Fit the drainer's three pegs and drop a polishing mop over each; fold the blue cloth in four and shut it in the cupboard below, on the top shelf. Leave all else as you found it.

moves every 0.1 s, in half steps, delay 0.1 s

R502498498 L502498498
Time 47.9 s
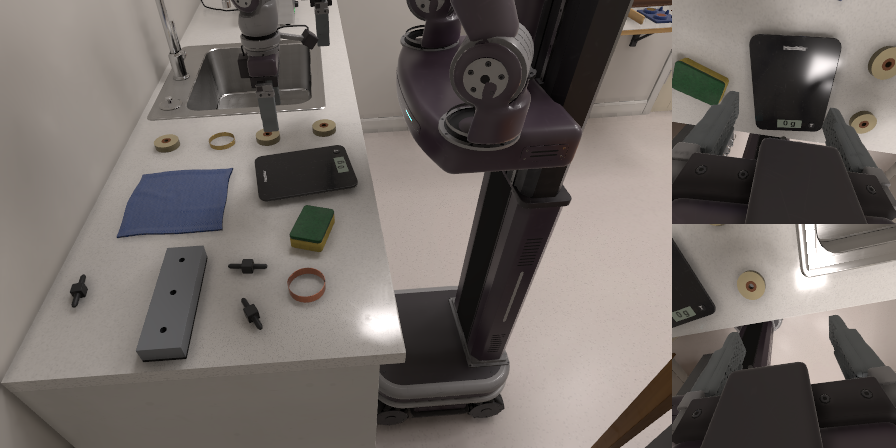C543 R488599525500600500493500600094e535492509 L465610449500600499494501600094e512507428

B500505500
B499519500
B499533500
L505498486 B499540499
B499538499
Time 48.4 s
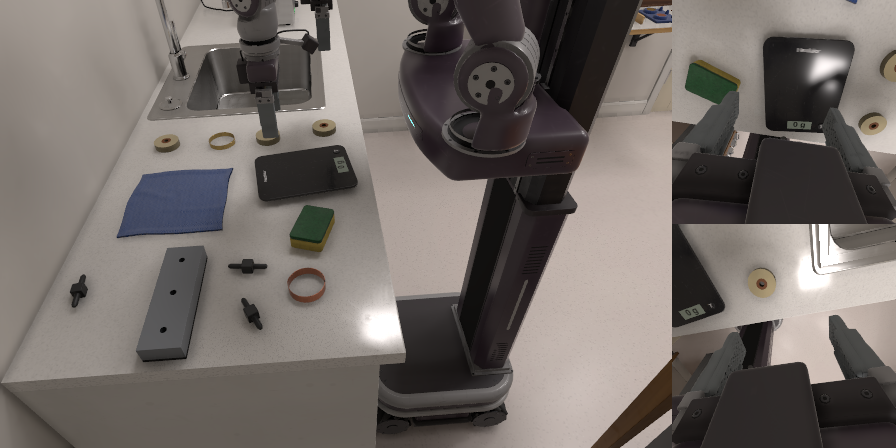C543 R489599516500600500493500600094e536492501 L466610440500600499494501600094e513507421

B499526500
hold
hold
hold
hold
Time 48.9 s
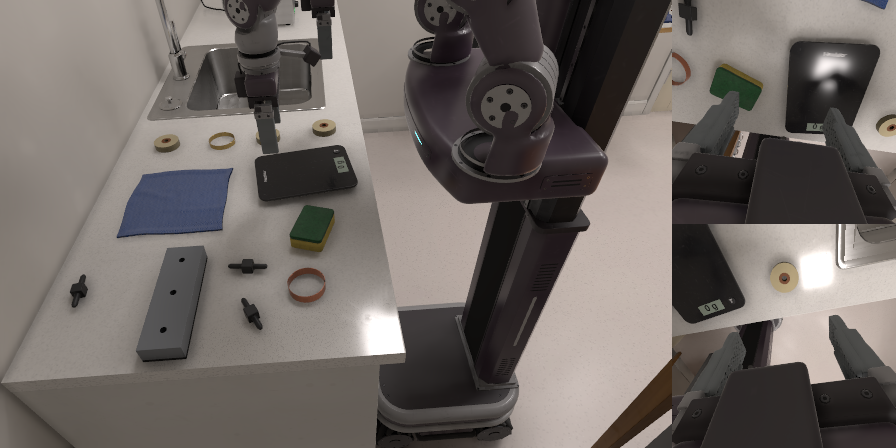C543 R489599507500600500493500600094e536493491 L467610431500600499494501600094e514507410

hold
hold
hold
R502500504
hold
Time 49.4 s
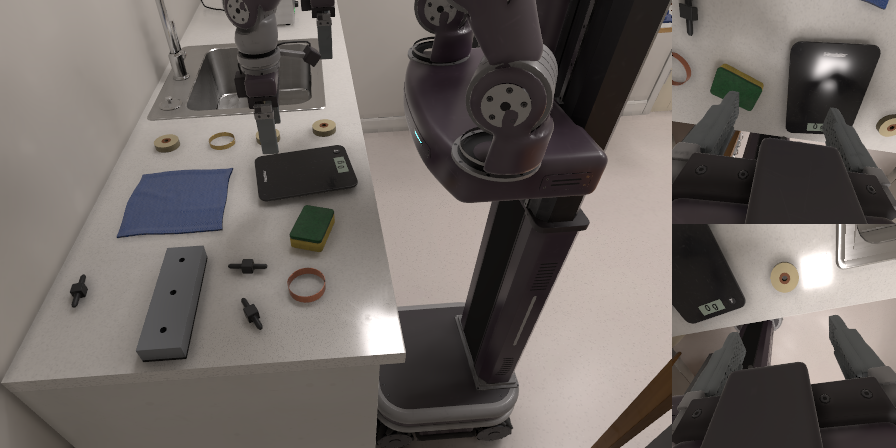C543 R490599506500600501493499600094e537492490 L467610430500600500494500600094e514507410

hold
R502500498 L502502498
R504512496e500514500 L504512496e500514500
R504530498e500532500 L502530498e500532500
R502542498e500542500 L502542500e500542500
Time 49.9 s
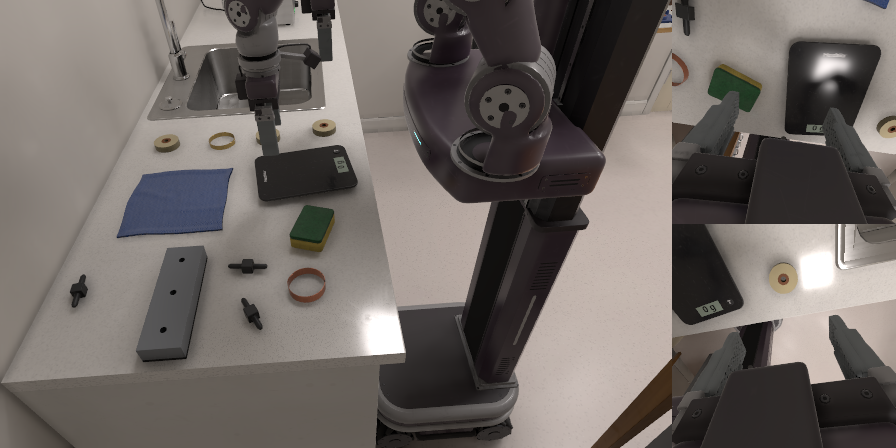C543 R490601506500600500493500600094e536494491 L467612430500600499494501600094e514508410

R502544500e498544500 L502544500e498544500
R502540500e500542500 L502540498e500542500
R502528498e506536497 L502528498e504534498
hold
hold
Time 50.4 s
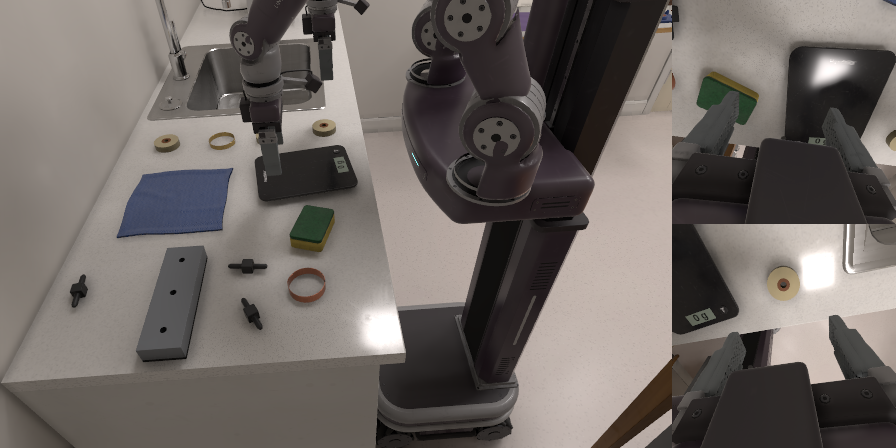C543 R489612506500600500493500600094e536505491 L466623431500600499494501600094e514519410

hold
hold
hold
L465508473499498508500
L429514448498498518500
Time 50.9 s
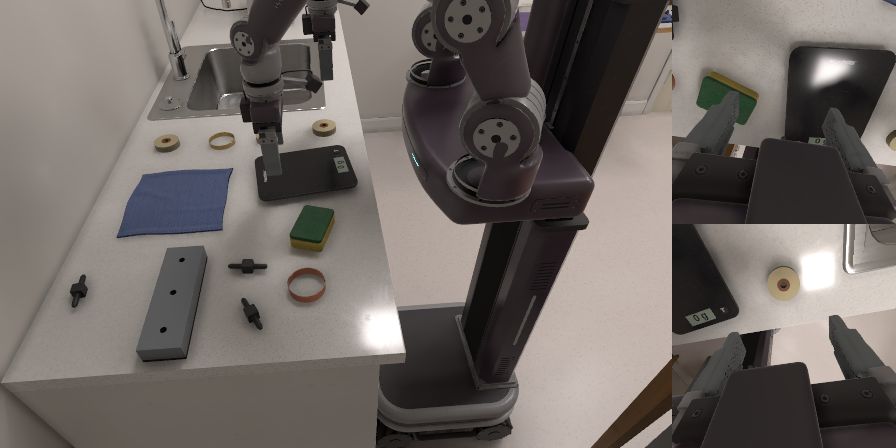C543 R489611506500600500493500600094e537505490 L466623430499600499494501600094e514520410

L412518440498496522500
L412518438498496522497
L412516438496496522500
R504498500 L412514440496496524500
L414514440496496524500
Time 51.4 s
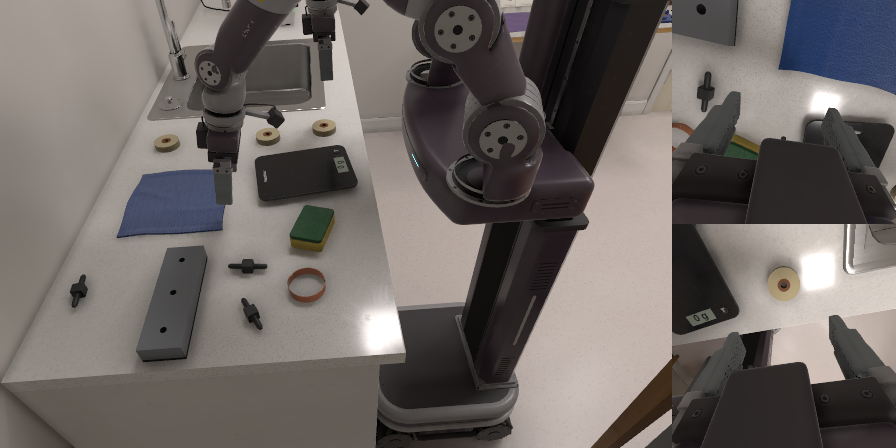C543 R489611506500600500493500600094e537505490 L442628414481598497491501600091e505526405

L414514440496498524500
L412514440496498524500
L412514438496496524500
L412514438496496524500
L414514440498496524500
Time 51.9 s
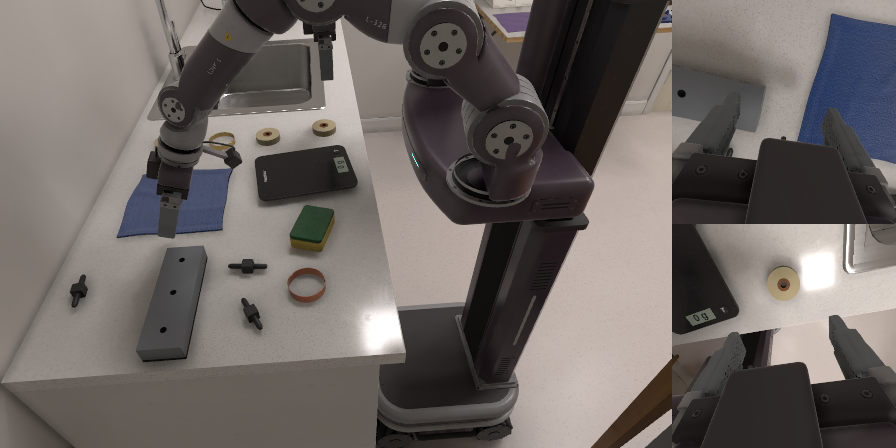C543 R490611506500600500493500600094e537505490 L418632399462592494488502599091e495535398

L414514440498496524500
L412512440496496524500
L414512440496496524500
L414512440496496524500
L414512440496496526500
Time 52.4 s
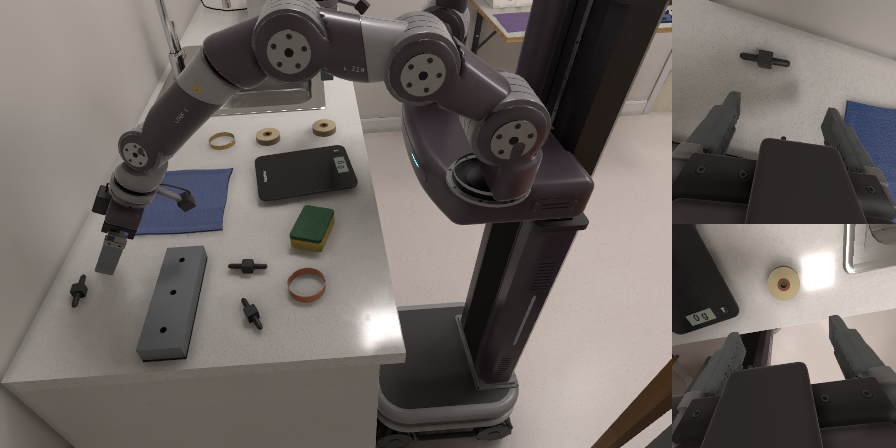C543 R490611506500600500493500600094e537505490 L394637383444583490484501599091e486550391

L420512443498498524500
L452506464500498516500
L485498485
hold
hold
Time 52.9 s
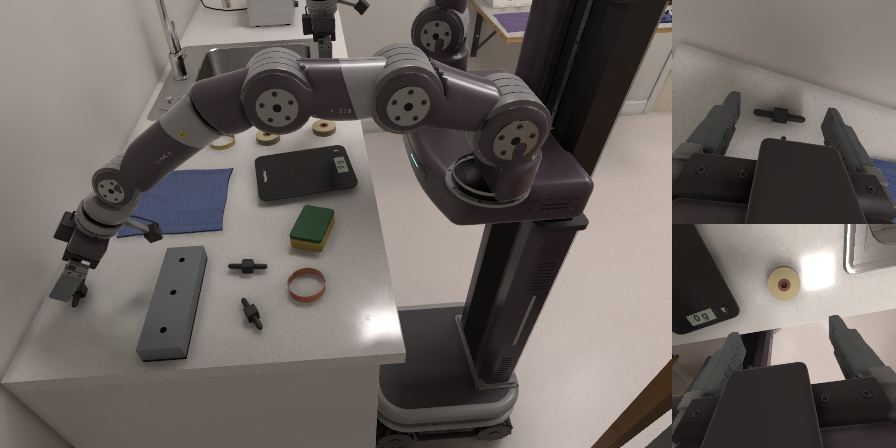C543 R489611506500600500493500600094e537505490 L380639373434575489482499598091e480565385

hold
hold
L494520499500502500500
L488538497
L486542495500502500500
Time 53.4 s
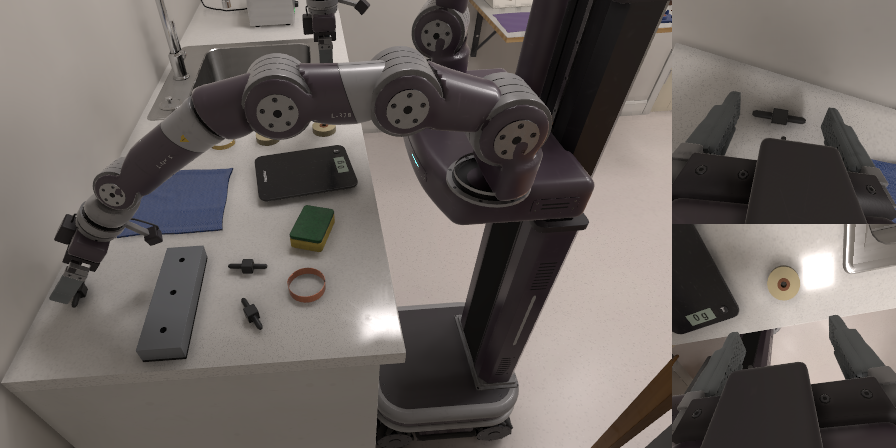C543 R490611506500600500493500600094e537505490 L380642373434575489483500599091e480567385

L489538495
L494530497
L498522498
hold
L502502500
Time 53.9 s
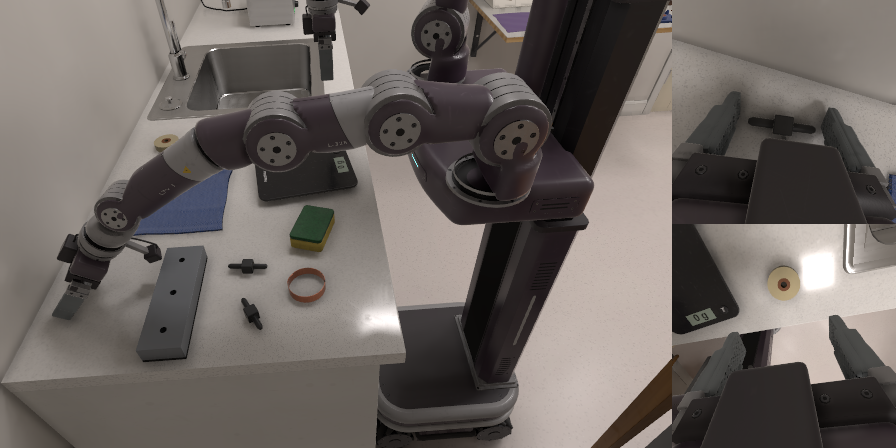C543 R490611506500600500493500600094e537505490 L377650373434575489484500599091e478579384

hold
L502502500500500500469
hold
hold
hold
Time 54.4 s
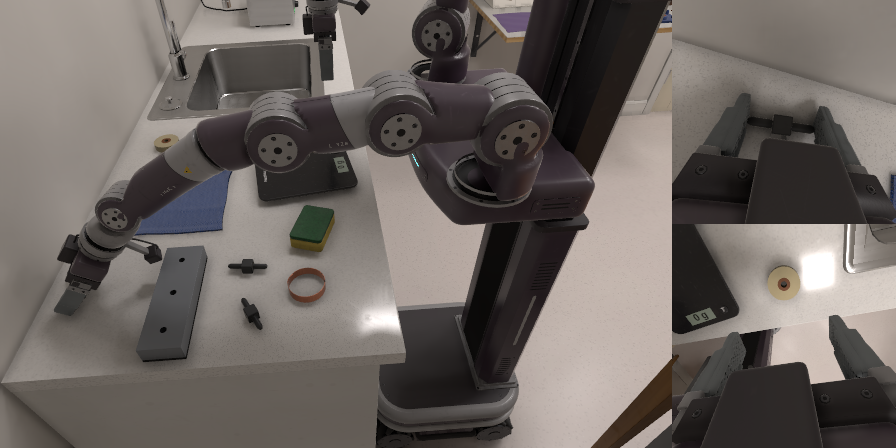C543 R490611506500600500493500600094e537505490 L377650372434574489483500599071e478580384

hold
hold
hold
R499526506517492510494 L509468509500494500500
R495552513532484521489 L518442518500486500500
R495558511529480527500 L531450535500474500500
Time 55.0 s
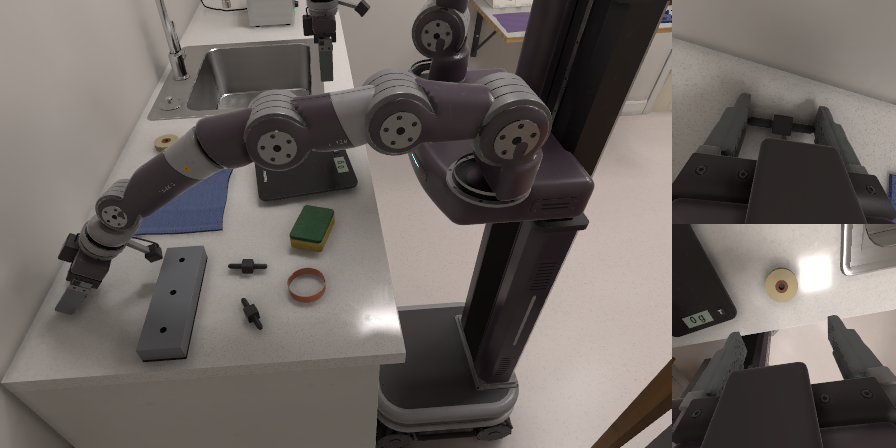C543 R489614507497600505491494599088e536505490 L377648373434574488482500598071e478577385

R494556505521480530500 L545482548500464498500
R494560497503480528500 L552496557500458498500
R495564488480478526500 L558498563500452500500
R495562488466478525500e453534551 L556508559498454500500
R495556488458480524500e441538576 L545522550498464500500
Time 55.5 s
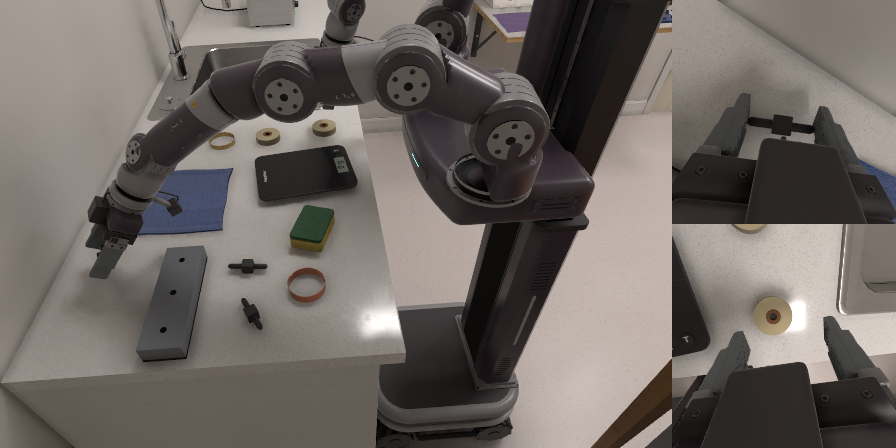C543 R487631507471595511477482595083e533514492 L389643386442575468451499587071e483567399

R497538488465486517500e454534569 L529534531500476500500
R501516492483494508500 L513534513
L506524501500498500500
hold
hold
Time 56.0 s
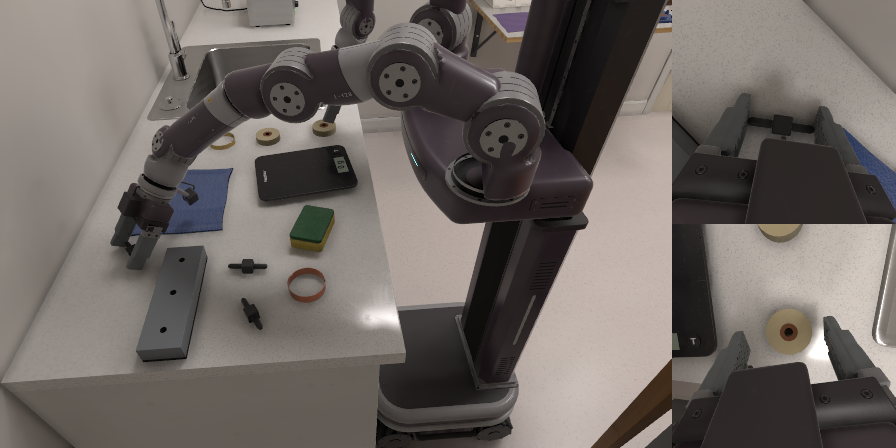C543 R486640506460591486468500595083e524520504 L395650393449574457436500576071e484574407

hold
hold
L502502498500500500519
L502502498
hold
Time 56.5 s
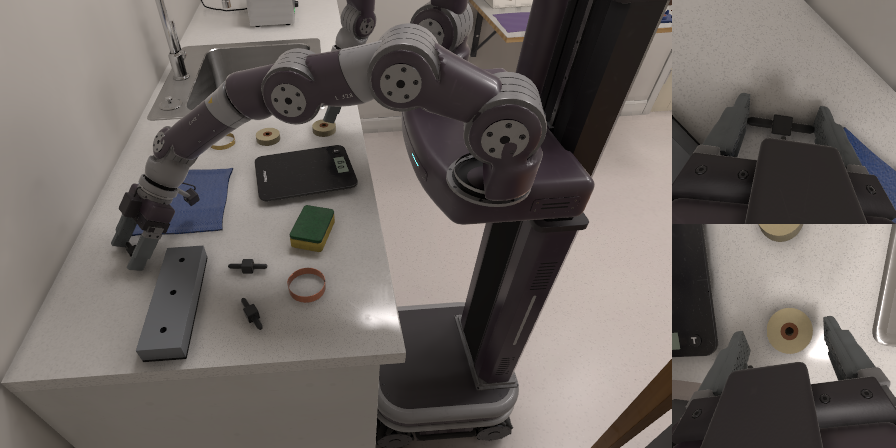C543 R486640506460591486468500595083e524520504 L395650394448574457436500577085e484574407

hold
L508478499502498500500
L518440500502496500500
L536424495506484499486
L560448476510466499500
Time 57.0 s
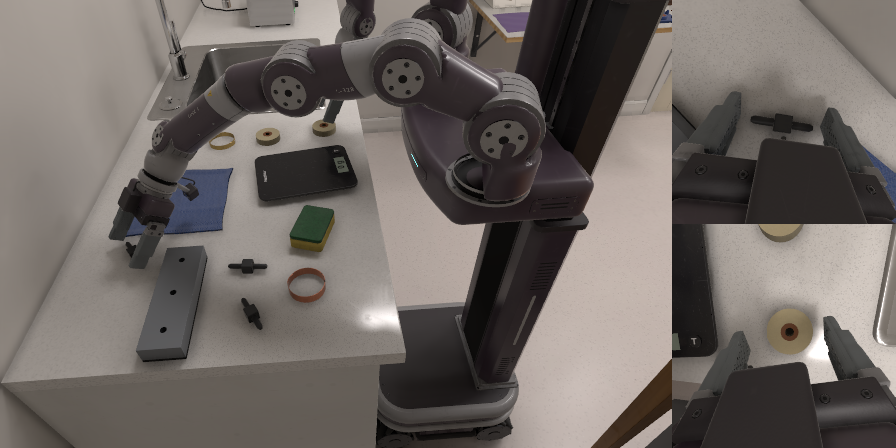C543 R485640506460591486468500595083e524520504 L396645394449574456435500576090e485569407

L574476459514454497478
L580494452516448497500
L582500450516444497489
L584500450516444497500
L584500454516444497494
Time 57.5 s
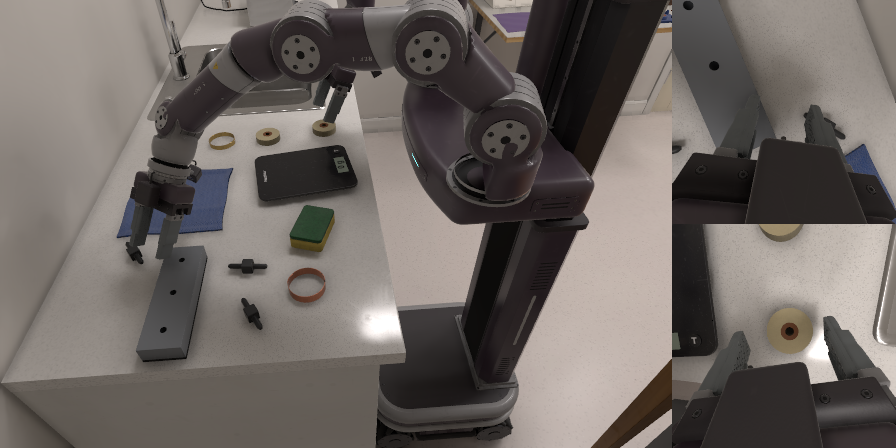C543 R486640506460591486468500595083e523520504 L415639384470581449410493543051e490556403

L584500454516444497500
L582500454516446495497e509470469
L582500454516446495500
L582500456516444497500
L582500458516444497500
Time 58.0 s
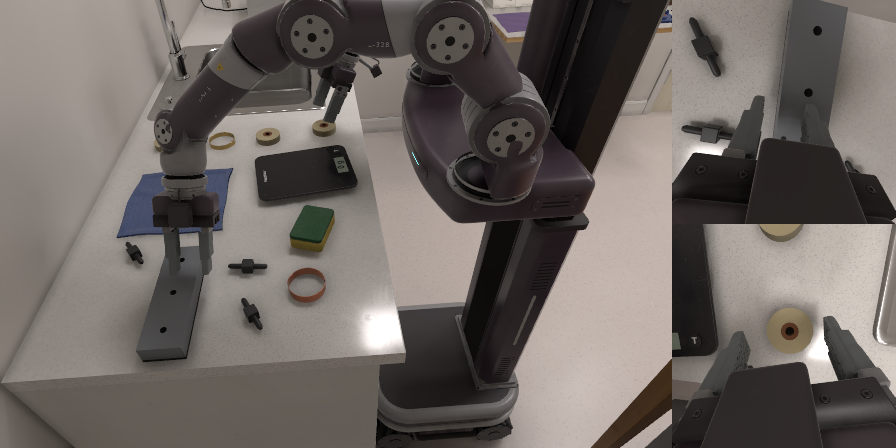C543 R486639506460591486468500595083e523520504 L437639372497589454400493493042e494547395

L582498458516446497500
L580498458516446497500
L563500468512456497500
L531498485506478497500
L510498495
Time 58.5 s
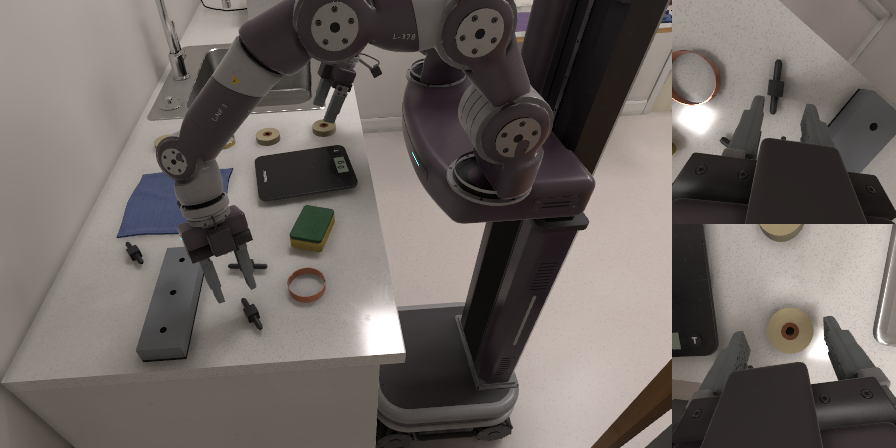C543 R486639506460591486468500595083e523520504 L456640362516594469413498450042e499541385

hold
L502498500
hold
hold
L504496498
hold
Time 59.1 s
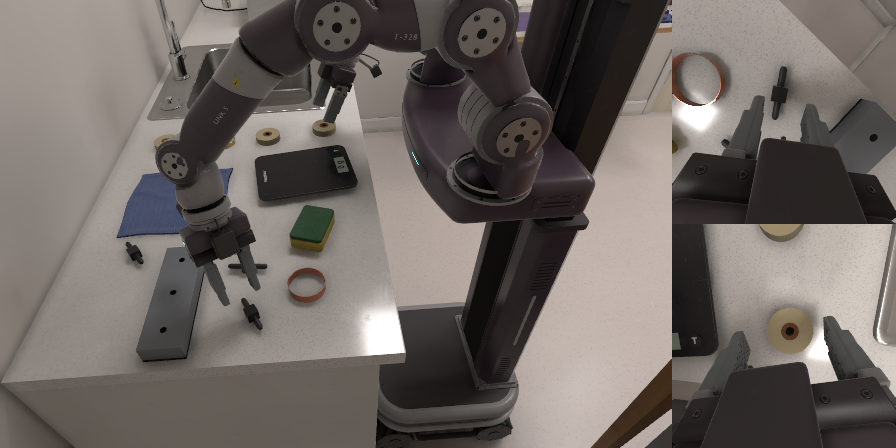C543 R486639506460591487468500595083e523520504 L458640361519594471416500446042e499541384

hold
hold
L508518499
L514538497500502500500e489512495
L516544497e487516495
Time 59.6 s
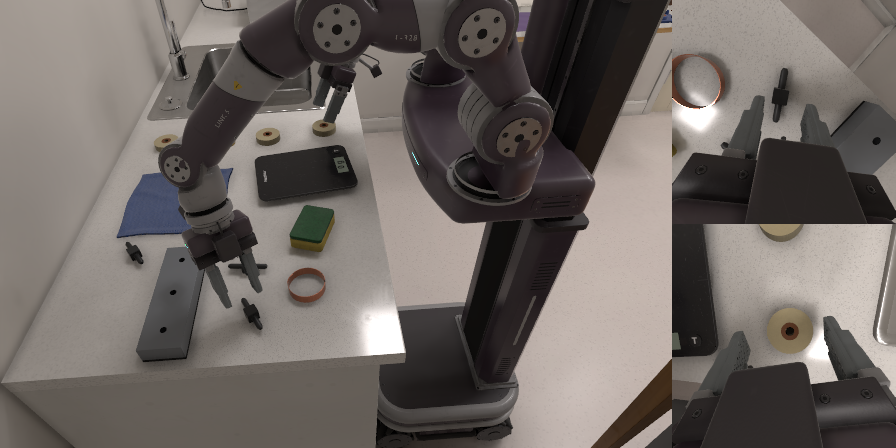C543 R486639506460591486468500595083e523520504 L459642361519594471416500446042e499542384

L510538497e490518497
L508530497500502502500e494518497
L506522497e496514496
L504512500e496508498
L502502500500500500500e498504498
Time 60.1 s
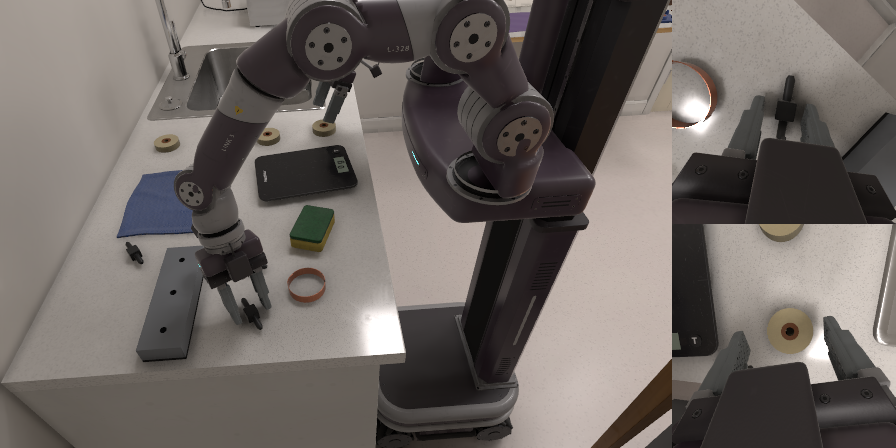C543 R486639506460591487468500595083e523520504 L461651360518594471415500447042e496546383

Le500500500
L502498500500500500460
L500498500500500500460
L500498500500500500463
L502498500
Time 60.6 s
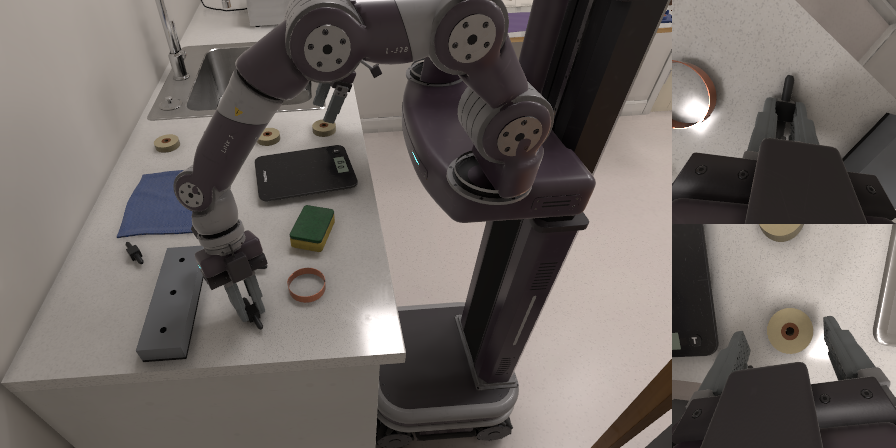C543 R486639506460591487468500595083e523520504 L460651360518594471415500447019e496547383

hold
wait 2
L494456505507498505500
L487420511513496515500
L478428522525490526500
L467456531533486535500
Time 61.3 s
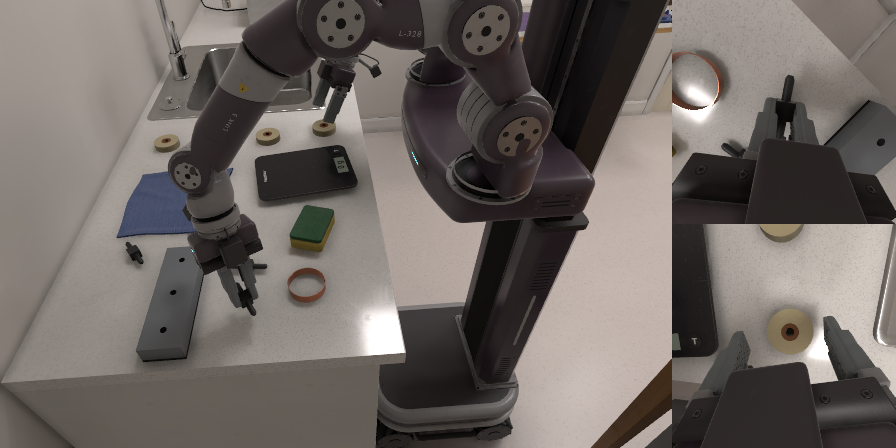C543 R486640506460591486468500595083e523520504 L458641362511597477416497445019e500540383

L457468532538484541500
L453470533540484544500
L453472533540484544500
L455474532540484544500
L457478530540484544500
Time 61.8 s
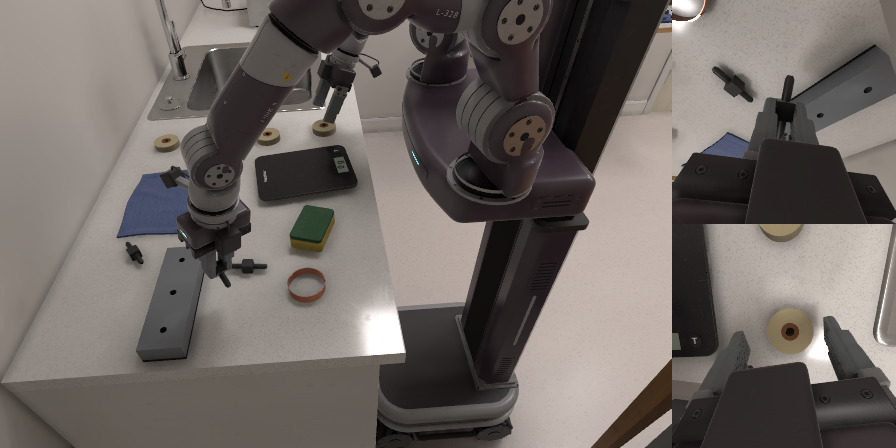C543 R486640506460591486468500595083e523520505 L446634371475596511428489431019e509531379

L454482528541484546500
L454488528541484546500
L456492528539484547500
L458496526539484547500
L458498526539484547500
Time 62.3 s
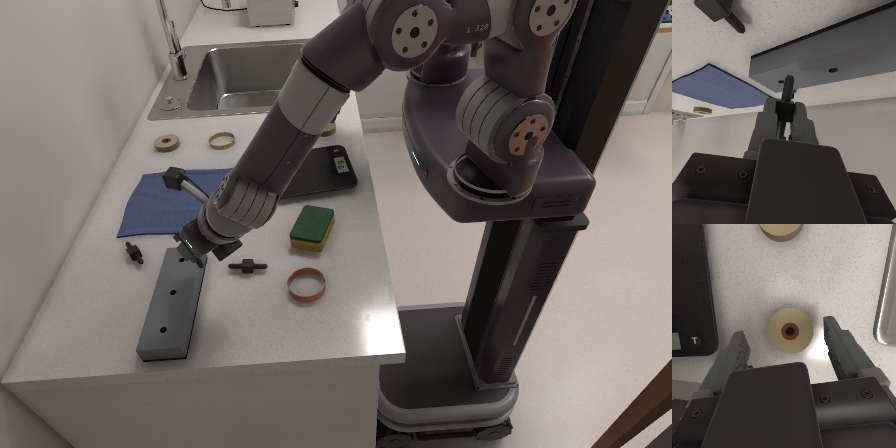C543 R486639506460591487468500595083e523520504 L434631380438570535444492418019e516541376

L460498524541482546500e493570495
L464500519536484543500e475560494
L479500508523488528500e482540496
Le494516501
hold
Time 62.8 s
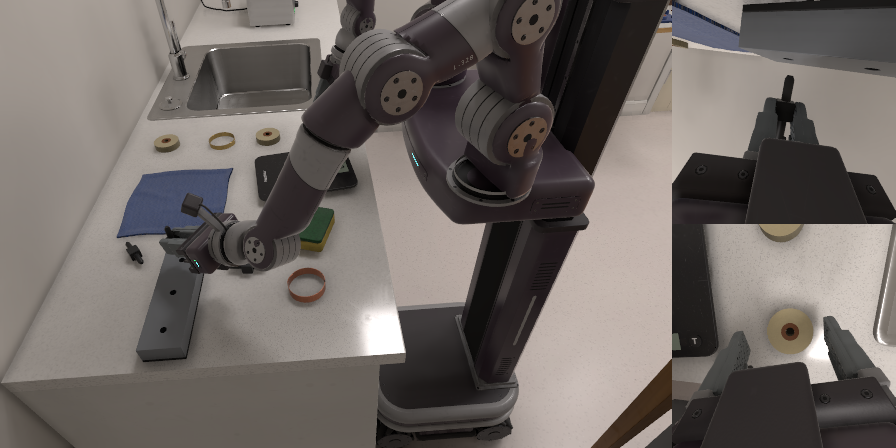C543 R486640505460591487468500595083e523520504 L425632385416535541456500410019e514557375

hold
hold
hold
L500500502
hold
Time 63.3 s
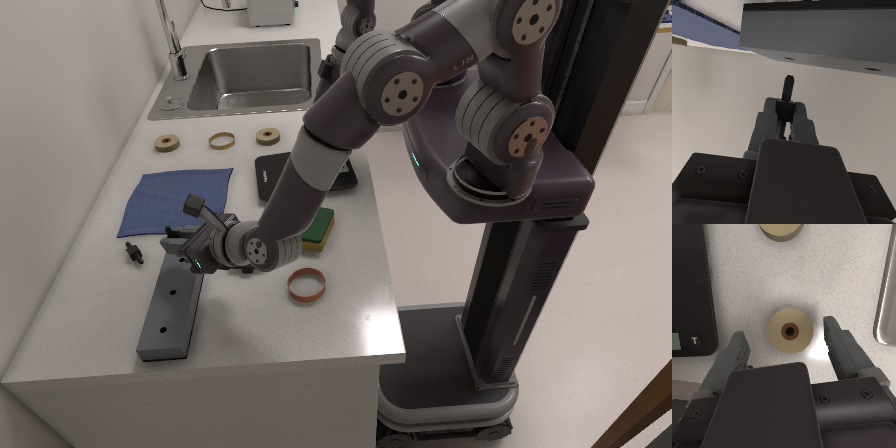C543 R486639506460591487468500595083e523520504 L426632385416535541456500410019e514557375

hold
L502498500
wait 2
L502514504
L503530506
L502534504
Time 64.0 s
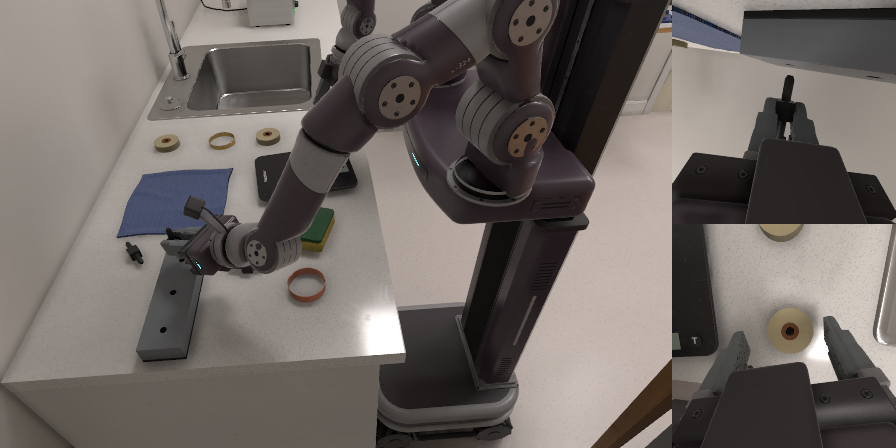C543 R486639506460591487468500595083e523520504 L425633385416535541456500410019e513558375

L504530502
L504528500
L504524500
L502514500
hold
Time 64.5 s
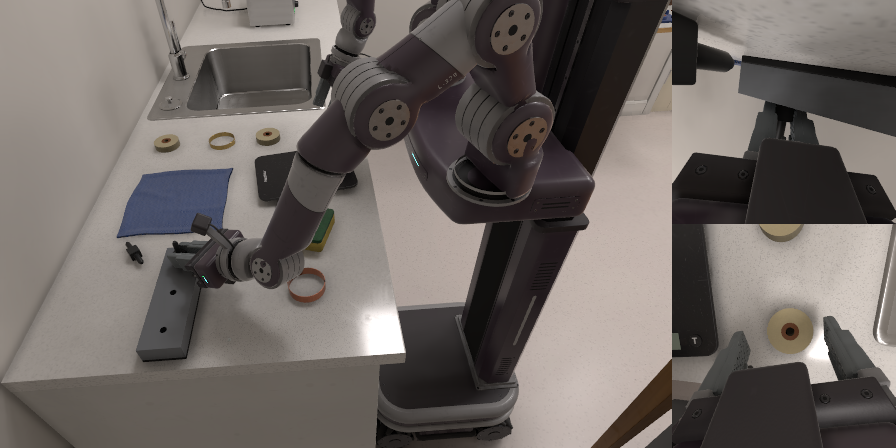C543 R486639506460591487468500595083e523520504 L426642386416534542456500410019e510565374

hold
hold
L502504500500500498521
hold
hold
hold
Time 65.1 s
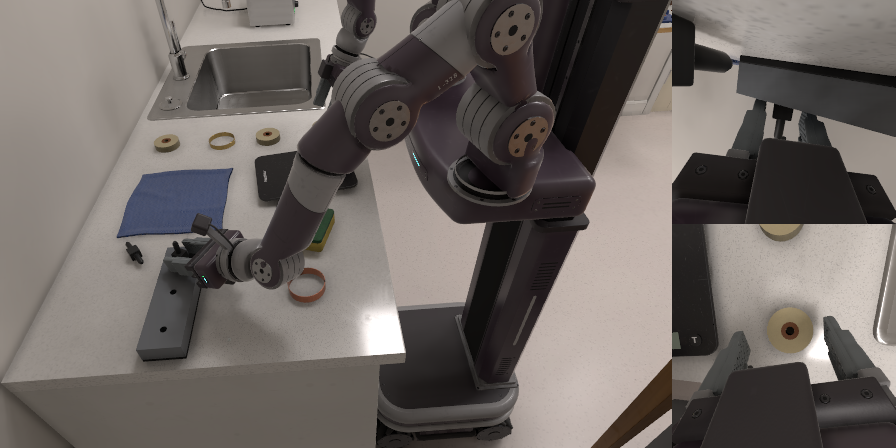C543 R486639506460591487468500595083e523520504 L426642386416534542456500410040e510565374

L506496499
L514460495500504496500
L511420493497510494500
L479420510495526488500
L442448526492542481503
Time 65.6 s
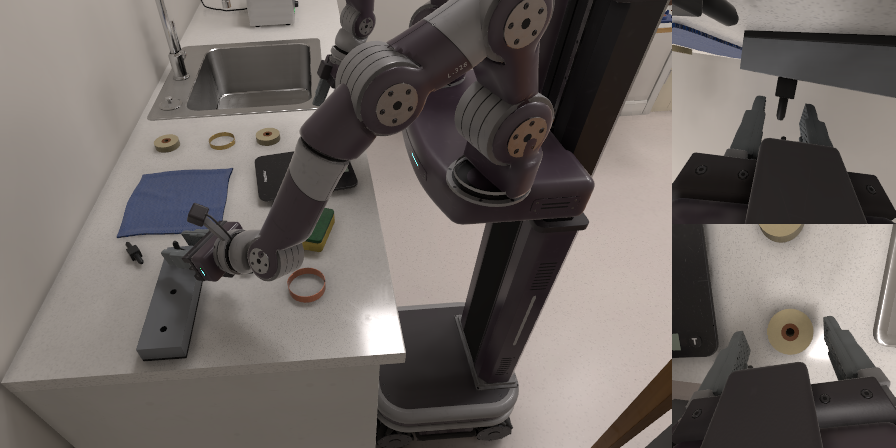C543 R486640505460591487468500595083e523520504 L427634385418537544453500412040e513557374

L420492530485544471500
L414526526475538468500
L418552522467528471500
L431562517466518477500
L461540510477508488500
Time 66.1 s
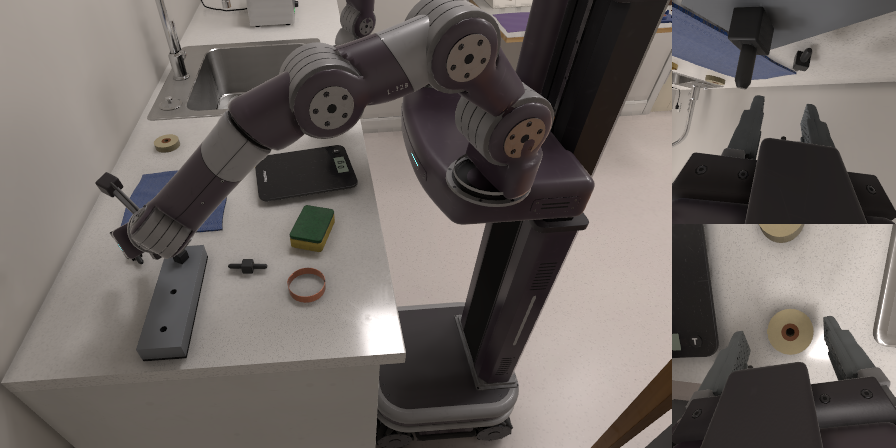C543 R485639505460591487468500595083e523520504 L407634392448562559426502433043e493561373

hold
L500496500
hold
L500500500500500500500
hold
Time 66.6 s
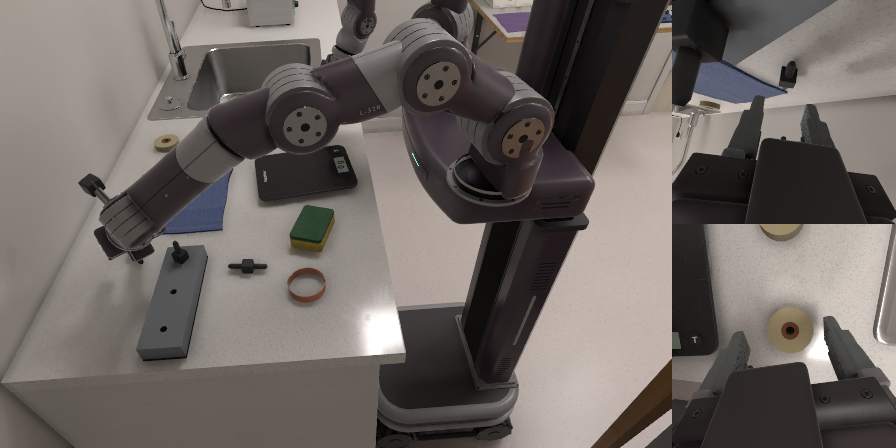C543 R486639506460591487468500595083e524520504 L401639393454571554424499435043e487566375

L502498500
L502500502500500500493
L499516506500498500500
L493534513500498500495
L491540513500498500500
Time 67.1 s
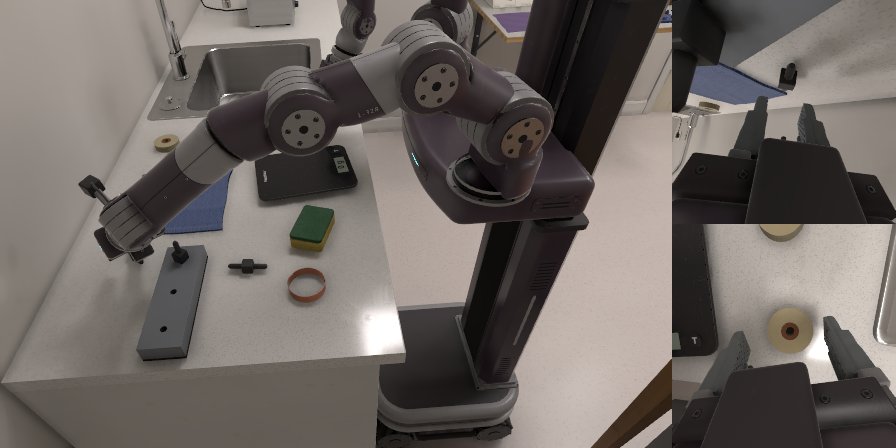C543 R486639506460591487468500595083e523520504 L401641393454571554424500435036e487567375

L493538509
L497528506
L500520504
L502510502
hold
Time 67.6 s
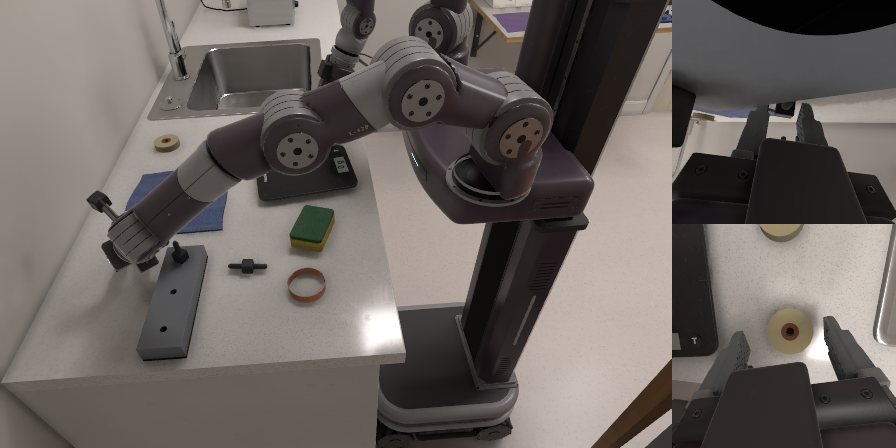C543 R486639506460591487468500595083e523520504 L399650396454571553424500435032e485575376

L502500500500498500500
L502498500500498500468
hold
hold
hold
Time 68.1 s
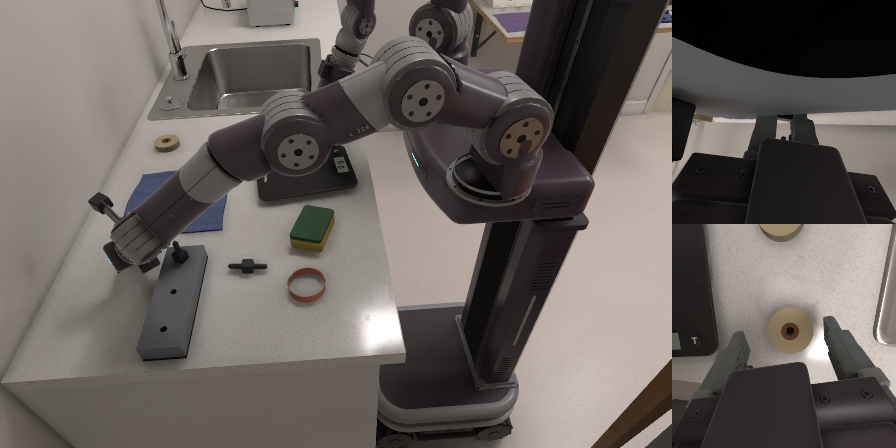C543 R486639506460591487468500595083e523520504 L399651396453571553425500434019e485576377

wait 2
L507458493494504499500
L515420485484510498500
L525426470467518495500
L534454457455526494500
L536470450449530493500
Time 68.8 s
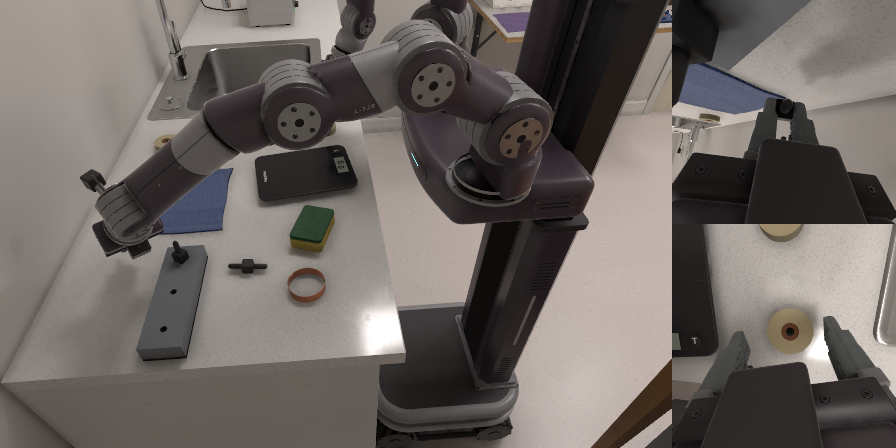C543 R486639506460591487468500595083e523520504 L401639392458578547420493440019e486564377

L535472448445530491500
L537474448445528491500
L537476446445528491500
L537480446445528491500
L537484444445530493500
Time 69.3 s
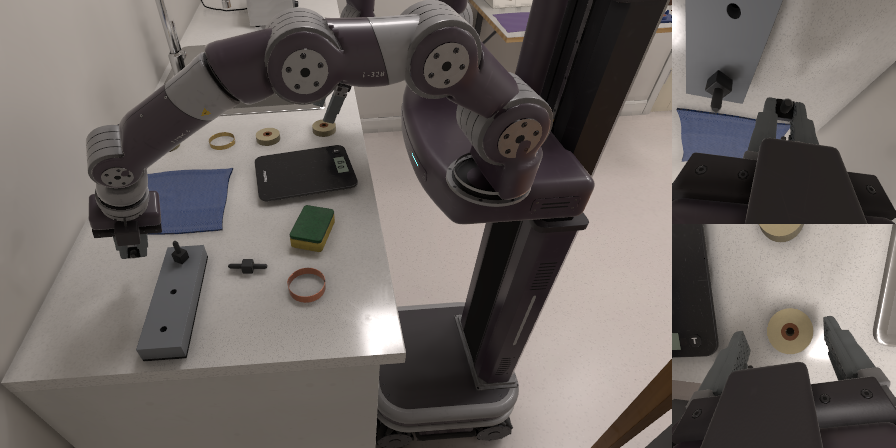C543 R486640506460591487468500595083e523520504 L411632379472595514407477471019e490551380

L535488444445530493500
L535492444445528491500
L533498445445528491500
L533502447445528493500
L533502447445528493500
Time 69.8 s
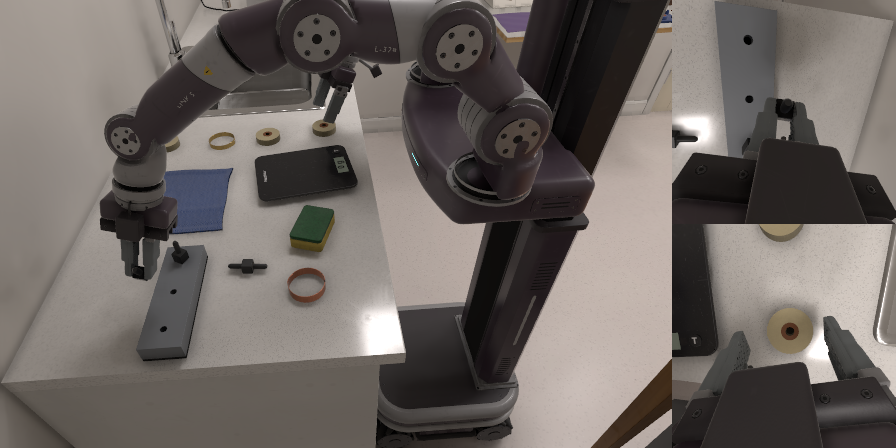C543 R486639506460591487468500595083e523520504 L420630364476593473403478510019e494544385

L533504445445528493500
L531504447445528493500
L528504453449528495500
L517502470468518497500
Re498500500 Le510516503
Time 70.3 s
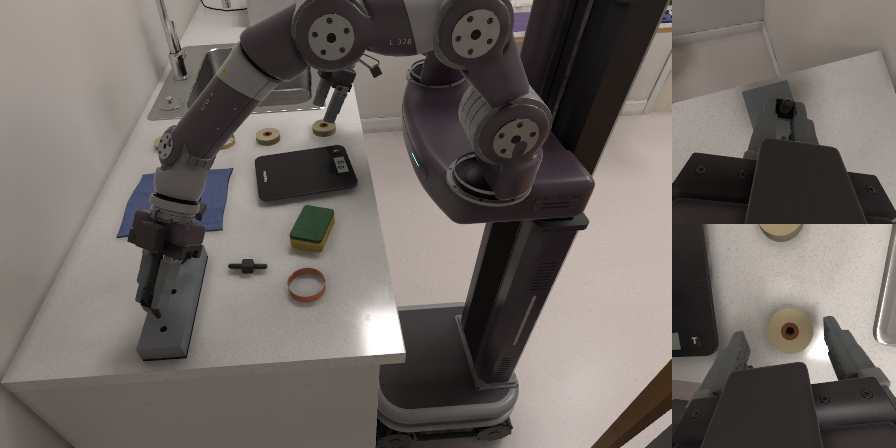C543 R486639506460591487468500595083e523520504 L427632351471576442408495539019e498546388

hold
hold
L504512498
L506528495502500498500
L504530496
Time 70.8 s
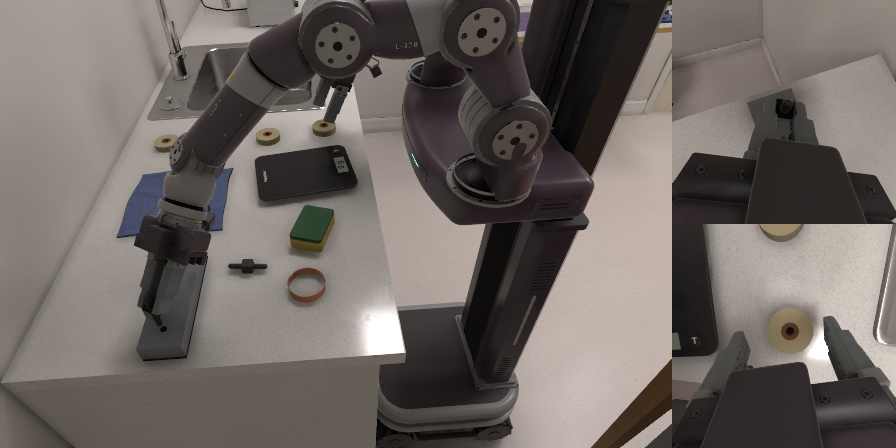C543 R486639506460591486468500595083e523520504 L428633349468570437410500544019e499549389

L502526498
L502528498
L502524500500500502500
L504514500
hold
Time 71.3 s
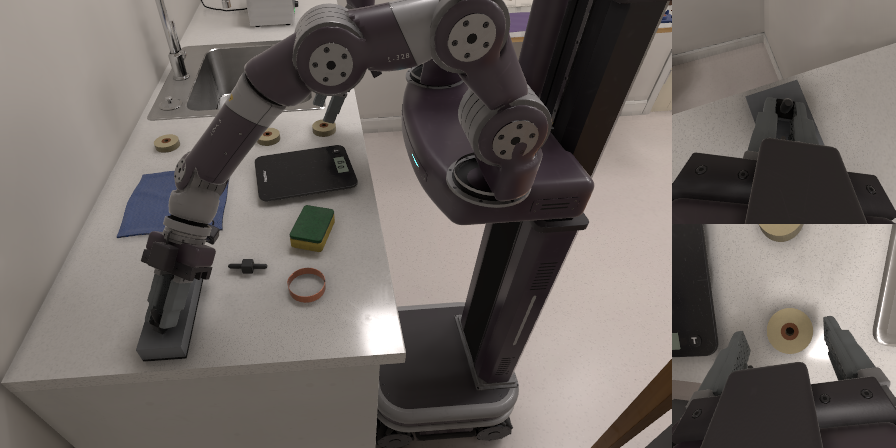C543 R486640506460591486468500595083e523520504 L428641349469571437410500544019e497554388

hold
hold
L502500500500500500521
hold
hold
hold
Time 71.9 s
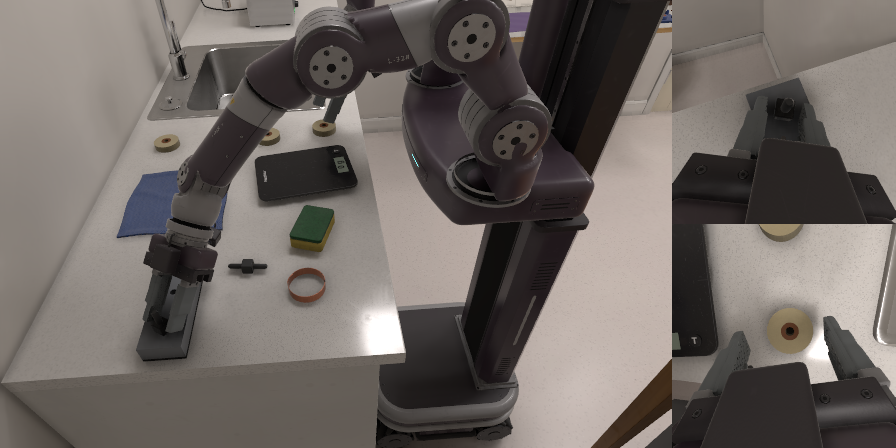C543 R486640506460591486468500595083e523520504 L429642349468571437410500545039e497554388

L502490500
L507452511502500498500
L516420525503504494500
L527436534508516479500
L536472537515526462500
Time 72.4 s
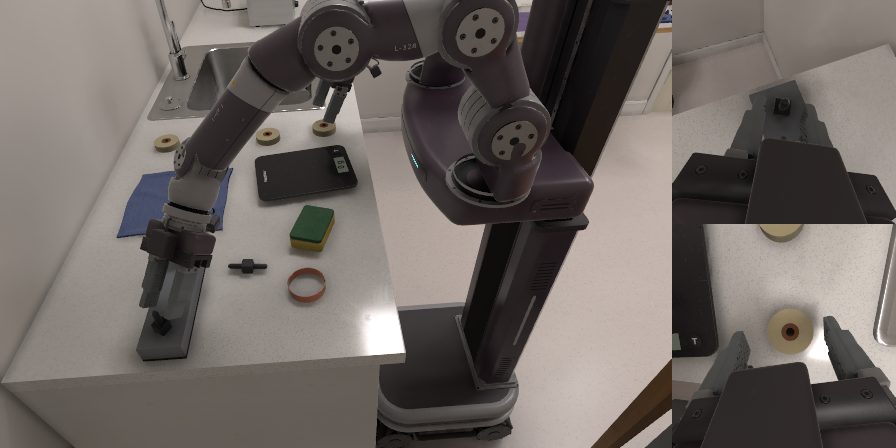C543 R486640505460591487468500595083e523520504 L430633351469572438411501546040e501547389

L538500537518530454500
L538512537520532452503
L540516540522534452500
L542516542522538454500
L548516546521544464500
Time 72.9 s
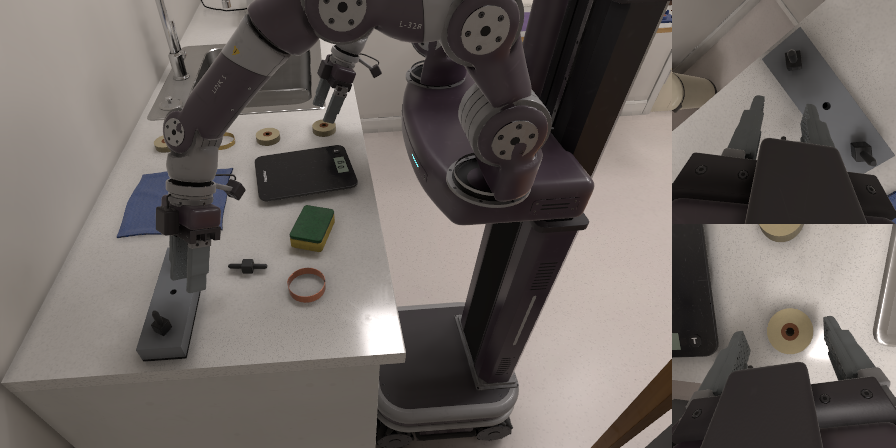C543 R486640506460591487468500595083e523520504 L440632361486589457433524570043e501537389

L551516551520550478500
L547516554518552498500
L541516552518550518500
L535512547517546533500
L530508543516542539500
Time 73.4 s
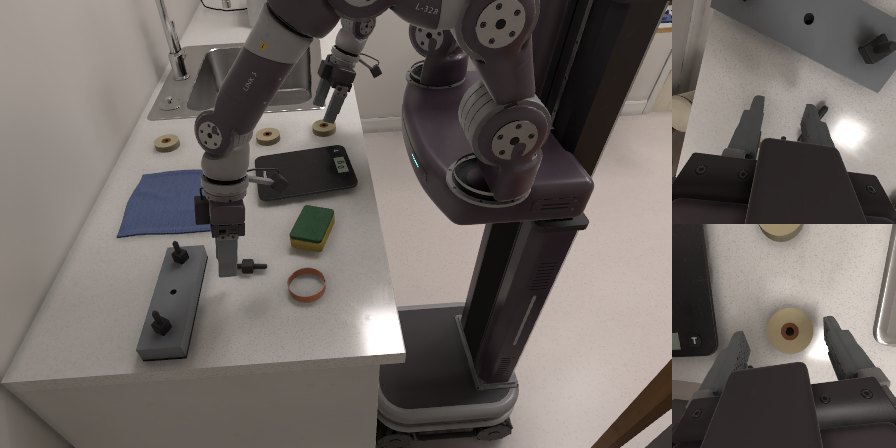C543 R486640506460591486468500595083e523520504 L451637375482596477474517595043e508531390

L530508545516540543500
L530508545518538541500
L523504528512524525500
hold
hold
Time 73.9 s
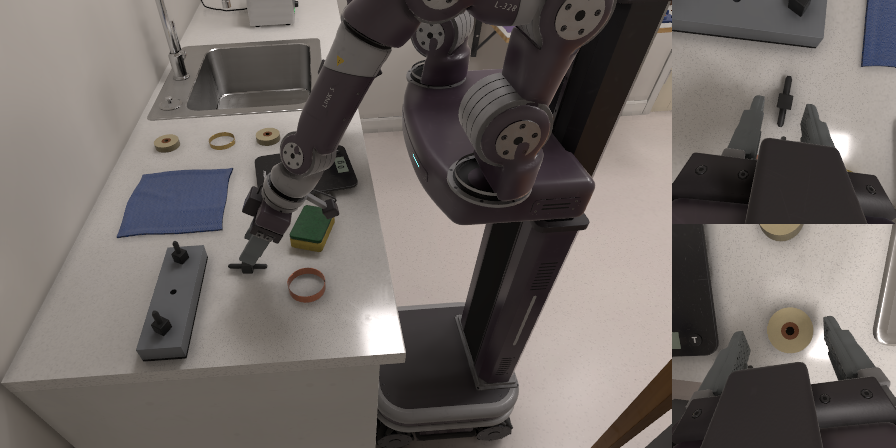C543 R486639506460591486468500595083e523520504 L458639386448585501503501600043e527533388

L500502502
hold
hold
hold
hold
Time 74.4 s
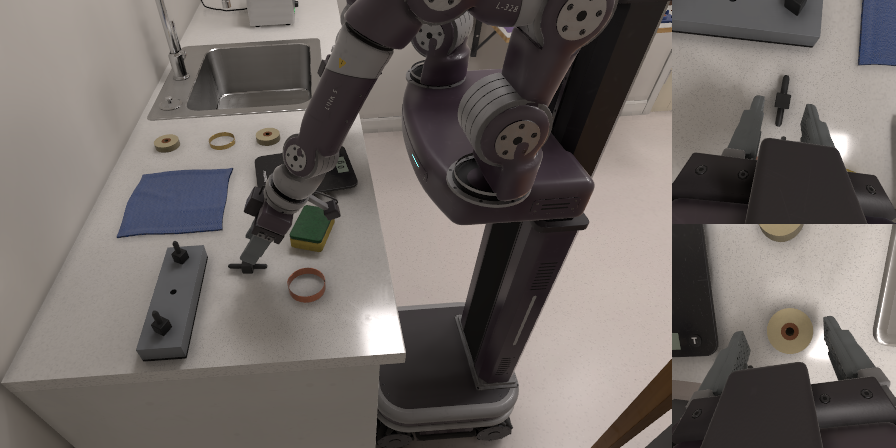C543 R486639506460591486468500595083e523520504 L458639386447585502504500600043e527533388

L496520498
Re498500500 L492540499e480532498
L494542501
Re498500500 L496538500500502502500e482530498
Re496500500 L496530498e484524498
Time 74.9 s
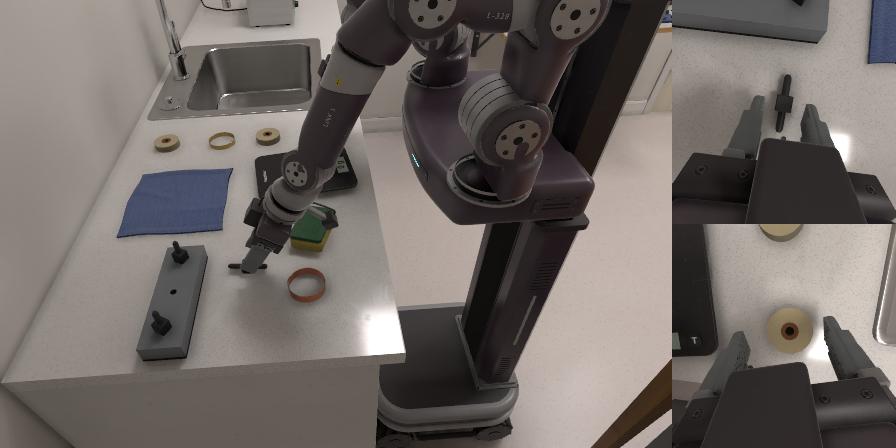C543 R486639506460591487468500595083e523520504 L457646386448585502504500600043e524539388

Re496500502 L498522498e488518499
L500510500
L502502500
L502500500500500500460
L502498500500500500460
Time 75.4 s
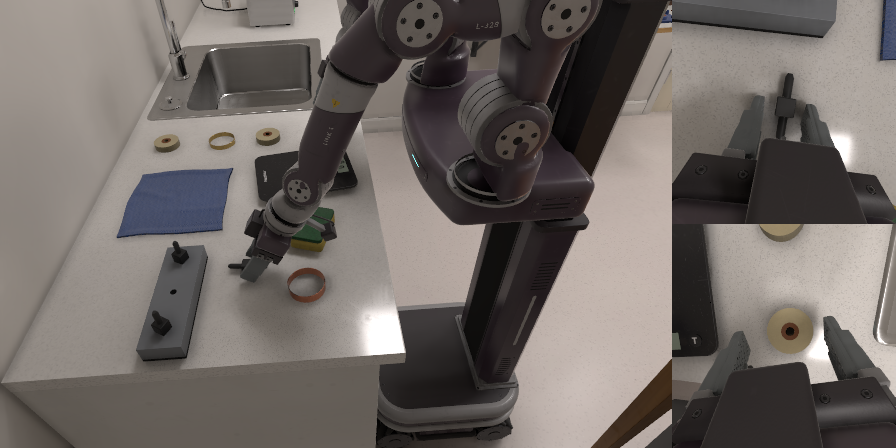C543 R486640506460591486468500595083e522520505 L456651386447585503505500600042e521543388

L502498500500500500469
hold
hold
hold
L498458496494504497500
L493422493485510491500
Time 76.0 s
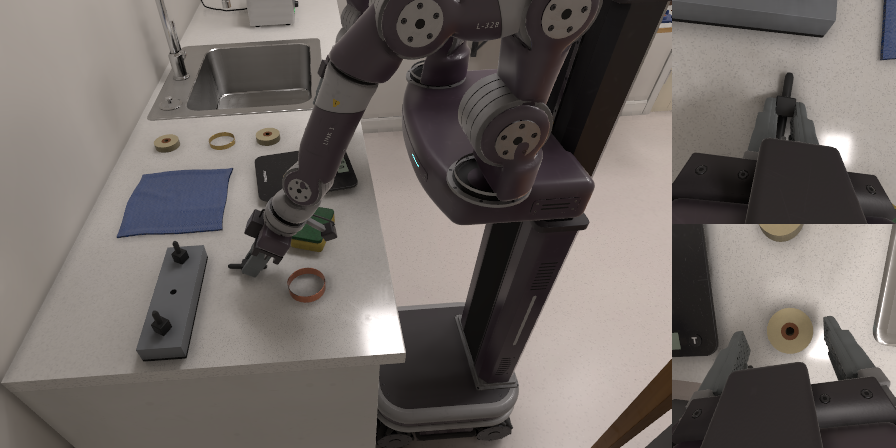C543 R486640506460591486468500595083e522520505 L456651386448585502505500600019e522542388

L489430489474518482500
L482460484463524473500
L478472480457528470500
L478474478455530472500
L478474478455530472500
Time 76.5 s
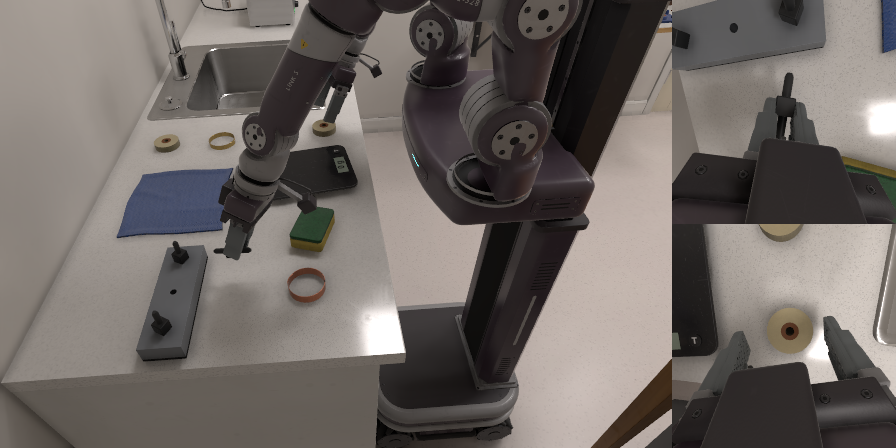C543 R486639506460591487468500595083e523520505 L452637382462592487525523594019e518530391

L480474478455530472500
L480476478457534474500
L478478478458536476500
L478482480458536476500
L480486482460538478500
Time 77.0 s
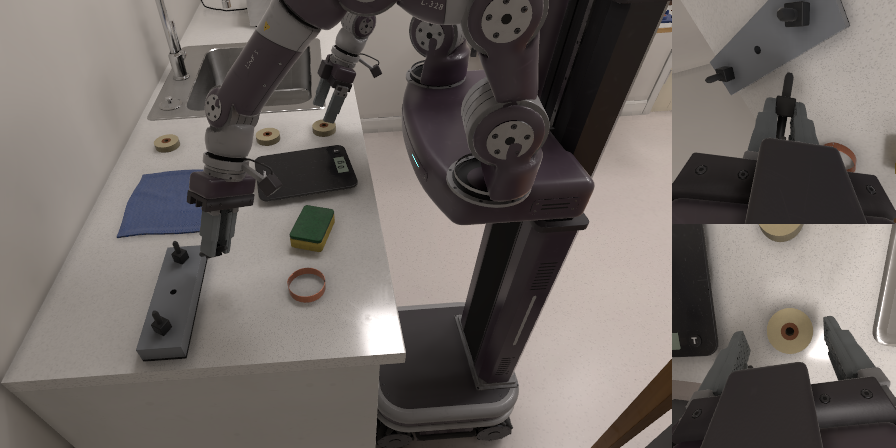C543 R486639506460591487468500595083e523520505 L445630376477587457562547563019e509532396

L480490482462540477500
L478494484464542479500
L478498484464544479500
L478500484466546479500
L479502486466546481500
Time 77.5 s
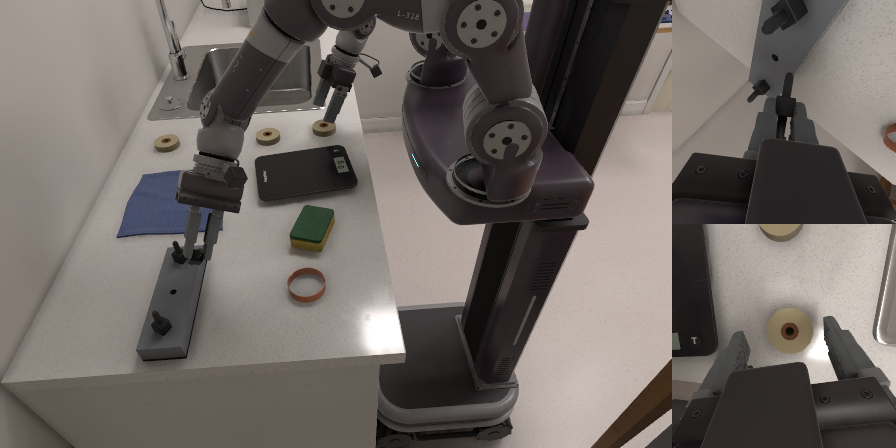C543 R486639506460591487468500595083e523520505 L439629372474574439588545516019e503538400

L479504488468546481500
L479504488468546481500
L479502488468548481500
L479504488468548479500
L479504488468546479500
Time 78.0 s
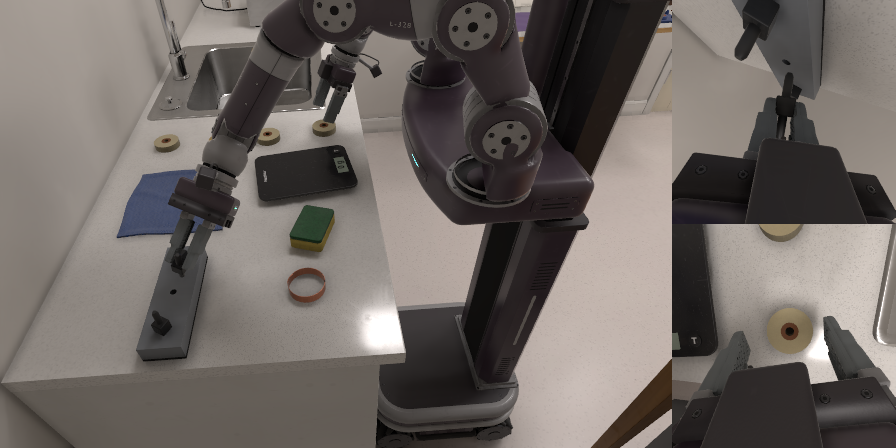C543 R486640506460591486468500595083e523520505 L432630368458561433591524465019e501542401

L479504490468546481500
L479504492470544483500
L489504495483528488500
hold
hold
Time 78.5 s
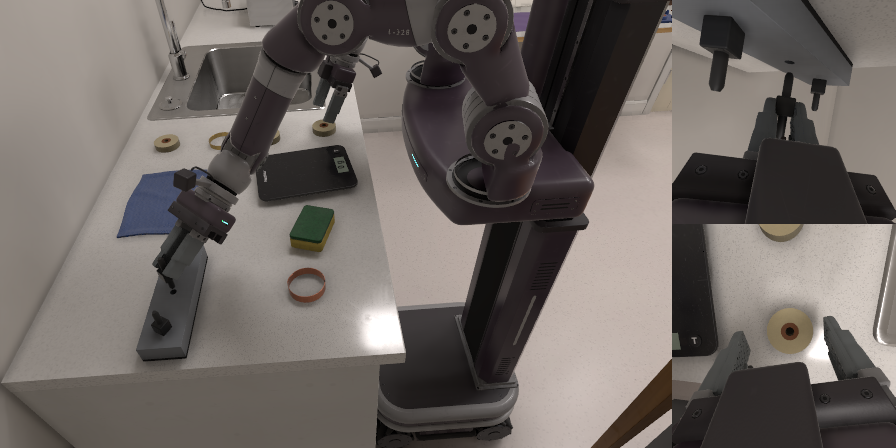C543 R486640506460591486468500595083e523520505 L427632367445553436575499434019e500545399

L502498500
L502500500
L500512498
L498526498498500502500
L500530498
L502526500
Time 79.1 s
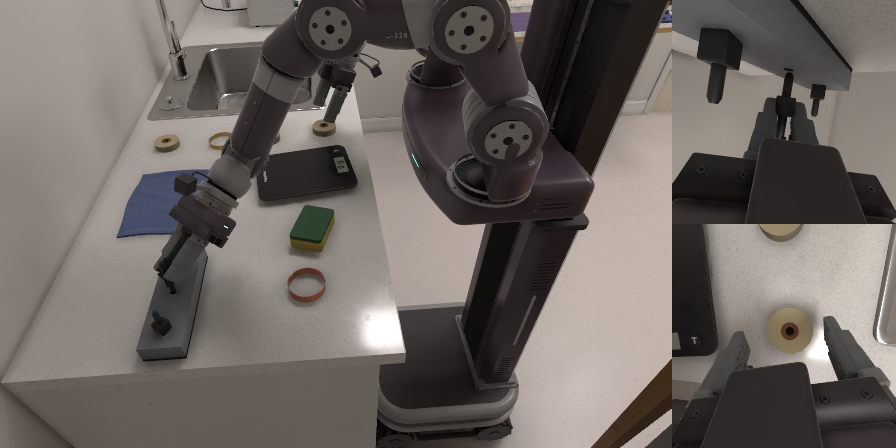C543 R486639506460591486468500595083e523520505 L427634367444553436575499434019e499548399

L504526500
L504524500
L504514498
hold
hold
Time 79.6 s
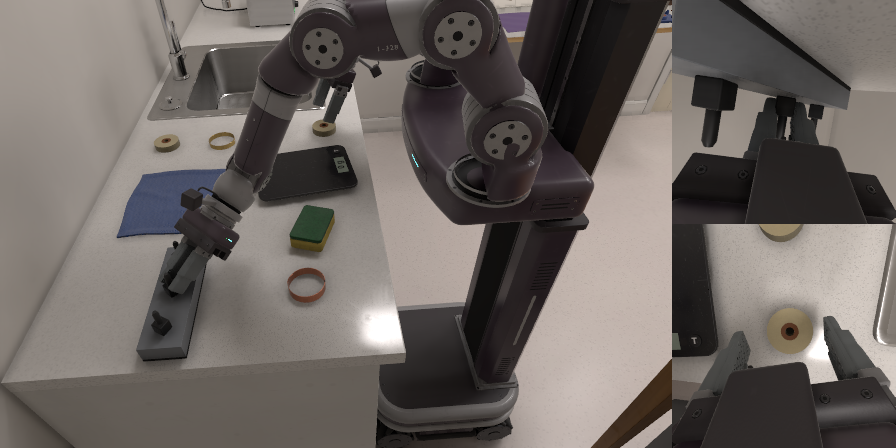C543 R486640506460591486468500595083e523520505 L427641367444552436575500434019e497553399

L502500500500500498521
hold
hold
L502496498
R500514502 L504484502
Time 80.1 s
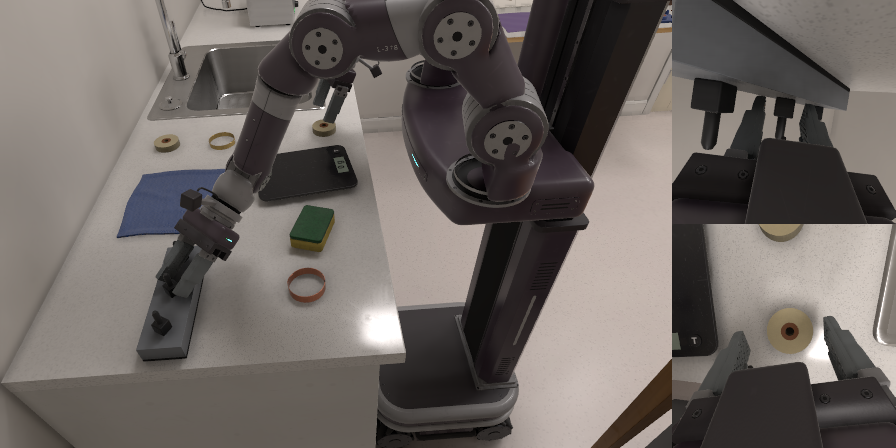C543 R486640506460591486468500595083e523520505 L427641367444553436575499434040e496553400

R496542504 L511460509
R494552505 L513442515
R496544502 L513436515
R500528500 L511450511
L506476503
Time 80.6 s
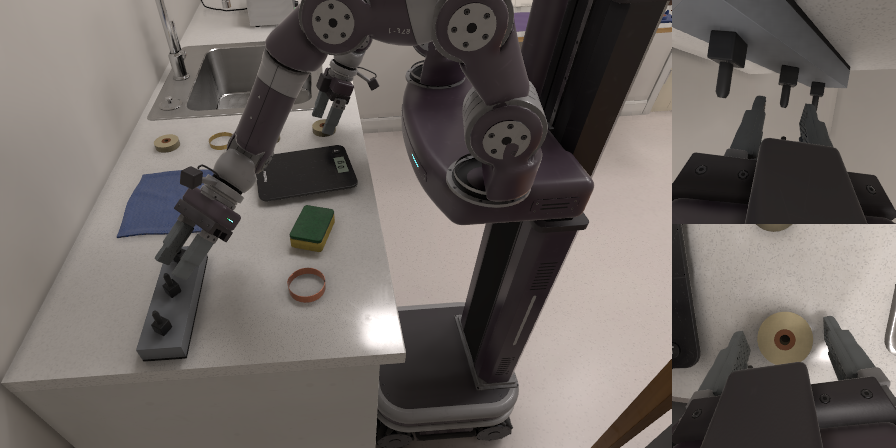C543 R484649507460591486468500595083e517529508 L429631369444553436575499434040e501544400

hold
hold
R502498500500500502469
R502498500
R502498500500500500500
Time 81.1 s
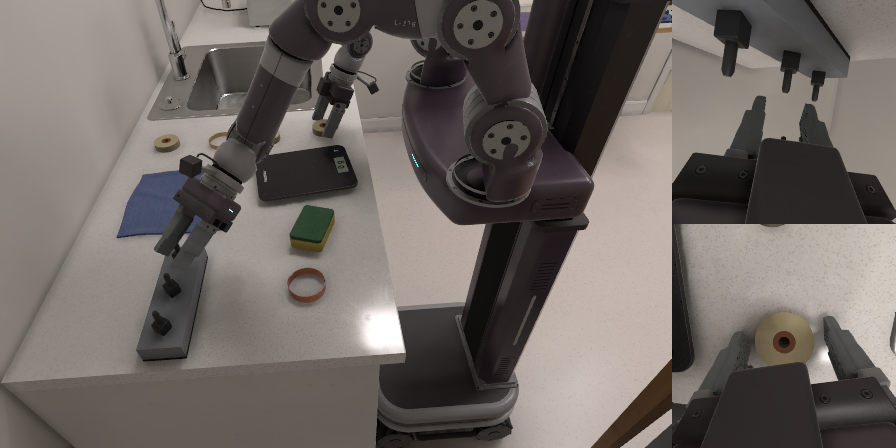C543 R484651506460591486468500595081e517530509 L430628370444553436575499434040e502542401

hold
hold
hold
R502498498
hold
hold
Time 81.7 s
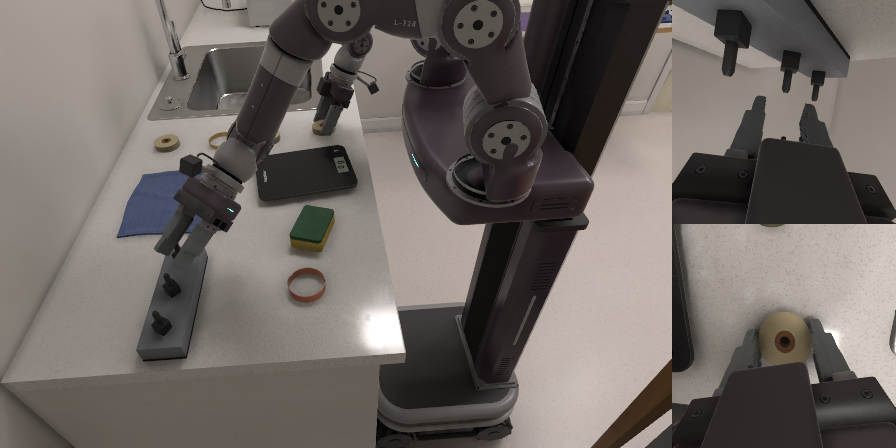C543 R484651506460591486468500595054e517530509 L430628370444553436575499434040e502542401

hold
hold
R504496498 L504498498
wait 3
R495460486e520466474 L522496460513484511512
R485426469 L543494420524466522523
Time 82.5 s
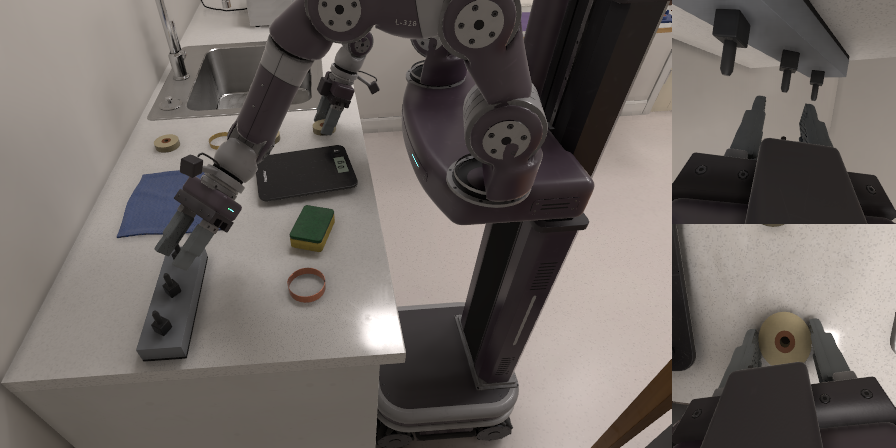C543 R485650506460591486468500595054e517530508 L430628370444553436575499434040e503542401

R474438438 L553492403529460525500
R462470413 L553494405529460525506
R451486402 L550494407526460524500
R449490402 L550494409526458524500
R451488402 L550492409528458523500
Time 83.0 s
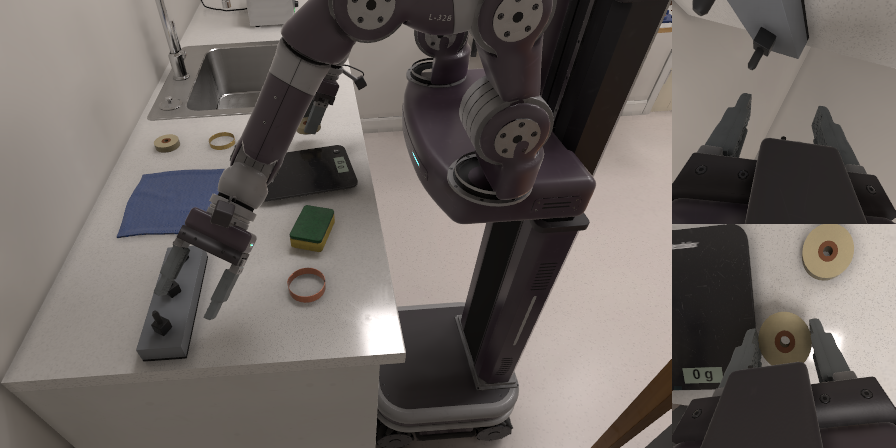C543 R474638486460591487468499595054e520521492 L444627344456559432590533471069e508537388

R455488402 L552492411528460523500
R454488400 L552492411527460526500
R452488400 L548494415524462524500
R452488400 L531496447515476513500
R452488400 L511496485504490504500
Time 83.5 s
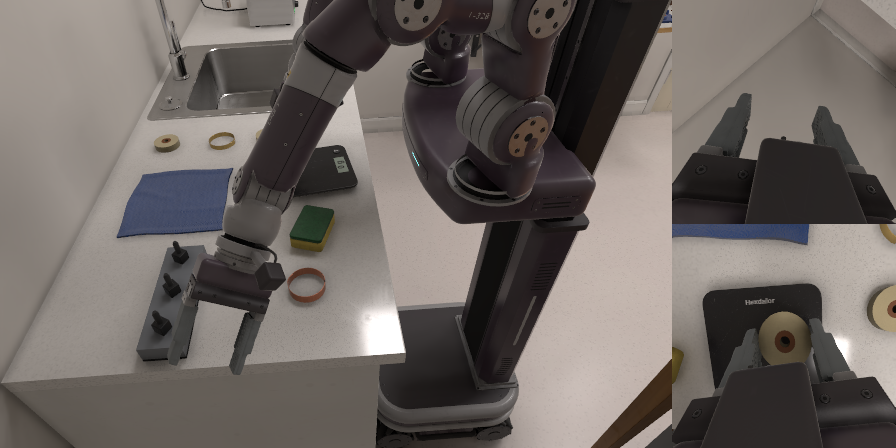C543 R461636460460591487468499595054e518523478 L456625321467568434583554514069e516534376

R452490400 L502496502
R453490402
R455488402
R454486400
R452488400
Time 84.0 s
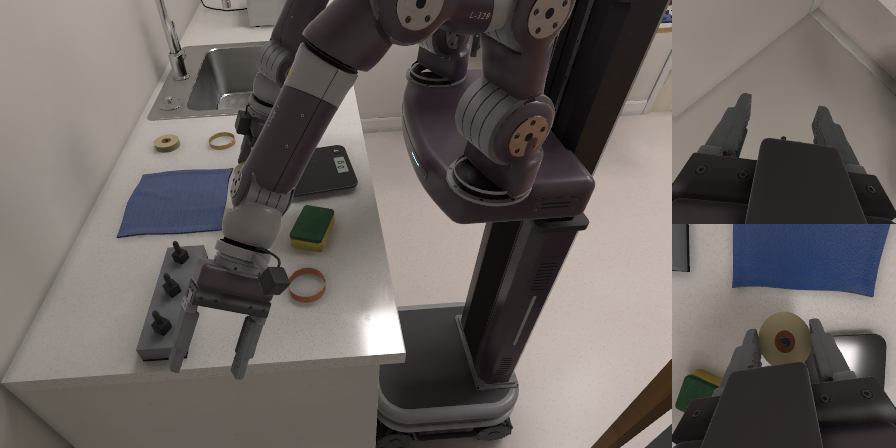C543 R447633433460591487468500595054e513529465 L456625320468568434582554516069e517533375

R450488400
R450488400
R453488402
R453486402
R451486402
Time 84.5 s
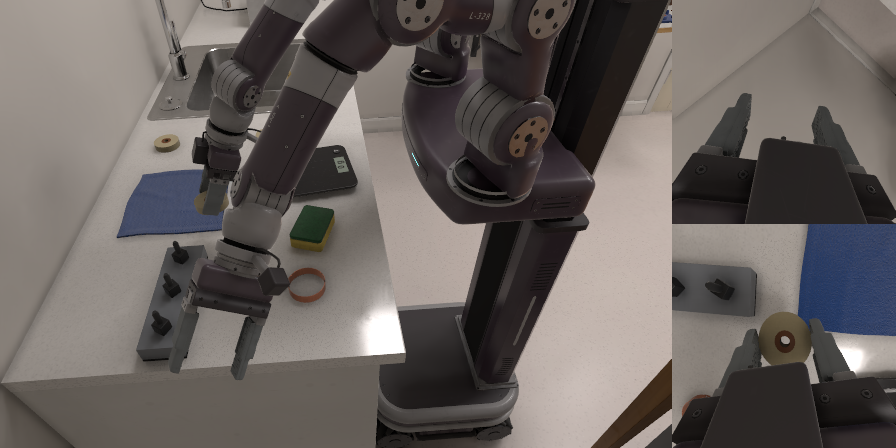C543 R434630406460591487468500595054e504539450 L456625320468568434582554516069e517533375

R450488400
R453488408
R473492444
R492496481498498504500
hold
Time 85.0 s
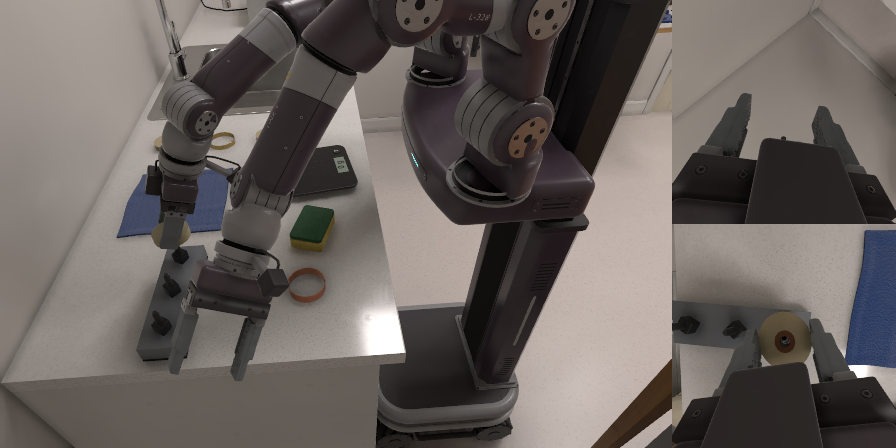C543 R423628385460591487468500595054e497556437 L456625320468568434583554516069e517533375

hold
hold
hold
R500500502 L500500502
L500498504
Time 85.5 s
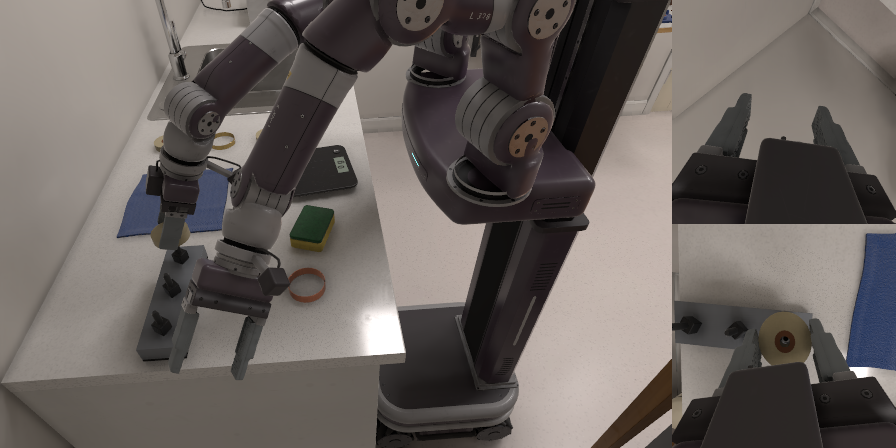C543 R423628385459590486468500595054e497556437 L456625320468568434583554516069e517533375

hold
hold
R502498504
hold
R502504502
R504518500
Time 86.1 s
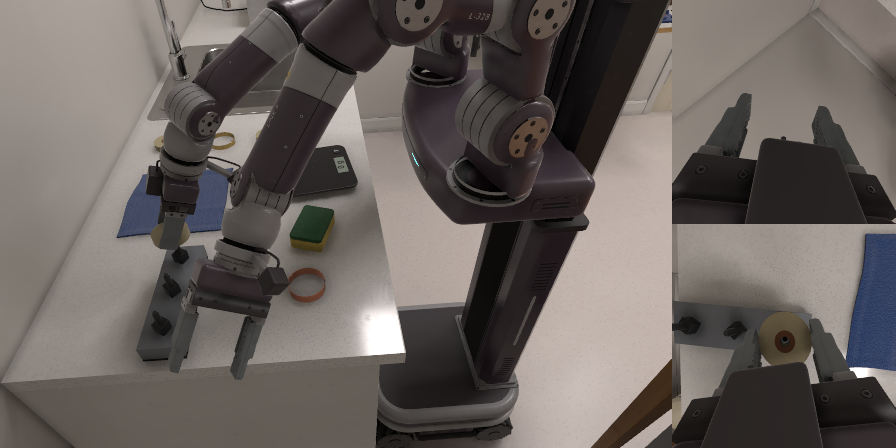C543 R423628385459590486468500595054e497556437 L456625320468568434583554516069e516533375

R506526499
R504524502
R502522502
R502524502
R502518504
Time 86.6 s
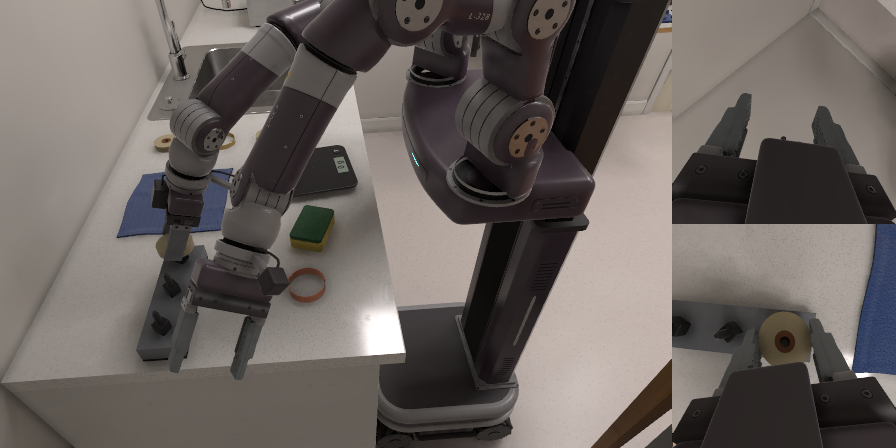C543 R423635384459590486468500595054e496560436 L456625320468568434583554516069e516533375

R502508504
hold
hold
R502498502500500500520
hold
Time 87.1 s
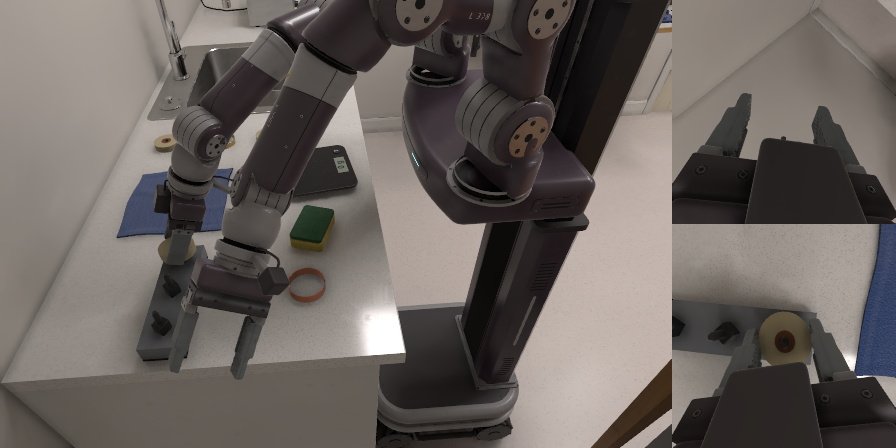C543 R423637385459590486468500595054e496561436 L456625320468568434583554516069e516533375

hold
hold
R506474503
R511432507
R505420530498504502500
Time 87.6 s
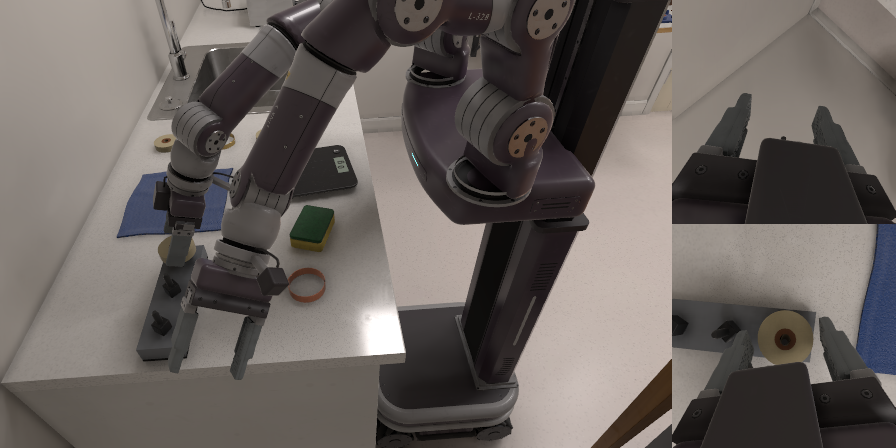C543 R424633385459590486468500595074e496560436 L456625320468568434583554516069e516533375

R490446565498508504500
R474480591500512504503
R465500600501514506500
R465512602501514506500
R466514604501514506500
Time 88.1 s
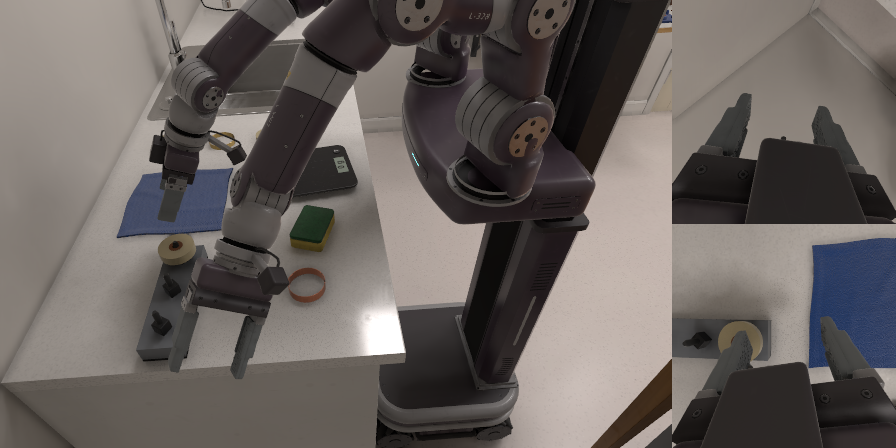C543 R418625404454588489476499597077e497546446 L456625320468568434583554516069e516533375

R466512604501516506503
R465512602501516508500
R465514602501514508500
R465514602501514506500
R466512604501514506500
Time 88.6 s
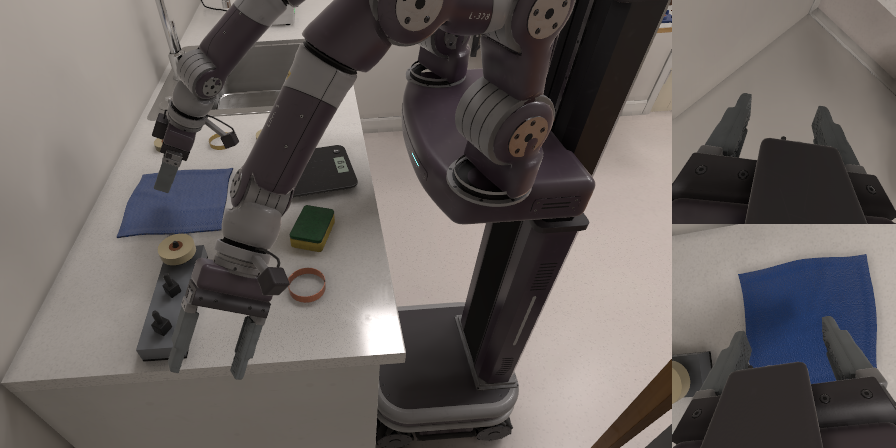C543 R408629432448585496489499599080e494545458 L456625320468568434582554516069e516533375

R466512604501514508500
R465512602501514508500
R465512602499516508500
R465514602499516508500
R465514602501514508500
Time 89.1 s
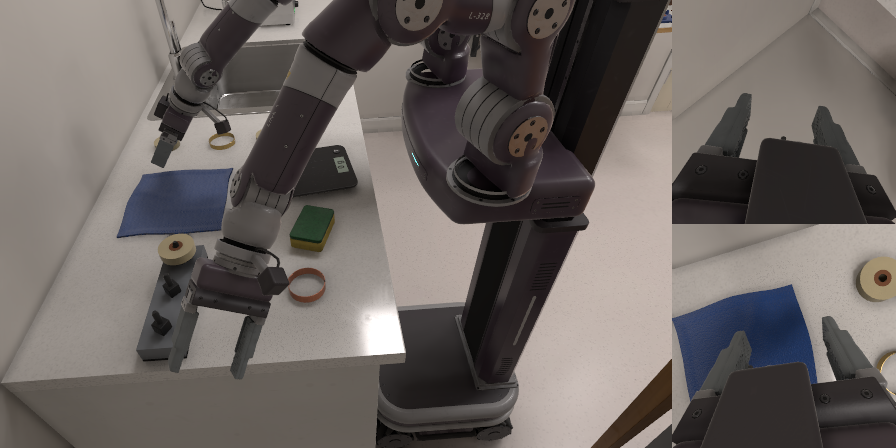C543 R399633457443582502501499600080e489548470 L456625320468568434583554516069e516533375

R465512602501514508500
R463510602501514508500
R463512602501514508500
R463514602501514508500
R473508579501512506500
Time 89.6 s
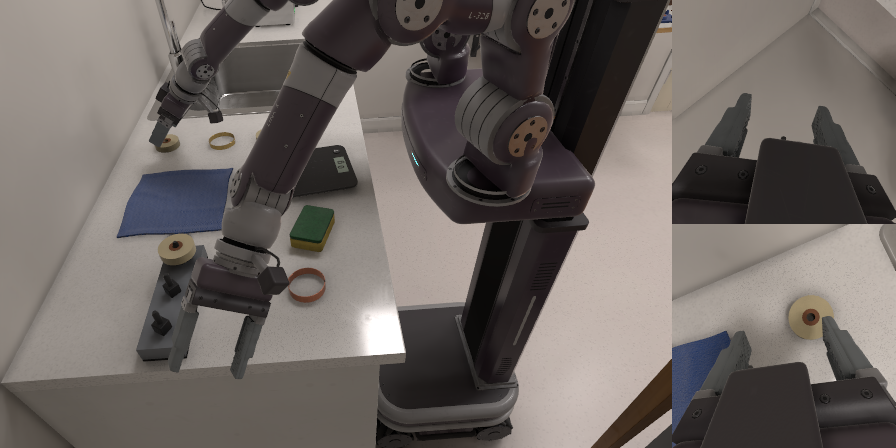C543 R388638487438578510515500599080e484554482 L456625320468568434582554516069e516533375

R487502537
R499496508500502502500
R502496500
hold
R498514500
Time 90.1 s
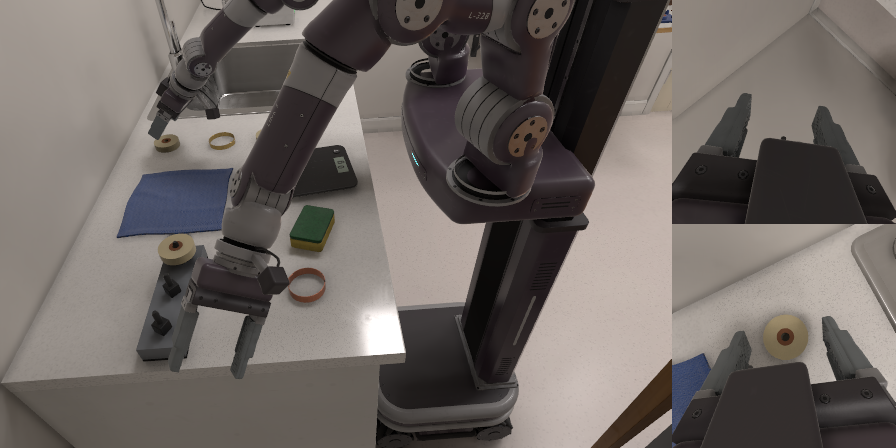C543 R386638494437577513520500598080e481558486 L456625320468568434582554516069e516533375

R490540499
R488550499
R492542501
R498526500
R502510500
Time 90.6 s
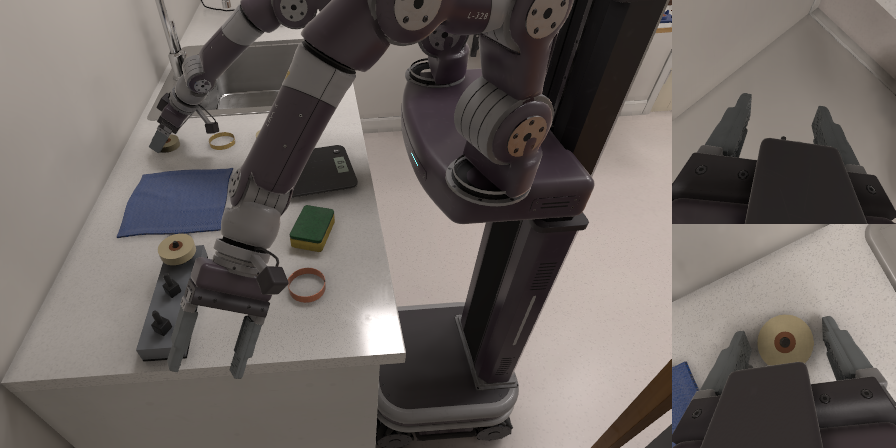C543 R383649494437577513520500598080e479566486 L456625320468568434583554516069e516533375

R502500500
hold
R502498500500500500472
hold
hold
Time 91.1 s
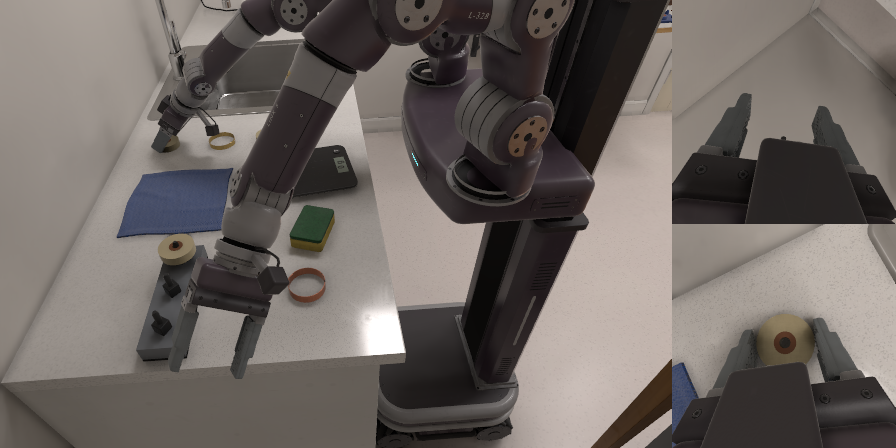C543 R383649494437577513520500598058e478568486 L456625320468568434583554516069e516533375

hold
hold
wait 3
R504498500
hold
hold
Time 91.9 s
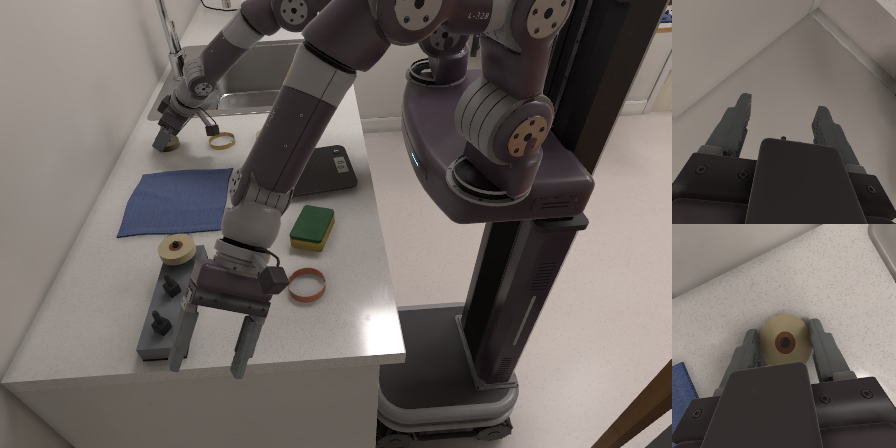C543 R383649494437577513520500598054e478568486 L456625320468568434583554516069e516533375

R507456489500498500500
R512420473500494500500
R520424440500486500500
R530450411500478500500
R533464399500476500500
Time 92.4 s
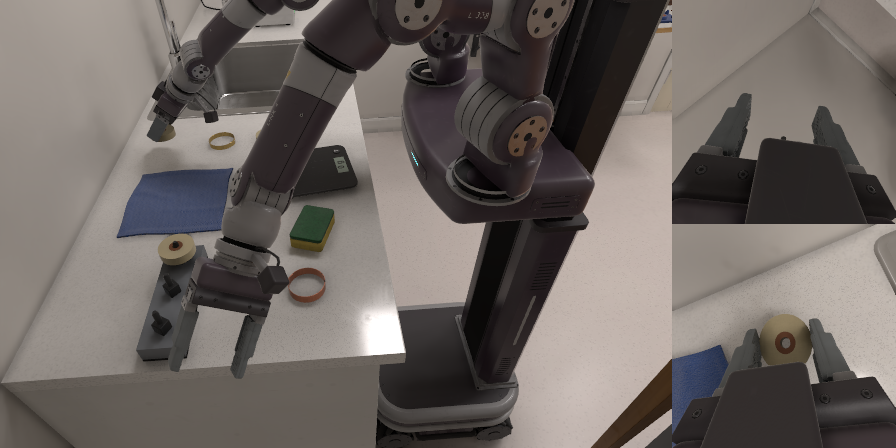C543 R386637485436577508512500599054e481557484 L456625320468568434582554516069e516533375

R532468397500476500500
R534470396500476500500
R536470394500476500500
R536472394498476500500
R536472394498474498500
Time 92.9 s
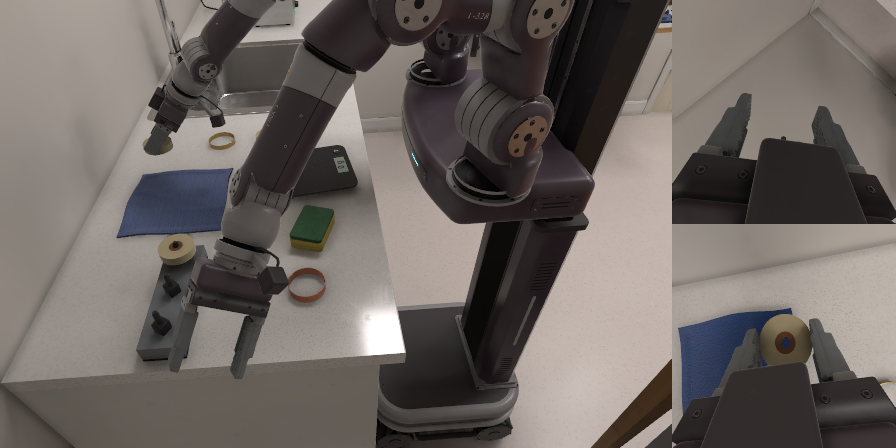C543 R394628457435576494490499600054e488547473 L456625320468568434583554516069e516533375

R536476394500474498500
R538482392500474500500
R538486392498474500500
R538486392498474500500
R538490392500474500500
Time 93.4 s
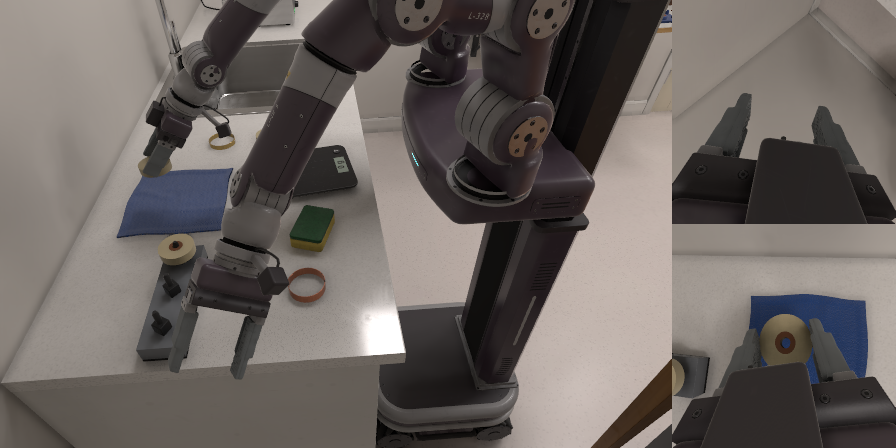C543 R403623428439576479467500595054e492541463 L456625320468568434583554516069e516533375

R540496392500474500500
R538498390498474500500
R538502390498474500500
R538504392498474500500
R540506392498474500500
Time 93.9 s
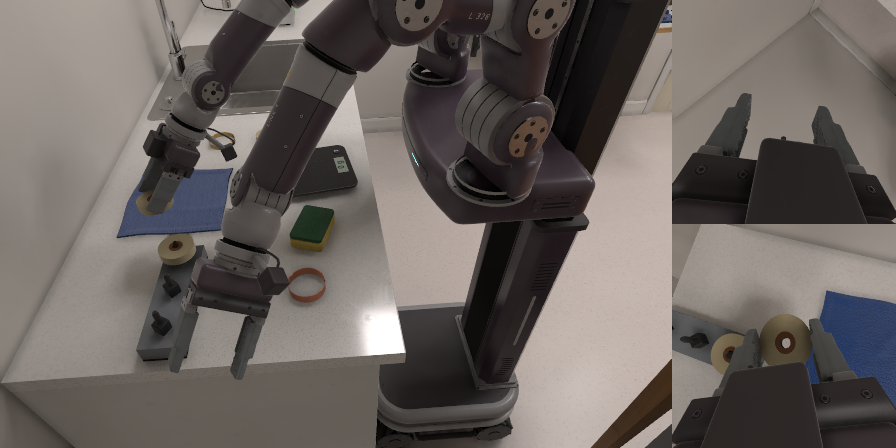C543 R413624399445576466446499584054e495542452 L456625320468568434583554516069e516533375

R540506392498474500500
R540508394498474500500
R538506394498474500500
R537506400498474500500
R524502437
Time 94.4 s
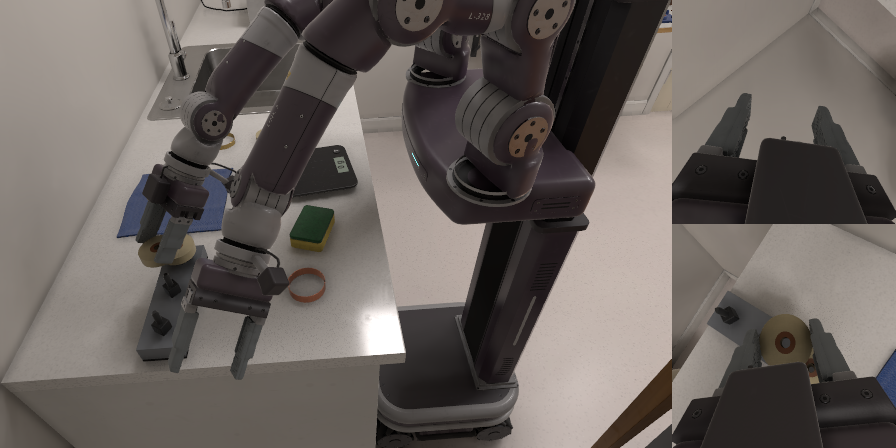C543 R422626370455577454428500570054e496552440 L456625320468568434583554516069e516533375

R510498479498494500500
hold
R502498504
hold
hold
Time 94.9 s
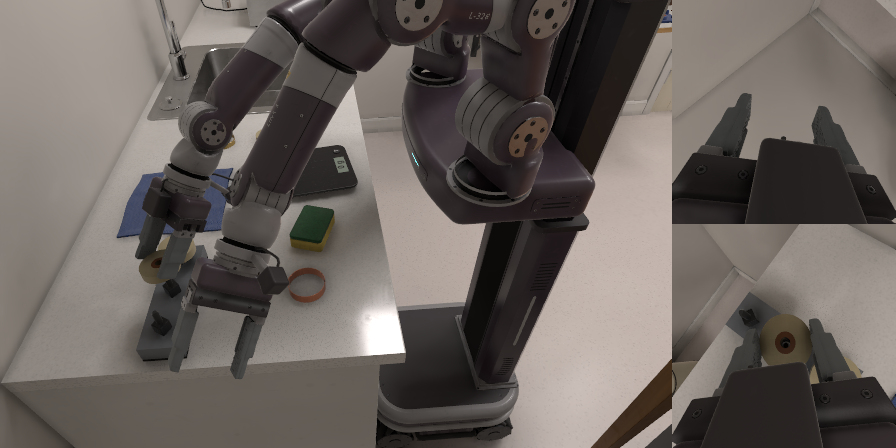C543 R424627365457576451425500566054e497556436 L456625320468568434583554516069e516533375

R504510500
R508522499
R506528499498500502500
R504526502
R502522502
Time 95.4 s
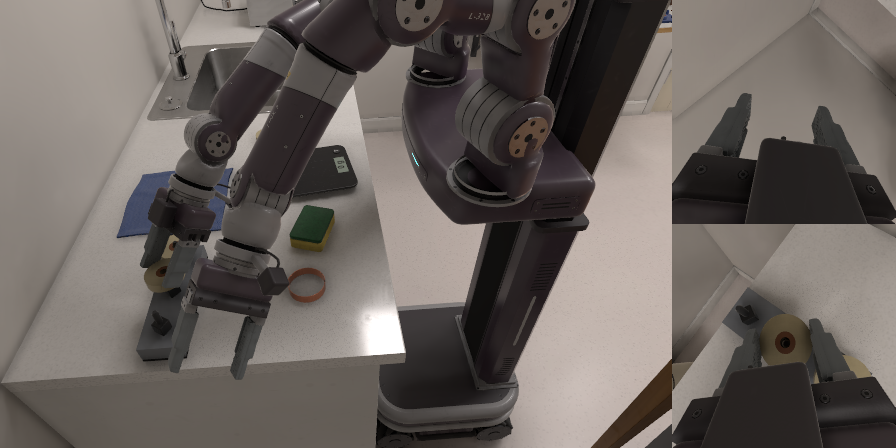C543 R425632364457576451425500566054e497558436 L456625320468568434583554516069e516533375

R502520502500500500500
R502512504
R502502502
hold
hold
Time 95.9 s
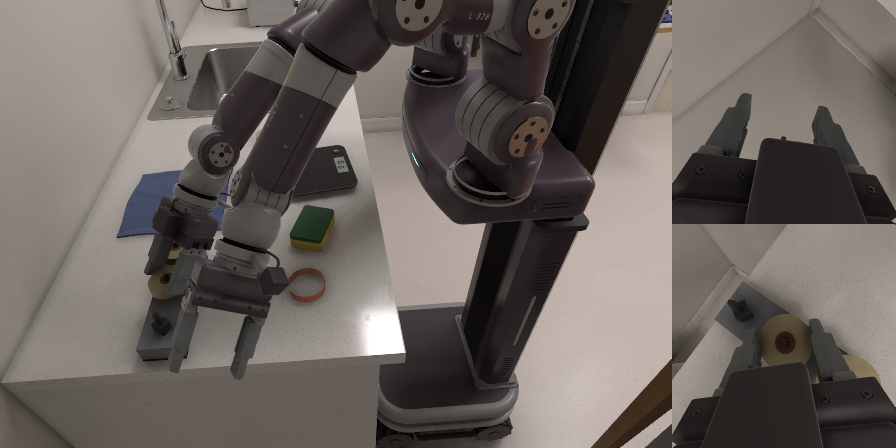C543 R425636365457576451425500566054e496561435 L456625320468568434583554516069e516533375

R502498502500500500520
hold
hold
hold
R505472508 L501500528500508498503
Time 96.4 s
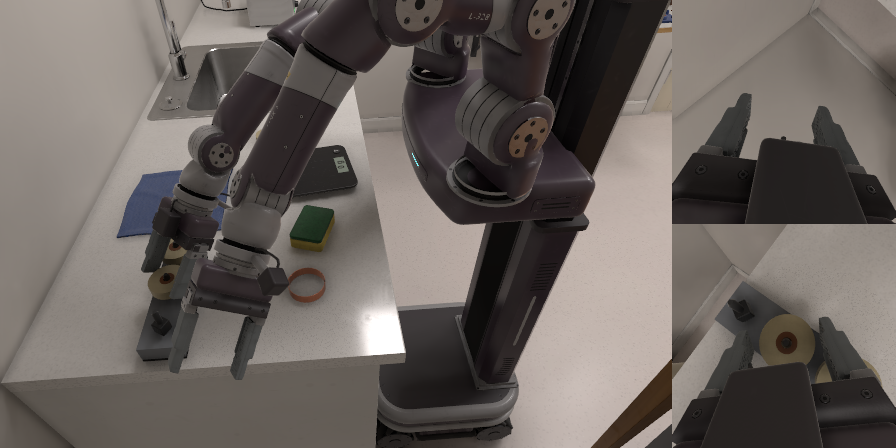C543 R425636364457576451425500566074e496561435 L456625320468568434583554516069e516533375

R512430517 L499502570497520492500
R514418543500500496500 L498502603495526490500
R507444578501500490500 L497504613495530490500
R499474600501500486500 L497506613497530488503
R496492609500500484500 L494508609497530488500
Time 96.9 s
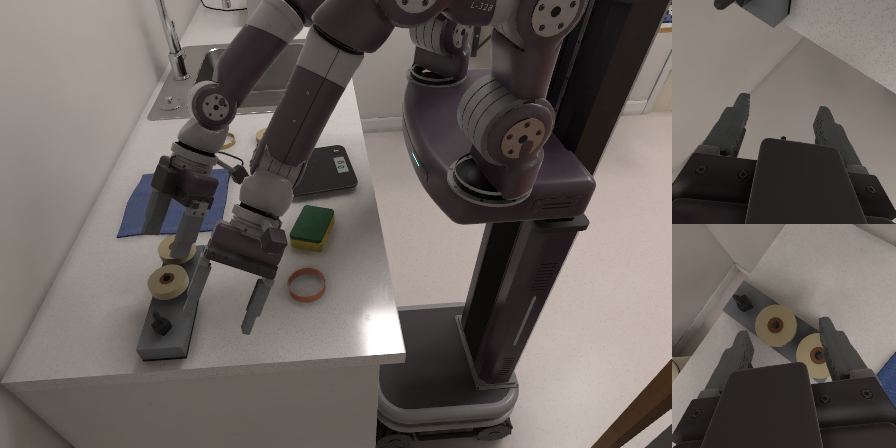C543 R427622376460578451425503566074e498547442 L455627342460568439588548496075e518532383

R494500611502500484497 L494510609497530488500
R497500613502500484497 L496510611497530488500
R497500613502500484500 L497508613497530488503
R497500613503500486500 L497506613497532488500
R495500613501500488500 L497508613499532488500
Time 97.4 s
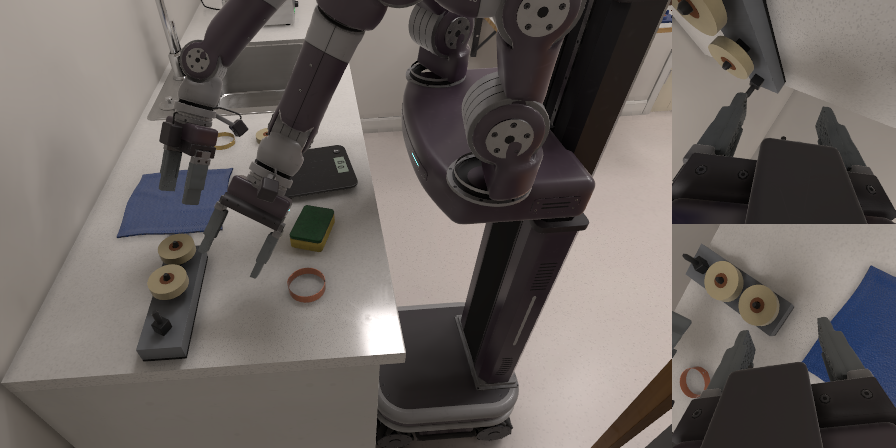C543 R425622402470582452426512566071e496540458 L454629368453571447588539473078e519530395

R495500613501498488500 L497508613499530488500
R495502613 L496508611497530488500
R494502611501500494500 L496508611497530488500
R494500611 L499508613497532488503
R492500611502500500500 L499508613499532488500
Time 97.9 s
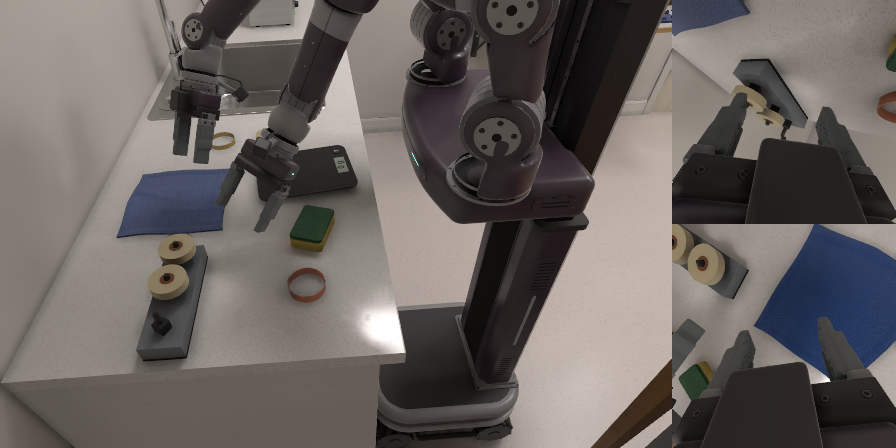C543 R423622433477585452427518566071e494537473 L453631398448575459581528448078e518530408

R492500611502500504500 L498508611499530488500
R492500611501500506500 L498510611497530488500
R490498609501500508500 L499510613497532488500
R488498610501500510500 L501508612499532488500
R490498609501500512500 L500508610499530488500
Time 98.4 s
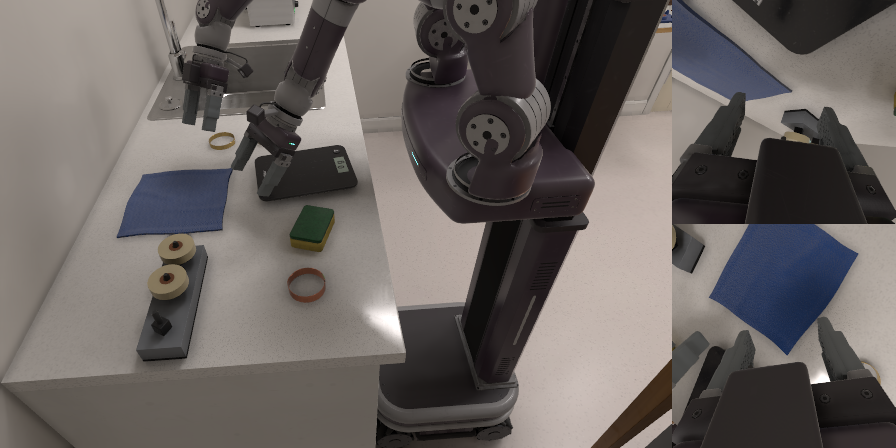C543 R420622463474584452426515566071e494537488 L452634427446579471565517426081e516532421

R490498609499502514500 L500508610497530488500
R490498609500502516500 L498508611497532488500
R488498608500500516500 L500508610499532488500
R488496606501500516500 L500508608499532488500
R488496606501500516500 L500508608499532490500
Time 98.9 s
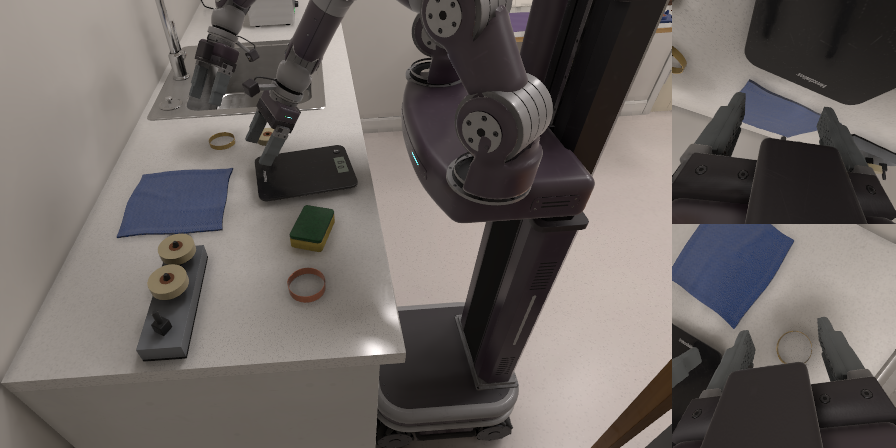C543 R416622496463578451425505566071e495541504 L452636460449585483541507409081e515537435

R492498583501502512500 L502508608499530490500
R498498538501502506500 L502508610499530488500
L502508608499532488500
L502508606499532488500
L502506582499524492500
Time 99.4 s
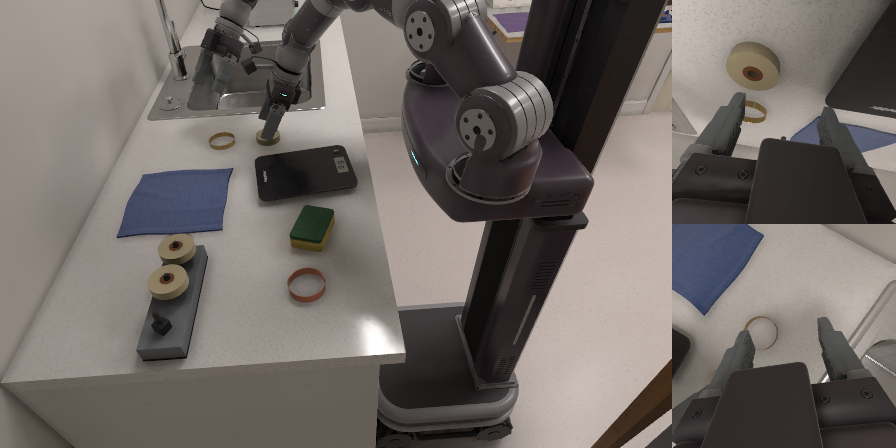C543 R414621510457576451425500566071e495544512 L451639487455589493517501402081e513548447

L502502542502512496500
hold
hold
hold
hold
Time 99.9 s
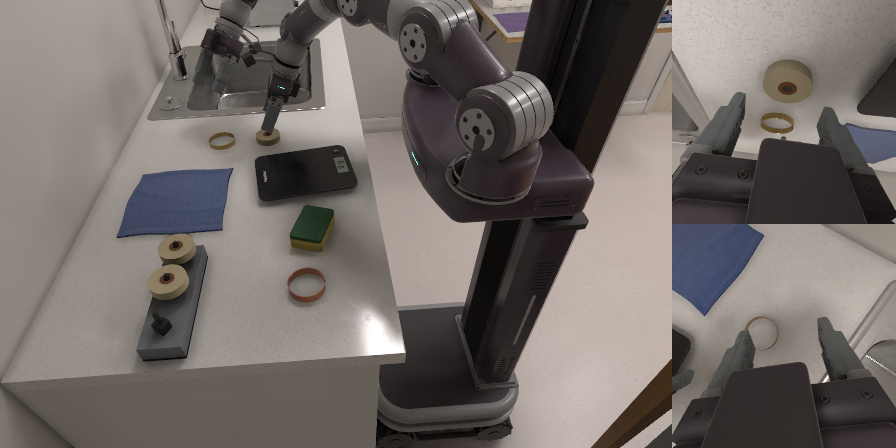C543 R414621510457576451425500566071e495544512 L451640498458591497507500400081e513555451

hold
R502498498 L502498498
L502498496
hold
hold
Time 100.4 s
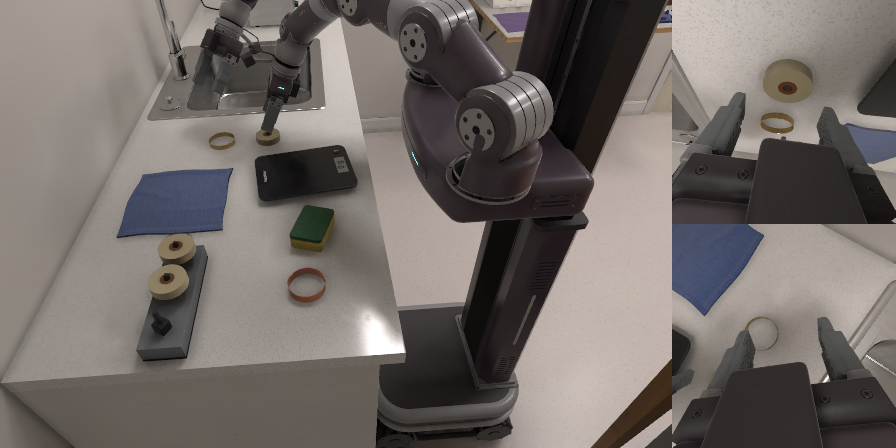C543 R414621510457576451425500566071e495544512 L451640498458591497507500400081e513555451

hold
L496518496
L489536495
L489540495
L493534495
L496526496
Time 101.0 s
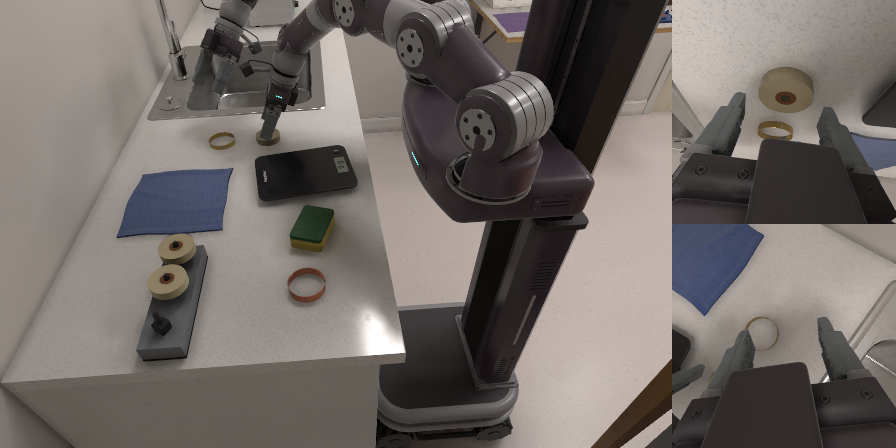C543 R414622510457576451425500566071e495544512 L449646497459591497507500400081e511560452

L500520498
L502510498
hold
L502498498
L502498498500500500471
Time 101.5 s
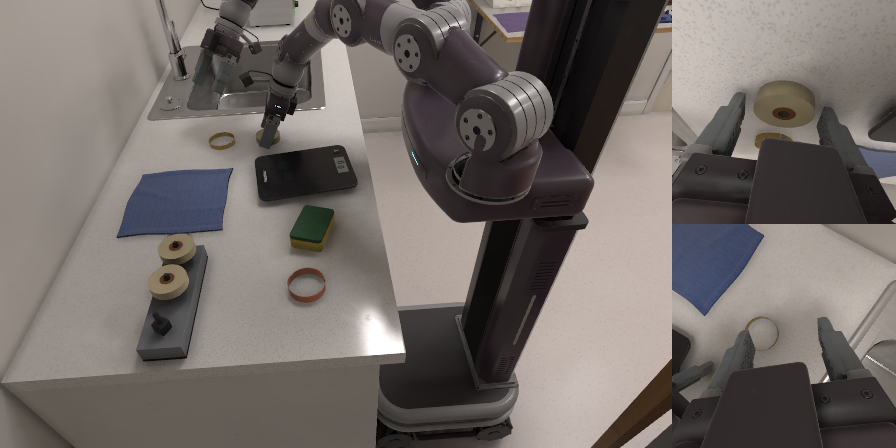C543 R414621510457576451425500566071e495544512 L448651497458591497507500400081e510564452

hold
hold
hold
hold
hold
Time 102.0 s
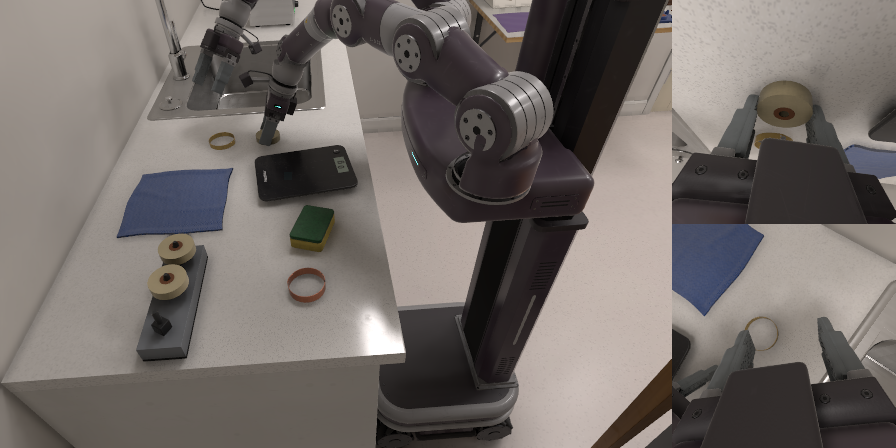C543 R414621510457576451425500566071e495544512 L448651497458591497507500400054e510564452

hold
L504498498
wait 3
L501456488
L499420470500496502500
L494428438500490500500
L490456411500486500500
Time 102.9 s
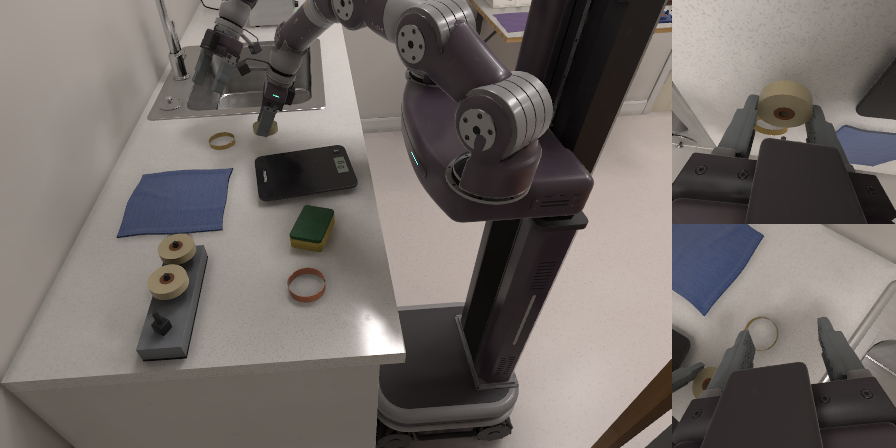C543 R414622510457576451425500566071e495544512 L448641493458591497509500400054e511556450

L486468397500484500500
L486470393500484498500
L486472393498484498500
L486472393498484500500
L486472393498484500500
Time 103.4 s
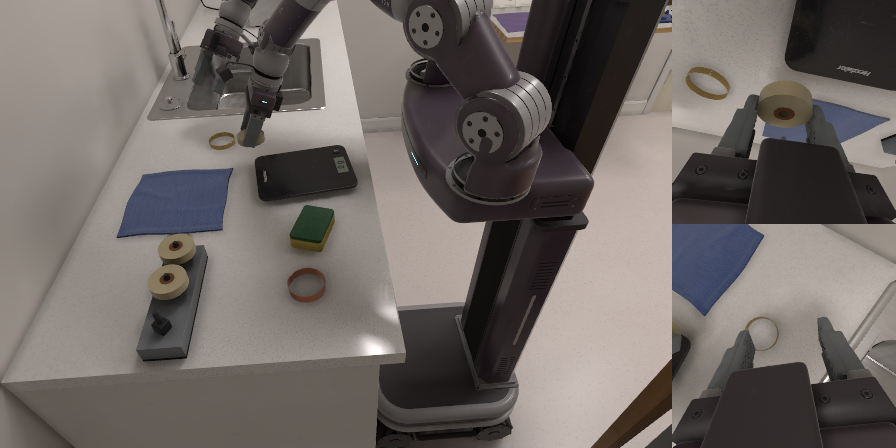C543 R414622510457576451425500566071e495544512 L444633466459591491522501403054e509540436

L488474393498484500500
L488476393498484500500
L488478393500482498500
L486480393500482500500
L486484391498484500500
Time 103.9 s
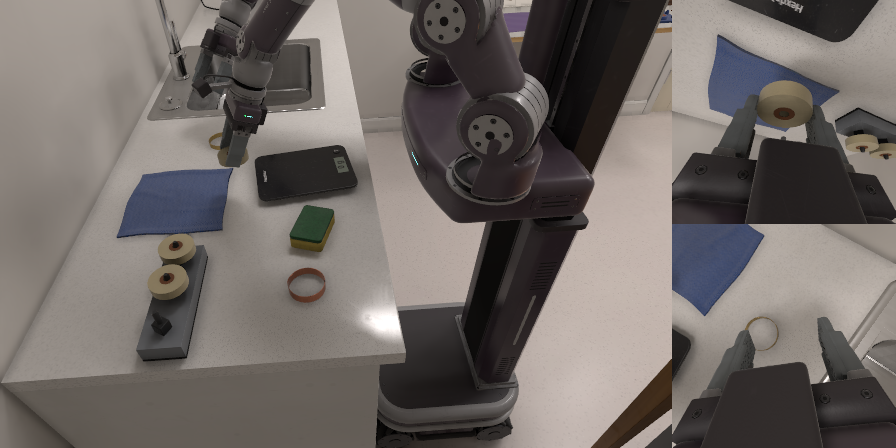C543 R414621510457576451425500566071e495545512 L440627438461591486537501407054e508530422

L488486391498484500500
L488488391498484500500
L488492391498484500500
L488494391500482500500
L488496391500482500500
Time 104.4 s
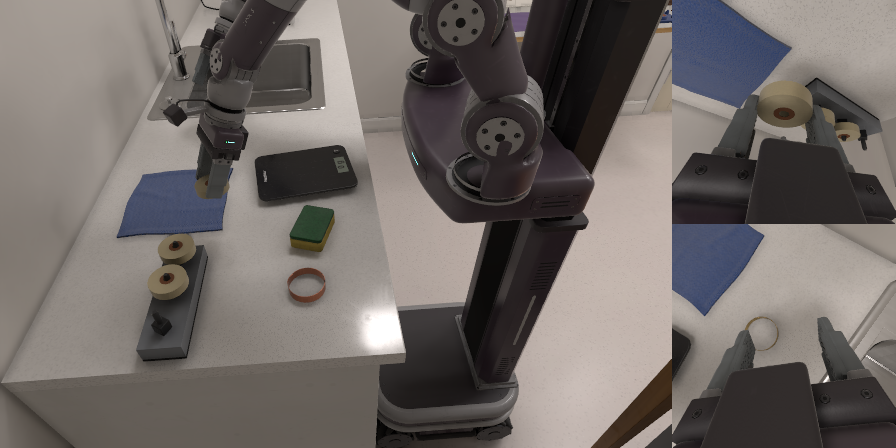C543 R414621510457576451425500566071e495545512 L436625409464591480550500413054e506526408

L488500389498484500500
L488502389498484500500
L486504391500484500500
L488506391500484500500
L488506391498484500500
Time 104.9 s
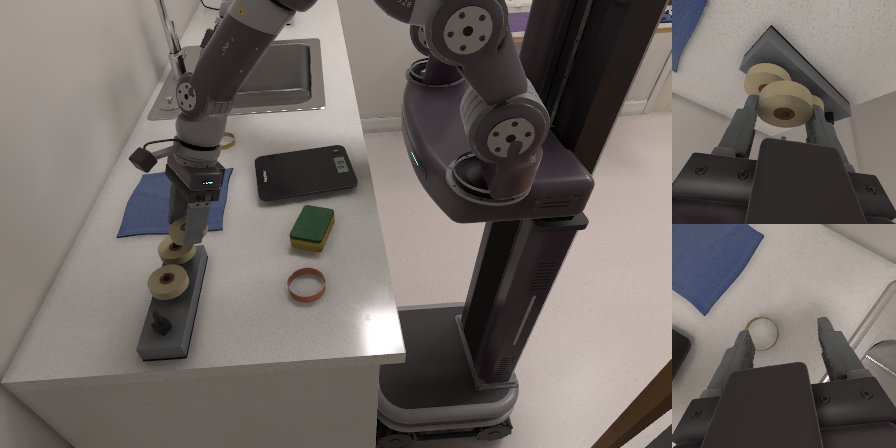C543 R414621510457576451425500566071e495545512 L432626381468592475562500422054e503527395

L488506391498484500500
L488506391498484500500
L488506393498484502500
L490506398498484502500
L494502436
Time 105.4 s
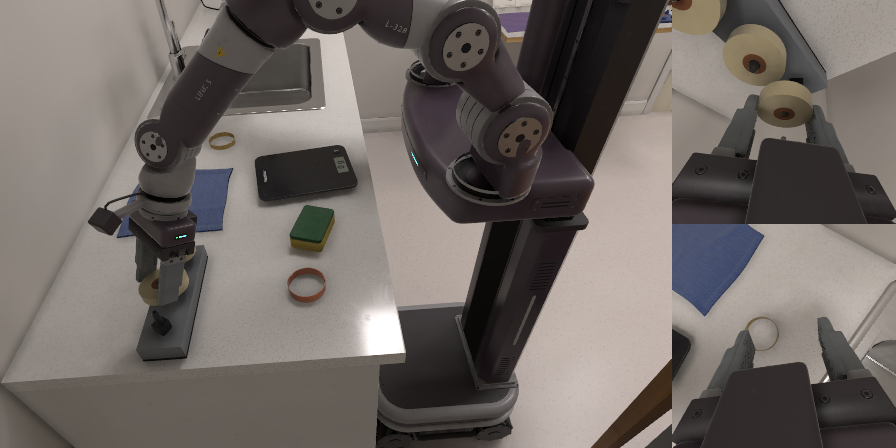C543 R414621509457576451425500566071e495544512 L429628352472591470573500432054e498532381

L500498476498496500500
hold
hold
hold
hold
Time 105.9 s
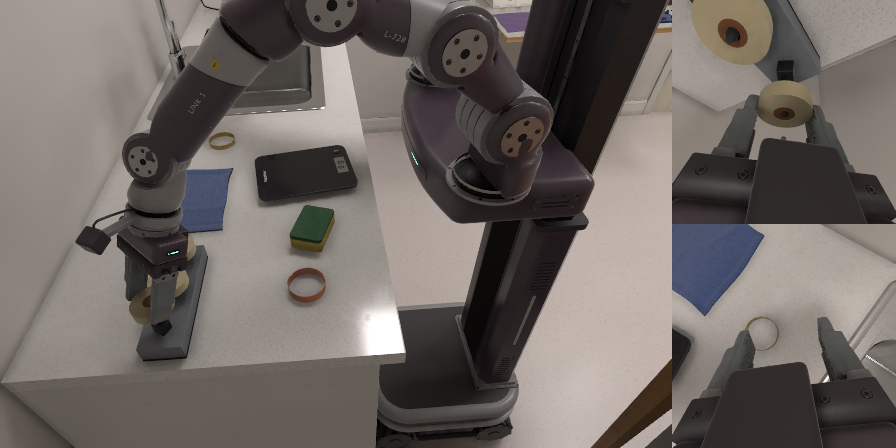C543 R414621509457576451425500566071e495544512 L428628347473591469575499434054e497534377

L500500498
L500500500
hold
hold
hold
L502512500502500500500
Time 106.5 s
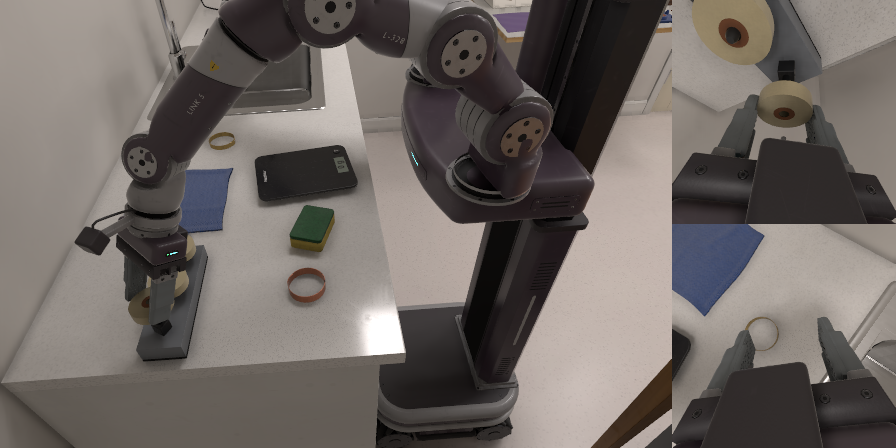C543 R414621509457576451425500566071e495544512 L428629347473591469575499434054e497534377

L502524500504500498500
L502528498
L502524498
L502522500
L502520500
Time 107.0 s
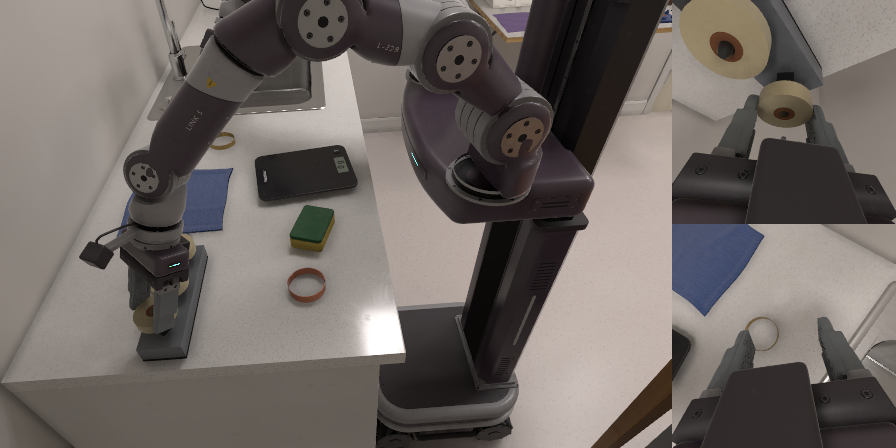C543 R414621509457576451425500566071e495544512 L427634347475592470575499434054e494537376

L502512500
hold
hold
hold
hold
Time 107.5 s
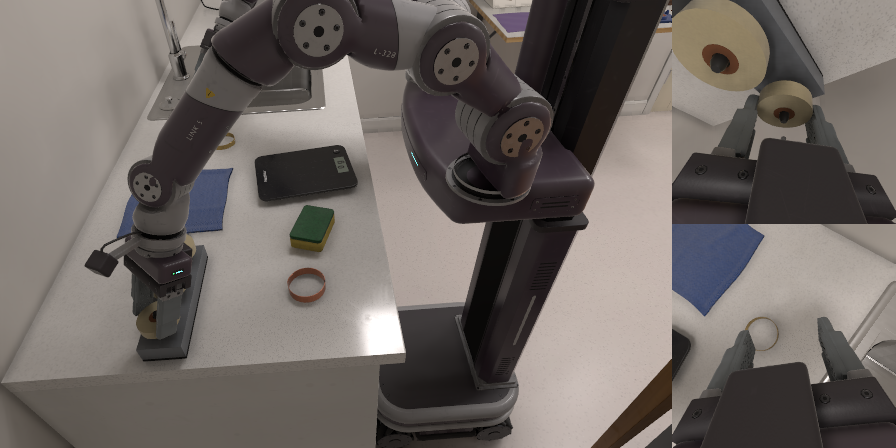C543 R414621509457576451425500566071e495544512 L427637347474592470575500434054e493539376

hold
hold
hold
L504498500500500500520
hold
hold
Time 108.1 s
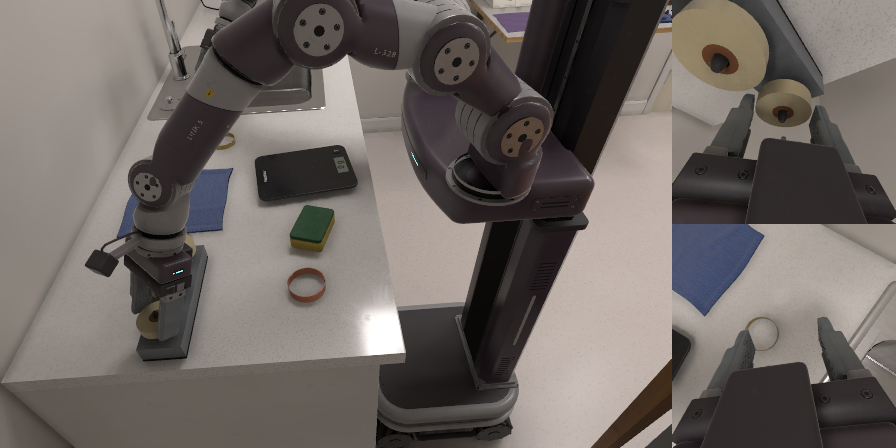C543 R414621509457576451425500566071e495544512 L428637347474592470575499434074e493539376

L502498500
R508506479503508492487 L504474504
R519522442512524479500 L507434507
R526530417517536470490 L510418519506490503495
R532530409517538470500 L509432535515474509500
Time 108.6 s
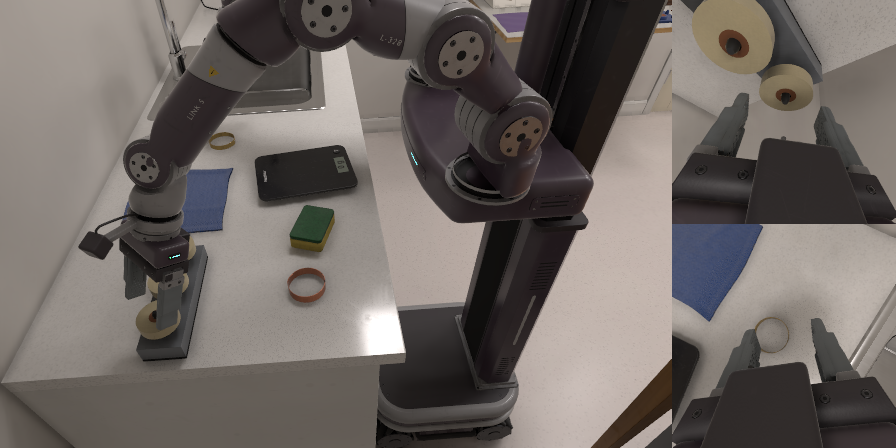C543 R416625501460583460434504575047e496541507 L428628348474592470576500435072e496535377

R530530409516536474494 L505456550519460514493
R526532409512534481500 L503476558522454516500
R524532409509532489500 L502486560524452516494
R523530407506530497500 L504488560526452516500
R522526412504528504500 L505490556523454514495
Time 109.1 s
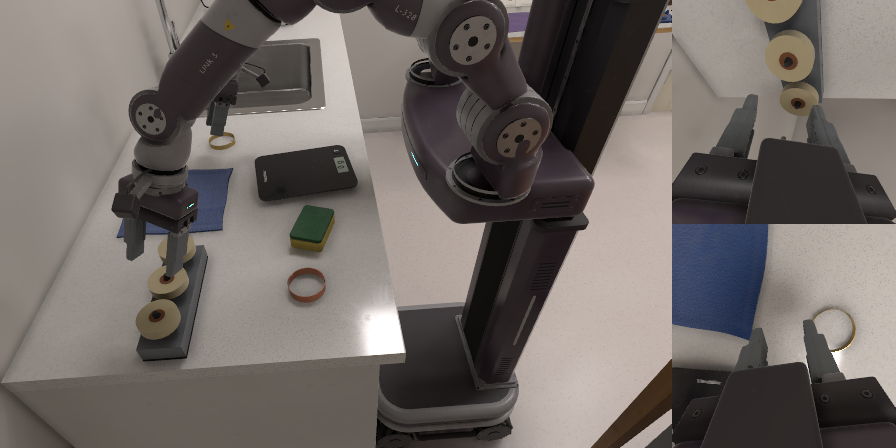C543 R423634476466592483462503592042e496535488 L429620362471593477593521470056e502527383

R521524420503526508500 L503492550521458512500
R518520430501522508500 L502494548521460512495
R510510457 L503500554521458512500
R504502484498504502500 L503504558523454512497
L502508560525452512500
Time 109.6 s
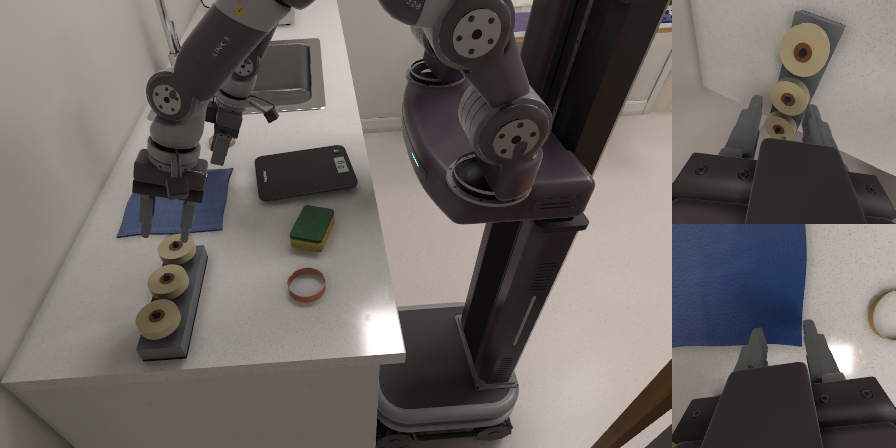C543 R427639459459591491479500598042e495534474 L429619376468593484592535516043e504525388

L504512560525452512500
R502498502 L503516558527452510500
L503520556527452510497
L503528558529452509500
L503530558529452507500
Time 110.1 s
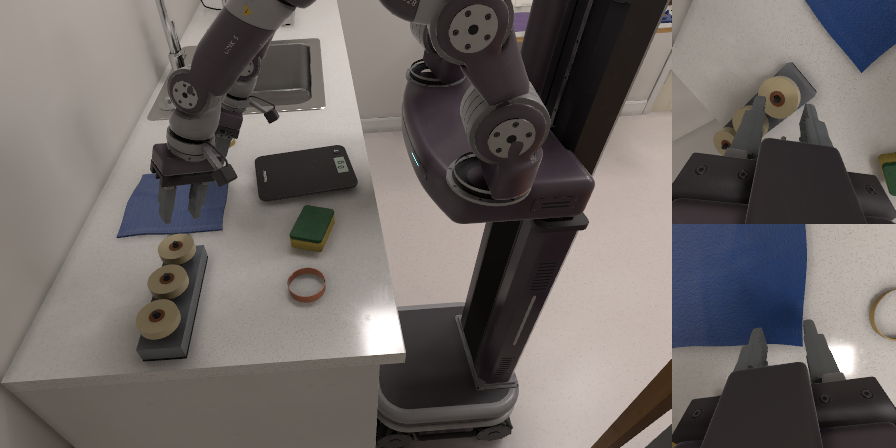C543 R427639459458590491479500598042e495534474 L430624392464593491570533563040e504526394

L505534558529452505500
L503536558529452505500
L503538558529454507500
L503540558529454507500
L503540558531452505500
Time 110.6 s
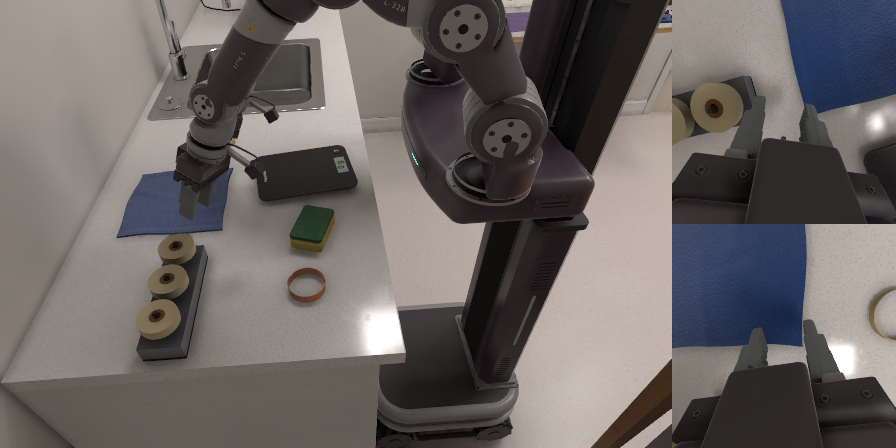C543 R427639459458591491479500598042e495534474 L430634408461592499533515593040e501531400

L503536554529456505500
L505522532516474504500
L505506512506490501500
hold
hold
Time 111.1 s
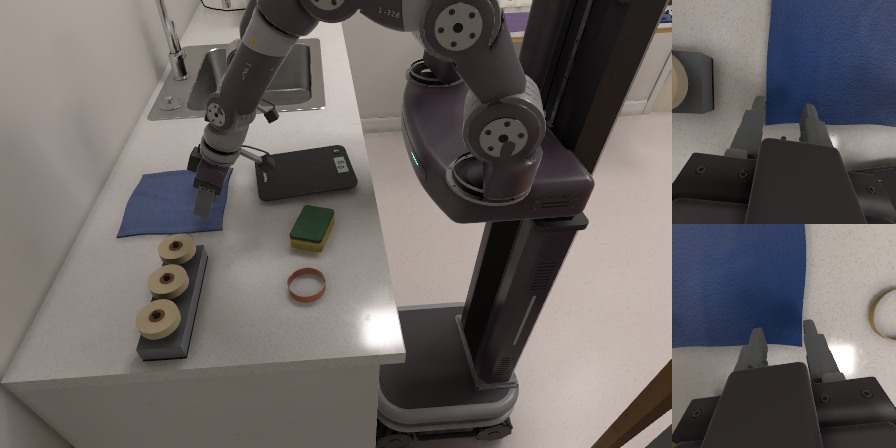C543 R427639459458590491479500598042e495534474 L430640417458591503506500600040e500537405

R504524500 L506522495
R504548502 L508546495
R504550502500498500500 L508550495
R502538502500498500486 L506540497500498502488
R504520500 L506522499
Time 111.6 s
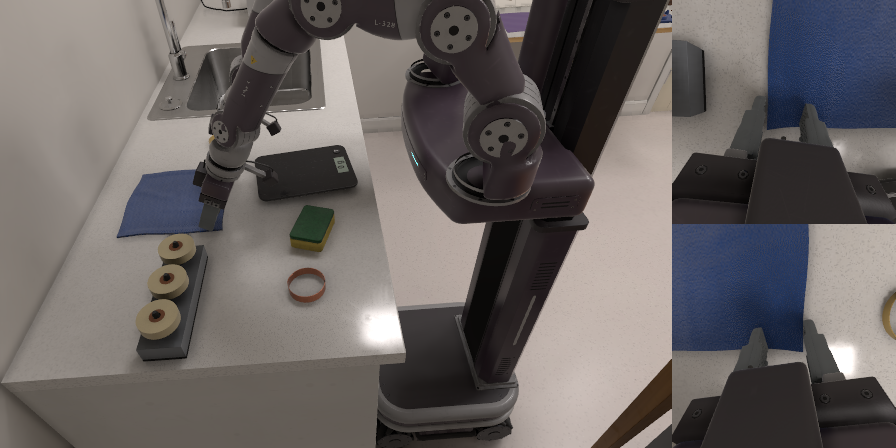C543 R427647459459591491479500598042e492540473 L431648416458591503507500600040e498542405

R504504496500500502490e489502495 L504504504500500500480e502508500
R505500491 L503502506
R501500490500500500491 L501502506500500500491
R501500490 L501500508
R503498490500500500495 L503500512500500500495
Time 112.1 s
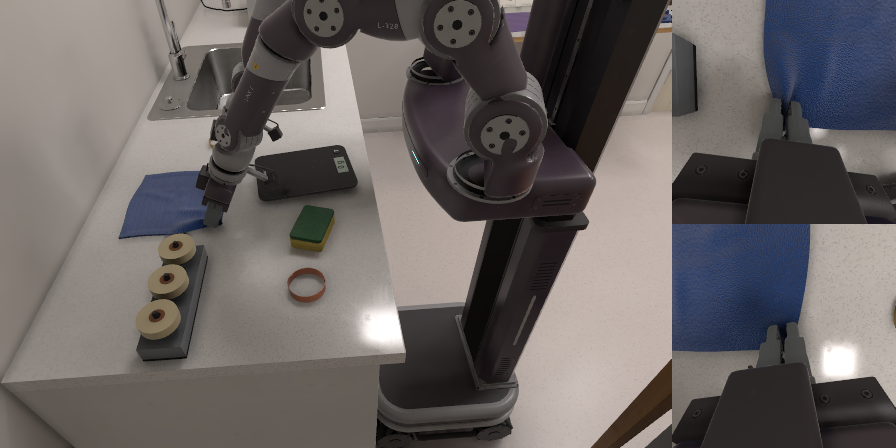C543 R427650458459591490478500598008e490541472 L431651418458591503506500600009e498545406

R503498488 L503502514
R503500488e503506494 L501502512
Le497504506
hold
hold
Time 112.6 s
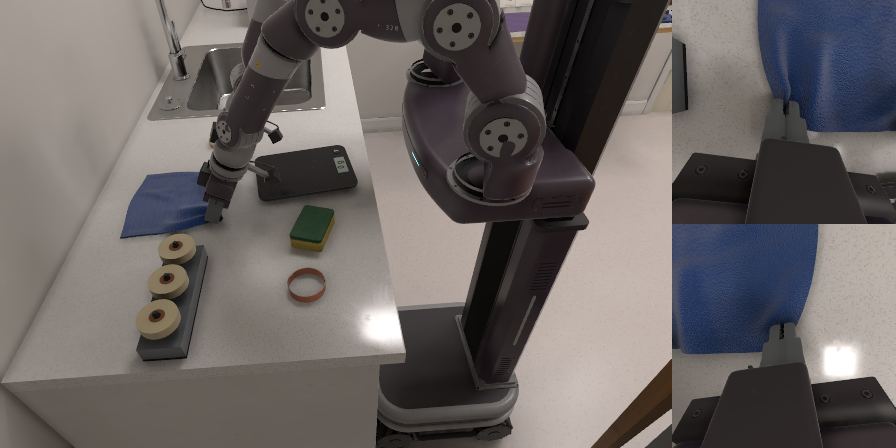C543 R428650456459591490478500598003e491541471 L431651420458591503506500600004e499546407

hold
R504460500 L506462501
R508420499 L510420501
R514400499 L514400503
R514400499 L514400503
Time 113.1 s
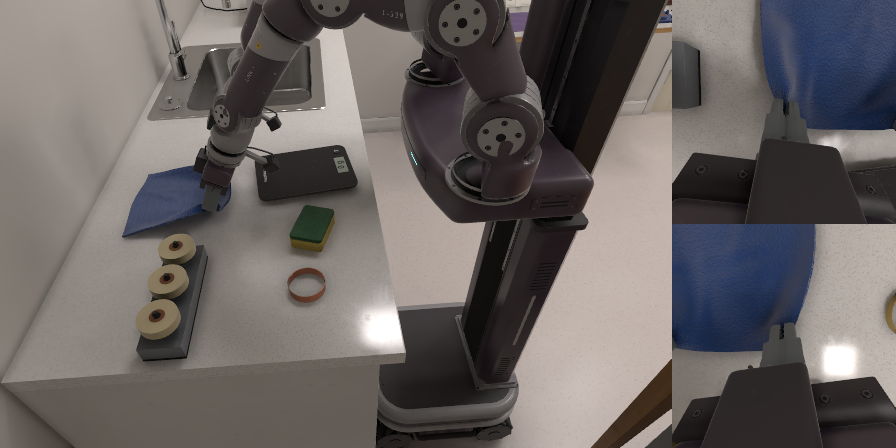C543 R428640456458590490478500598003e495535472 L432640420457590503506500600004e501539406

R510402499 L510400501
R506404499 L508402501
R506404499 L506402501
R504404500 L504404502
R490418499 L494416501
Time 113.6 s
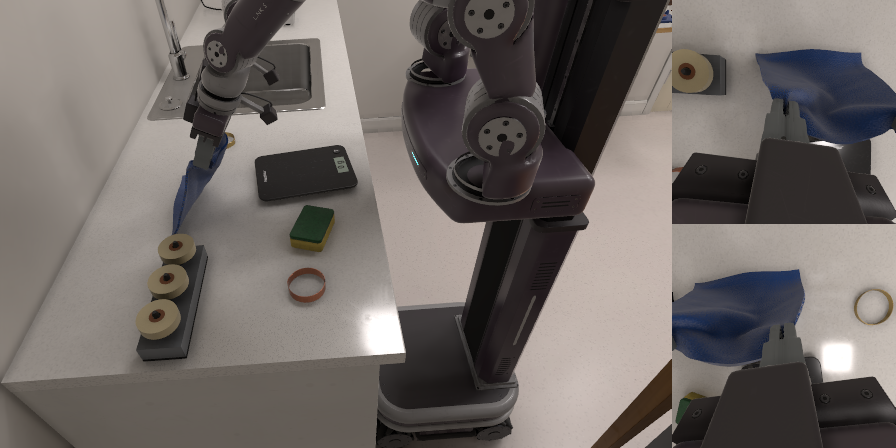C543 R430616456458590491478500598003e507520474 L434617420457590503506500600004e512523404

R472440497 L476436498
R449490495 L451488497
R437540494 L435540494
R433566494 L433566494
R439572496 L439572496
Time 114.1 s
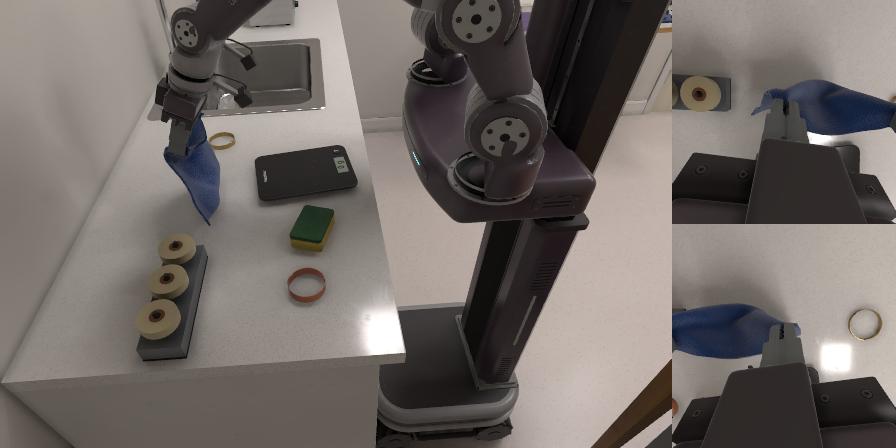C543 R419610455460591491478500598003e503522474 L423611419459591502506500600004e508525404

R445570497 L447572495
R451570497 L453570494
R476572496 L474572496
R504574500 L502574500
R540566502 L540566502
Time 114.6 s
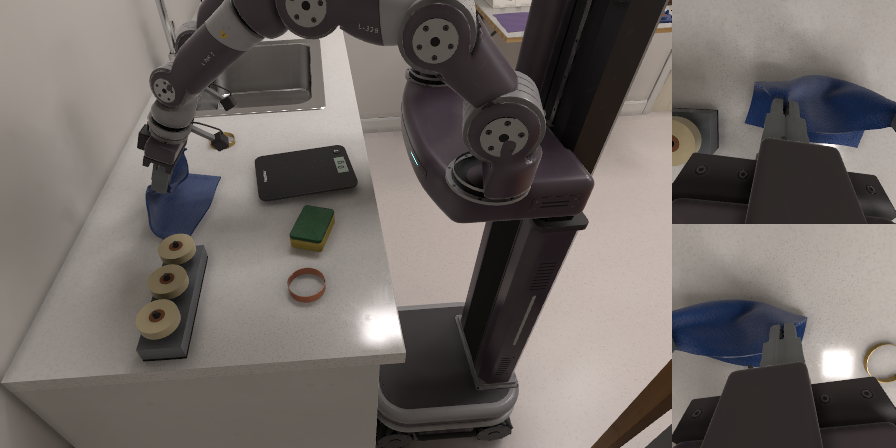C543 R407631454459591491478500598003e488539472 L411631418458591502506500600004e493541405

R565552506 L565554506
R551528503 L551530505
hold
R502502500
hold
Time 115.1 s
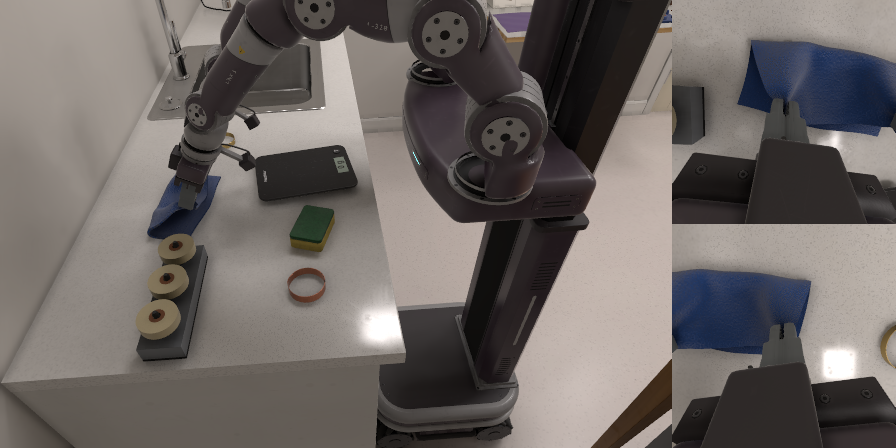C543 R416640454458590491478500598003e490540471 L420641419457590503506500600004e495543406

hold
hold
hold
R504498502 L504496500
hold
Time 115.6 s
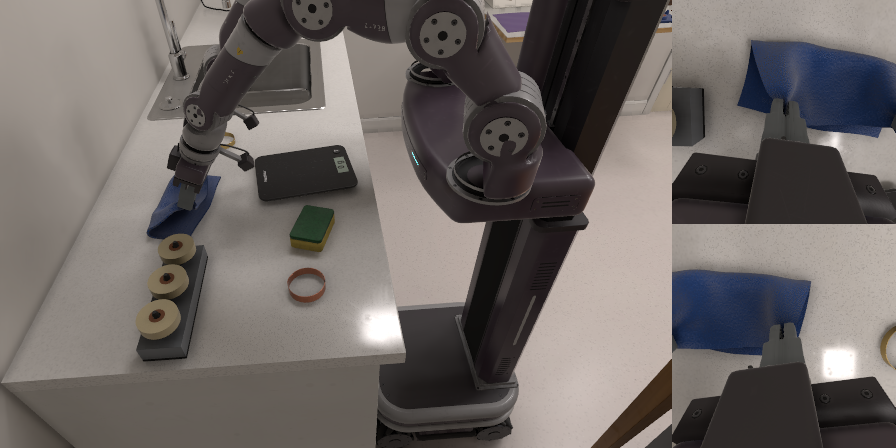C543 R416640455459591491478500598003e490540471 L420641419458591503506500600004e495543406

R502498500
hold
hold
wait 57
R489494491500510500500 L477496492500510500500
R478490482500522500500 L454492482500520500500
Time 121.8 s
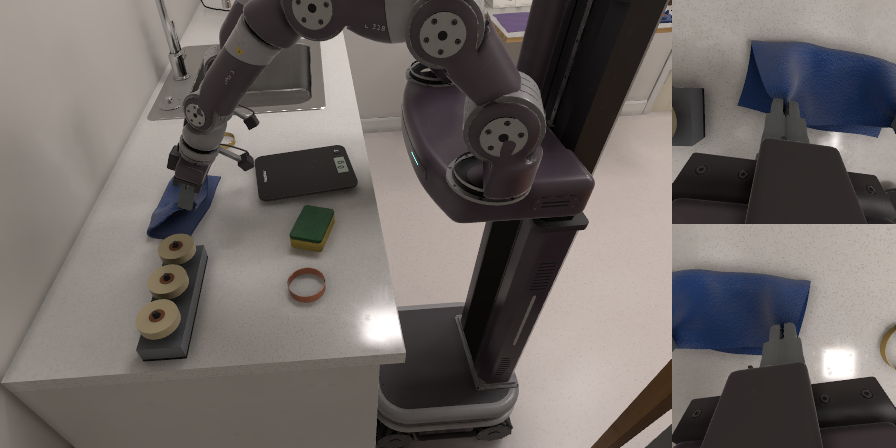C543 R416640455459591491478500598002e490540471 L420641419458591503506500600004e495543406

R482492478502524500500 L450492477500524500500
R496496476502522500500 L462494477500524502500
R523500484 L504498484500516502500
R545504492 L541504492
R538502498 L540502498
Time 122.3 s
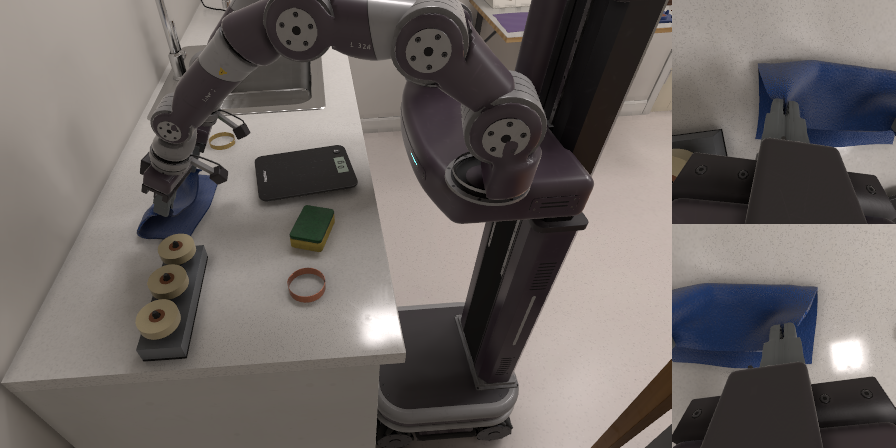C543 R414640450458591499496499600002e490542466 L411640414459591510524500597004e490546401

hold
hold
hold
hold
hold
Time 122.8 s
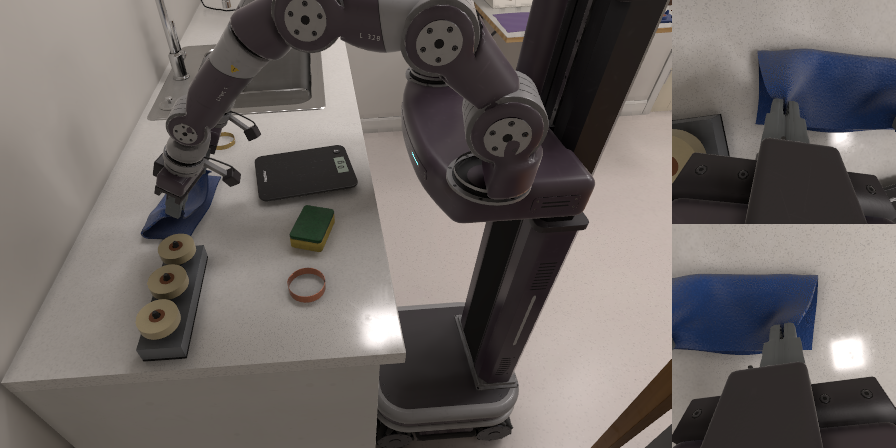C543 R418640449458591498496500600002e492541466 L416641414459591510524500597004e492544401

hold
hold
R502500500500502500500
hold
hold
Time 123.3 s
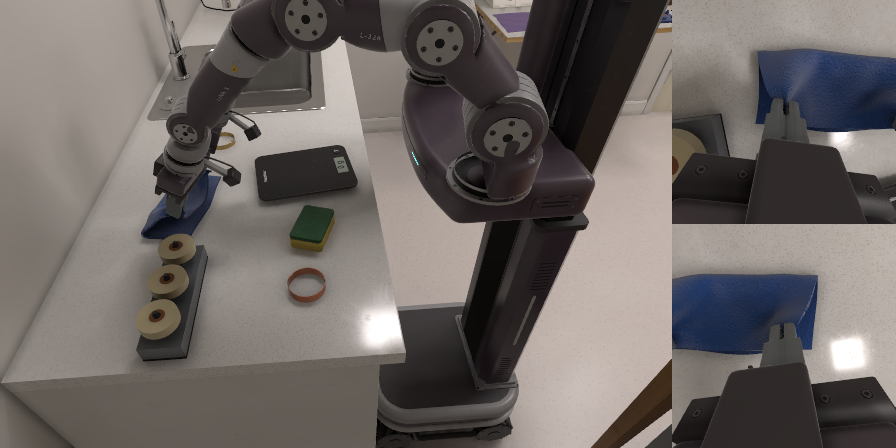C543 R419640449458591499496500600002e492540466 L416641414459591510524500597004e492544401

hold
R510512501 L508512499
R516526499 L512526497
R516530497 L514532497
R516528499500500500517 L514528495500500500516
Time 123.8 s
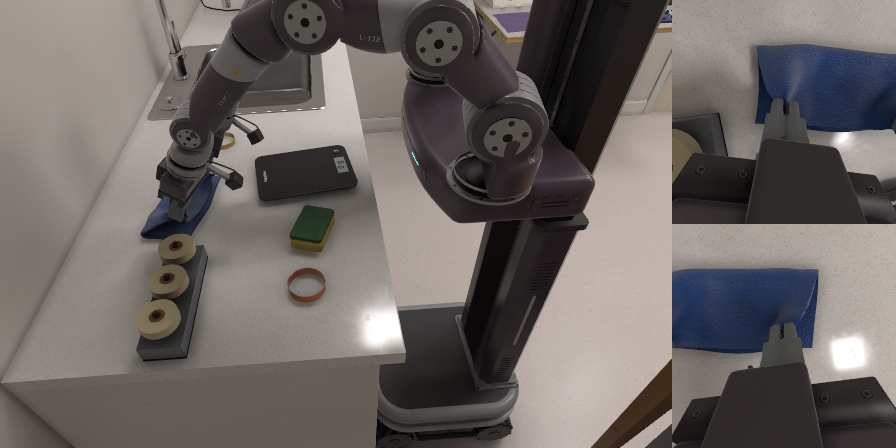C543 R420643449458591499496500600002e492542465 L417644414459591510524500597004e492545401

R511518507 L507518489
R508506517500500502526 L502508484500500502519
R506502524 L500502478
R506496524 L502494476500500500500
R512472517 L508466477
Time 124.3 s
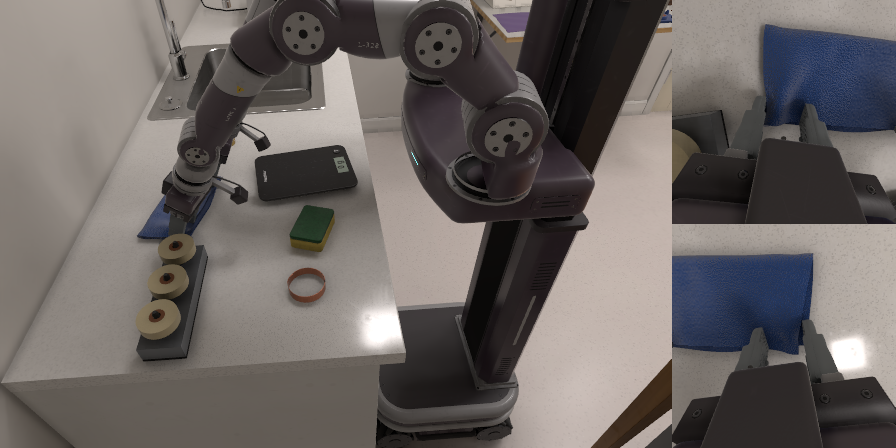C543 R422648452457590499496500600040e492544467 L418648410459590510524500597040e491548399

R513448507500502500503 L518440476
R500450478500504498500 L529428467
R481466450500508498503 L538430454
R468484433500512498500 L539434442
R461492427500512498504 L540436438
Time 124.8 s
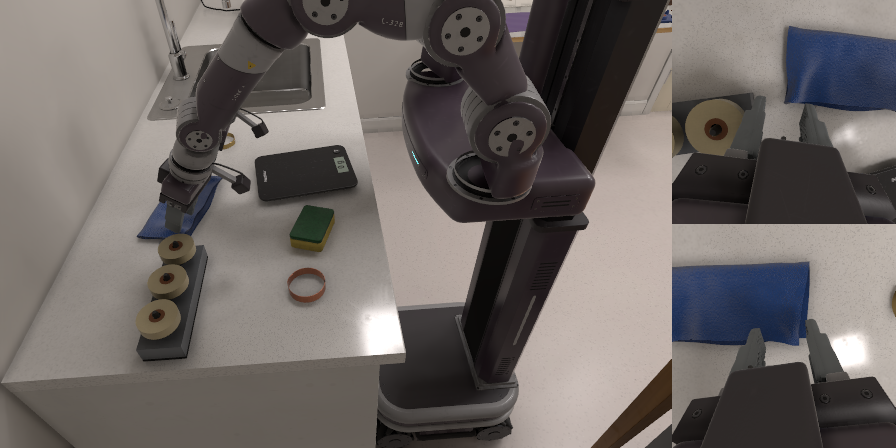C543 R422639449458591500499500600046e494539465 L423634402458590510524500597040e499536394

R461494427500512498500 L542438438
R466494433500512500500 L545436440
R480496458 L547436439
L545436440
L545436440
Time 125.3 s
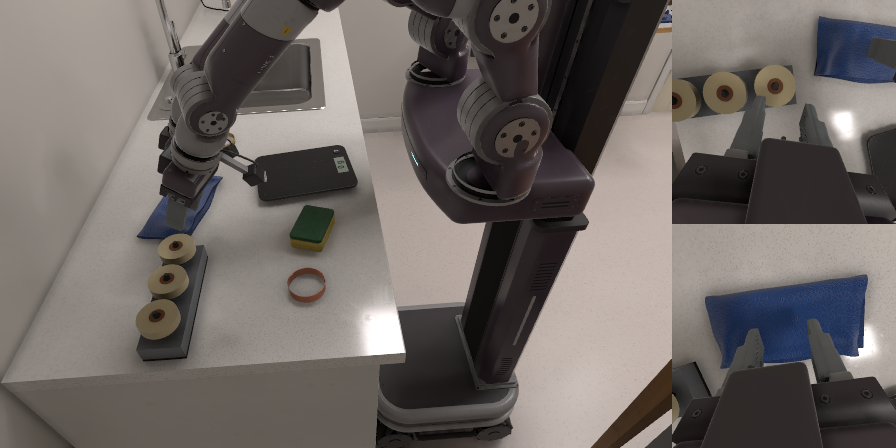C543 R412638432460592505510499599050e489548455 L434618385458590510524500597040e513523386

L541440444
L527464465
L511488489
hold
R500498502 L500498502500500500500
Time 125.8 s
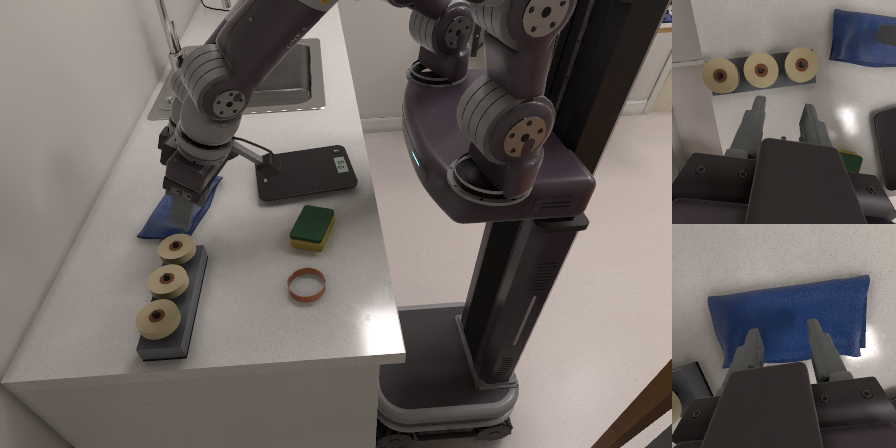C543 R412638432459591504510500600050e489548455 L442607373459591510524500597040e522517382

L502496502
hold
hold
hold
R500500502 L500500504
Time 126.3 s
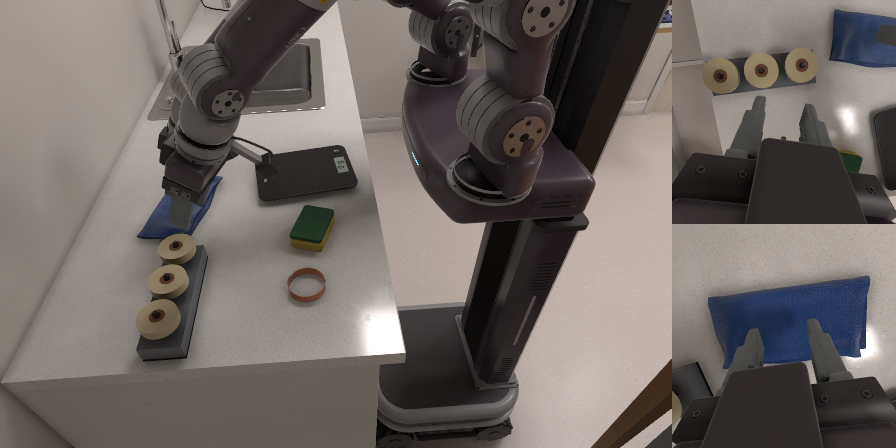C543 R412637432459591504510500600050e489548455 L442606373459591510524500597040e522517382

hold
hold
R502498504 L502498502
hold
R502498502
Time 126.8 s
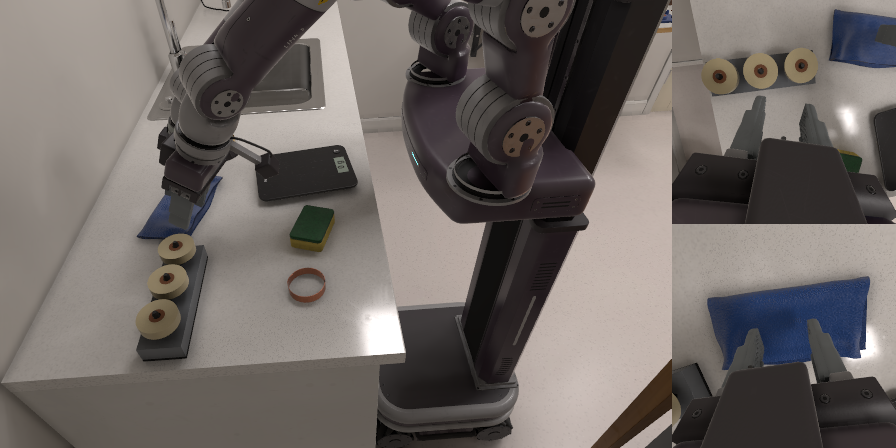C543 R412638432459591504510500600050e489549455 L442607374459591510524500597040e522517382

R500510502500502500500
R500532504500504500500
R500546504500506500500
R500544504
R502534504500502500500
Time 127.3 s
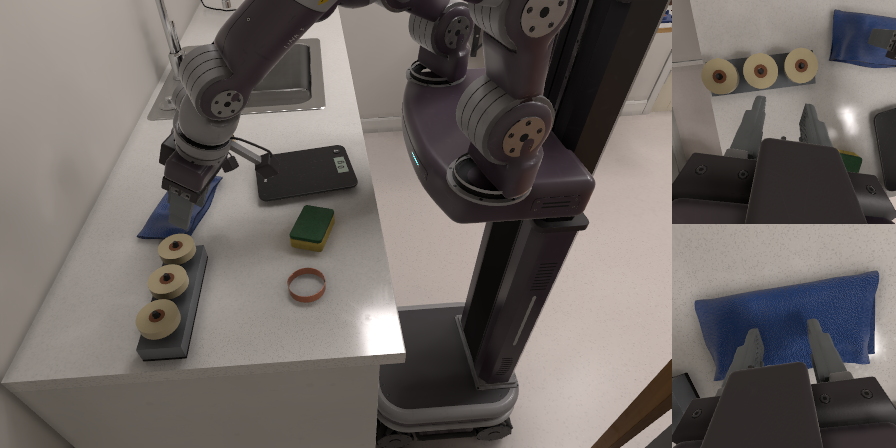C543 R412645432460591506513499599050e487553454 L442607374459591510524500597040e522517382

R502524502
R502514500
R502506502
hold
hold
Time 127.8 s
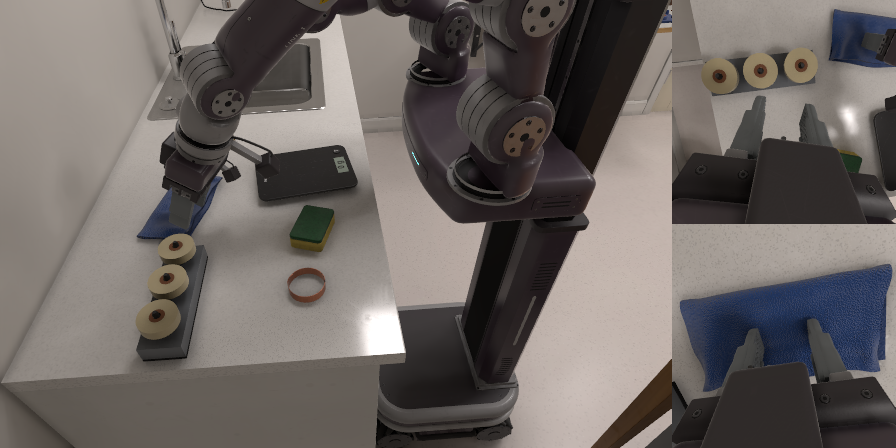C543 R412650432460591506513500599050e486557454 L442607374459591510524500597040e522517382

R502502502500500500490
R502502502500500500490
R502502502500500500490
R502502502500500500497
hold
hold
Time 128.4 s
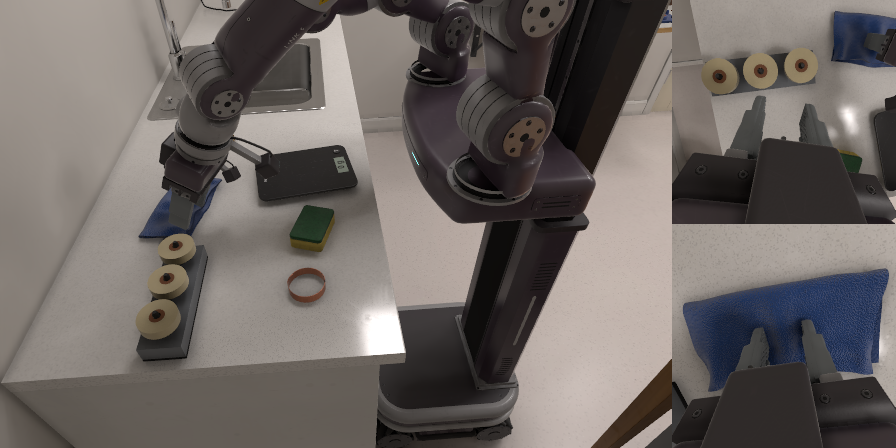C543 R411650432459591506513500599037e486557454 L442607374459591510524500597040e522517382

R502502504500500500490
R502504504500500500490
R502504502500500500497
hold
L500498502
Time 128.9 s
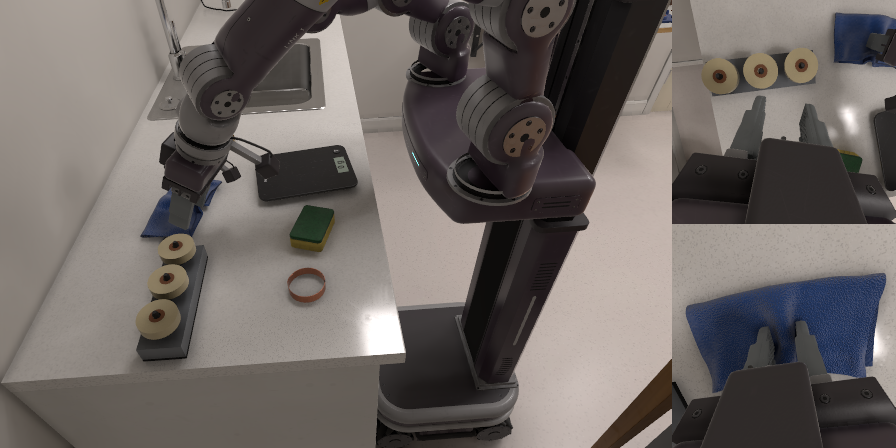C543 R411650432459591505513500599024e486557454 L442607374459591510524500597040e522517382

hold
R504502504500500498490
R504502504500500498490
R502502504500500500497
hold
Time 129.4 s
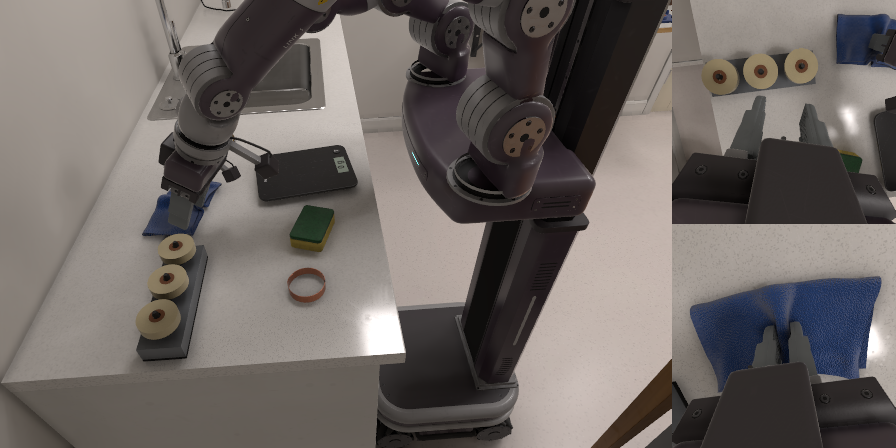C543 R411650432460591505513500599015e486557454 L442607374459591510524500597040e522517382

hold
hold
R502504504500500500494
R502504504500500500494
R504504504502500500495
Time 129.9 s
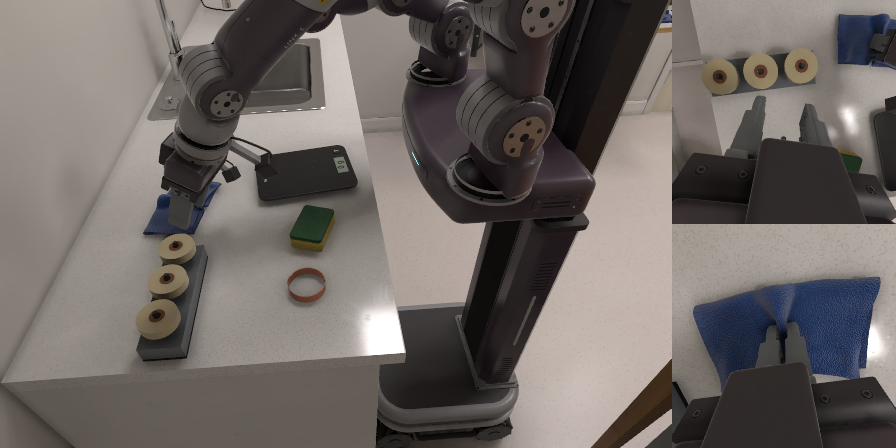C543 R411650432459591505513500599009e486557454 L442607374459591510524500597040e522517382

R504504504502500498495
hold
hold
R504504504500500500500
hold
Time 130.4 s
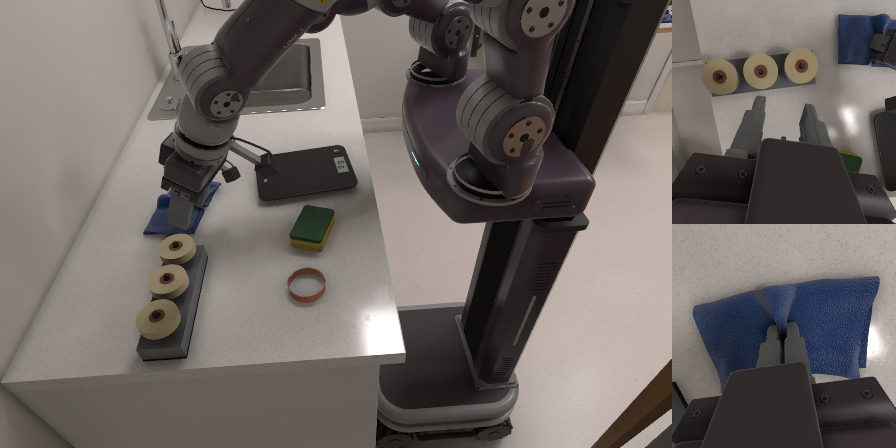C543 R411650432460591506513500599008e486557454 L442607374459591510524500597040e522517382

hold
R502466504
R502428504
R502406502
R504404502 L505498510500498502503
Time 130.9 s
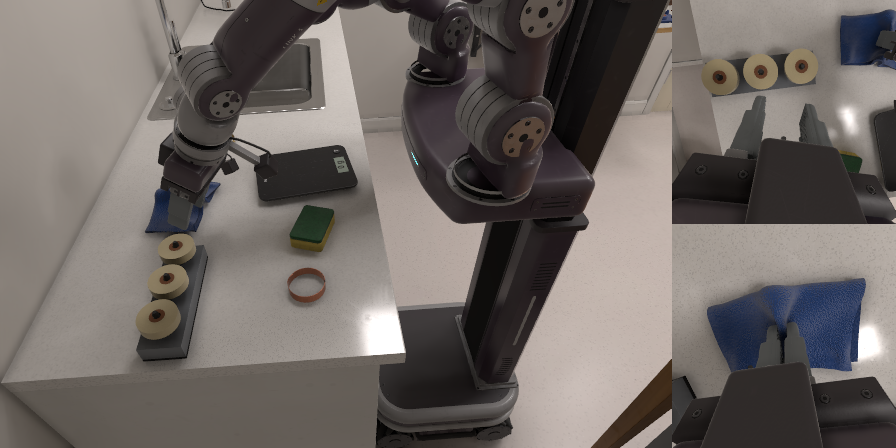C543 R411643432459591506513500599008e488552455 L441607374459591510524500597040e522517382

R504406504 L510508543501494506500
R511410509500502498500 L515520579503488512503
R533422529498508498500 L519524599503486516500
R555440551498514498500 L521524600504486518500
R574460565498518498500 L524524602504490518500
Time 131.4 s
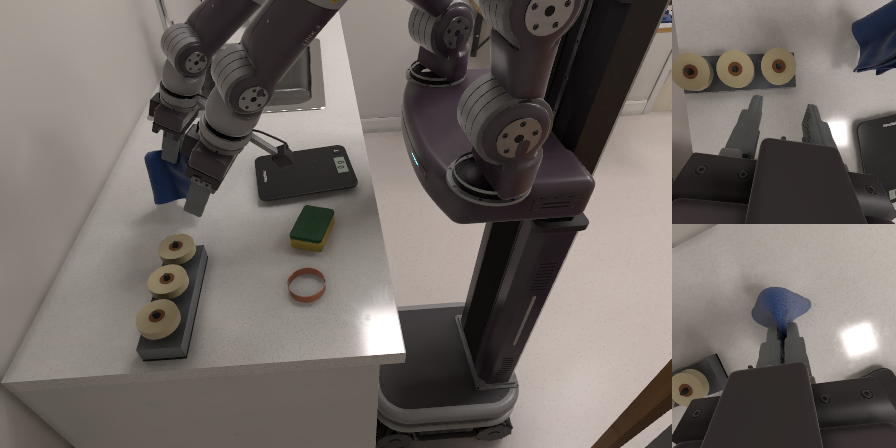C543 R414619435460591506516501599008e495537459 L444611387451587508516500599046e525516388

R583476573498522496500 L522524602503494516504
R586486576498522496500 L520522603505502516500
R586488576496522496500 L520522603505510516500
R589490576496524496500 L522522604505518516500
R589492576498524496500 L522522606505524516500e520544522
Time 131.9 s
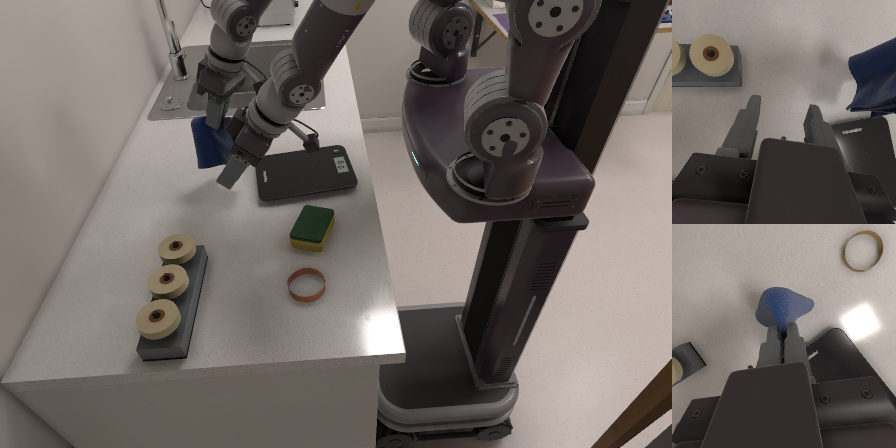C543 R435613454462592509533504594008e511521469 L449618414438578510514499599050e529521398

R588498576498522496500e556466535 L522522608506530518500e506538526
R585502574498522496500 L520522609506536518500e495530529
R585506574498524496500 L522522610506538518500e479522536
R587510574498524496500 L524522602505536516500
R587512574498522496500 L516512565503524510500
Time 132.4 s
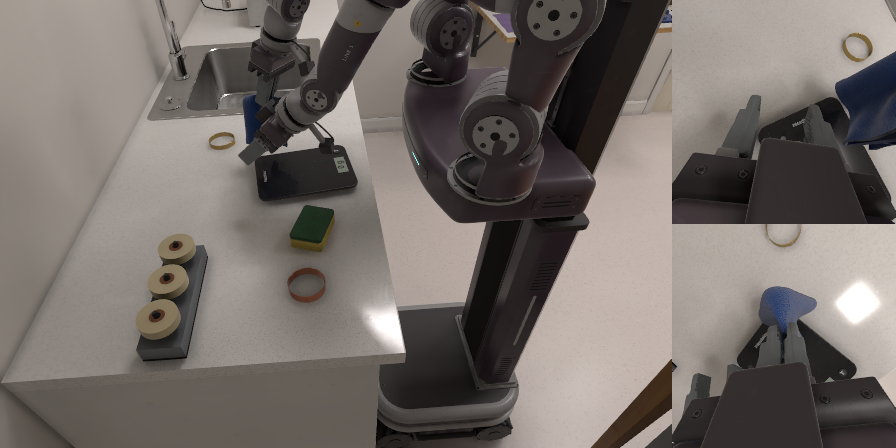C543 R458613474466593513551507586008e527512479 L454625443433568530541500591050e529529406

R587516574498522496500 L510504523
R587518572498524498500
R587518572498524498500e533500509 Le487490507
R587518572498522496500
R581518567498520496500 L498500500
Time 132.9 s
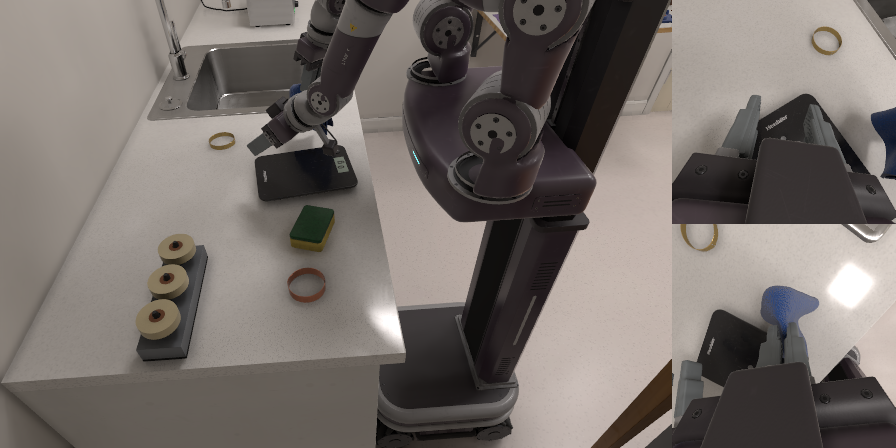C543 R481618494470594516567509573007e541509485 L457626451434564538550500586050e526531410

R552512541500514498500
hold
hold
hold
R502498500500502500500
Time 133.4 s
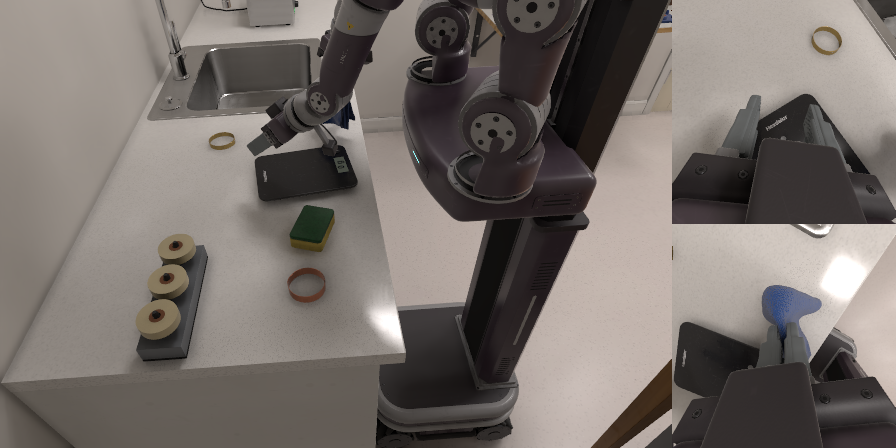C543 R492621503473595518574509567007e544507487 L456626451434564538550500586050e526530410

hold
hold
L500500496
hold
hold
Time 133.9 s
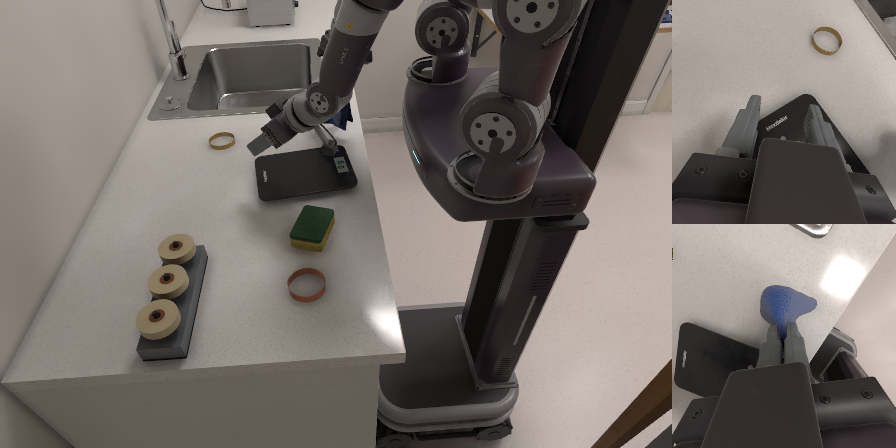C543 R492621503473595518574509567007e544507487 L456626451434564538550500586050e526530410

hold
hold
B499500501
B495497505
B488493512
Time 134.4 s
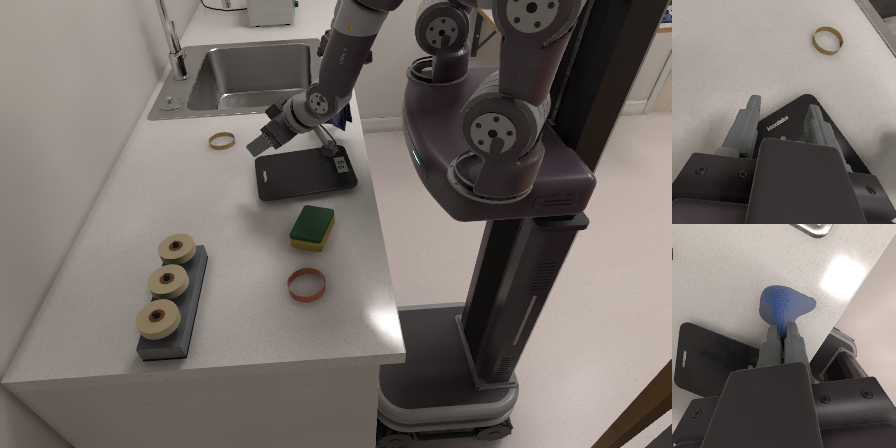C543 R492621503473595518574509567007e544507487 L456627451434564538550500586050e526531410

B480488521
B473483529
B467479535
B460475542
B455471548
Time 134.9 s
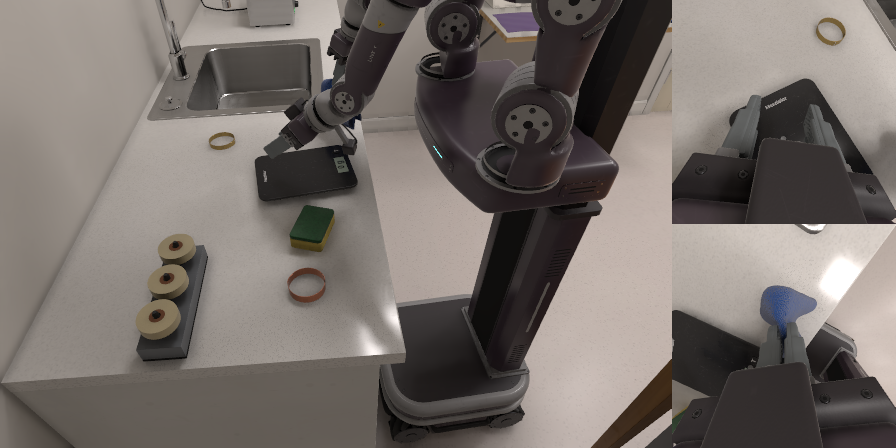C543 R498621504471595516568509573007e551507493 L467626449431564533543500590050e540530415

B451468553
B447466556
B444463559
B443462562
B442461563
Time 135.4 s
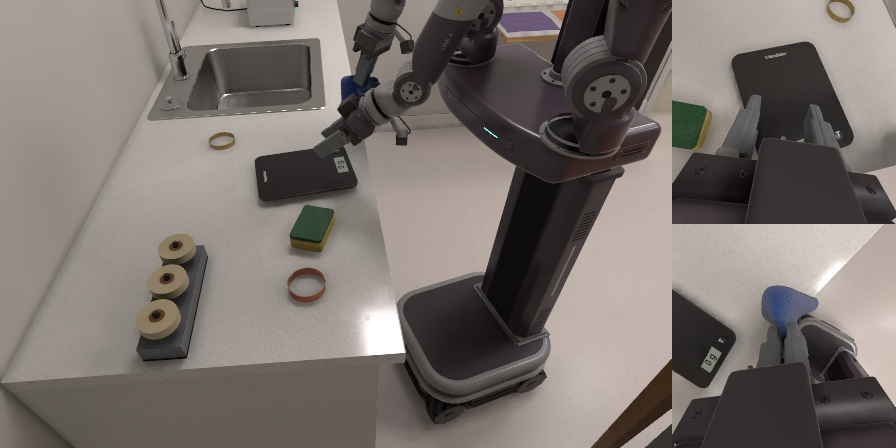C543 R511621509469595510553509585007e566507509 L492627448426564518524500597050e570531430

B442461562
B443462561
B446464559
R500500498500498500500 B448466556
B452469552
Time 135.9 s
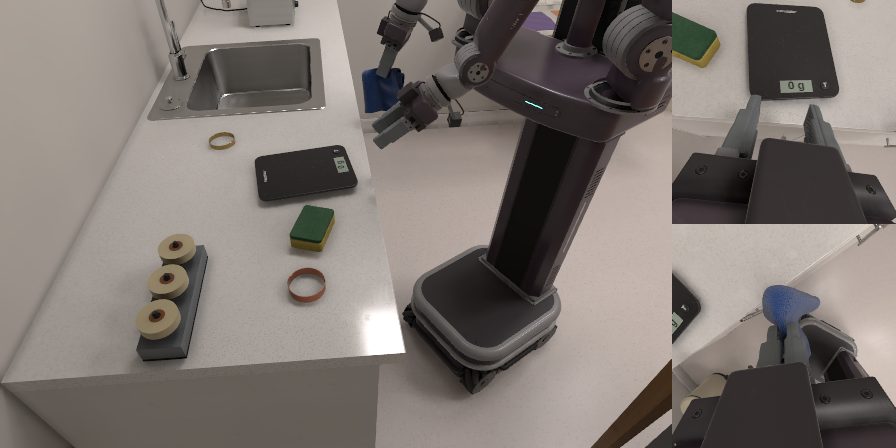C543 R525621519468595502532509594008e578507530 L520626455423564500500500600050e600531454

B457472546
B462476540
R498500496 B468480534
B475485527
B482489519
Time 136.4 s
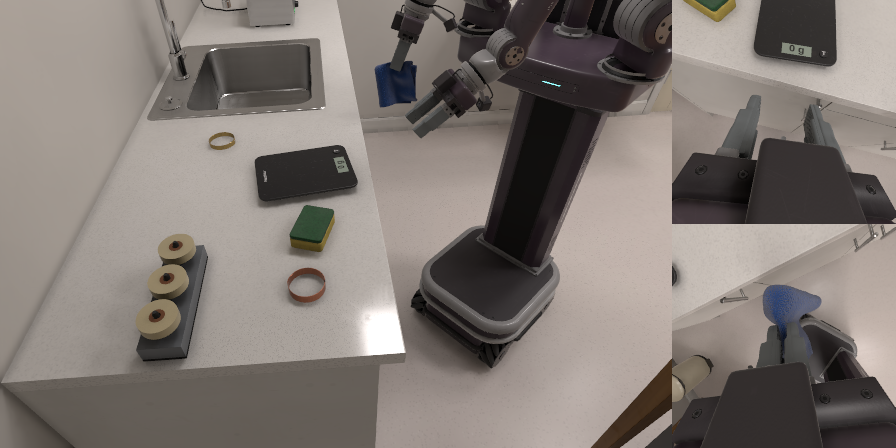C543 R533621527468595496515509598008e583507547 L539626464424564487484500599050e618531476

B490494510
hold
hold
hold
hold
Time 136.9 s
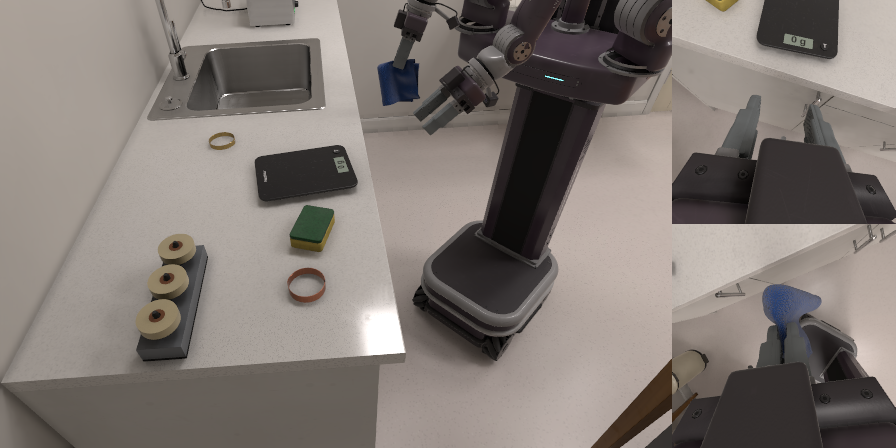C543 R535621528468595495511509599008e584507551 L543626465425564484480500598050e622531481

hold
hold
hold
R502502498 L502502498
R502510500e500512500 L502512500e500512500
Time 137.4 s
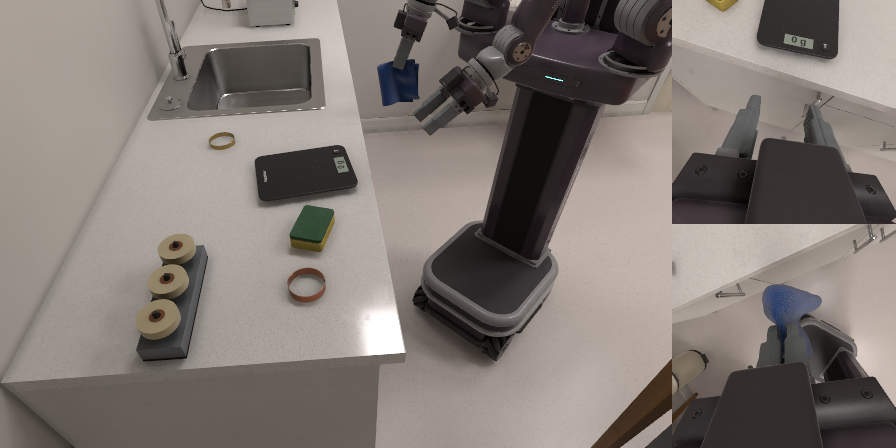C543 R534621528468595495511509599008e584507551 L543626465425564485480500598050e622531481

R502522500e502524502 L502522500e500524500
R502534500e500536500 L502534500e502536500
R502544500e498542498 L500542500e498544500
R502552500e494550497 L500552500e494550499
R500554500e494550497 L502554500e496552498
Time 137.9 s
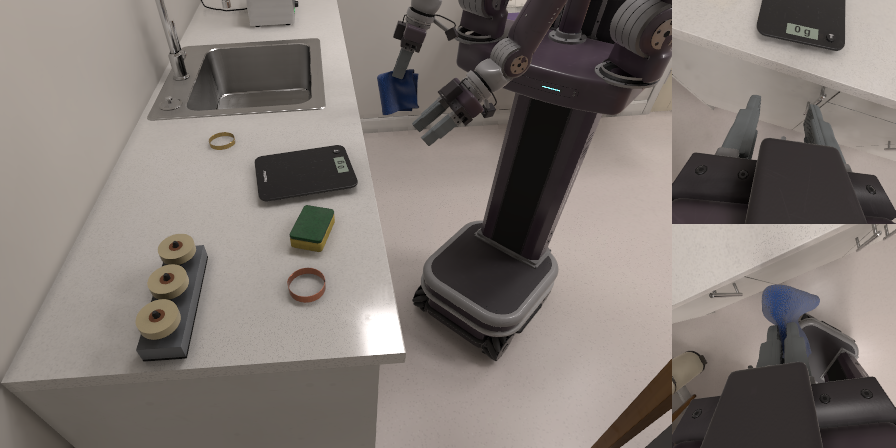C543 R535628528468595495511509599008e584515550 L543634465425564485480500598050e621538481

R500546500e498546498 L502546500e500546500
R502540500e502542500 L502540500e502542500
R502538500e502542500 L502540500e500542500
R502540500e500542500 L502540500e500542500
R502540500e500542500 L502540500e500542500
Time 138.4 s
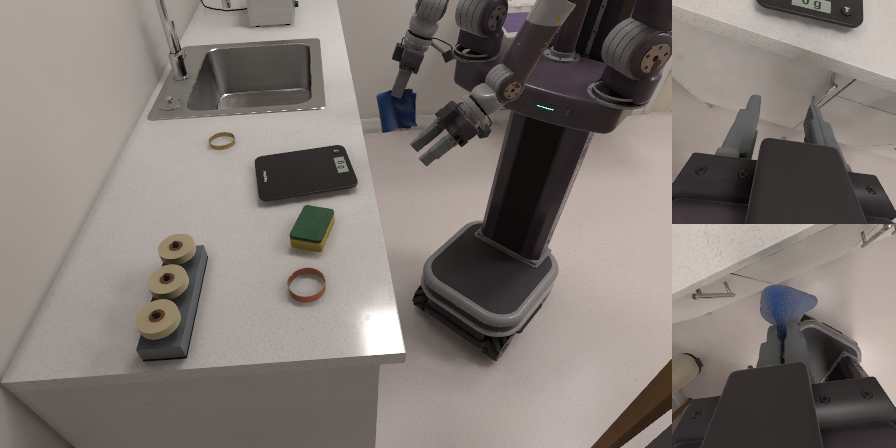C543 R534640528468595495511509599008e583528550 L543646465425564485480500598050e621551481

R502540500e500542500 L502540500e500542500
R502540500e500542500 L502540500e500542500
R502542500e500542500 L502540502e500542500
R502542498e500544500 L500542502e500542500
R502540498e500542500 L500542500e500544500
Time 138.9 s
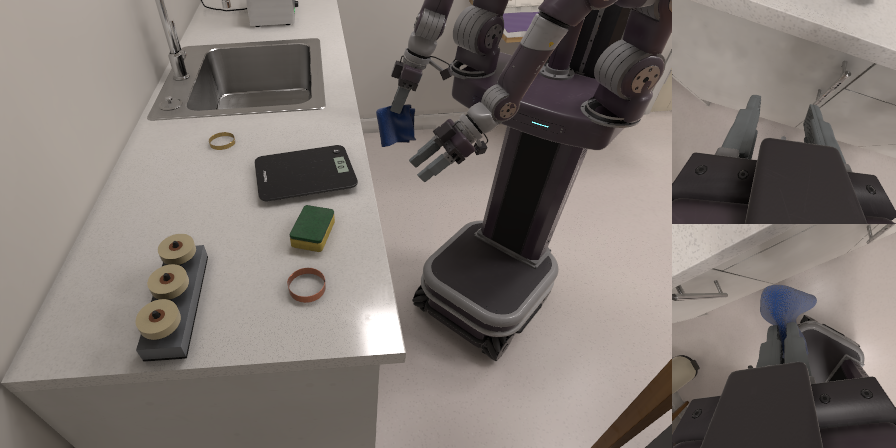C543 R534652528468595495511509599008e583539550 L543658465425564485480500598050e621562481

R500538500e500540500 L502538500e502542500
R500538500e502540502 L502536500e502538500
R502532500e507538505 L502532500e504536502
R502520500e509528505 L502522500e506528501
R502510502e504514502 L502508500e504514502
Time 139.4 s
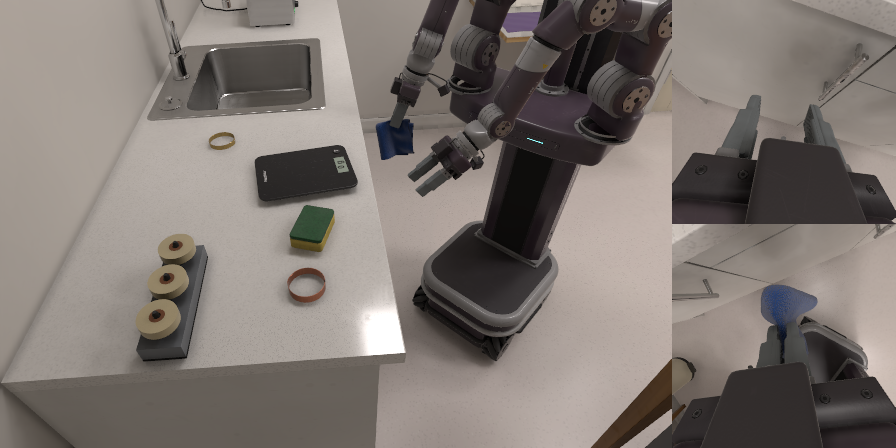C543 R534664528468595495512509599008e584550550 L543670465425564485480500598050e621573481

hold
R502500500
hold
hold
hold
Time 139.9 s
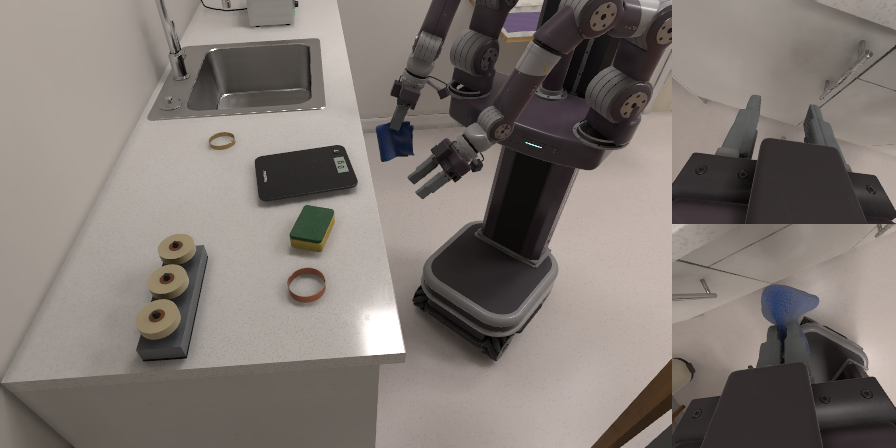C543 R534665528468595495511509599008e584552551 L543671465425564485480500598050e622575481

hold
hold
hold
hold
hold
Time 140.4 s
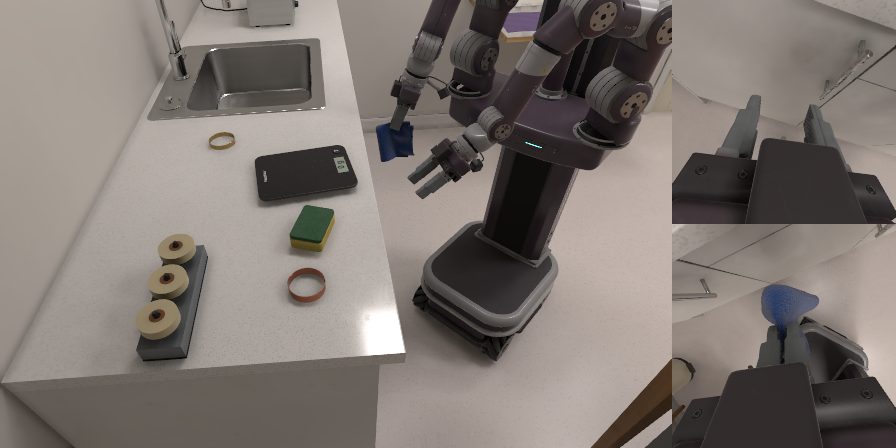C543 R534665528468595495511509599008e584552551 L543671465425564485480500598050e622575481

hold
hold
L476520524
L450540549500498500500
L439548558
L439548560500498500500
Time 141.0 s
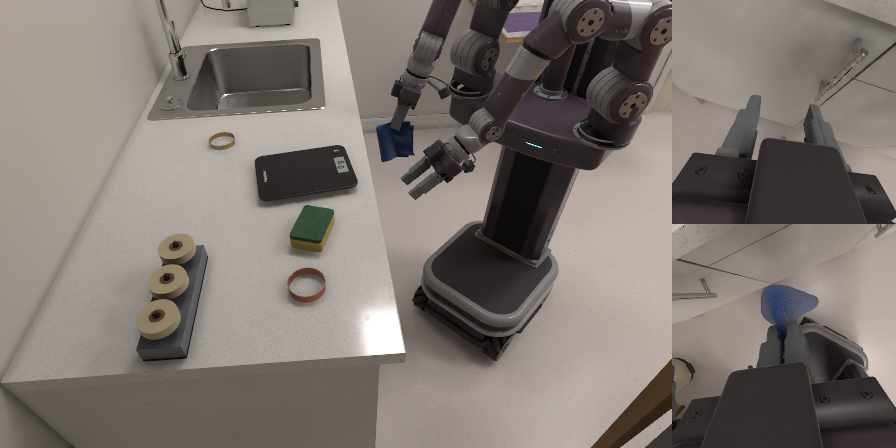C543 R535665528468595495511509599008e585552551 L537675470425564484479500598050e616579484

L441548560
L443546558502498502500
L444542543
L443538530
L447532511
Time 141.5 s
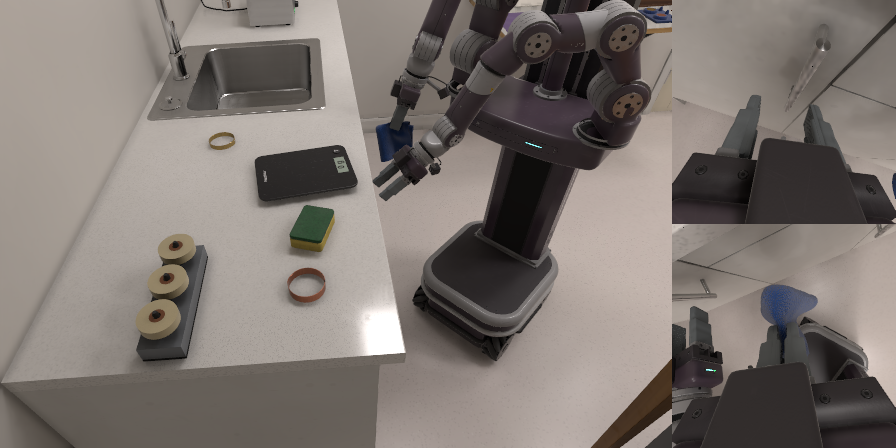C543 R534665528468595495511509599008e585552551 L521688484426565483477500597050e601593492

L456524498
L475512494
L494502497
hold
L502496500500500500460
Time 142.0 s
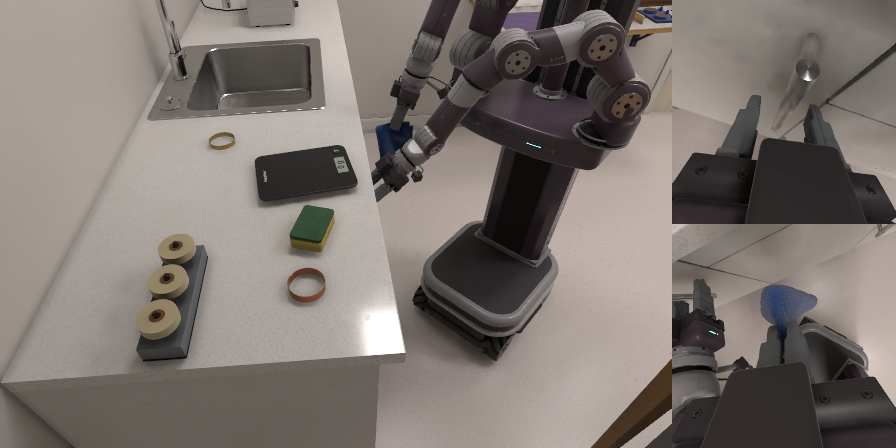C543 R534665528468595495512509599008e584552551 L511694485426565483477500597050e595601493

R502498500 L500498500500500500460
L502498500500500500460
L502498500500500500483
L500498502
hold
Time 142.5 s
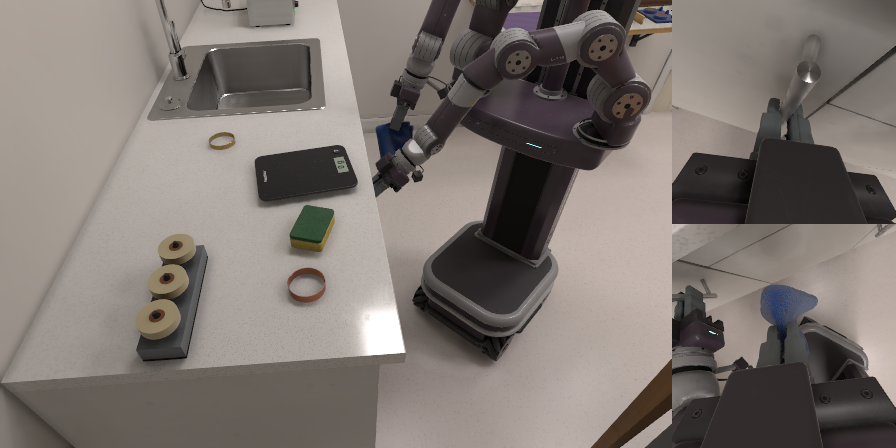C543 R534665528468595495512509599008e584552551 L511694485426565482477500597012e594600493

hold
hold
hold
L520498502502502502500
L542498500502506502500
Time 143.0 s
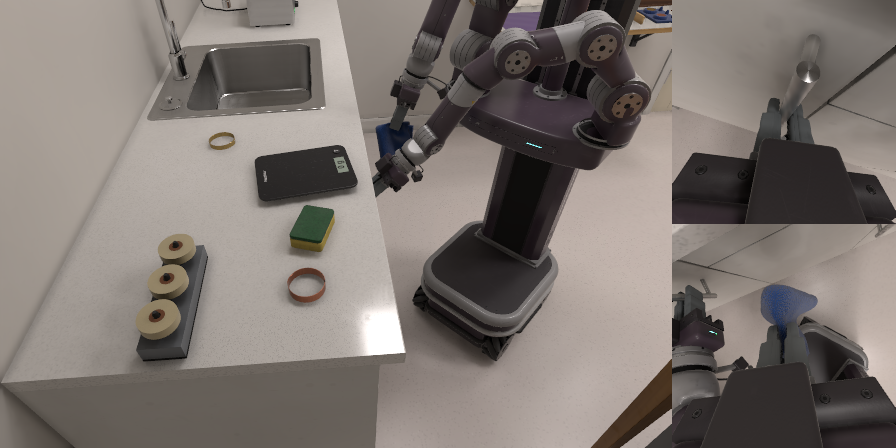C543 R534665528468595495511509599008e584552551 L511694485426565482477501597012e594600493

L562498496502506502500
L578498493502506500500
L591496487502508498500
L597496483502508498500
L598496477502508498500
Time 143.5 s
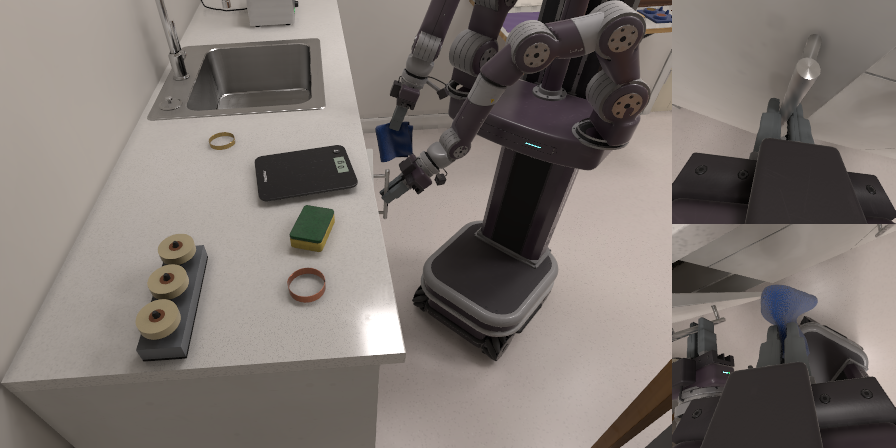C543 R534665528468595495512509599008e584552551 L529694484424563489486500599012e604595490

R504500498498500500500 L594496471502508498500
R504514480489506491500 L584496470502506498500
R502526460478512484500 L571496469500504498500
R497534450472516483500 L565496468500504498500
R499536450470516481500 L565496464500504500500
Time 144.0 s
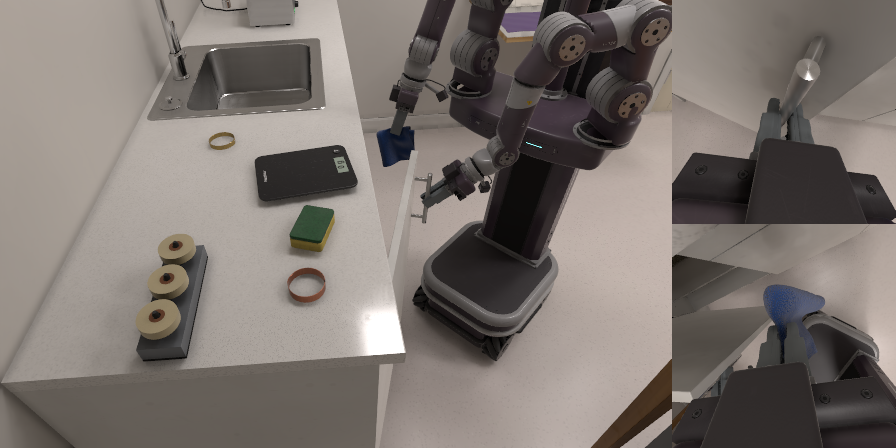C543 R535669524474596490517515597008e576551546 L555694479423564497497500600012e614590482

R503536451470516481500e427524471 L565496462500504500500
R505536445468518479500e438538478 L566496456500502500500
R502544434466522479500 L576498449500504500500
R497554424468526483500 L581498442500506502500
R493558420475526494500 L577498439500506500500
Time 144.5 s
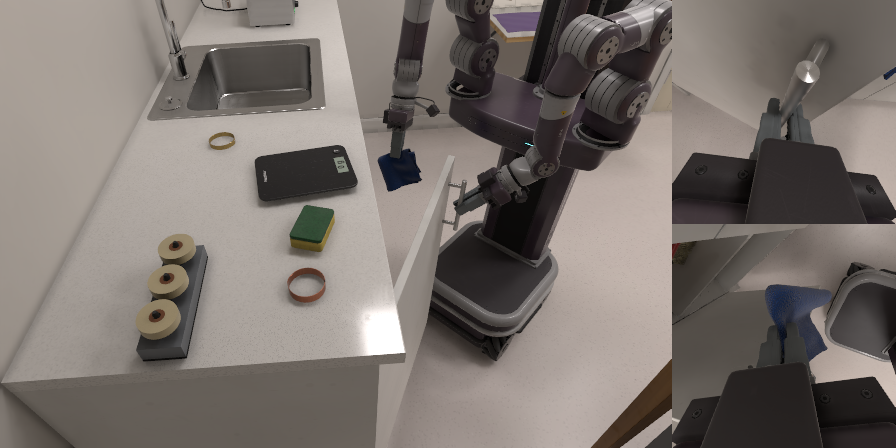C543 R535679511488594469535533588007e555559536 L573694472424565504505500600012e624588469

R489560423485526507500 L573498439500504500500
R485560427498528520500 L570498437500504500500
R484560433511528529500 L557500446500502500500
R486554441519526534500 L527500467
R485550447524524538500 L503500486
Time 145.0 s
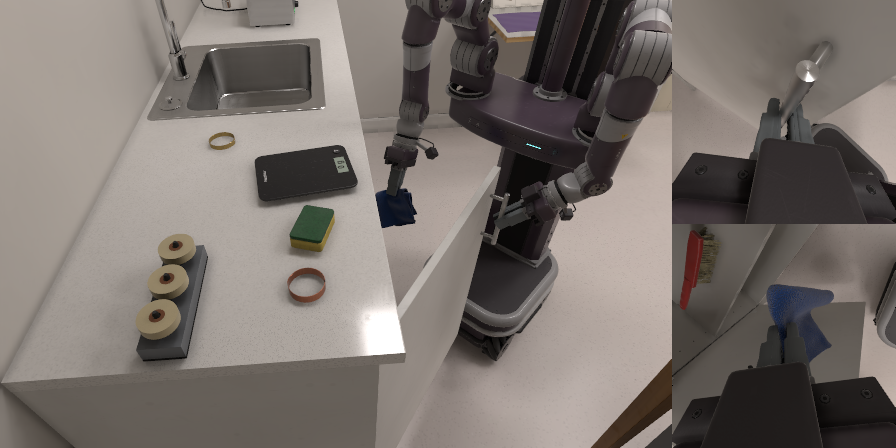C543 R531698488473589464553545572007e551577514 L596693457424564512515500599012e641588450

R483550447526524540500
R487546451526522538500
R495526470516514523500
R501506490
R500498500500502502500 L493500495500500502500
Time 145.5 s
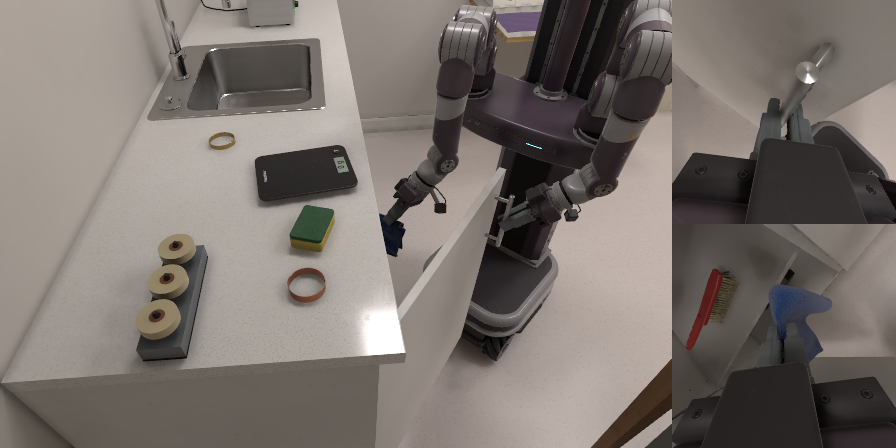C543 R528710476442581490553546571007e565594490 L597693456425565511514500599011e641587450

hold
hold
hold
hold
R500500498
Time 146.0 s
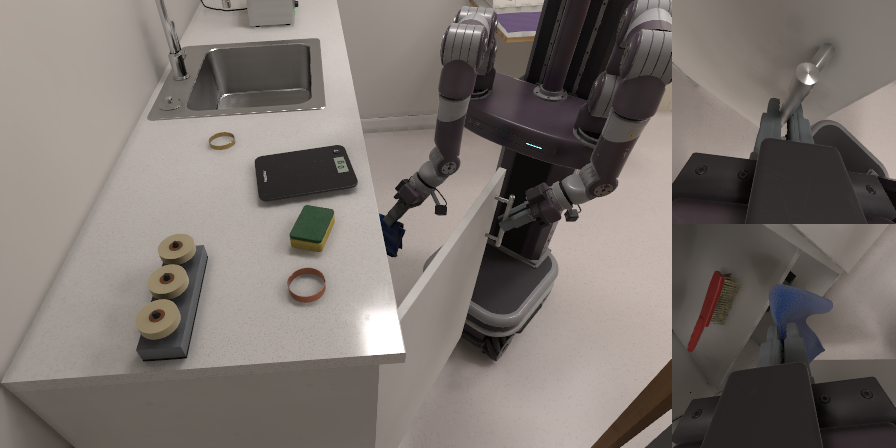C543 R528710476442581490553547571007e565595490 L597693456425565511514500599011e641587450

hold
hold
hold
hold
hold
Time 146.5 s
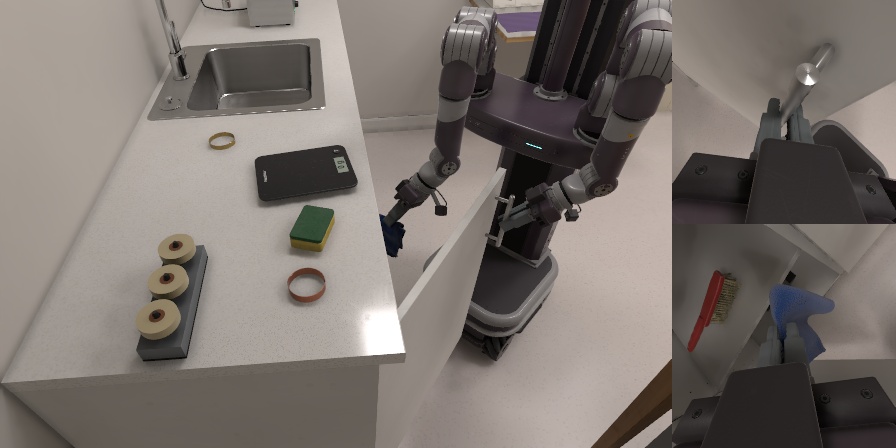C543 R528710475442581490553547571007e565595489 L597693456425565511514500599011e641587450

hold
Re501498508
hold
hold
hold
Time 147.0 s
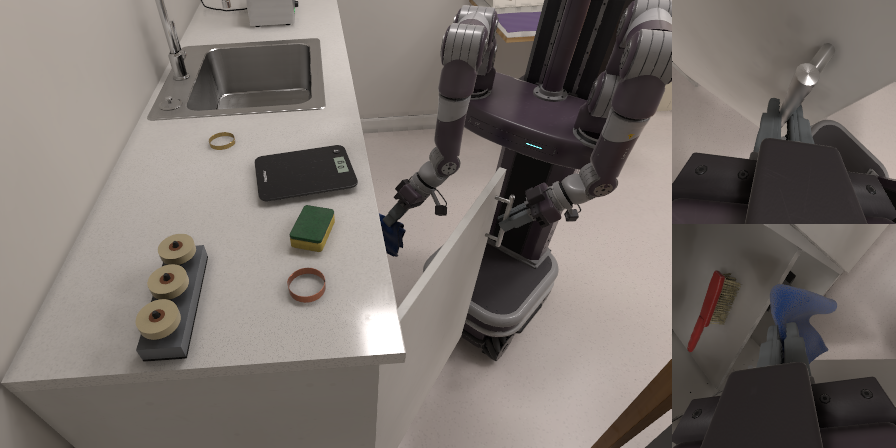C543 R528710475442581490553547571007e565595490 L597693456425565511514500599011e641587450

hold
hold
hold
hold
hold
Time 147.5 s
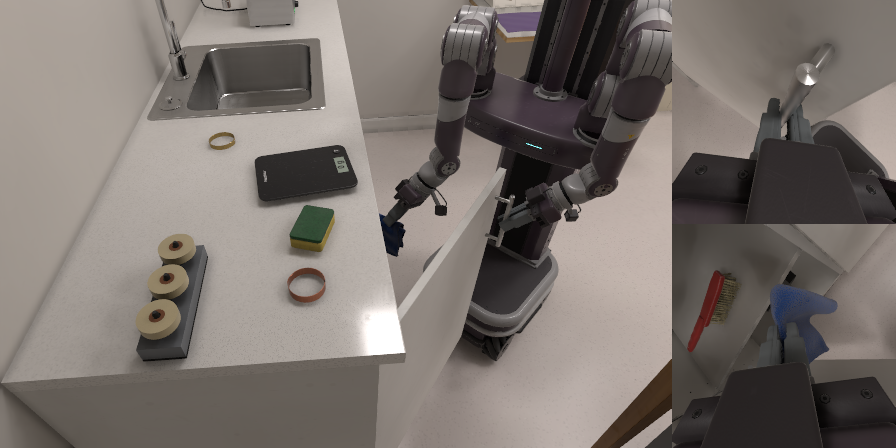C543 R528710475442581490553547571007e565595490 L597693456425565511514500599011e641587450

hold
hold
hold
hold
hold
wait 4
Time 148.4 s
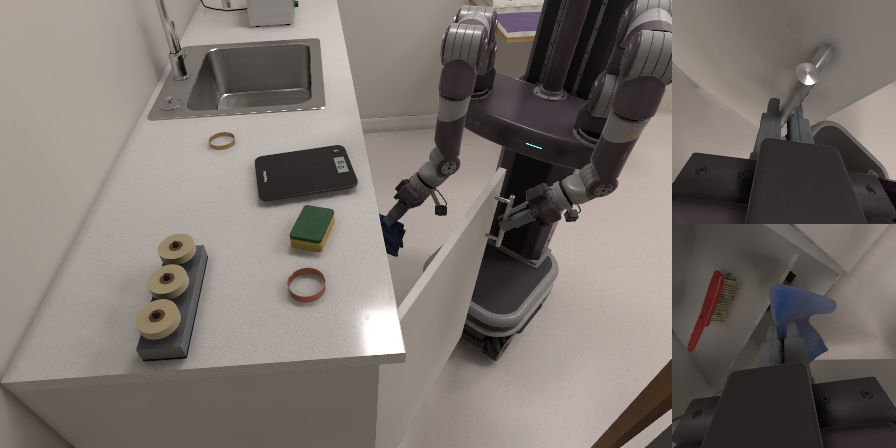C543 R528710475442581490553547571007e565595490 L597693456425565511514500599011e641587450

hold
R490490499499522512500
R482480500500544526500
R480478502503552532500
R474480502501550532500
R452488502497546532500
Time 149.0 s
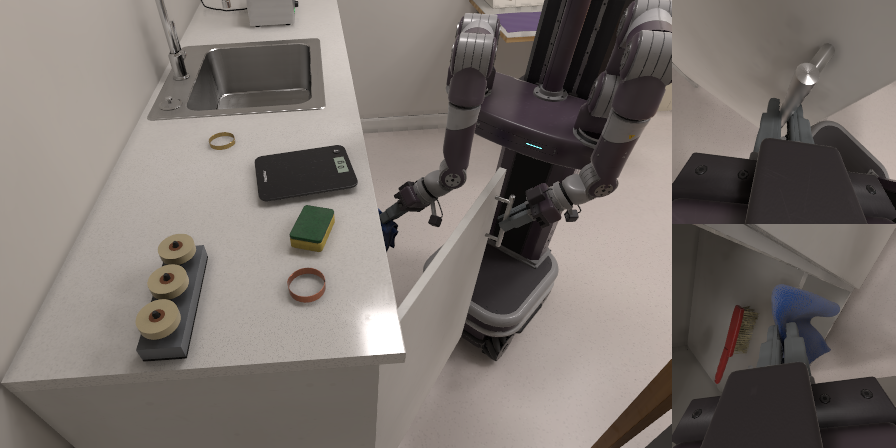C543 R524706475429569510562557554007e570598486 L597693456425565511514500599011e641587450

R426498501491538533500
R406510501487524529500
R396518500484510526500
R391522498482504524500
R391522496482502522500
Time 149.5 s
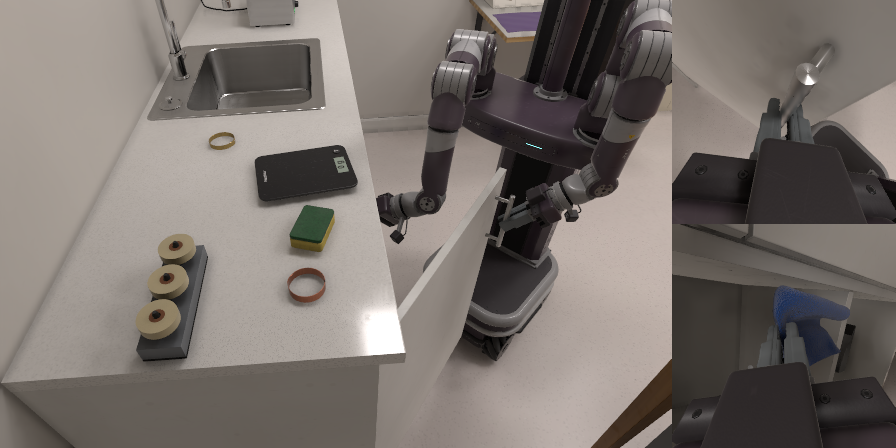C543 R501708475418552524557576532007e561612484 L597693456425565511514500599011e641587450

R391520498482502522500
R393520498482502524500
R393522498482502524500
R393522496482502522500
R393522496482500522500
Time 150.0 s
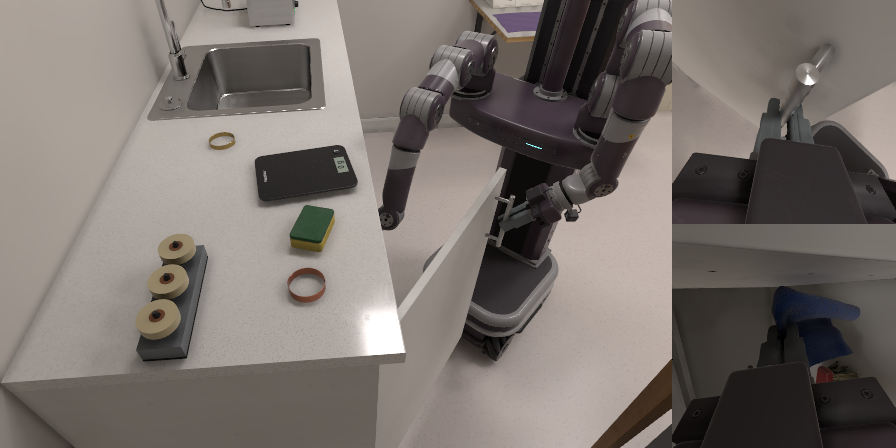C543 R472714475410538521541589517007e546631490 L597693456425565511514500599011e641587450

R399522497484500522500
R442532499489502513500
R488542501492504505500
R526544502496504498500
R546544502499504492500
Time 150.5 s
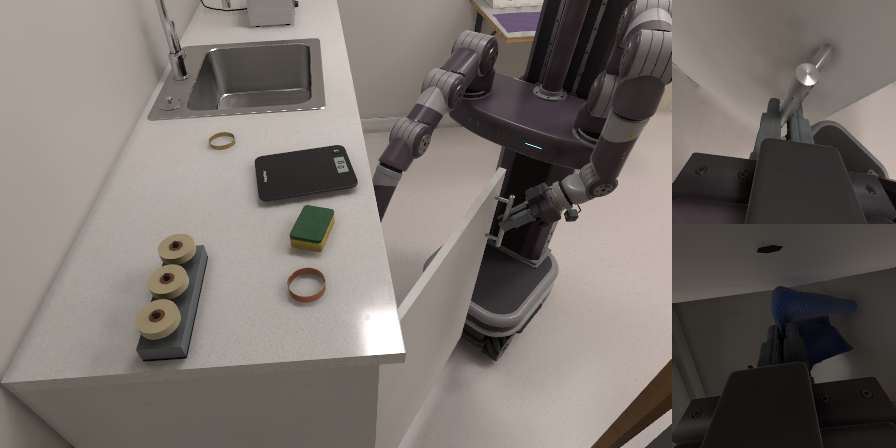C543 R457723475407530522532594506007e543656499 L597693456425565511514500599011e641587450

R557544503501506488500
R560544502503506486500
R563540504502508484500
R565538504502510484500
R565534504502510482500
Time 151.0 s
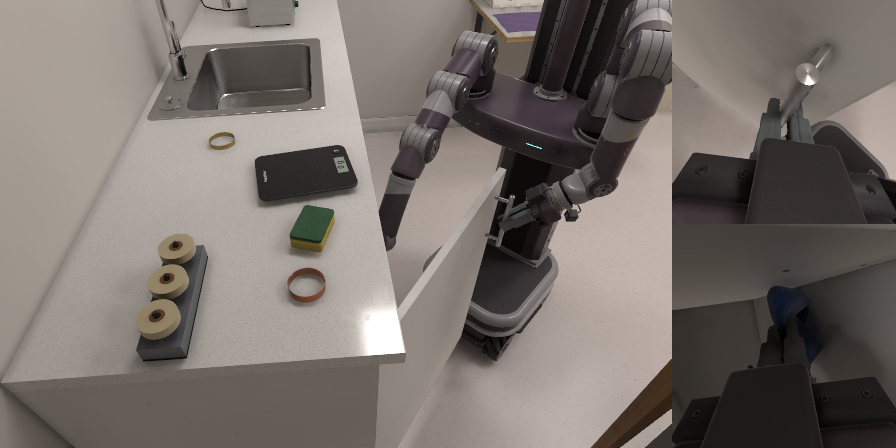C543 R471734475412540527543590506007e548659496 L597693456425565511514500599011e641587450

R563530504502510480500
R563526504502512480500
R559524505504510482521
R534510503503506488500
R514494499
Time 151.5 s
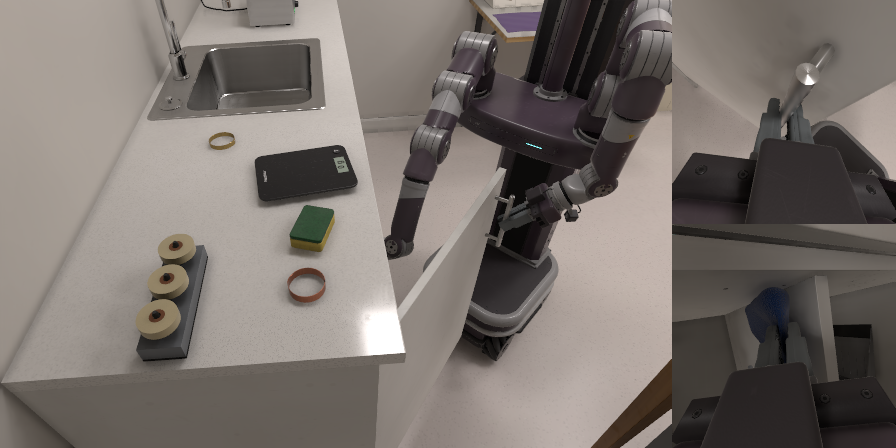C543 R489743476423553536558581504025e554657492 L597693456425565511514500599011e641587450

R517480492500502498500
R533474487
R544464478
R552456475500500498500
R560454478501492492500
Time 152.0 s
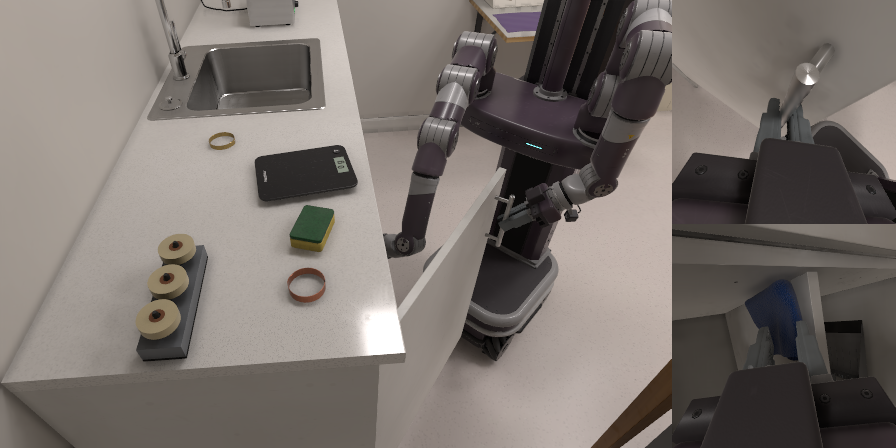C543 R497736473424554536559581504028e557649487 L597693456425565511514500599011e641587450

R563462488501482486500
R553478505500472478500
R542494520501462470500
R537504527503458466500
R539506528503458466500
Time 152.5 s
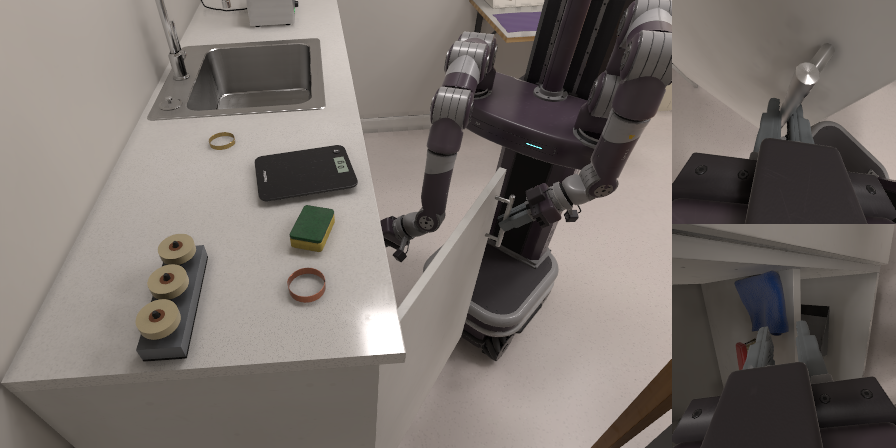C543 R512730473428568517570568521028e562627483 L597693456424565511514500599011e641587450

R539506528501458466500
R541506528501458464500
R541506530501458464500
R541504530501460468500
R526502520500474478500
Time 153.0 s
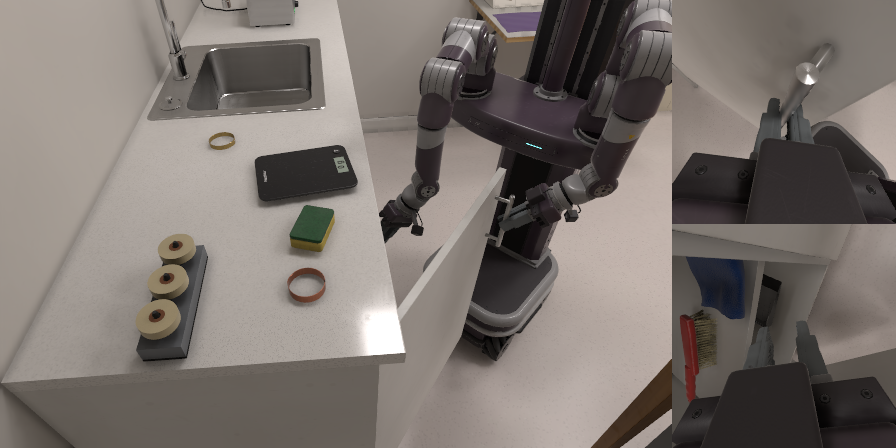C543 R522731480450587494573546551028e556613490 L597693456424564511514500599011e641587450

R509502507
hold
hold
R510478537506492499500
R519460575510486499500
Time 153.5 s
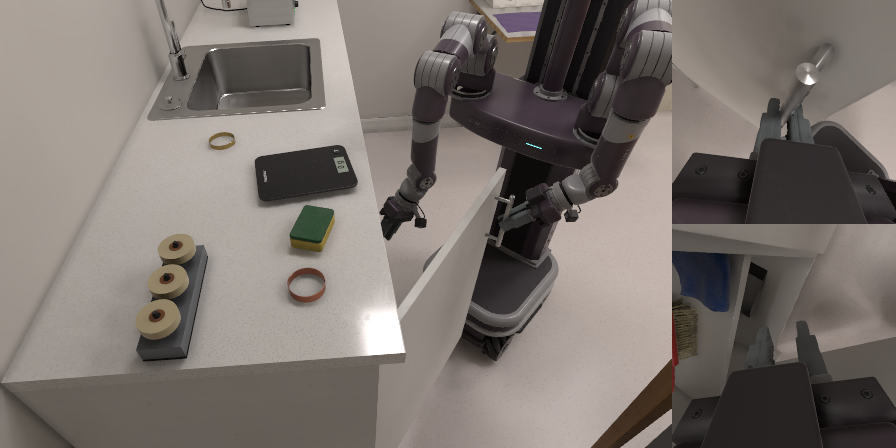C543 R525731483457590490572540557028e553611494 L597693456424565511514500599011e641587450

R522452588510484499500
R520454588510484499500 L490500497
R520454588510484499500 L459498516500494500500
R523454590512484499500 L427498537500490500500
R521456590512484499500 L410498547500490502500
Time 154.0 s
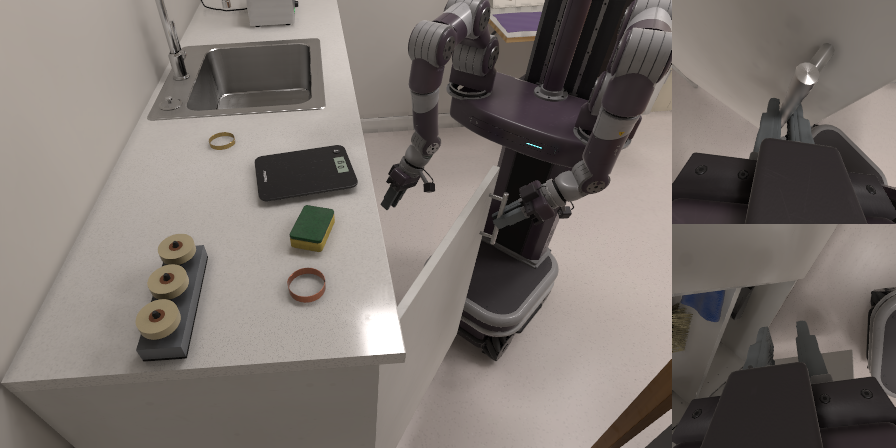C543 R531718507459591492562535571028e550598504 L592693460424565508510500599012e638587452

R518458587512484499500e477462552 L406498543500490502500
R520456585512484499500e473462557 L403498541500490502500e447500581
R519458579512486499500 L399498538500488502500
R513474549508492499500 L397498536500488500500
L395498532500488500500
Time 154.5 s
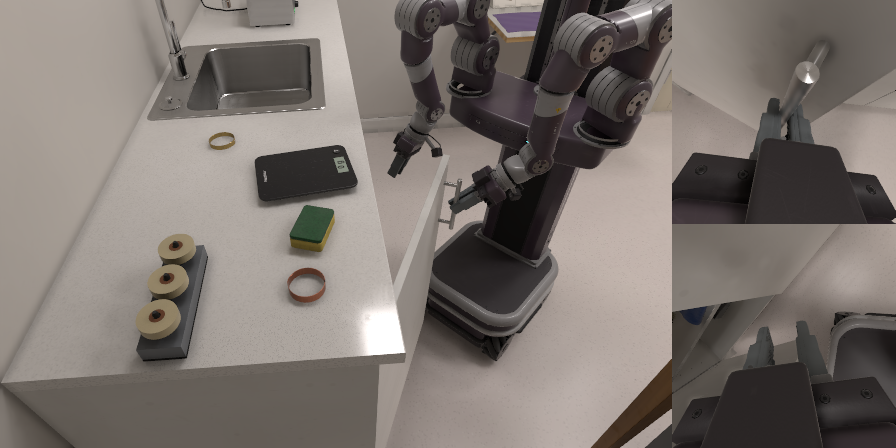C543 R537706530461592494552527581028e544588520 L567694474423564499499500600012e621588474

L396498528500488500500
R498500496502500500500 L398498524500488500500
L399498519502488502500
L403498517502488502500
L405498513502488502500
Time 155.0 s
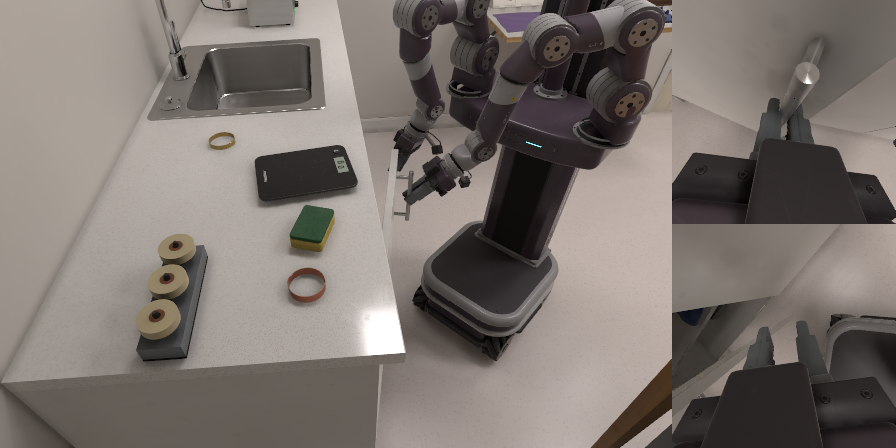C543 R537706531461592495551526582028e544587522 L538694482424565491488500599011e609592487

L411498510502490502500
L424498507502492502500
L442498505502494504500
L456498504502496504500
L468498503502496504500
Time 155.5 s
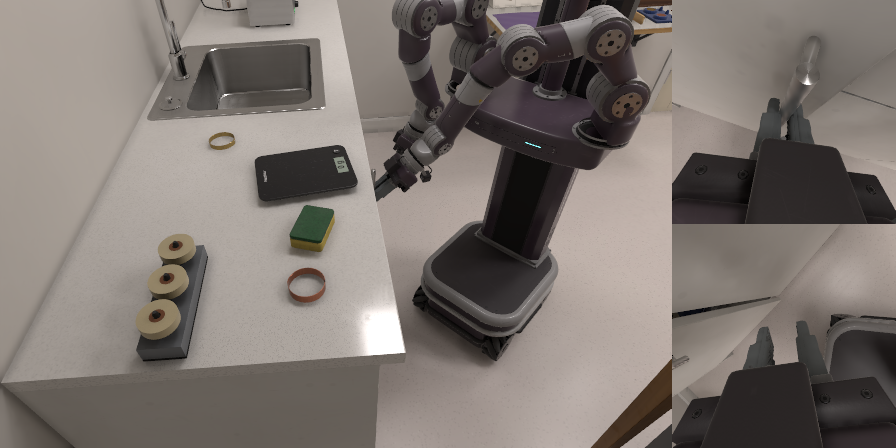C543 R536706530461592495551526582028e544587522 L515694485426565483479501598012e598598492

L486498503
L500498502
hold
hold
hold
hold
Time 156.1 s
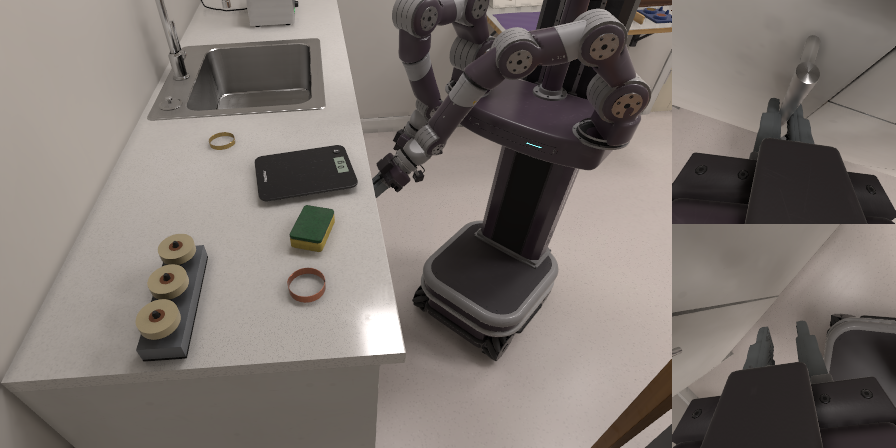C543 R537706530461592495551526582028e544587522 L512694485426565482477501597012e595600493

hold
hold
hold
L502498504502500500528
hold
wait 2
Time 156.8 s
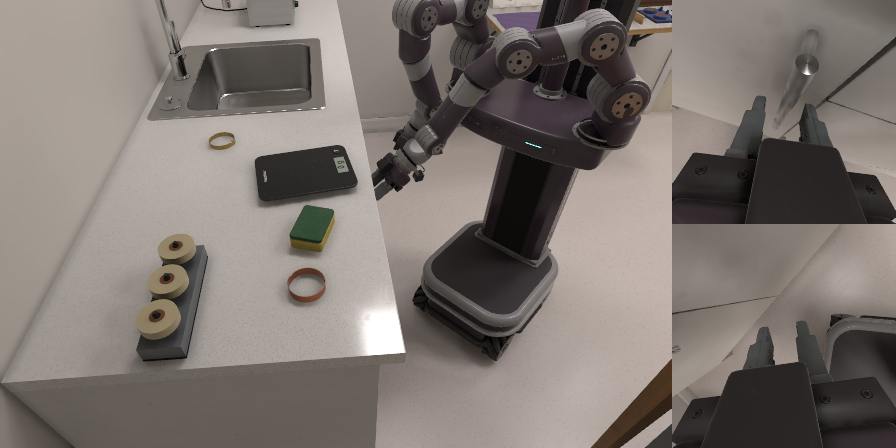C543 R537706530461592495551526582028e544587522 L512694485426565483477500597040e595600493

R502498500 L514494501
L537486507
L553480511
L559478512
L560478514
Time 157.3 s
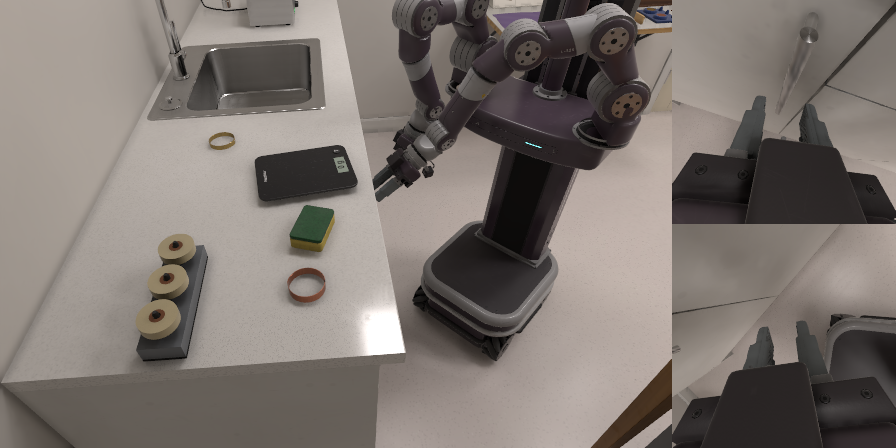C543 R537706530461592495551526582028e544587522 L520691487426565483478500597040e599596493

L557480513
L545484510
L522492504
hold
L502500500
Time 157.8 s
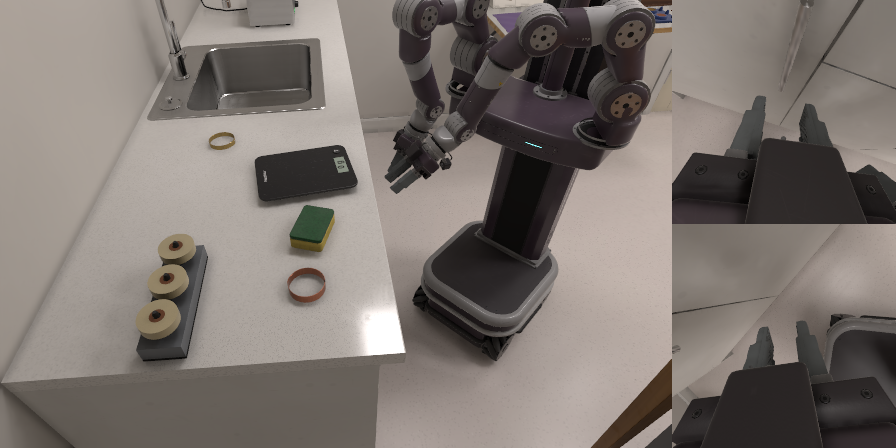C543 R537706530461592495551526582028e544587522 L531687489425564483478500597040e606589495

hold
hold
hold
L504498502
hold
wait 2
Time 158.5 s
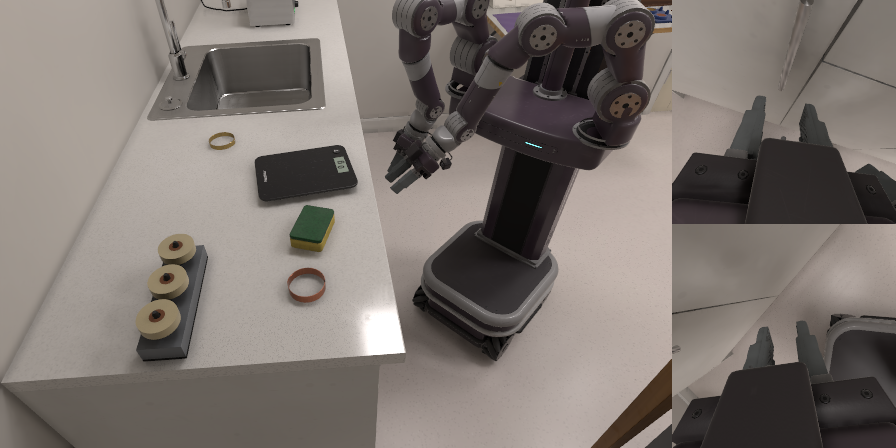C543 R537706530461592495551526582028e544587522 L531687490426565483478500597040e606589495

hold
hold
hold
hold
hold
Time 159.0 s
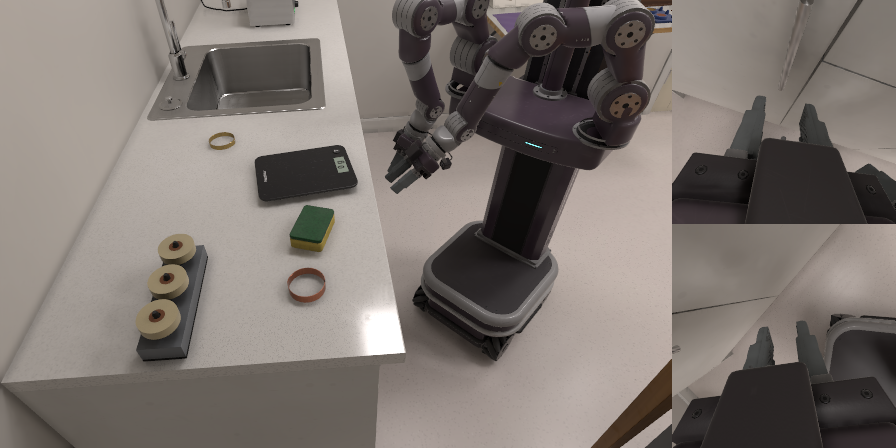C543 R537706530461592495551526582028e544587522 L531687490426565483478500597040e606589495

hold
hold
hold
hold
hold
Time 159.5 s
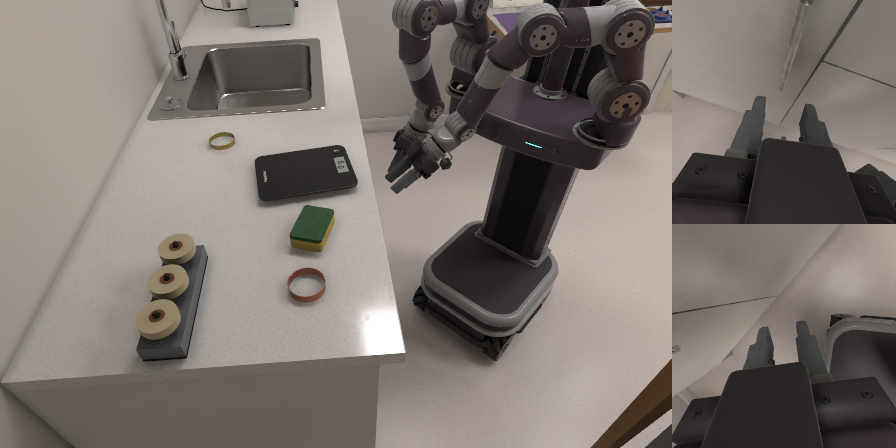C543 R537706530461592495551526582028e544587522 L531687490426565483478500597040e606589495

done
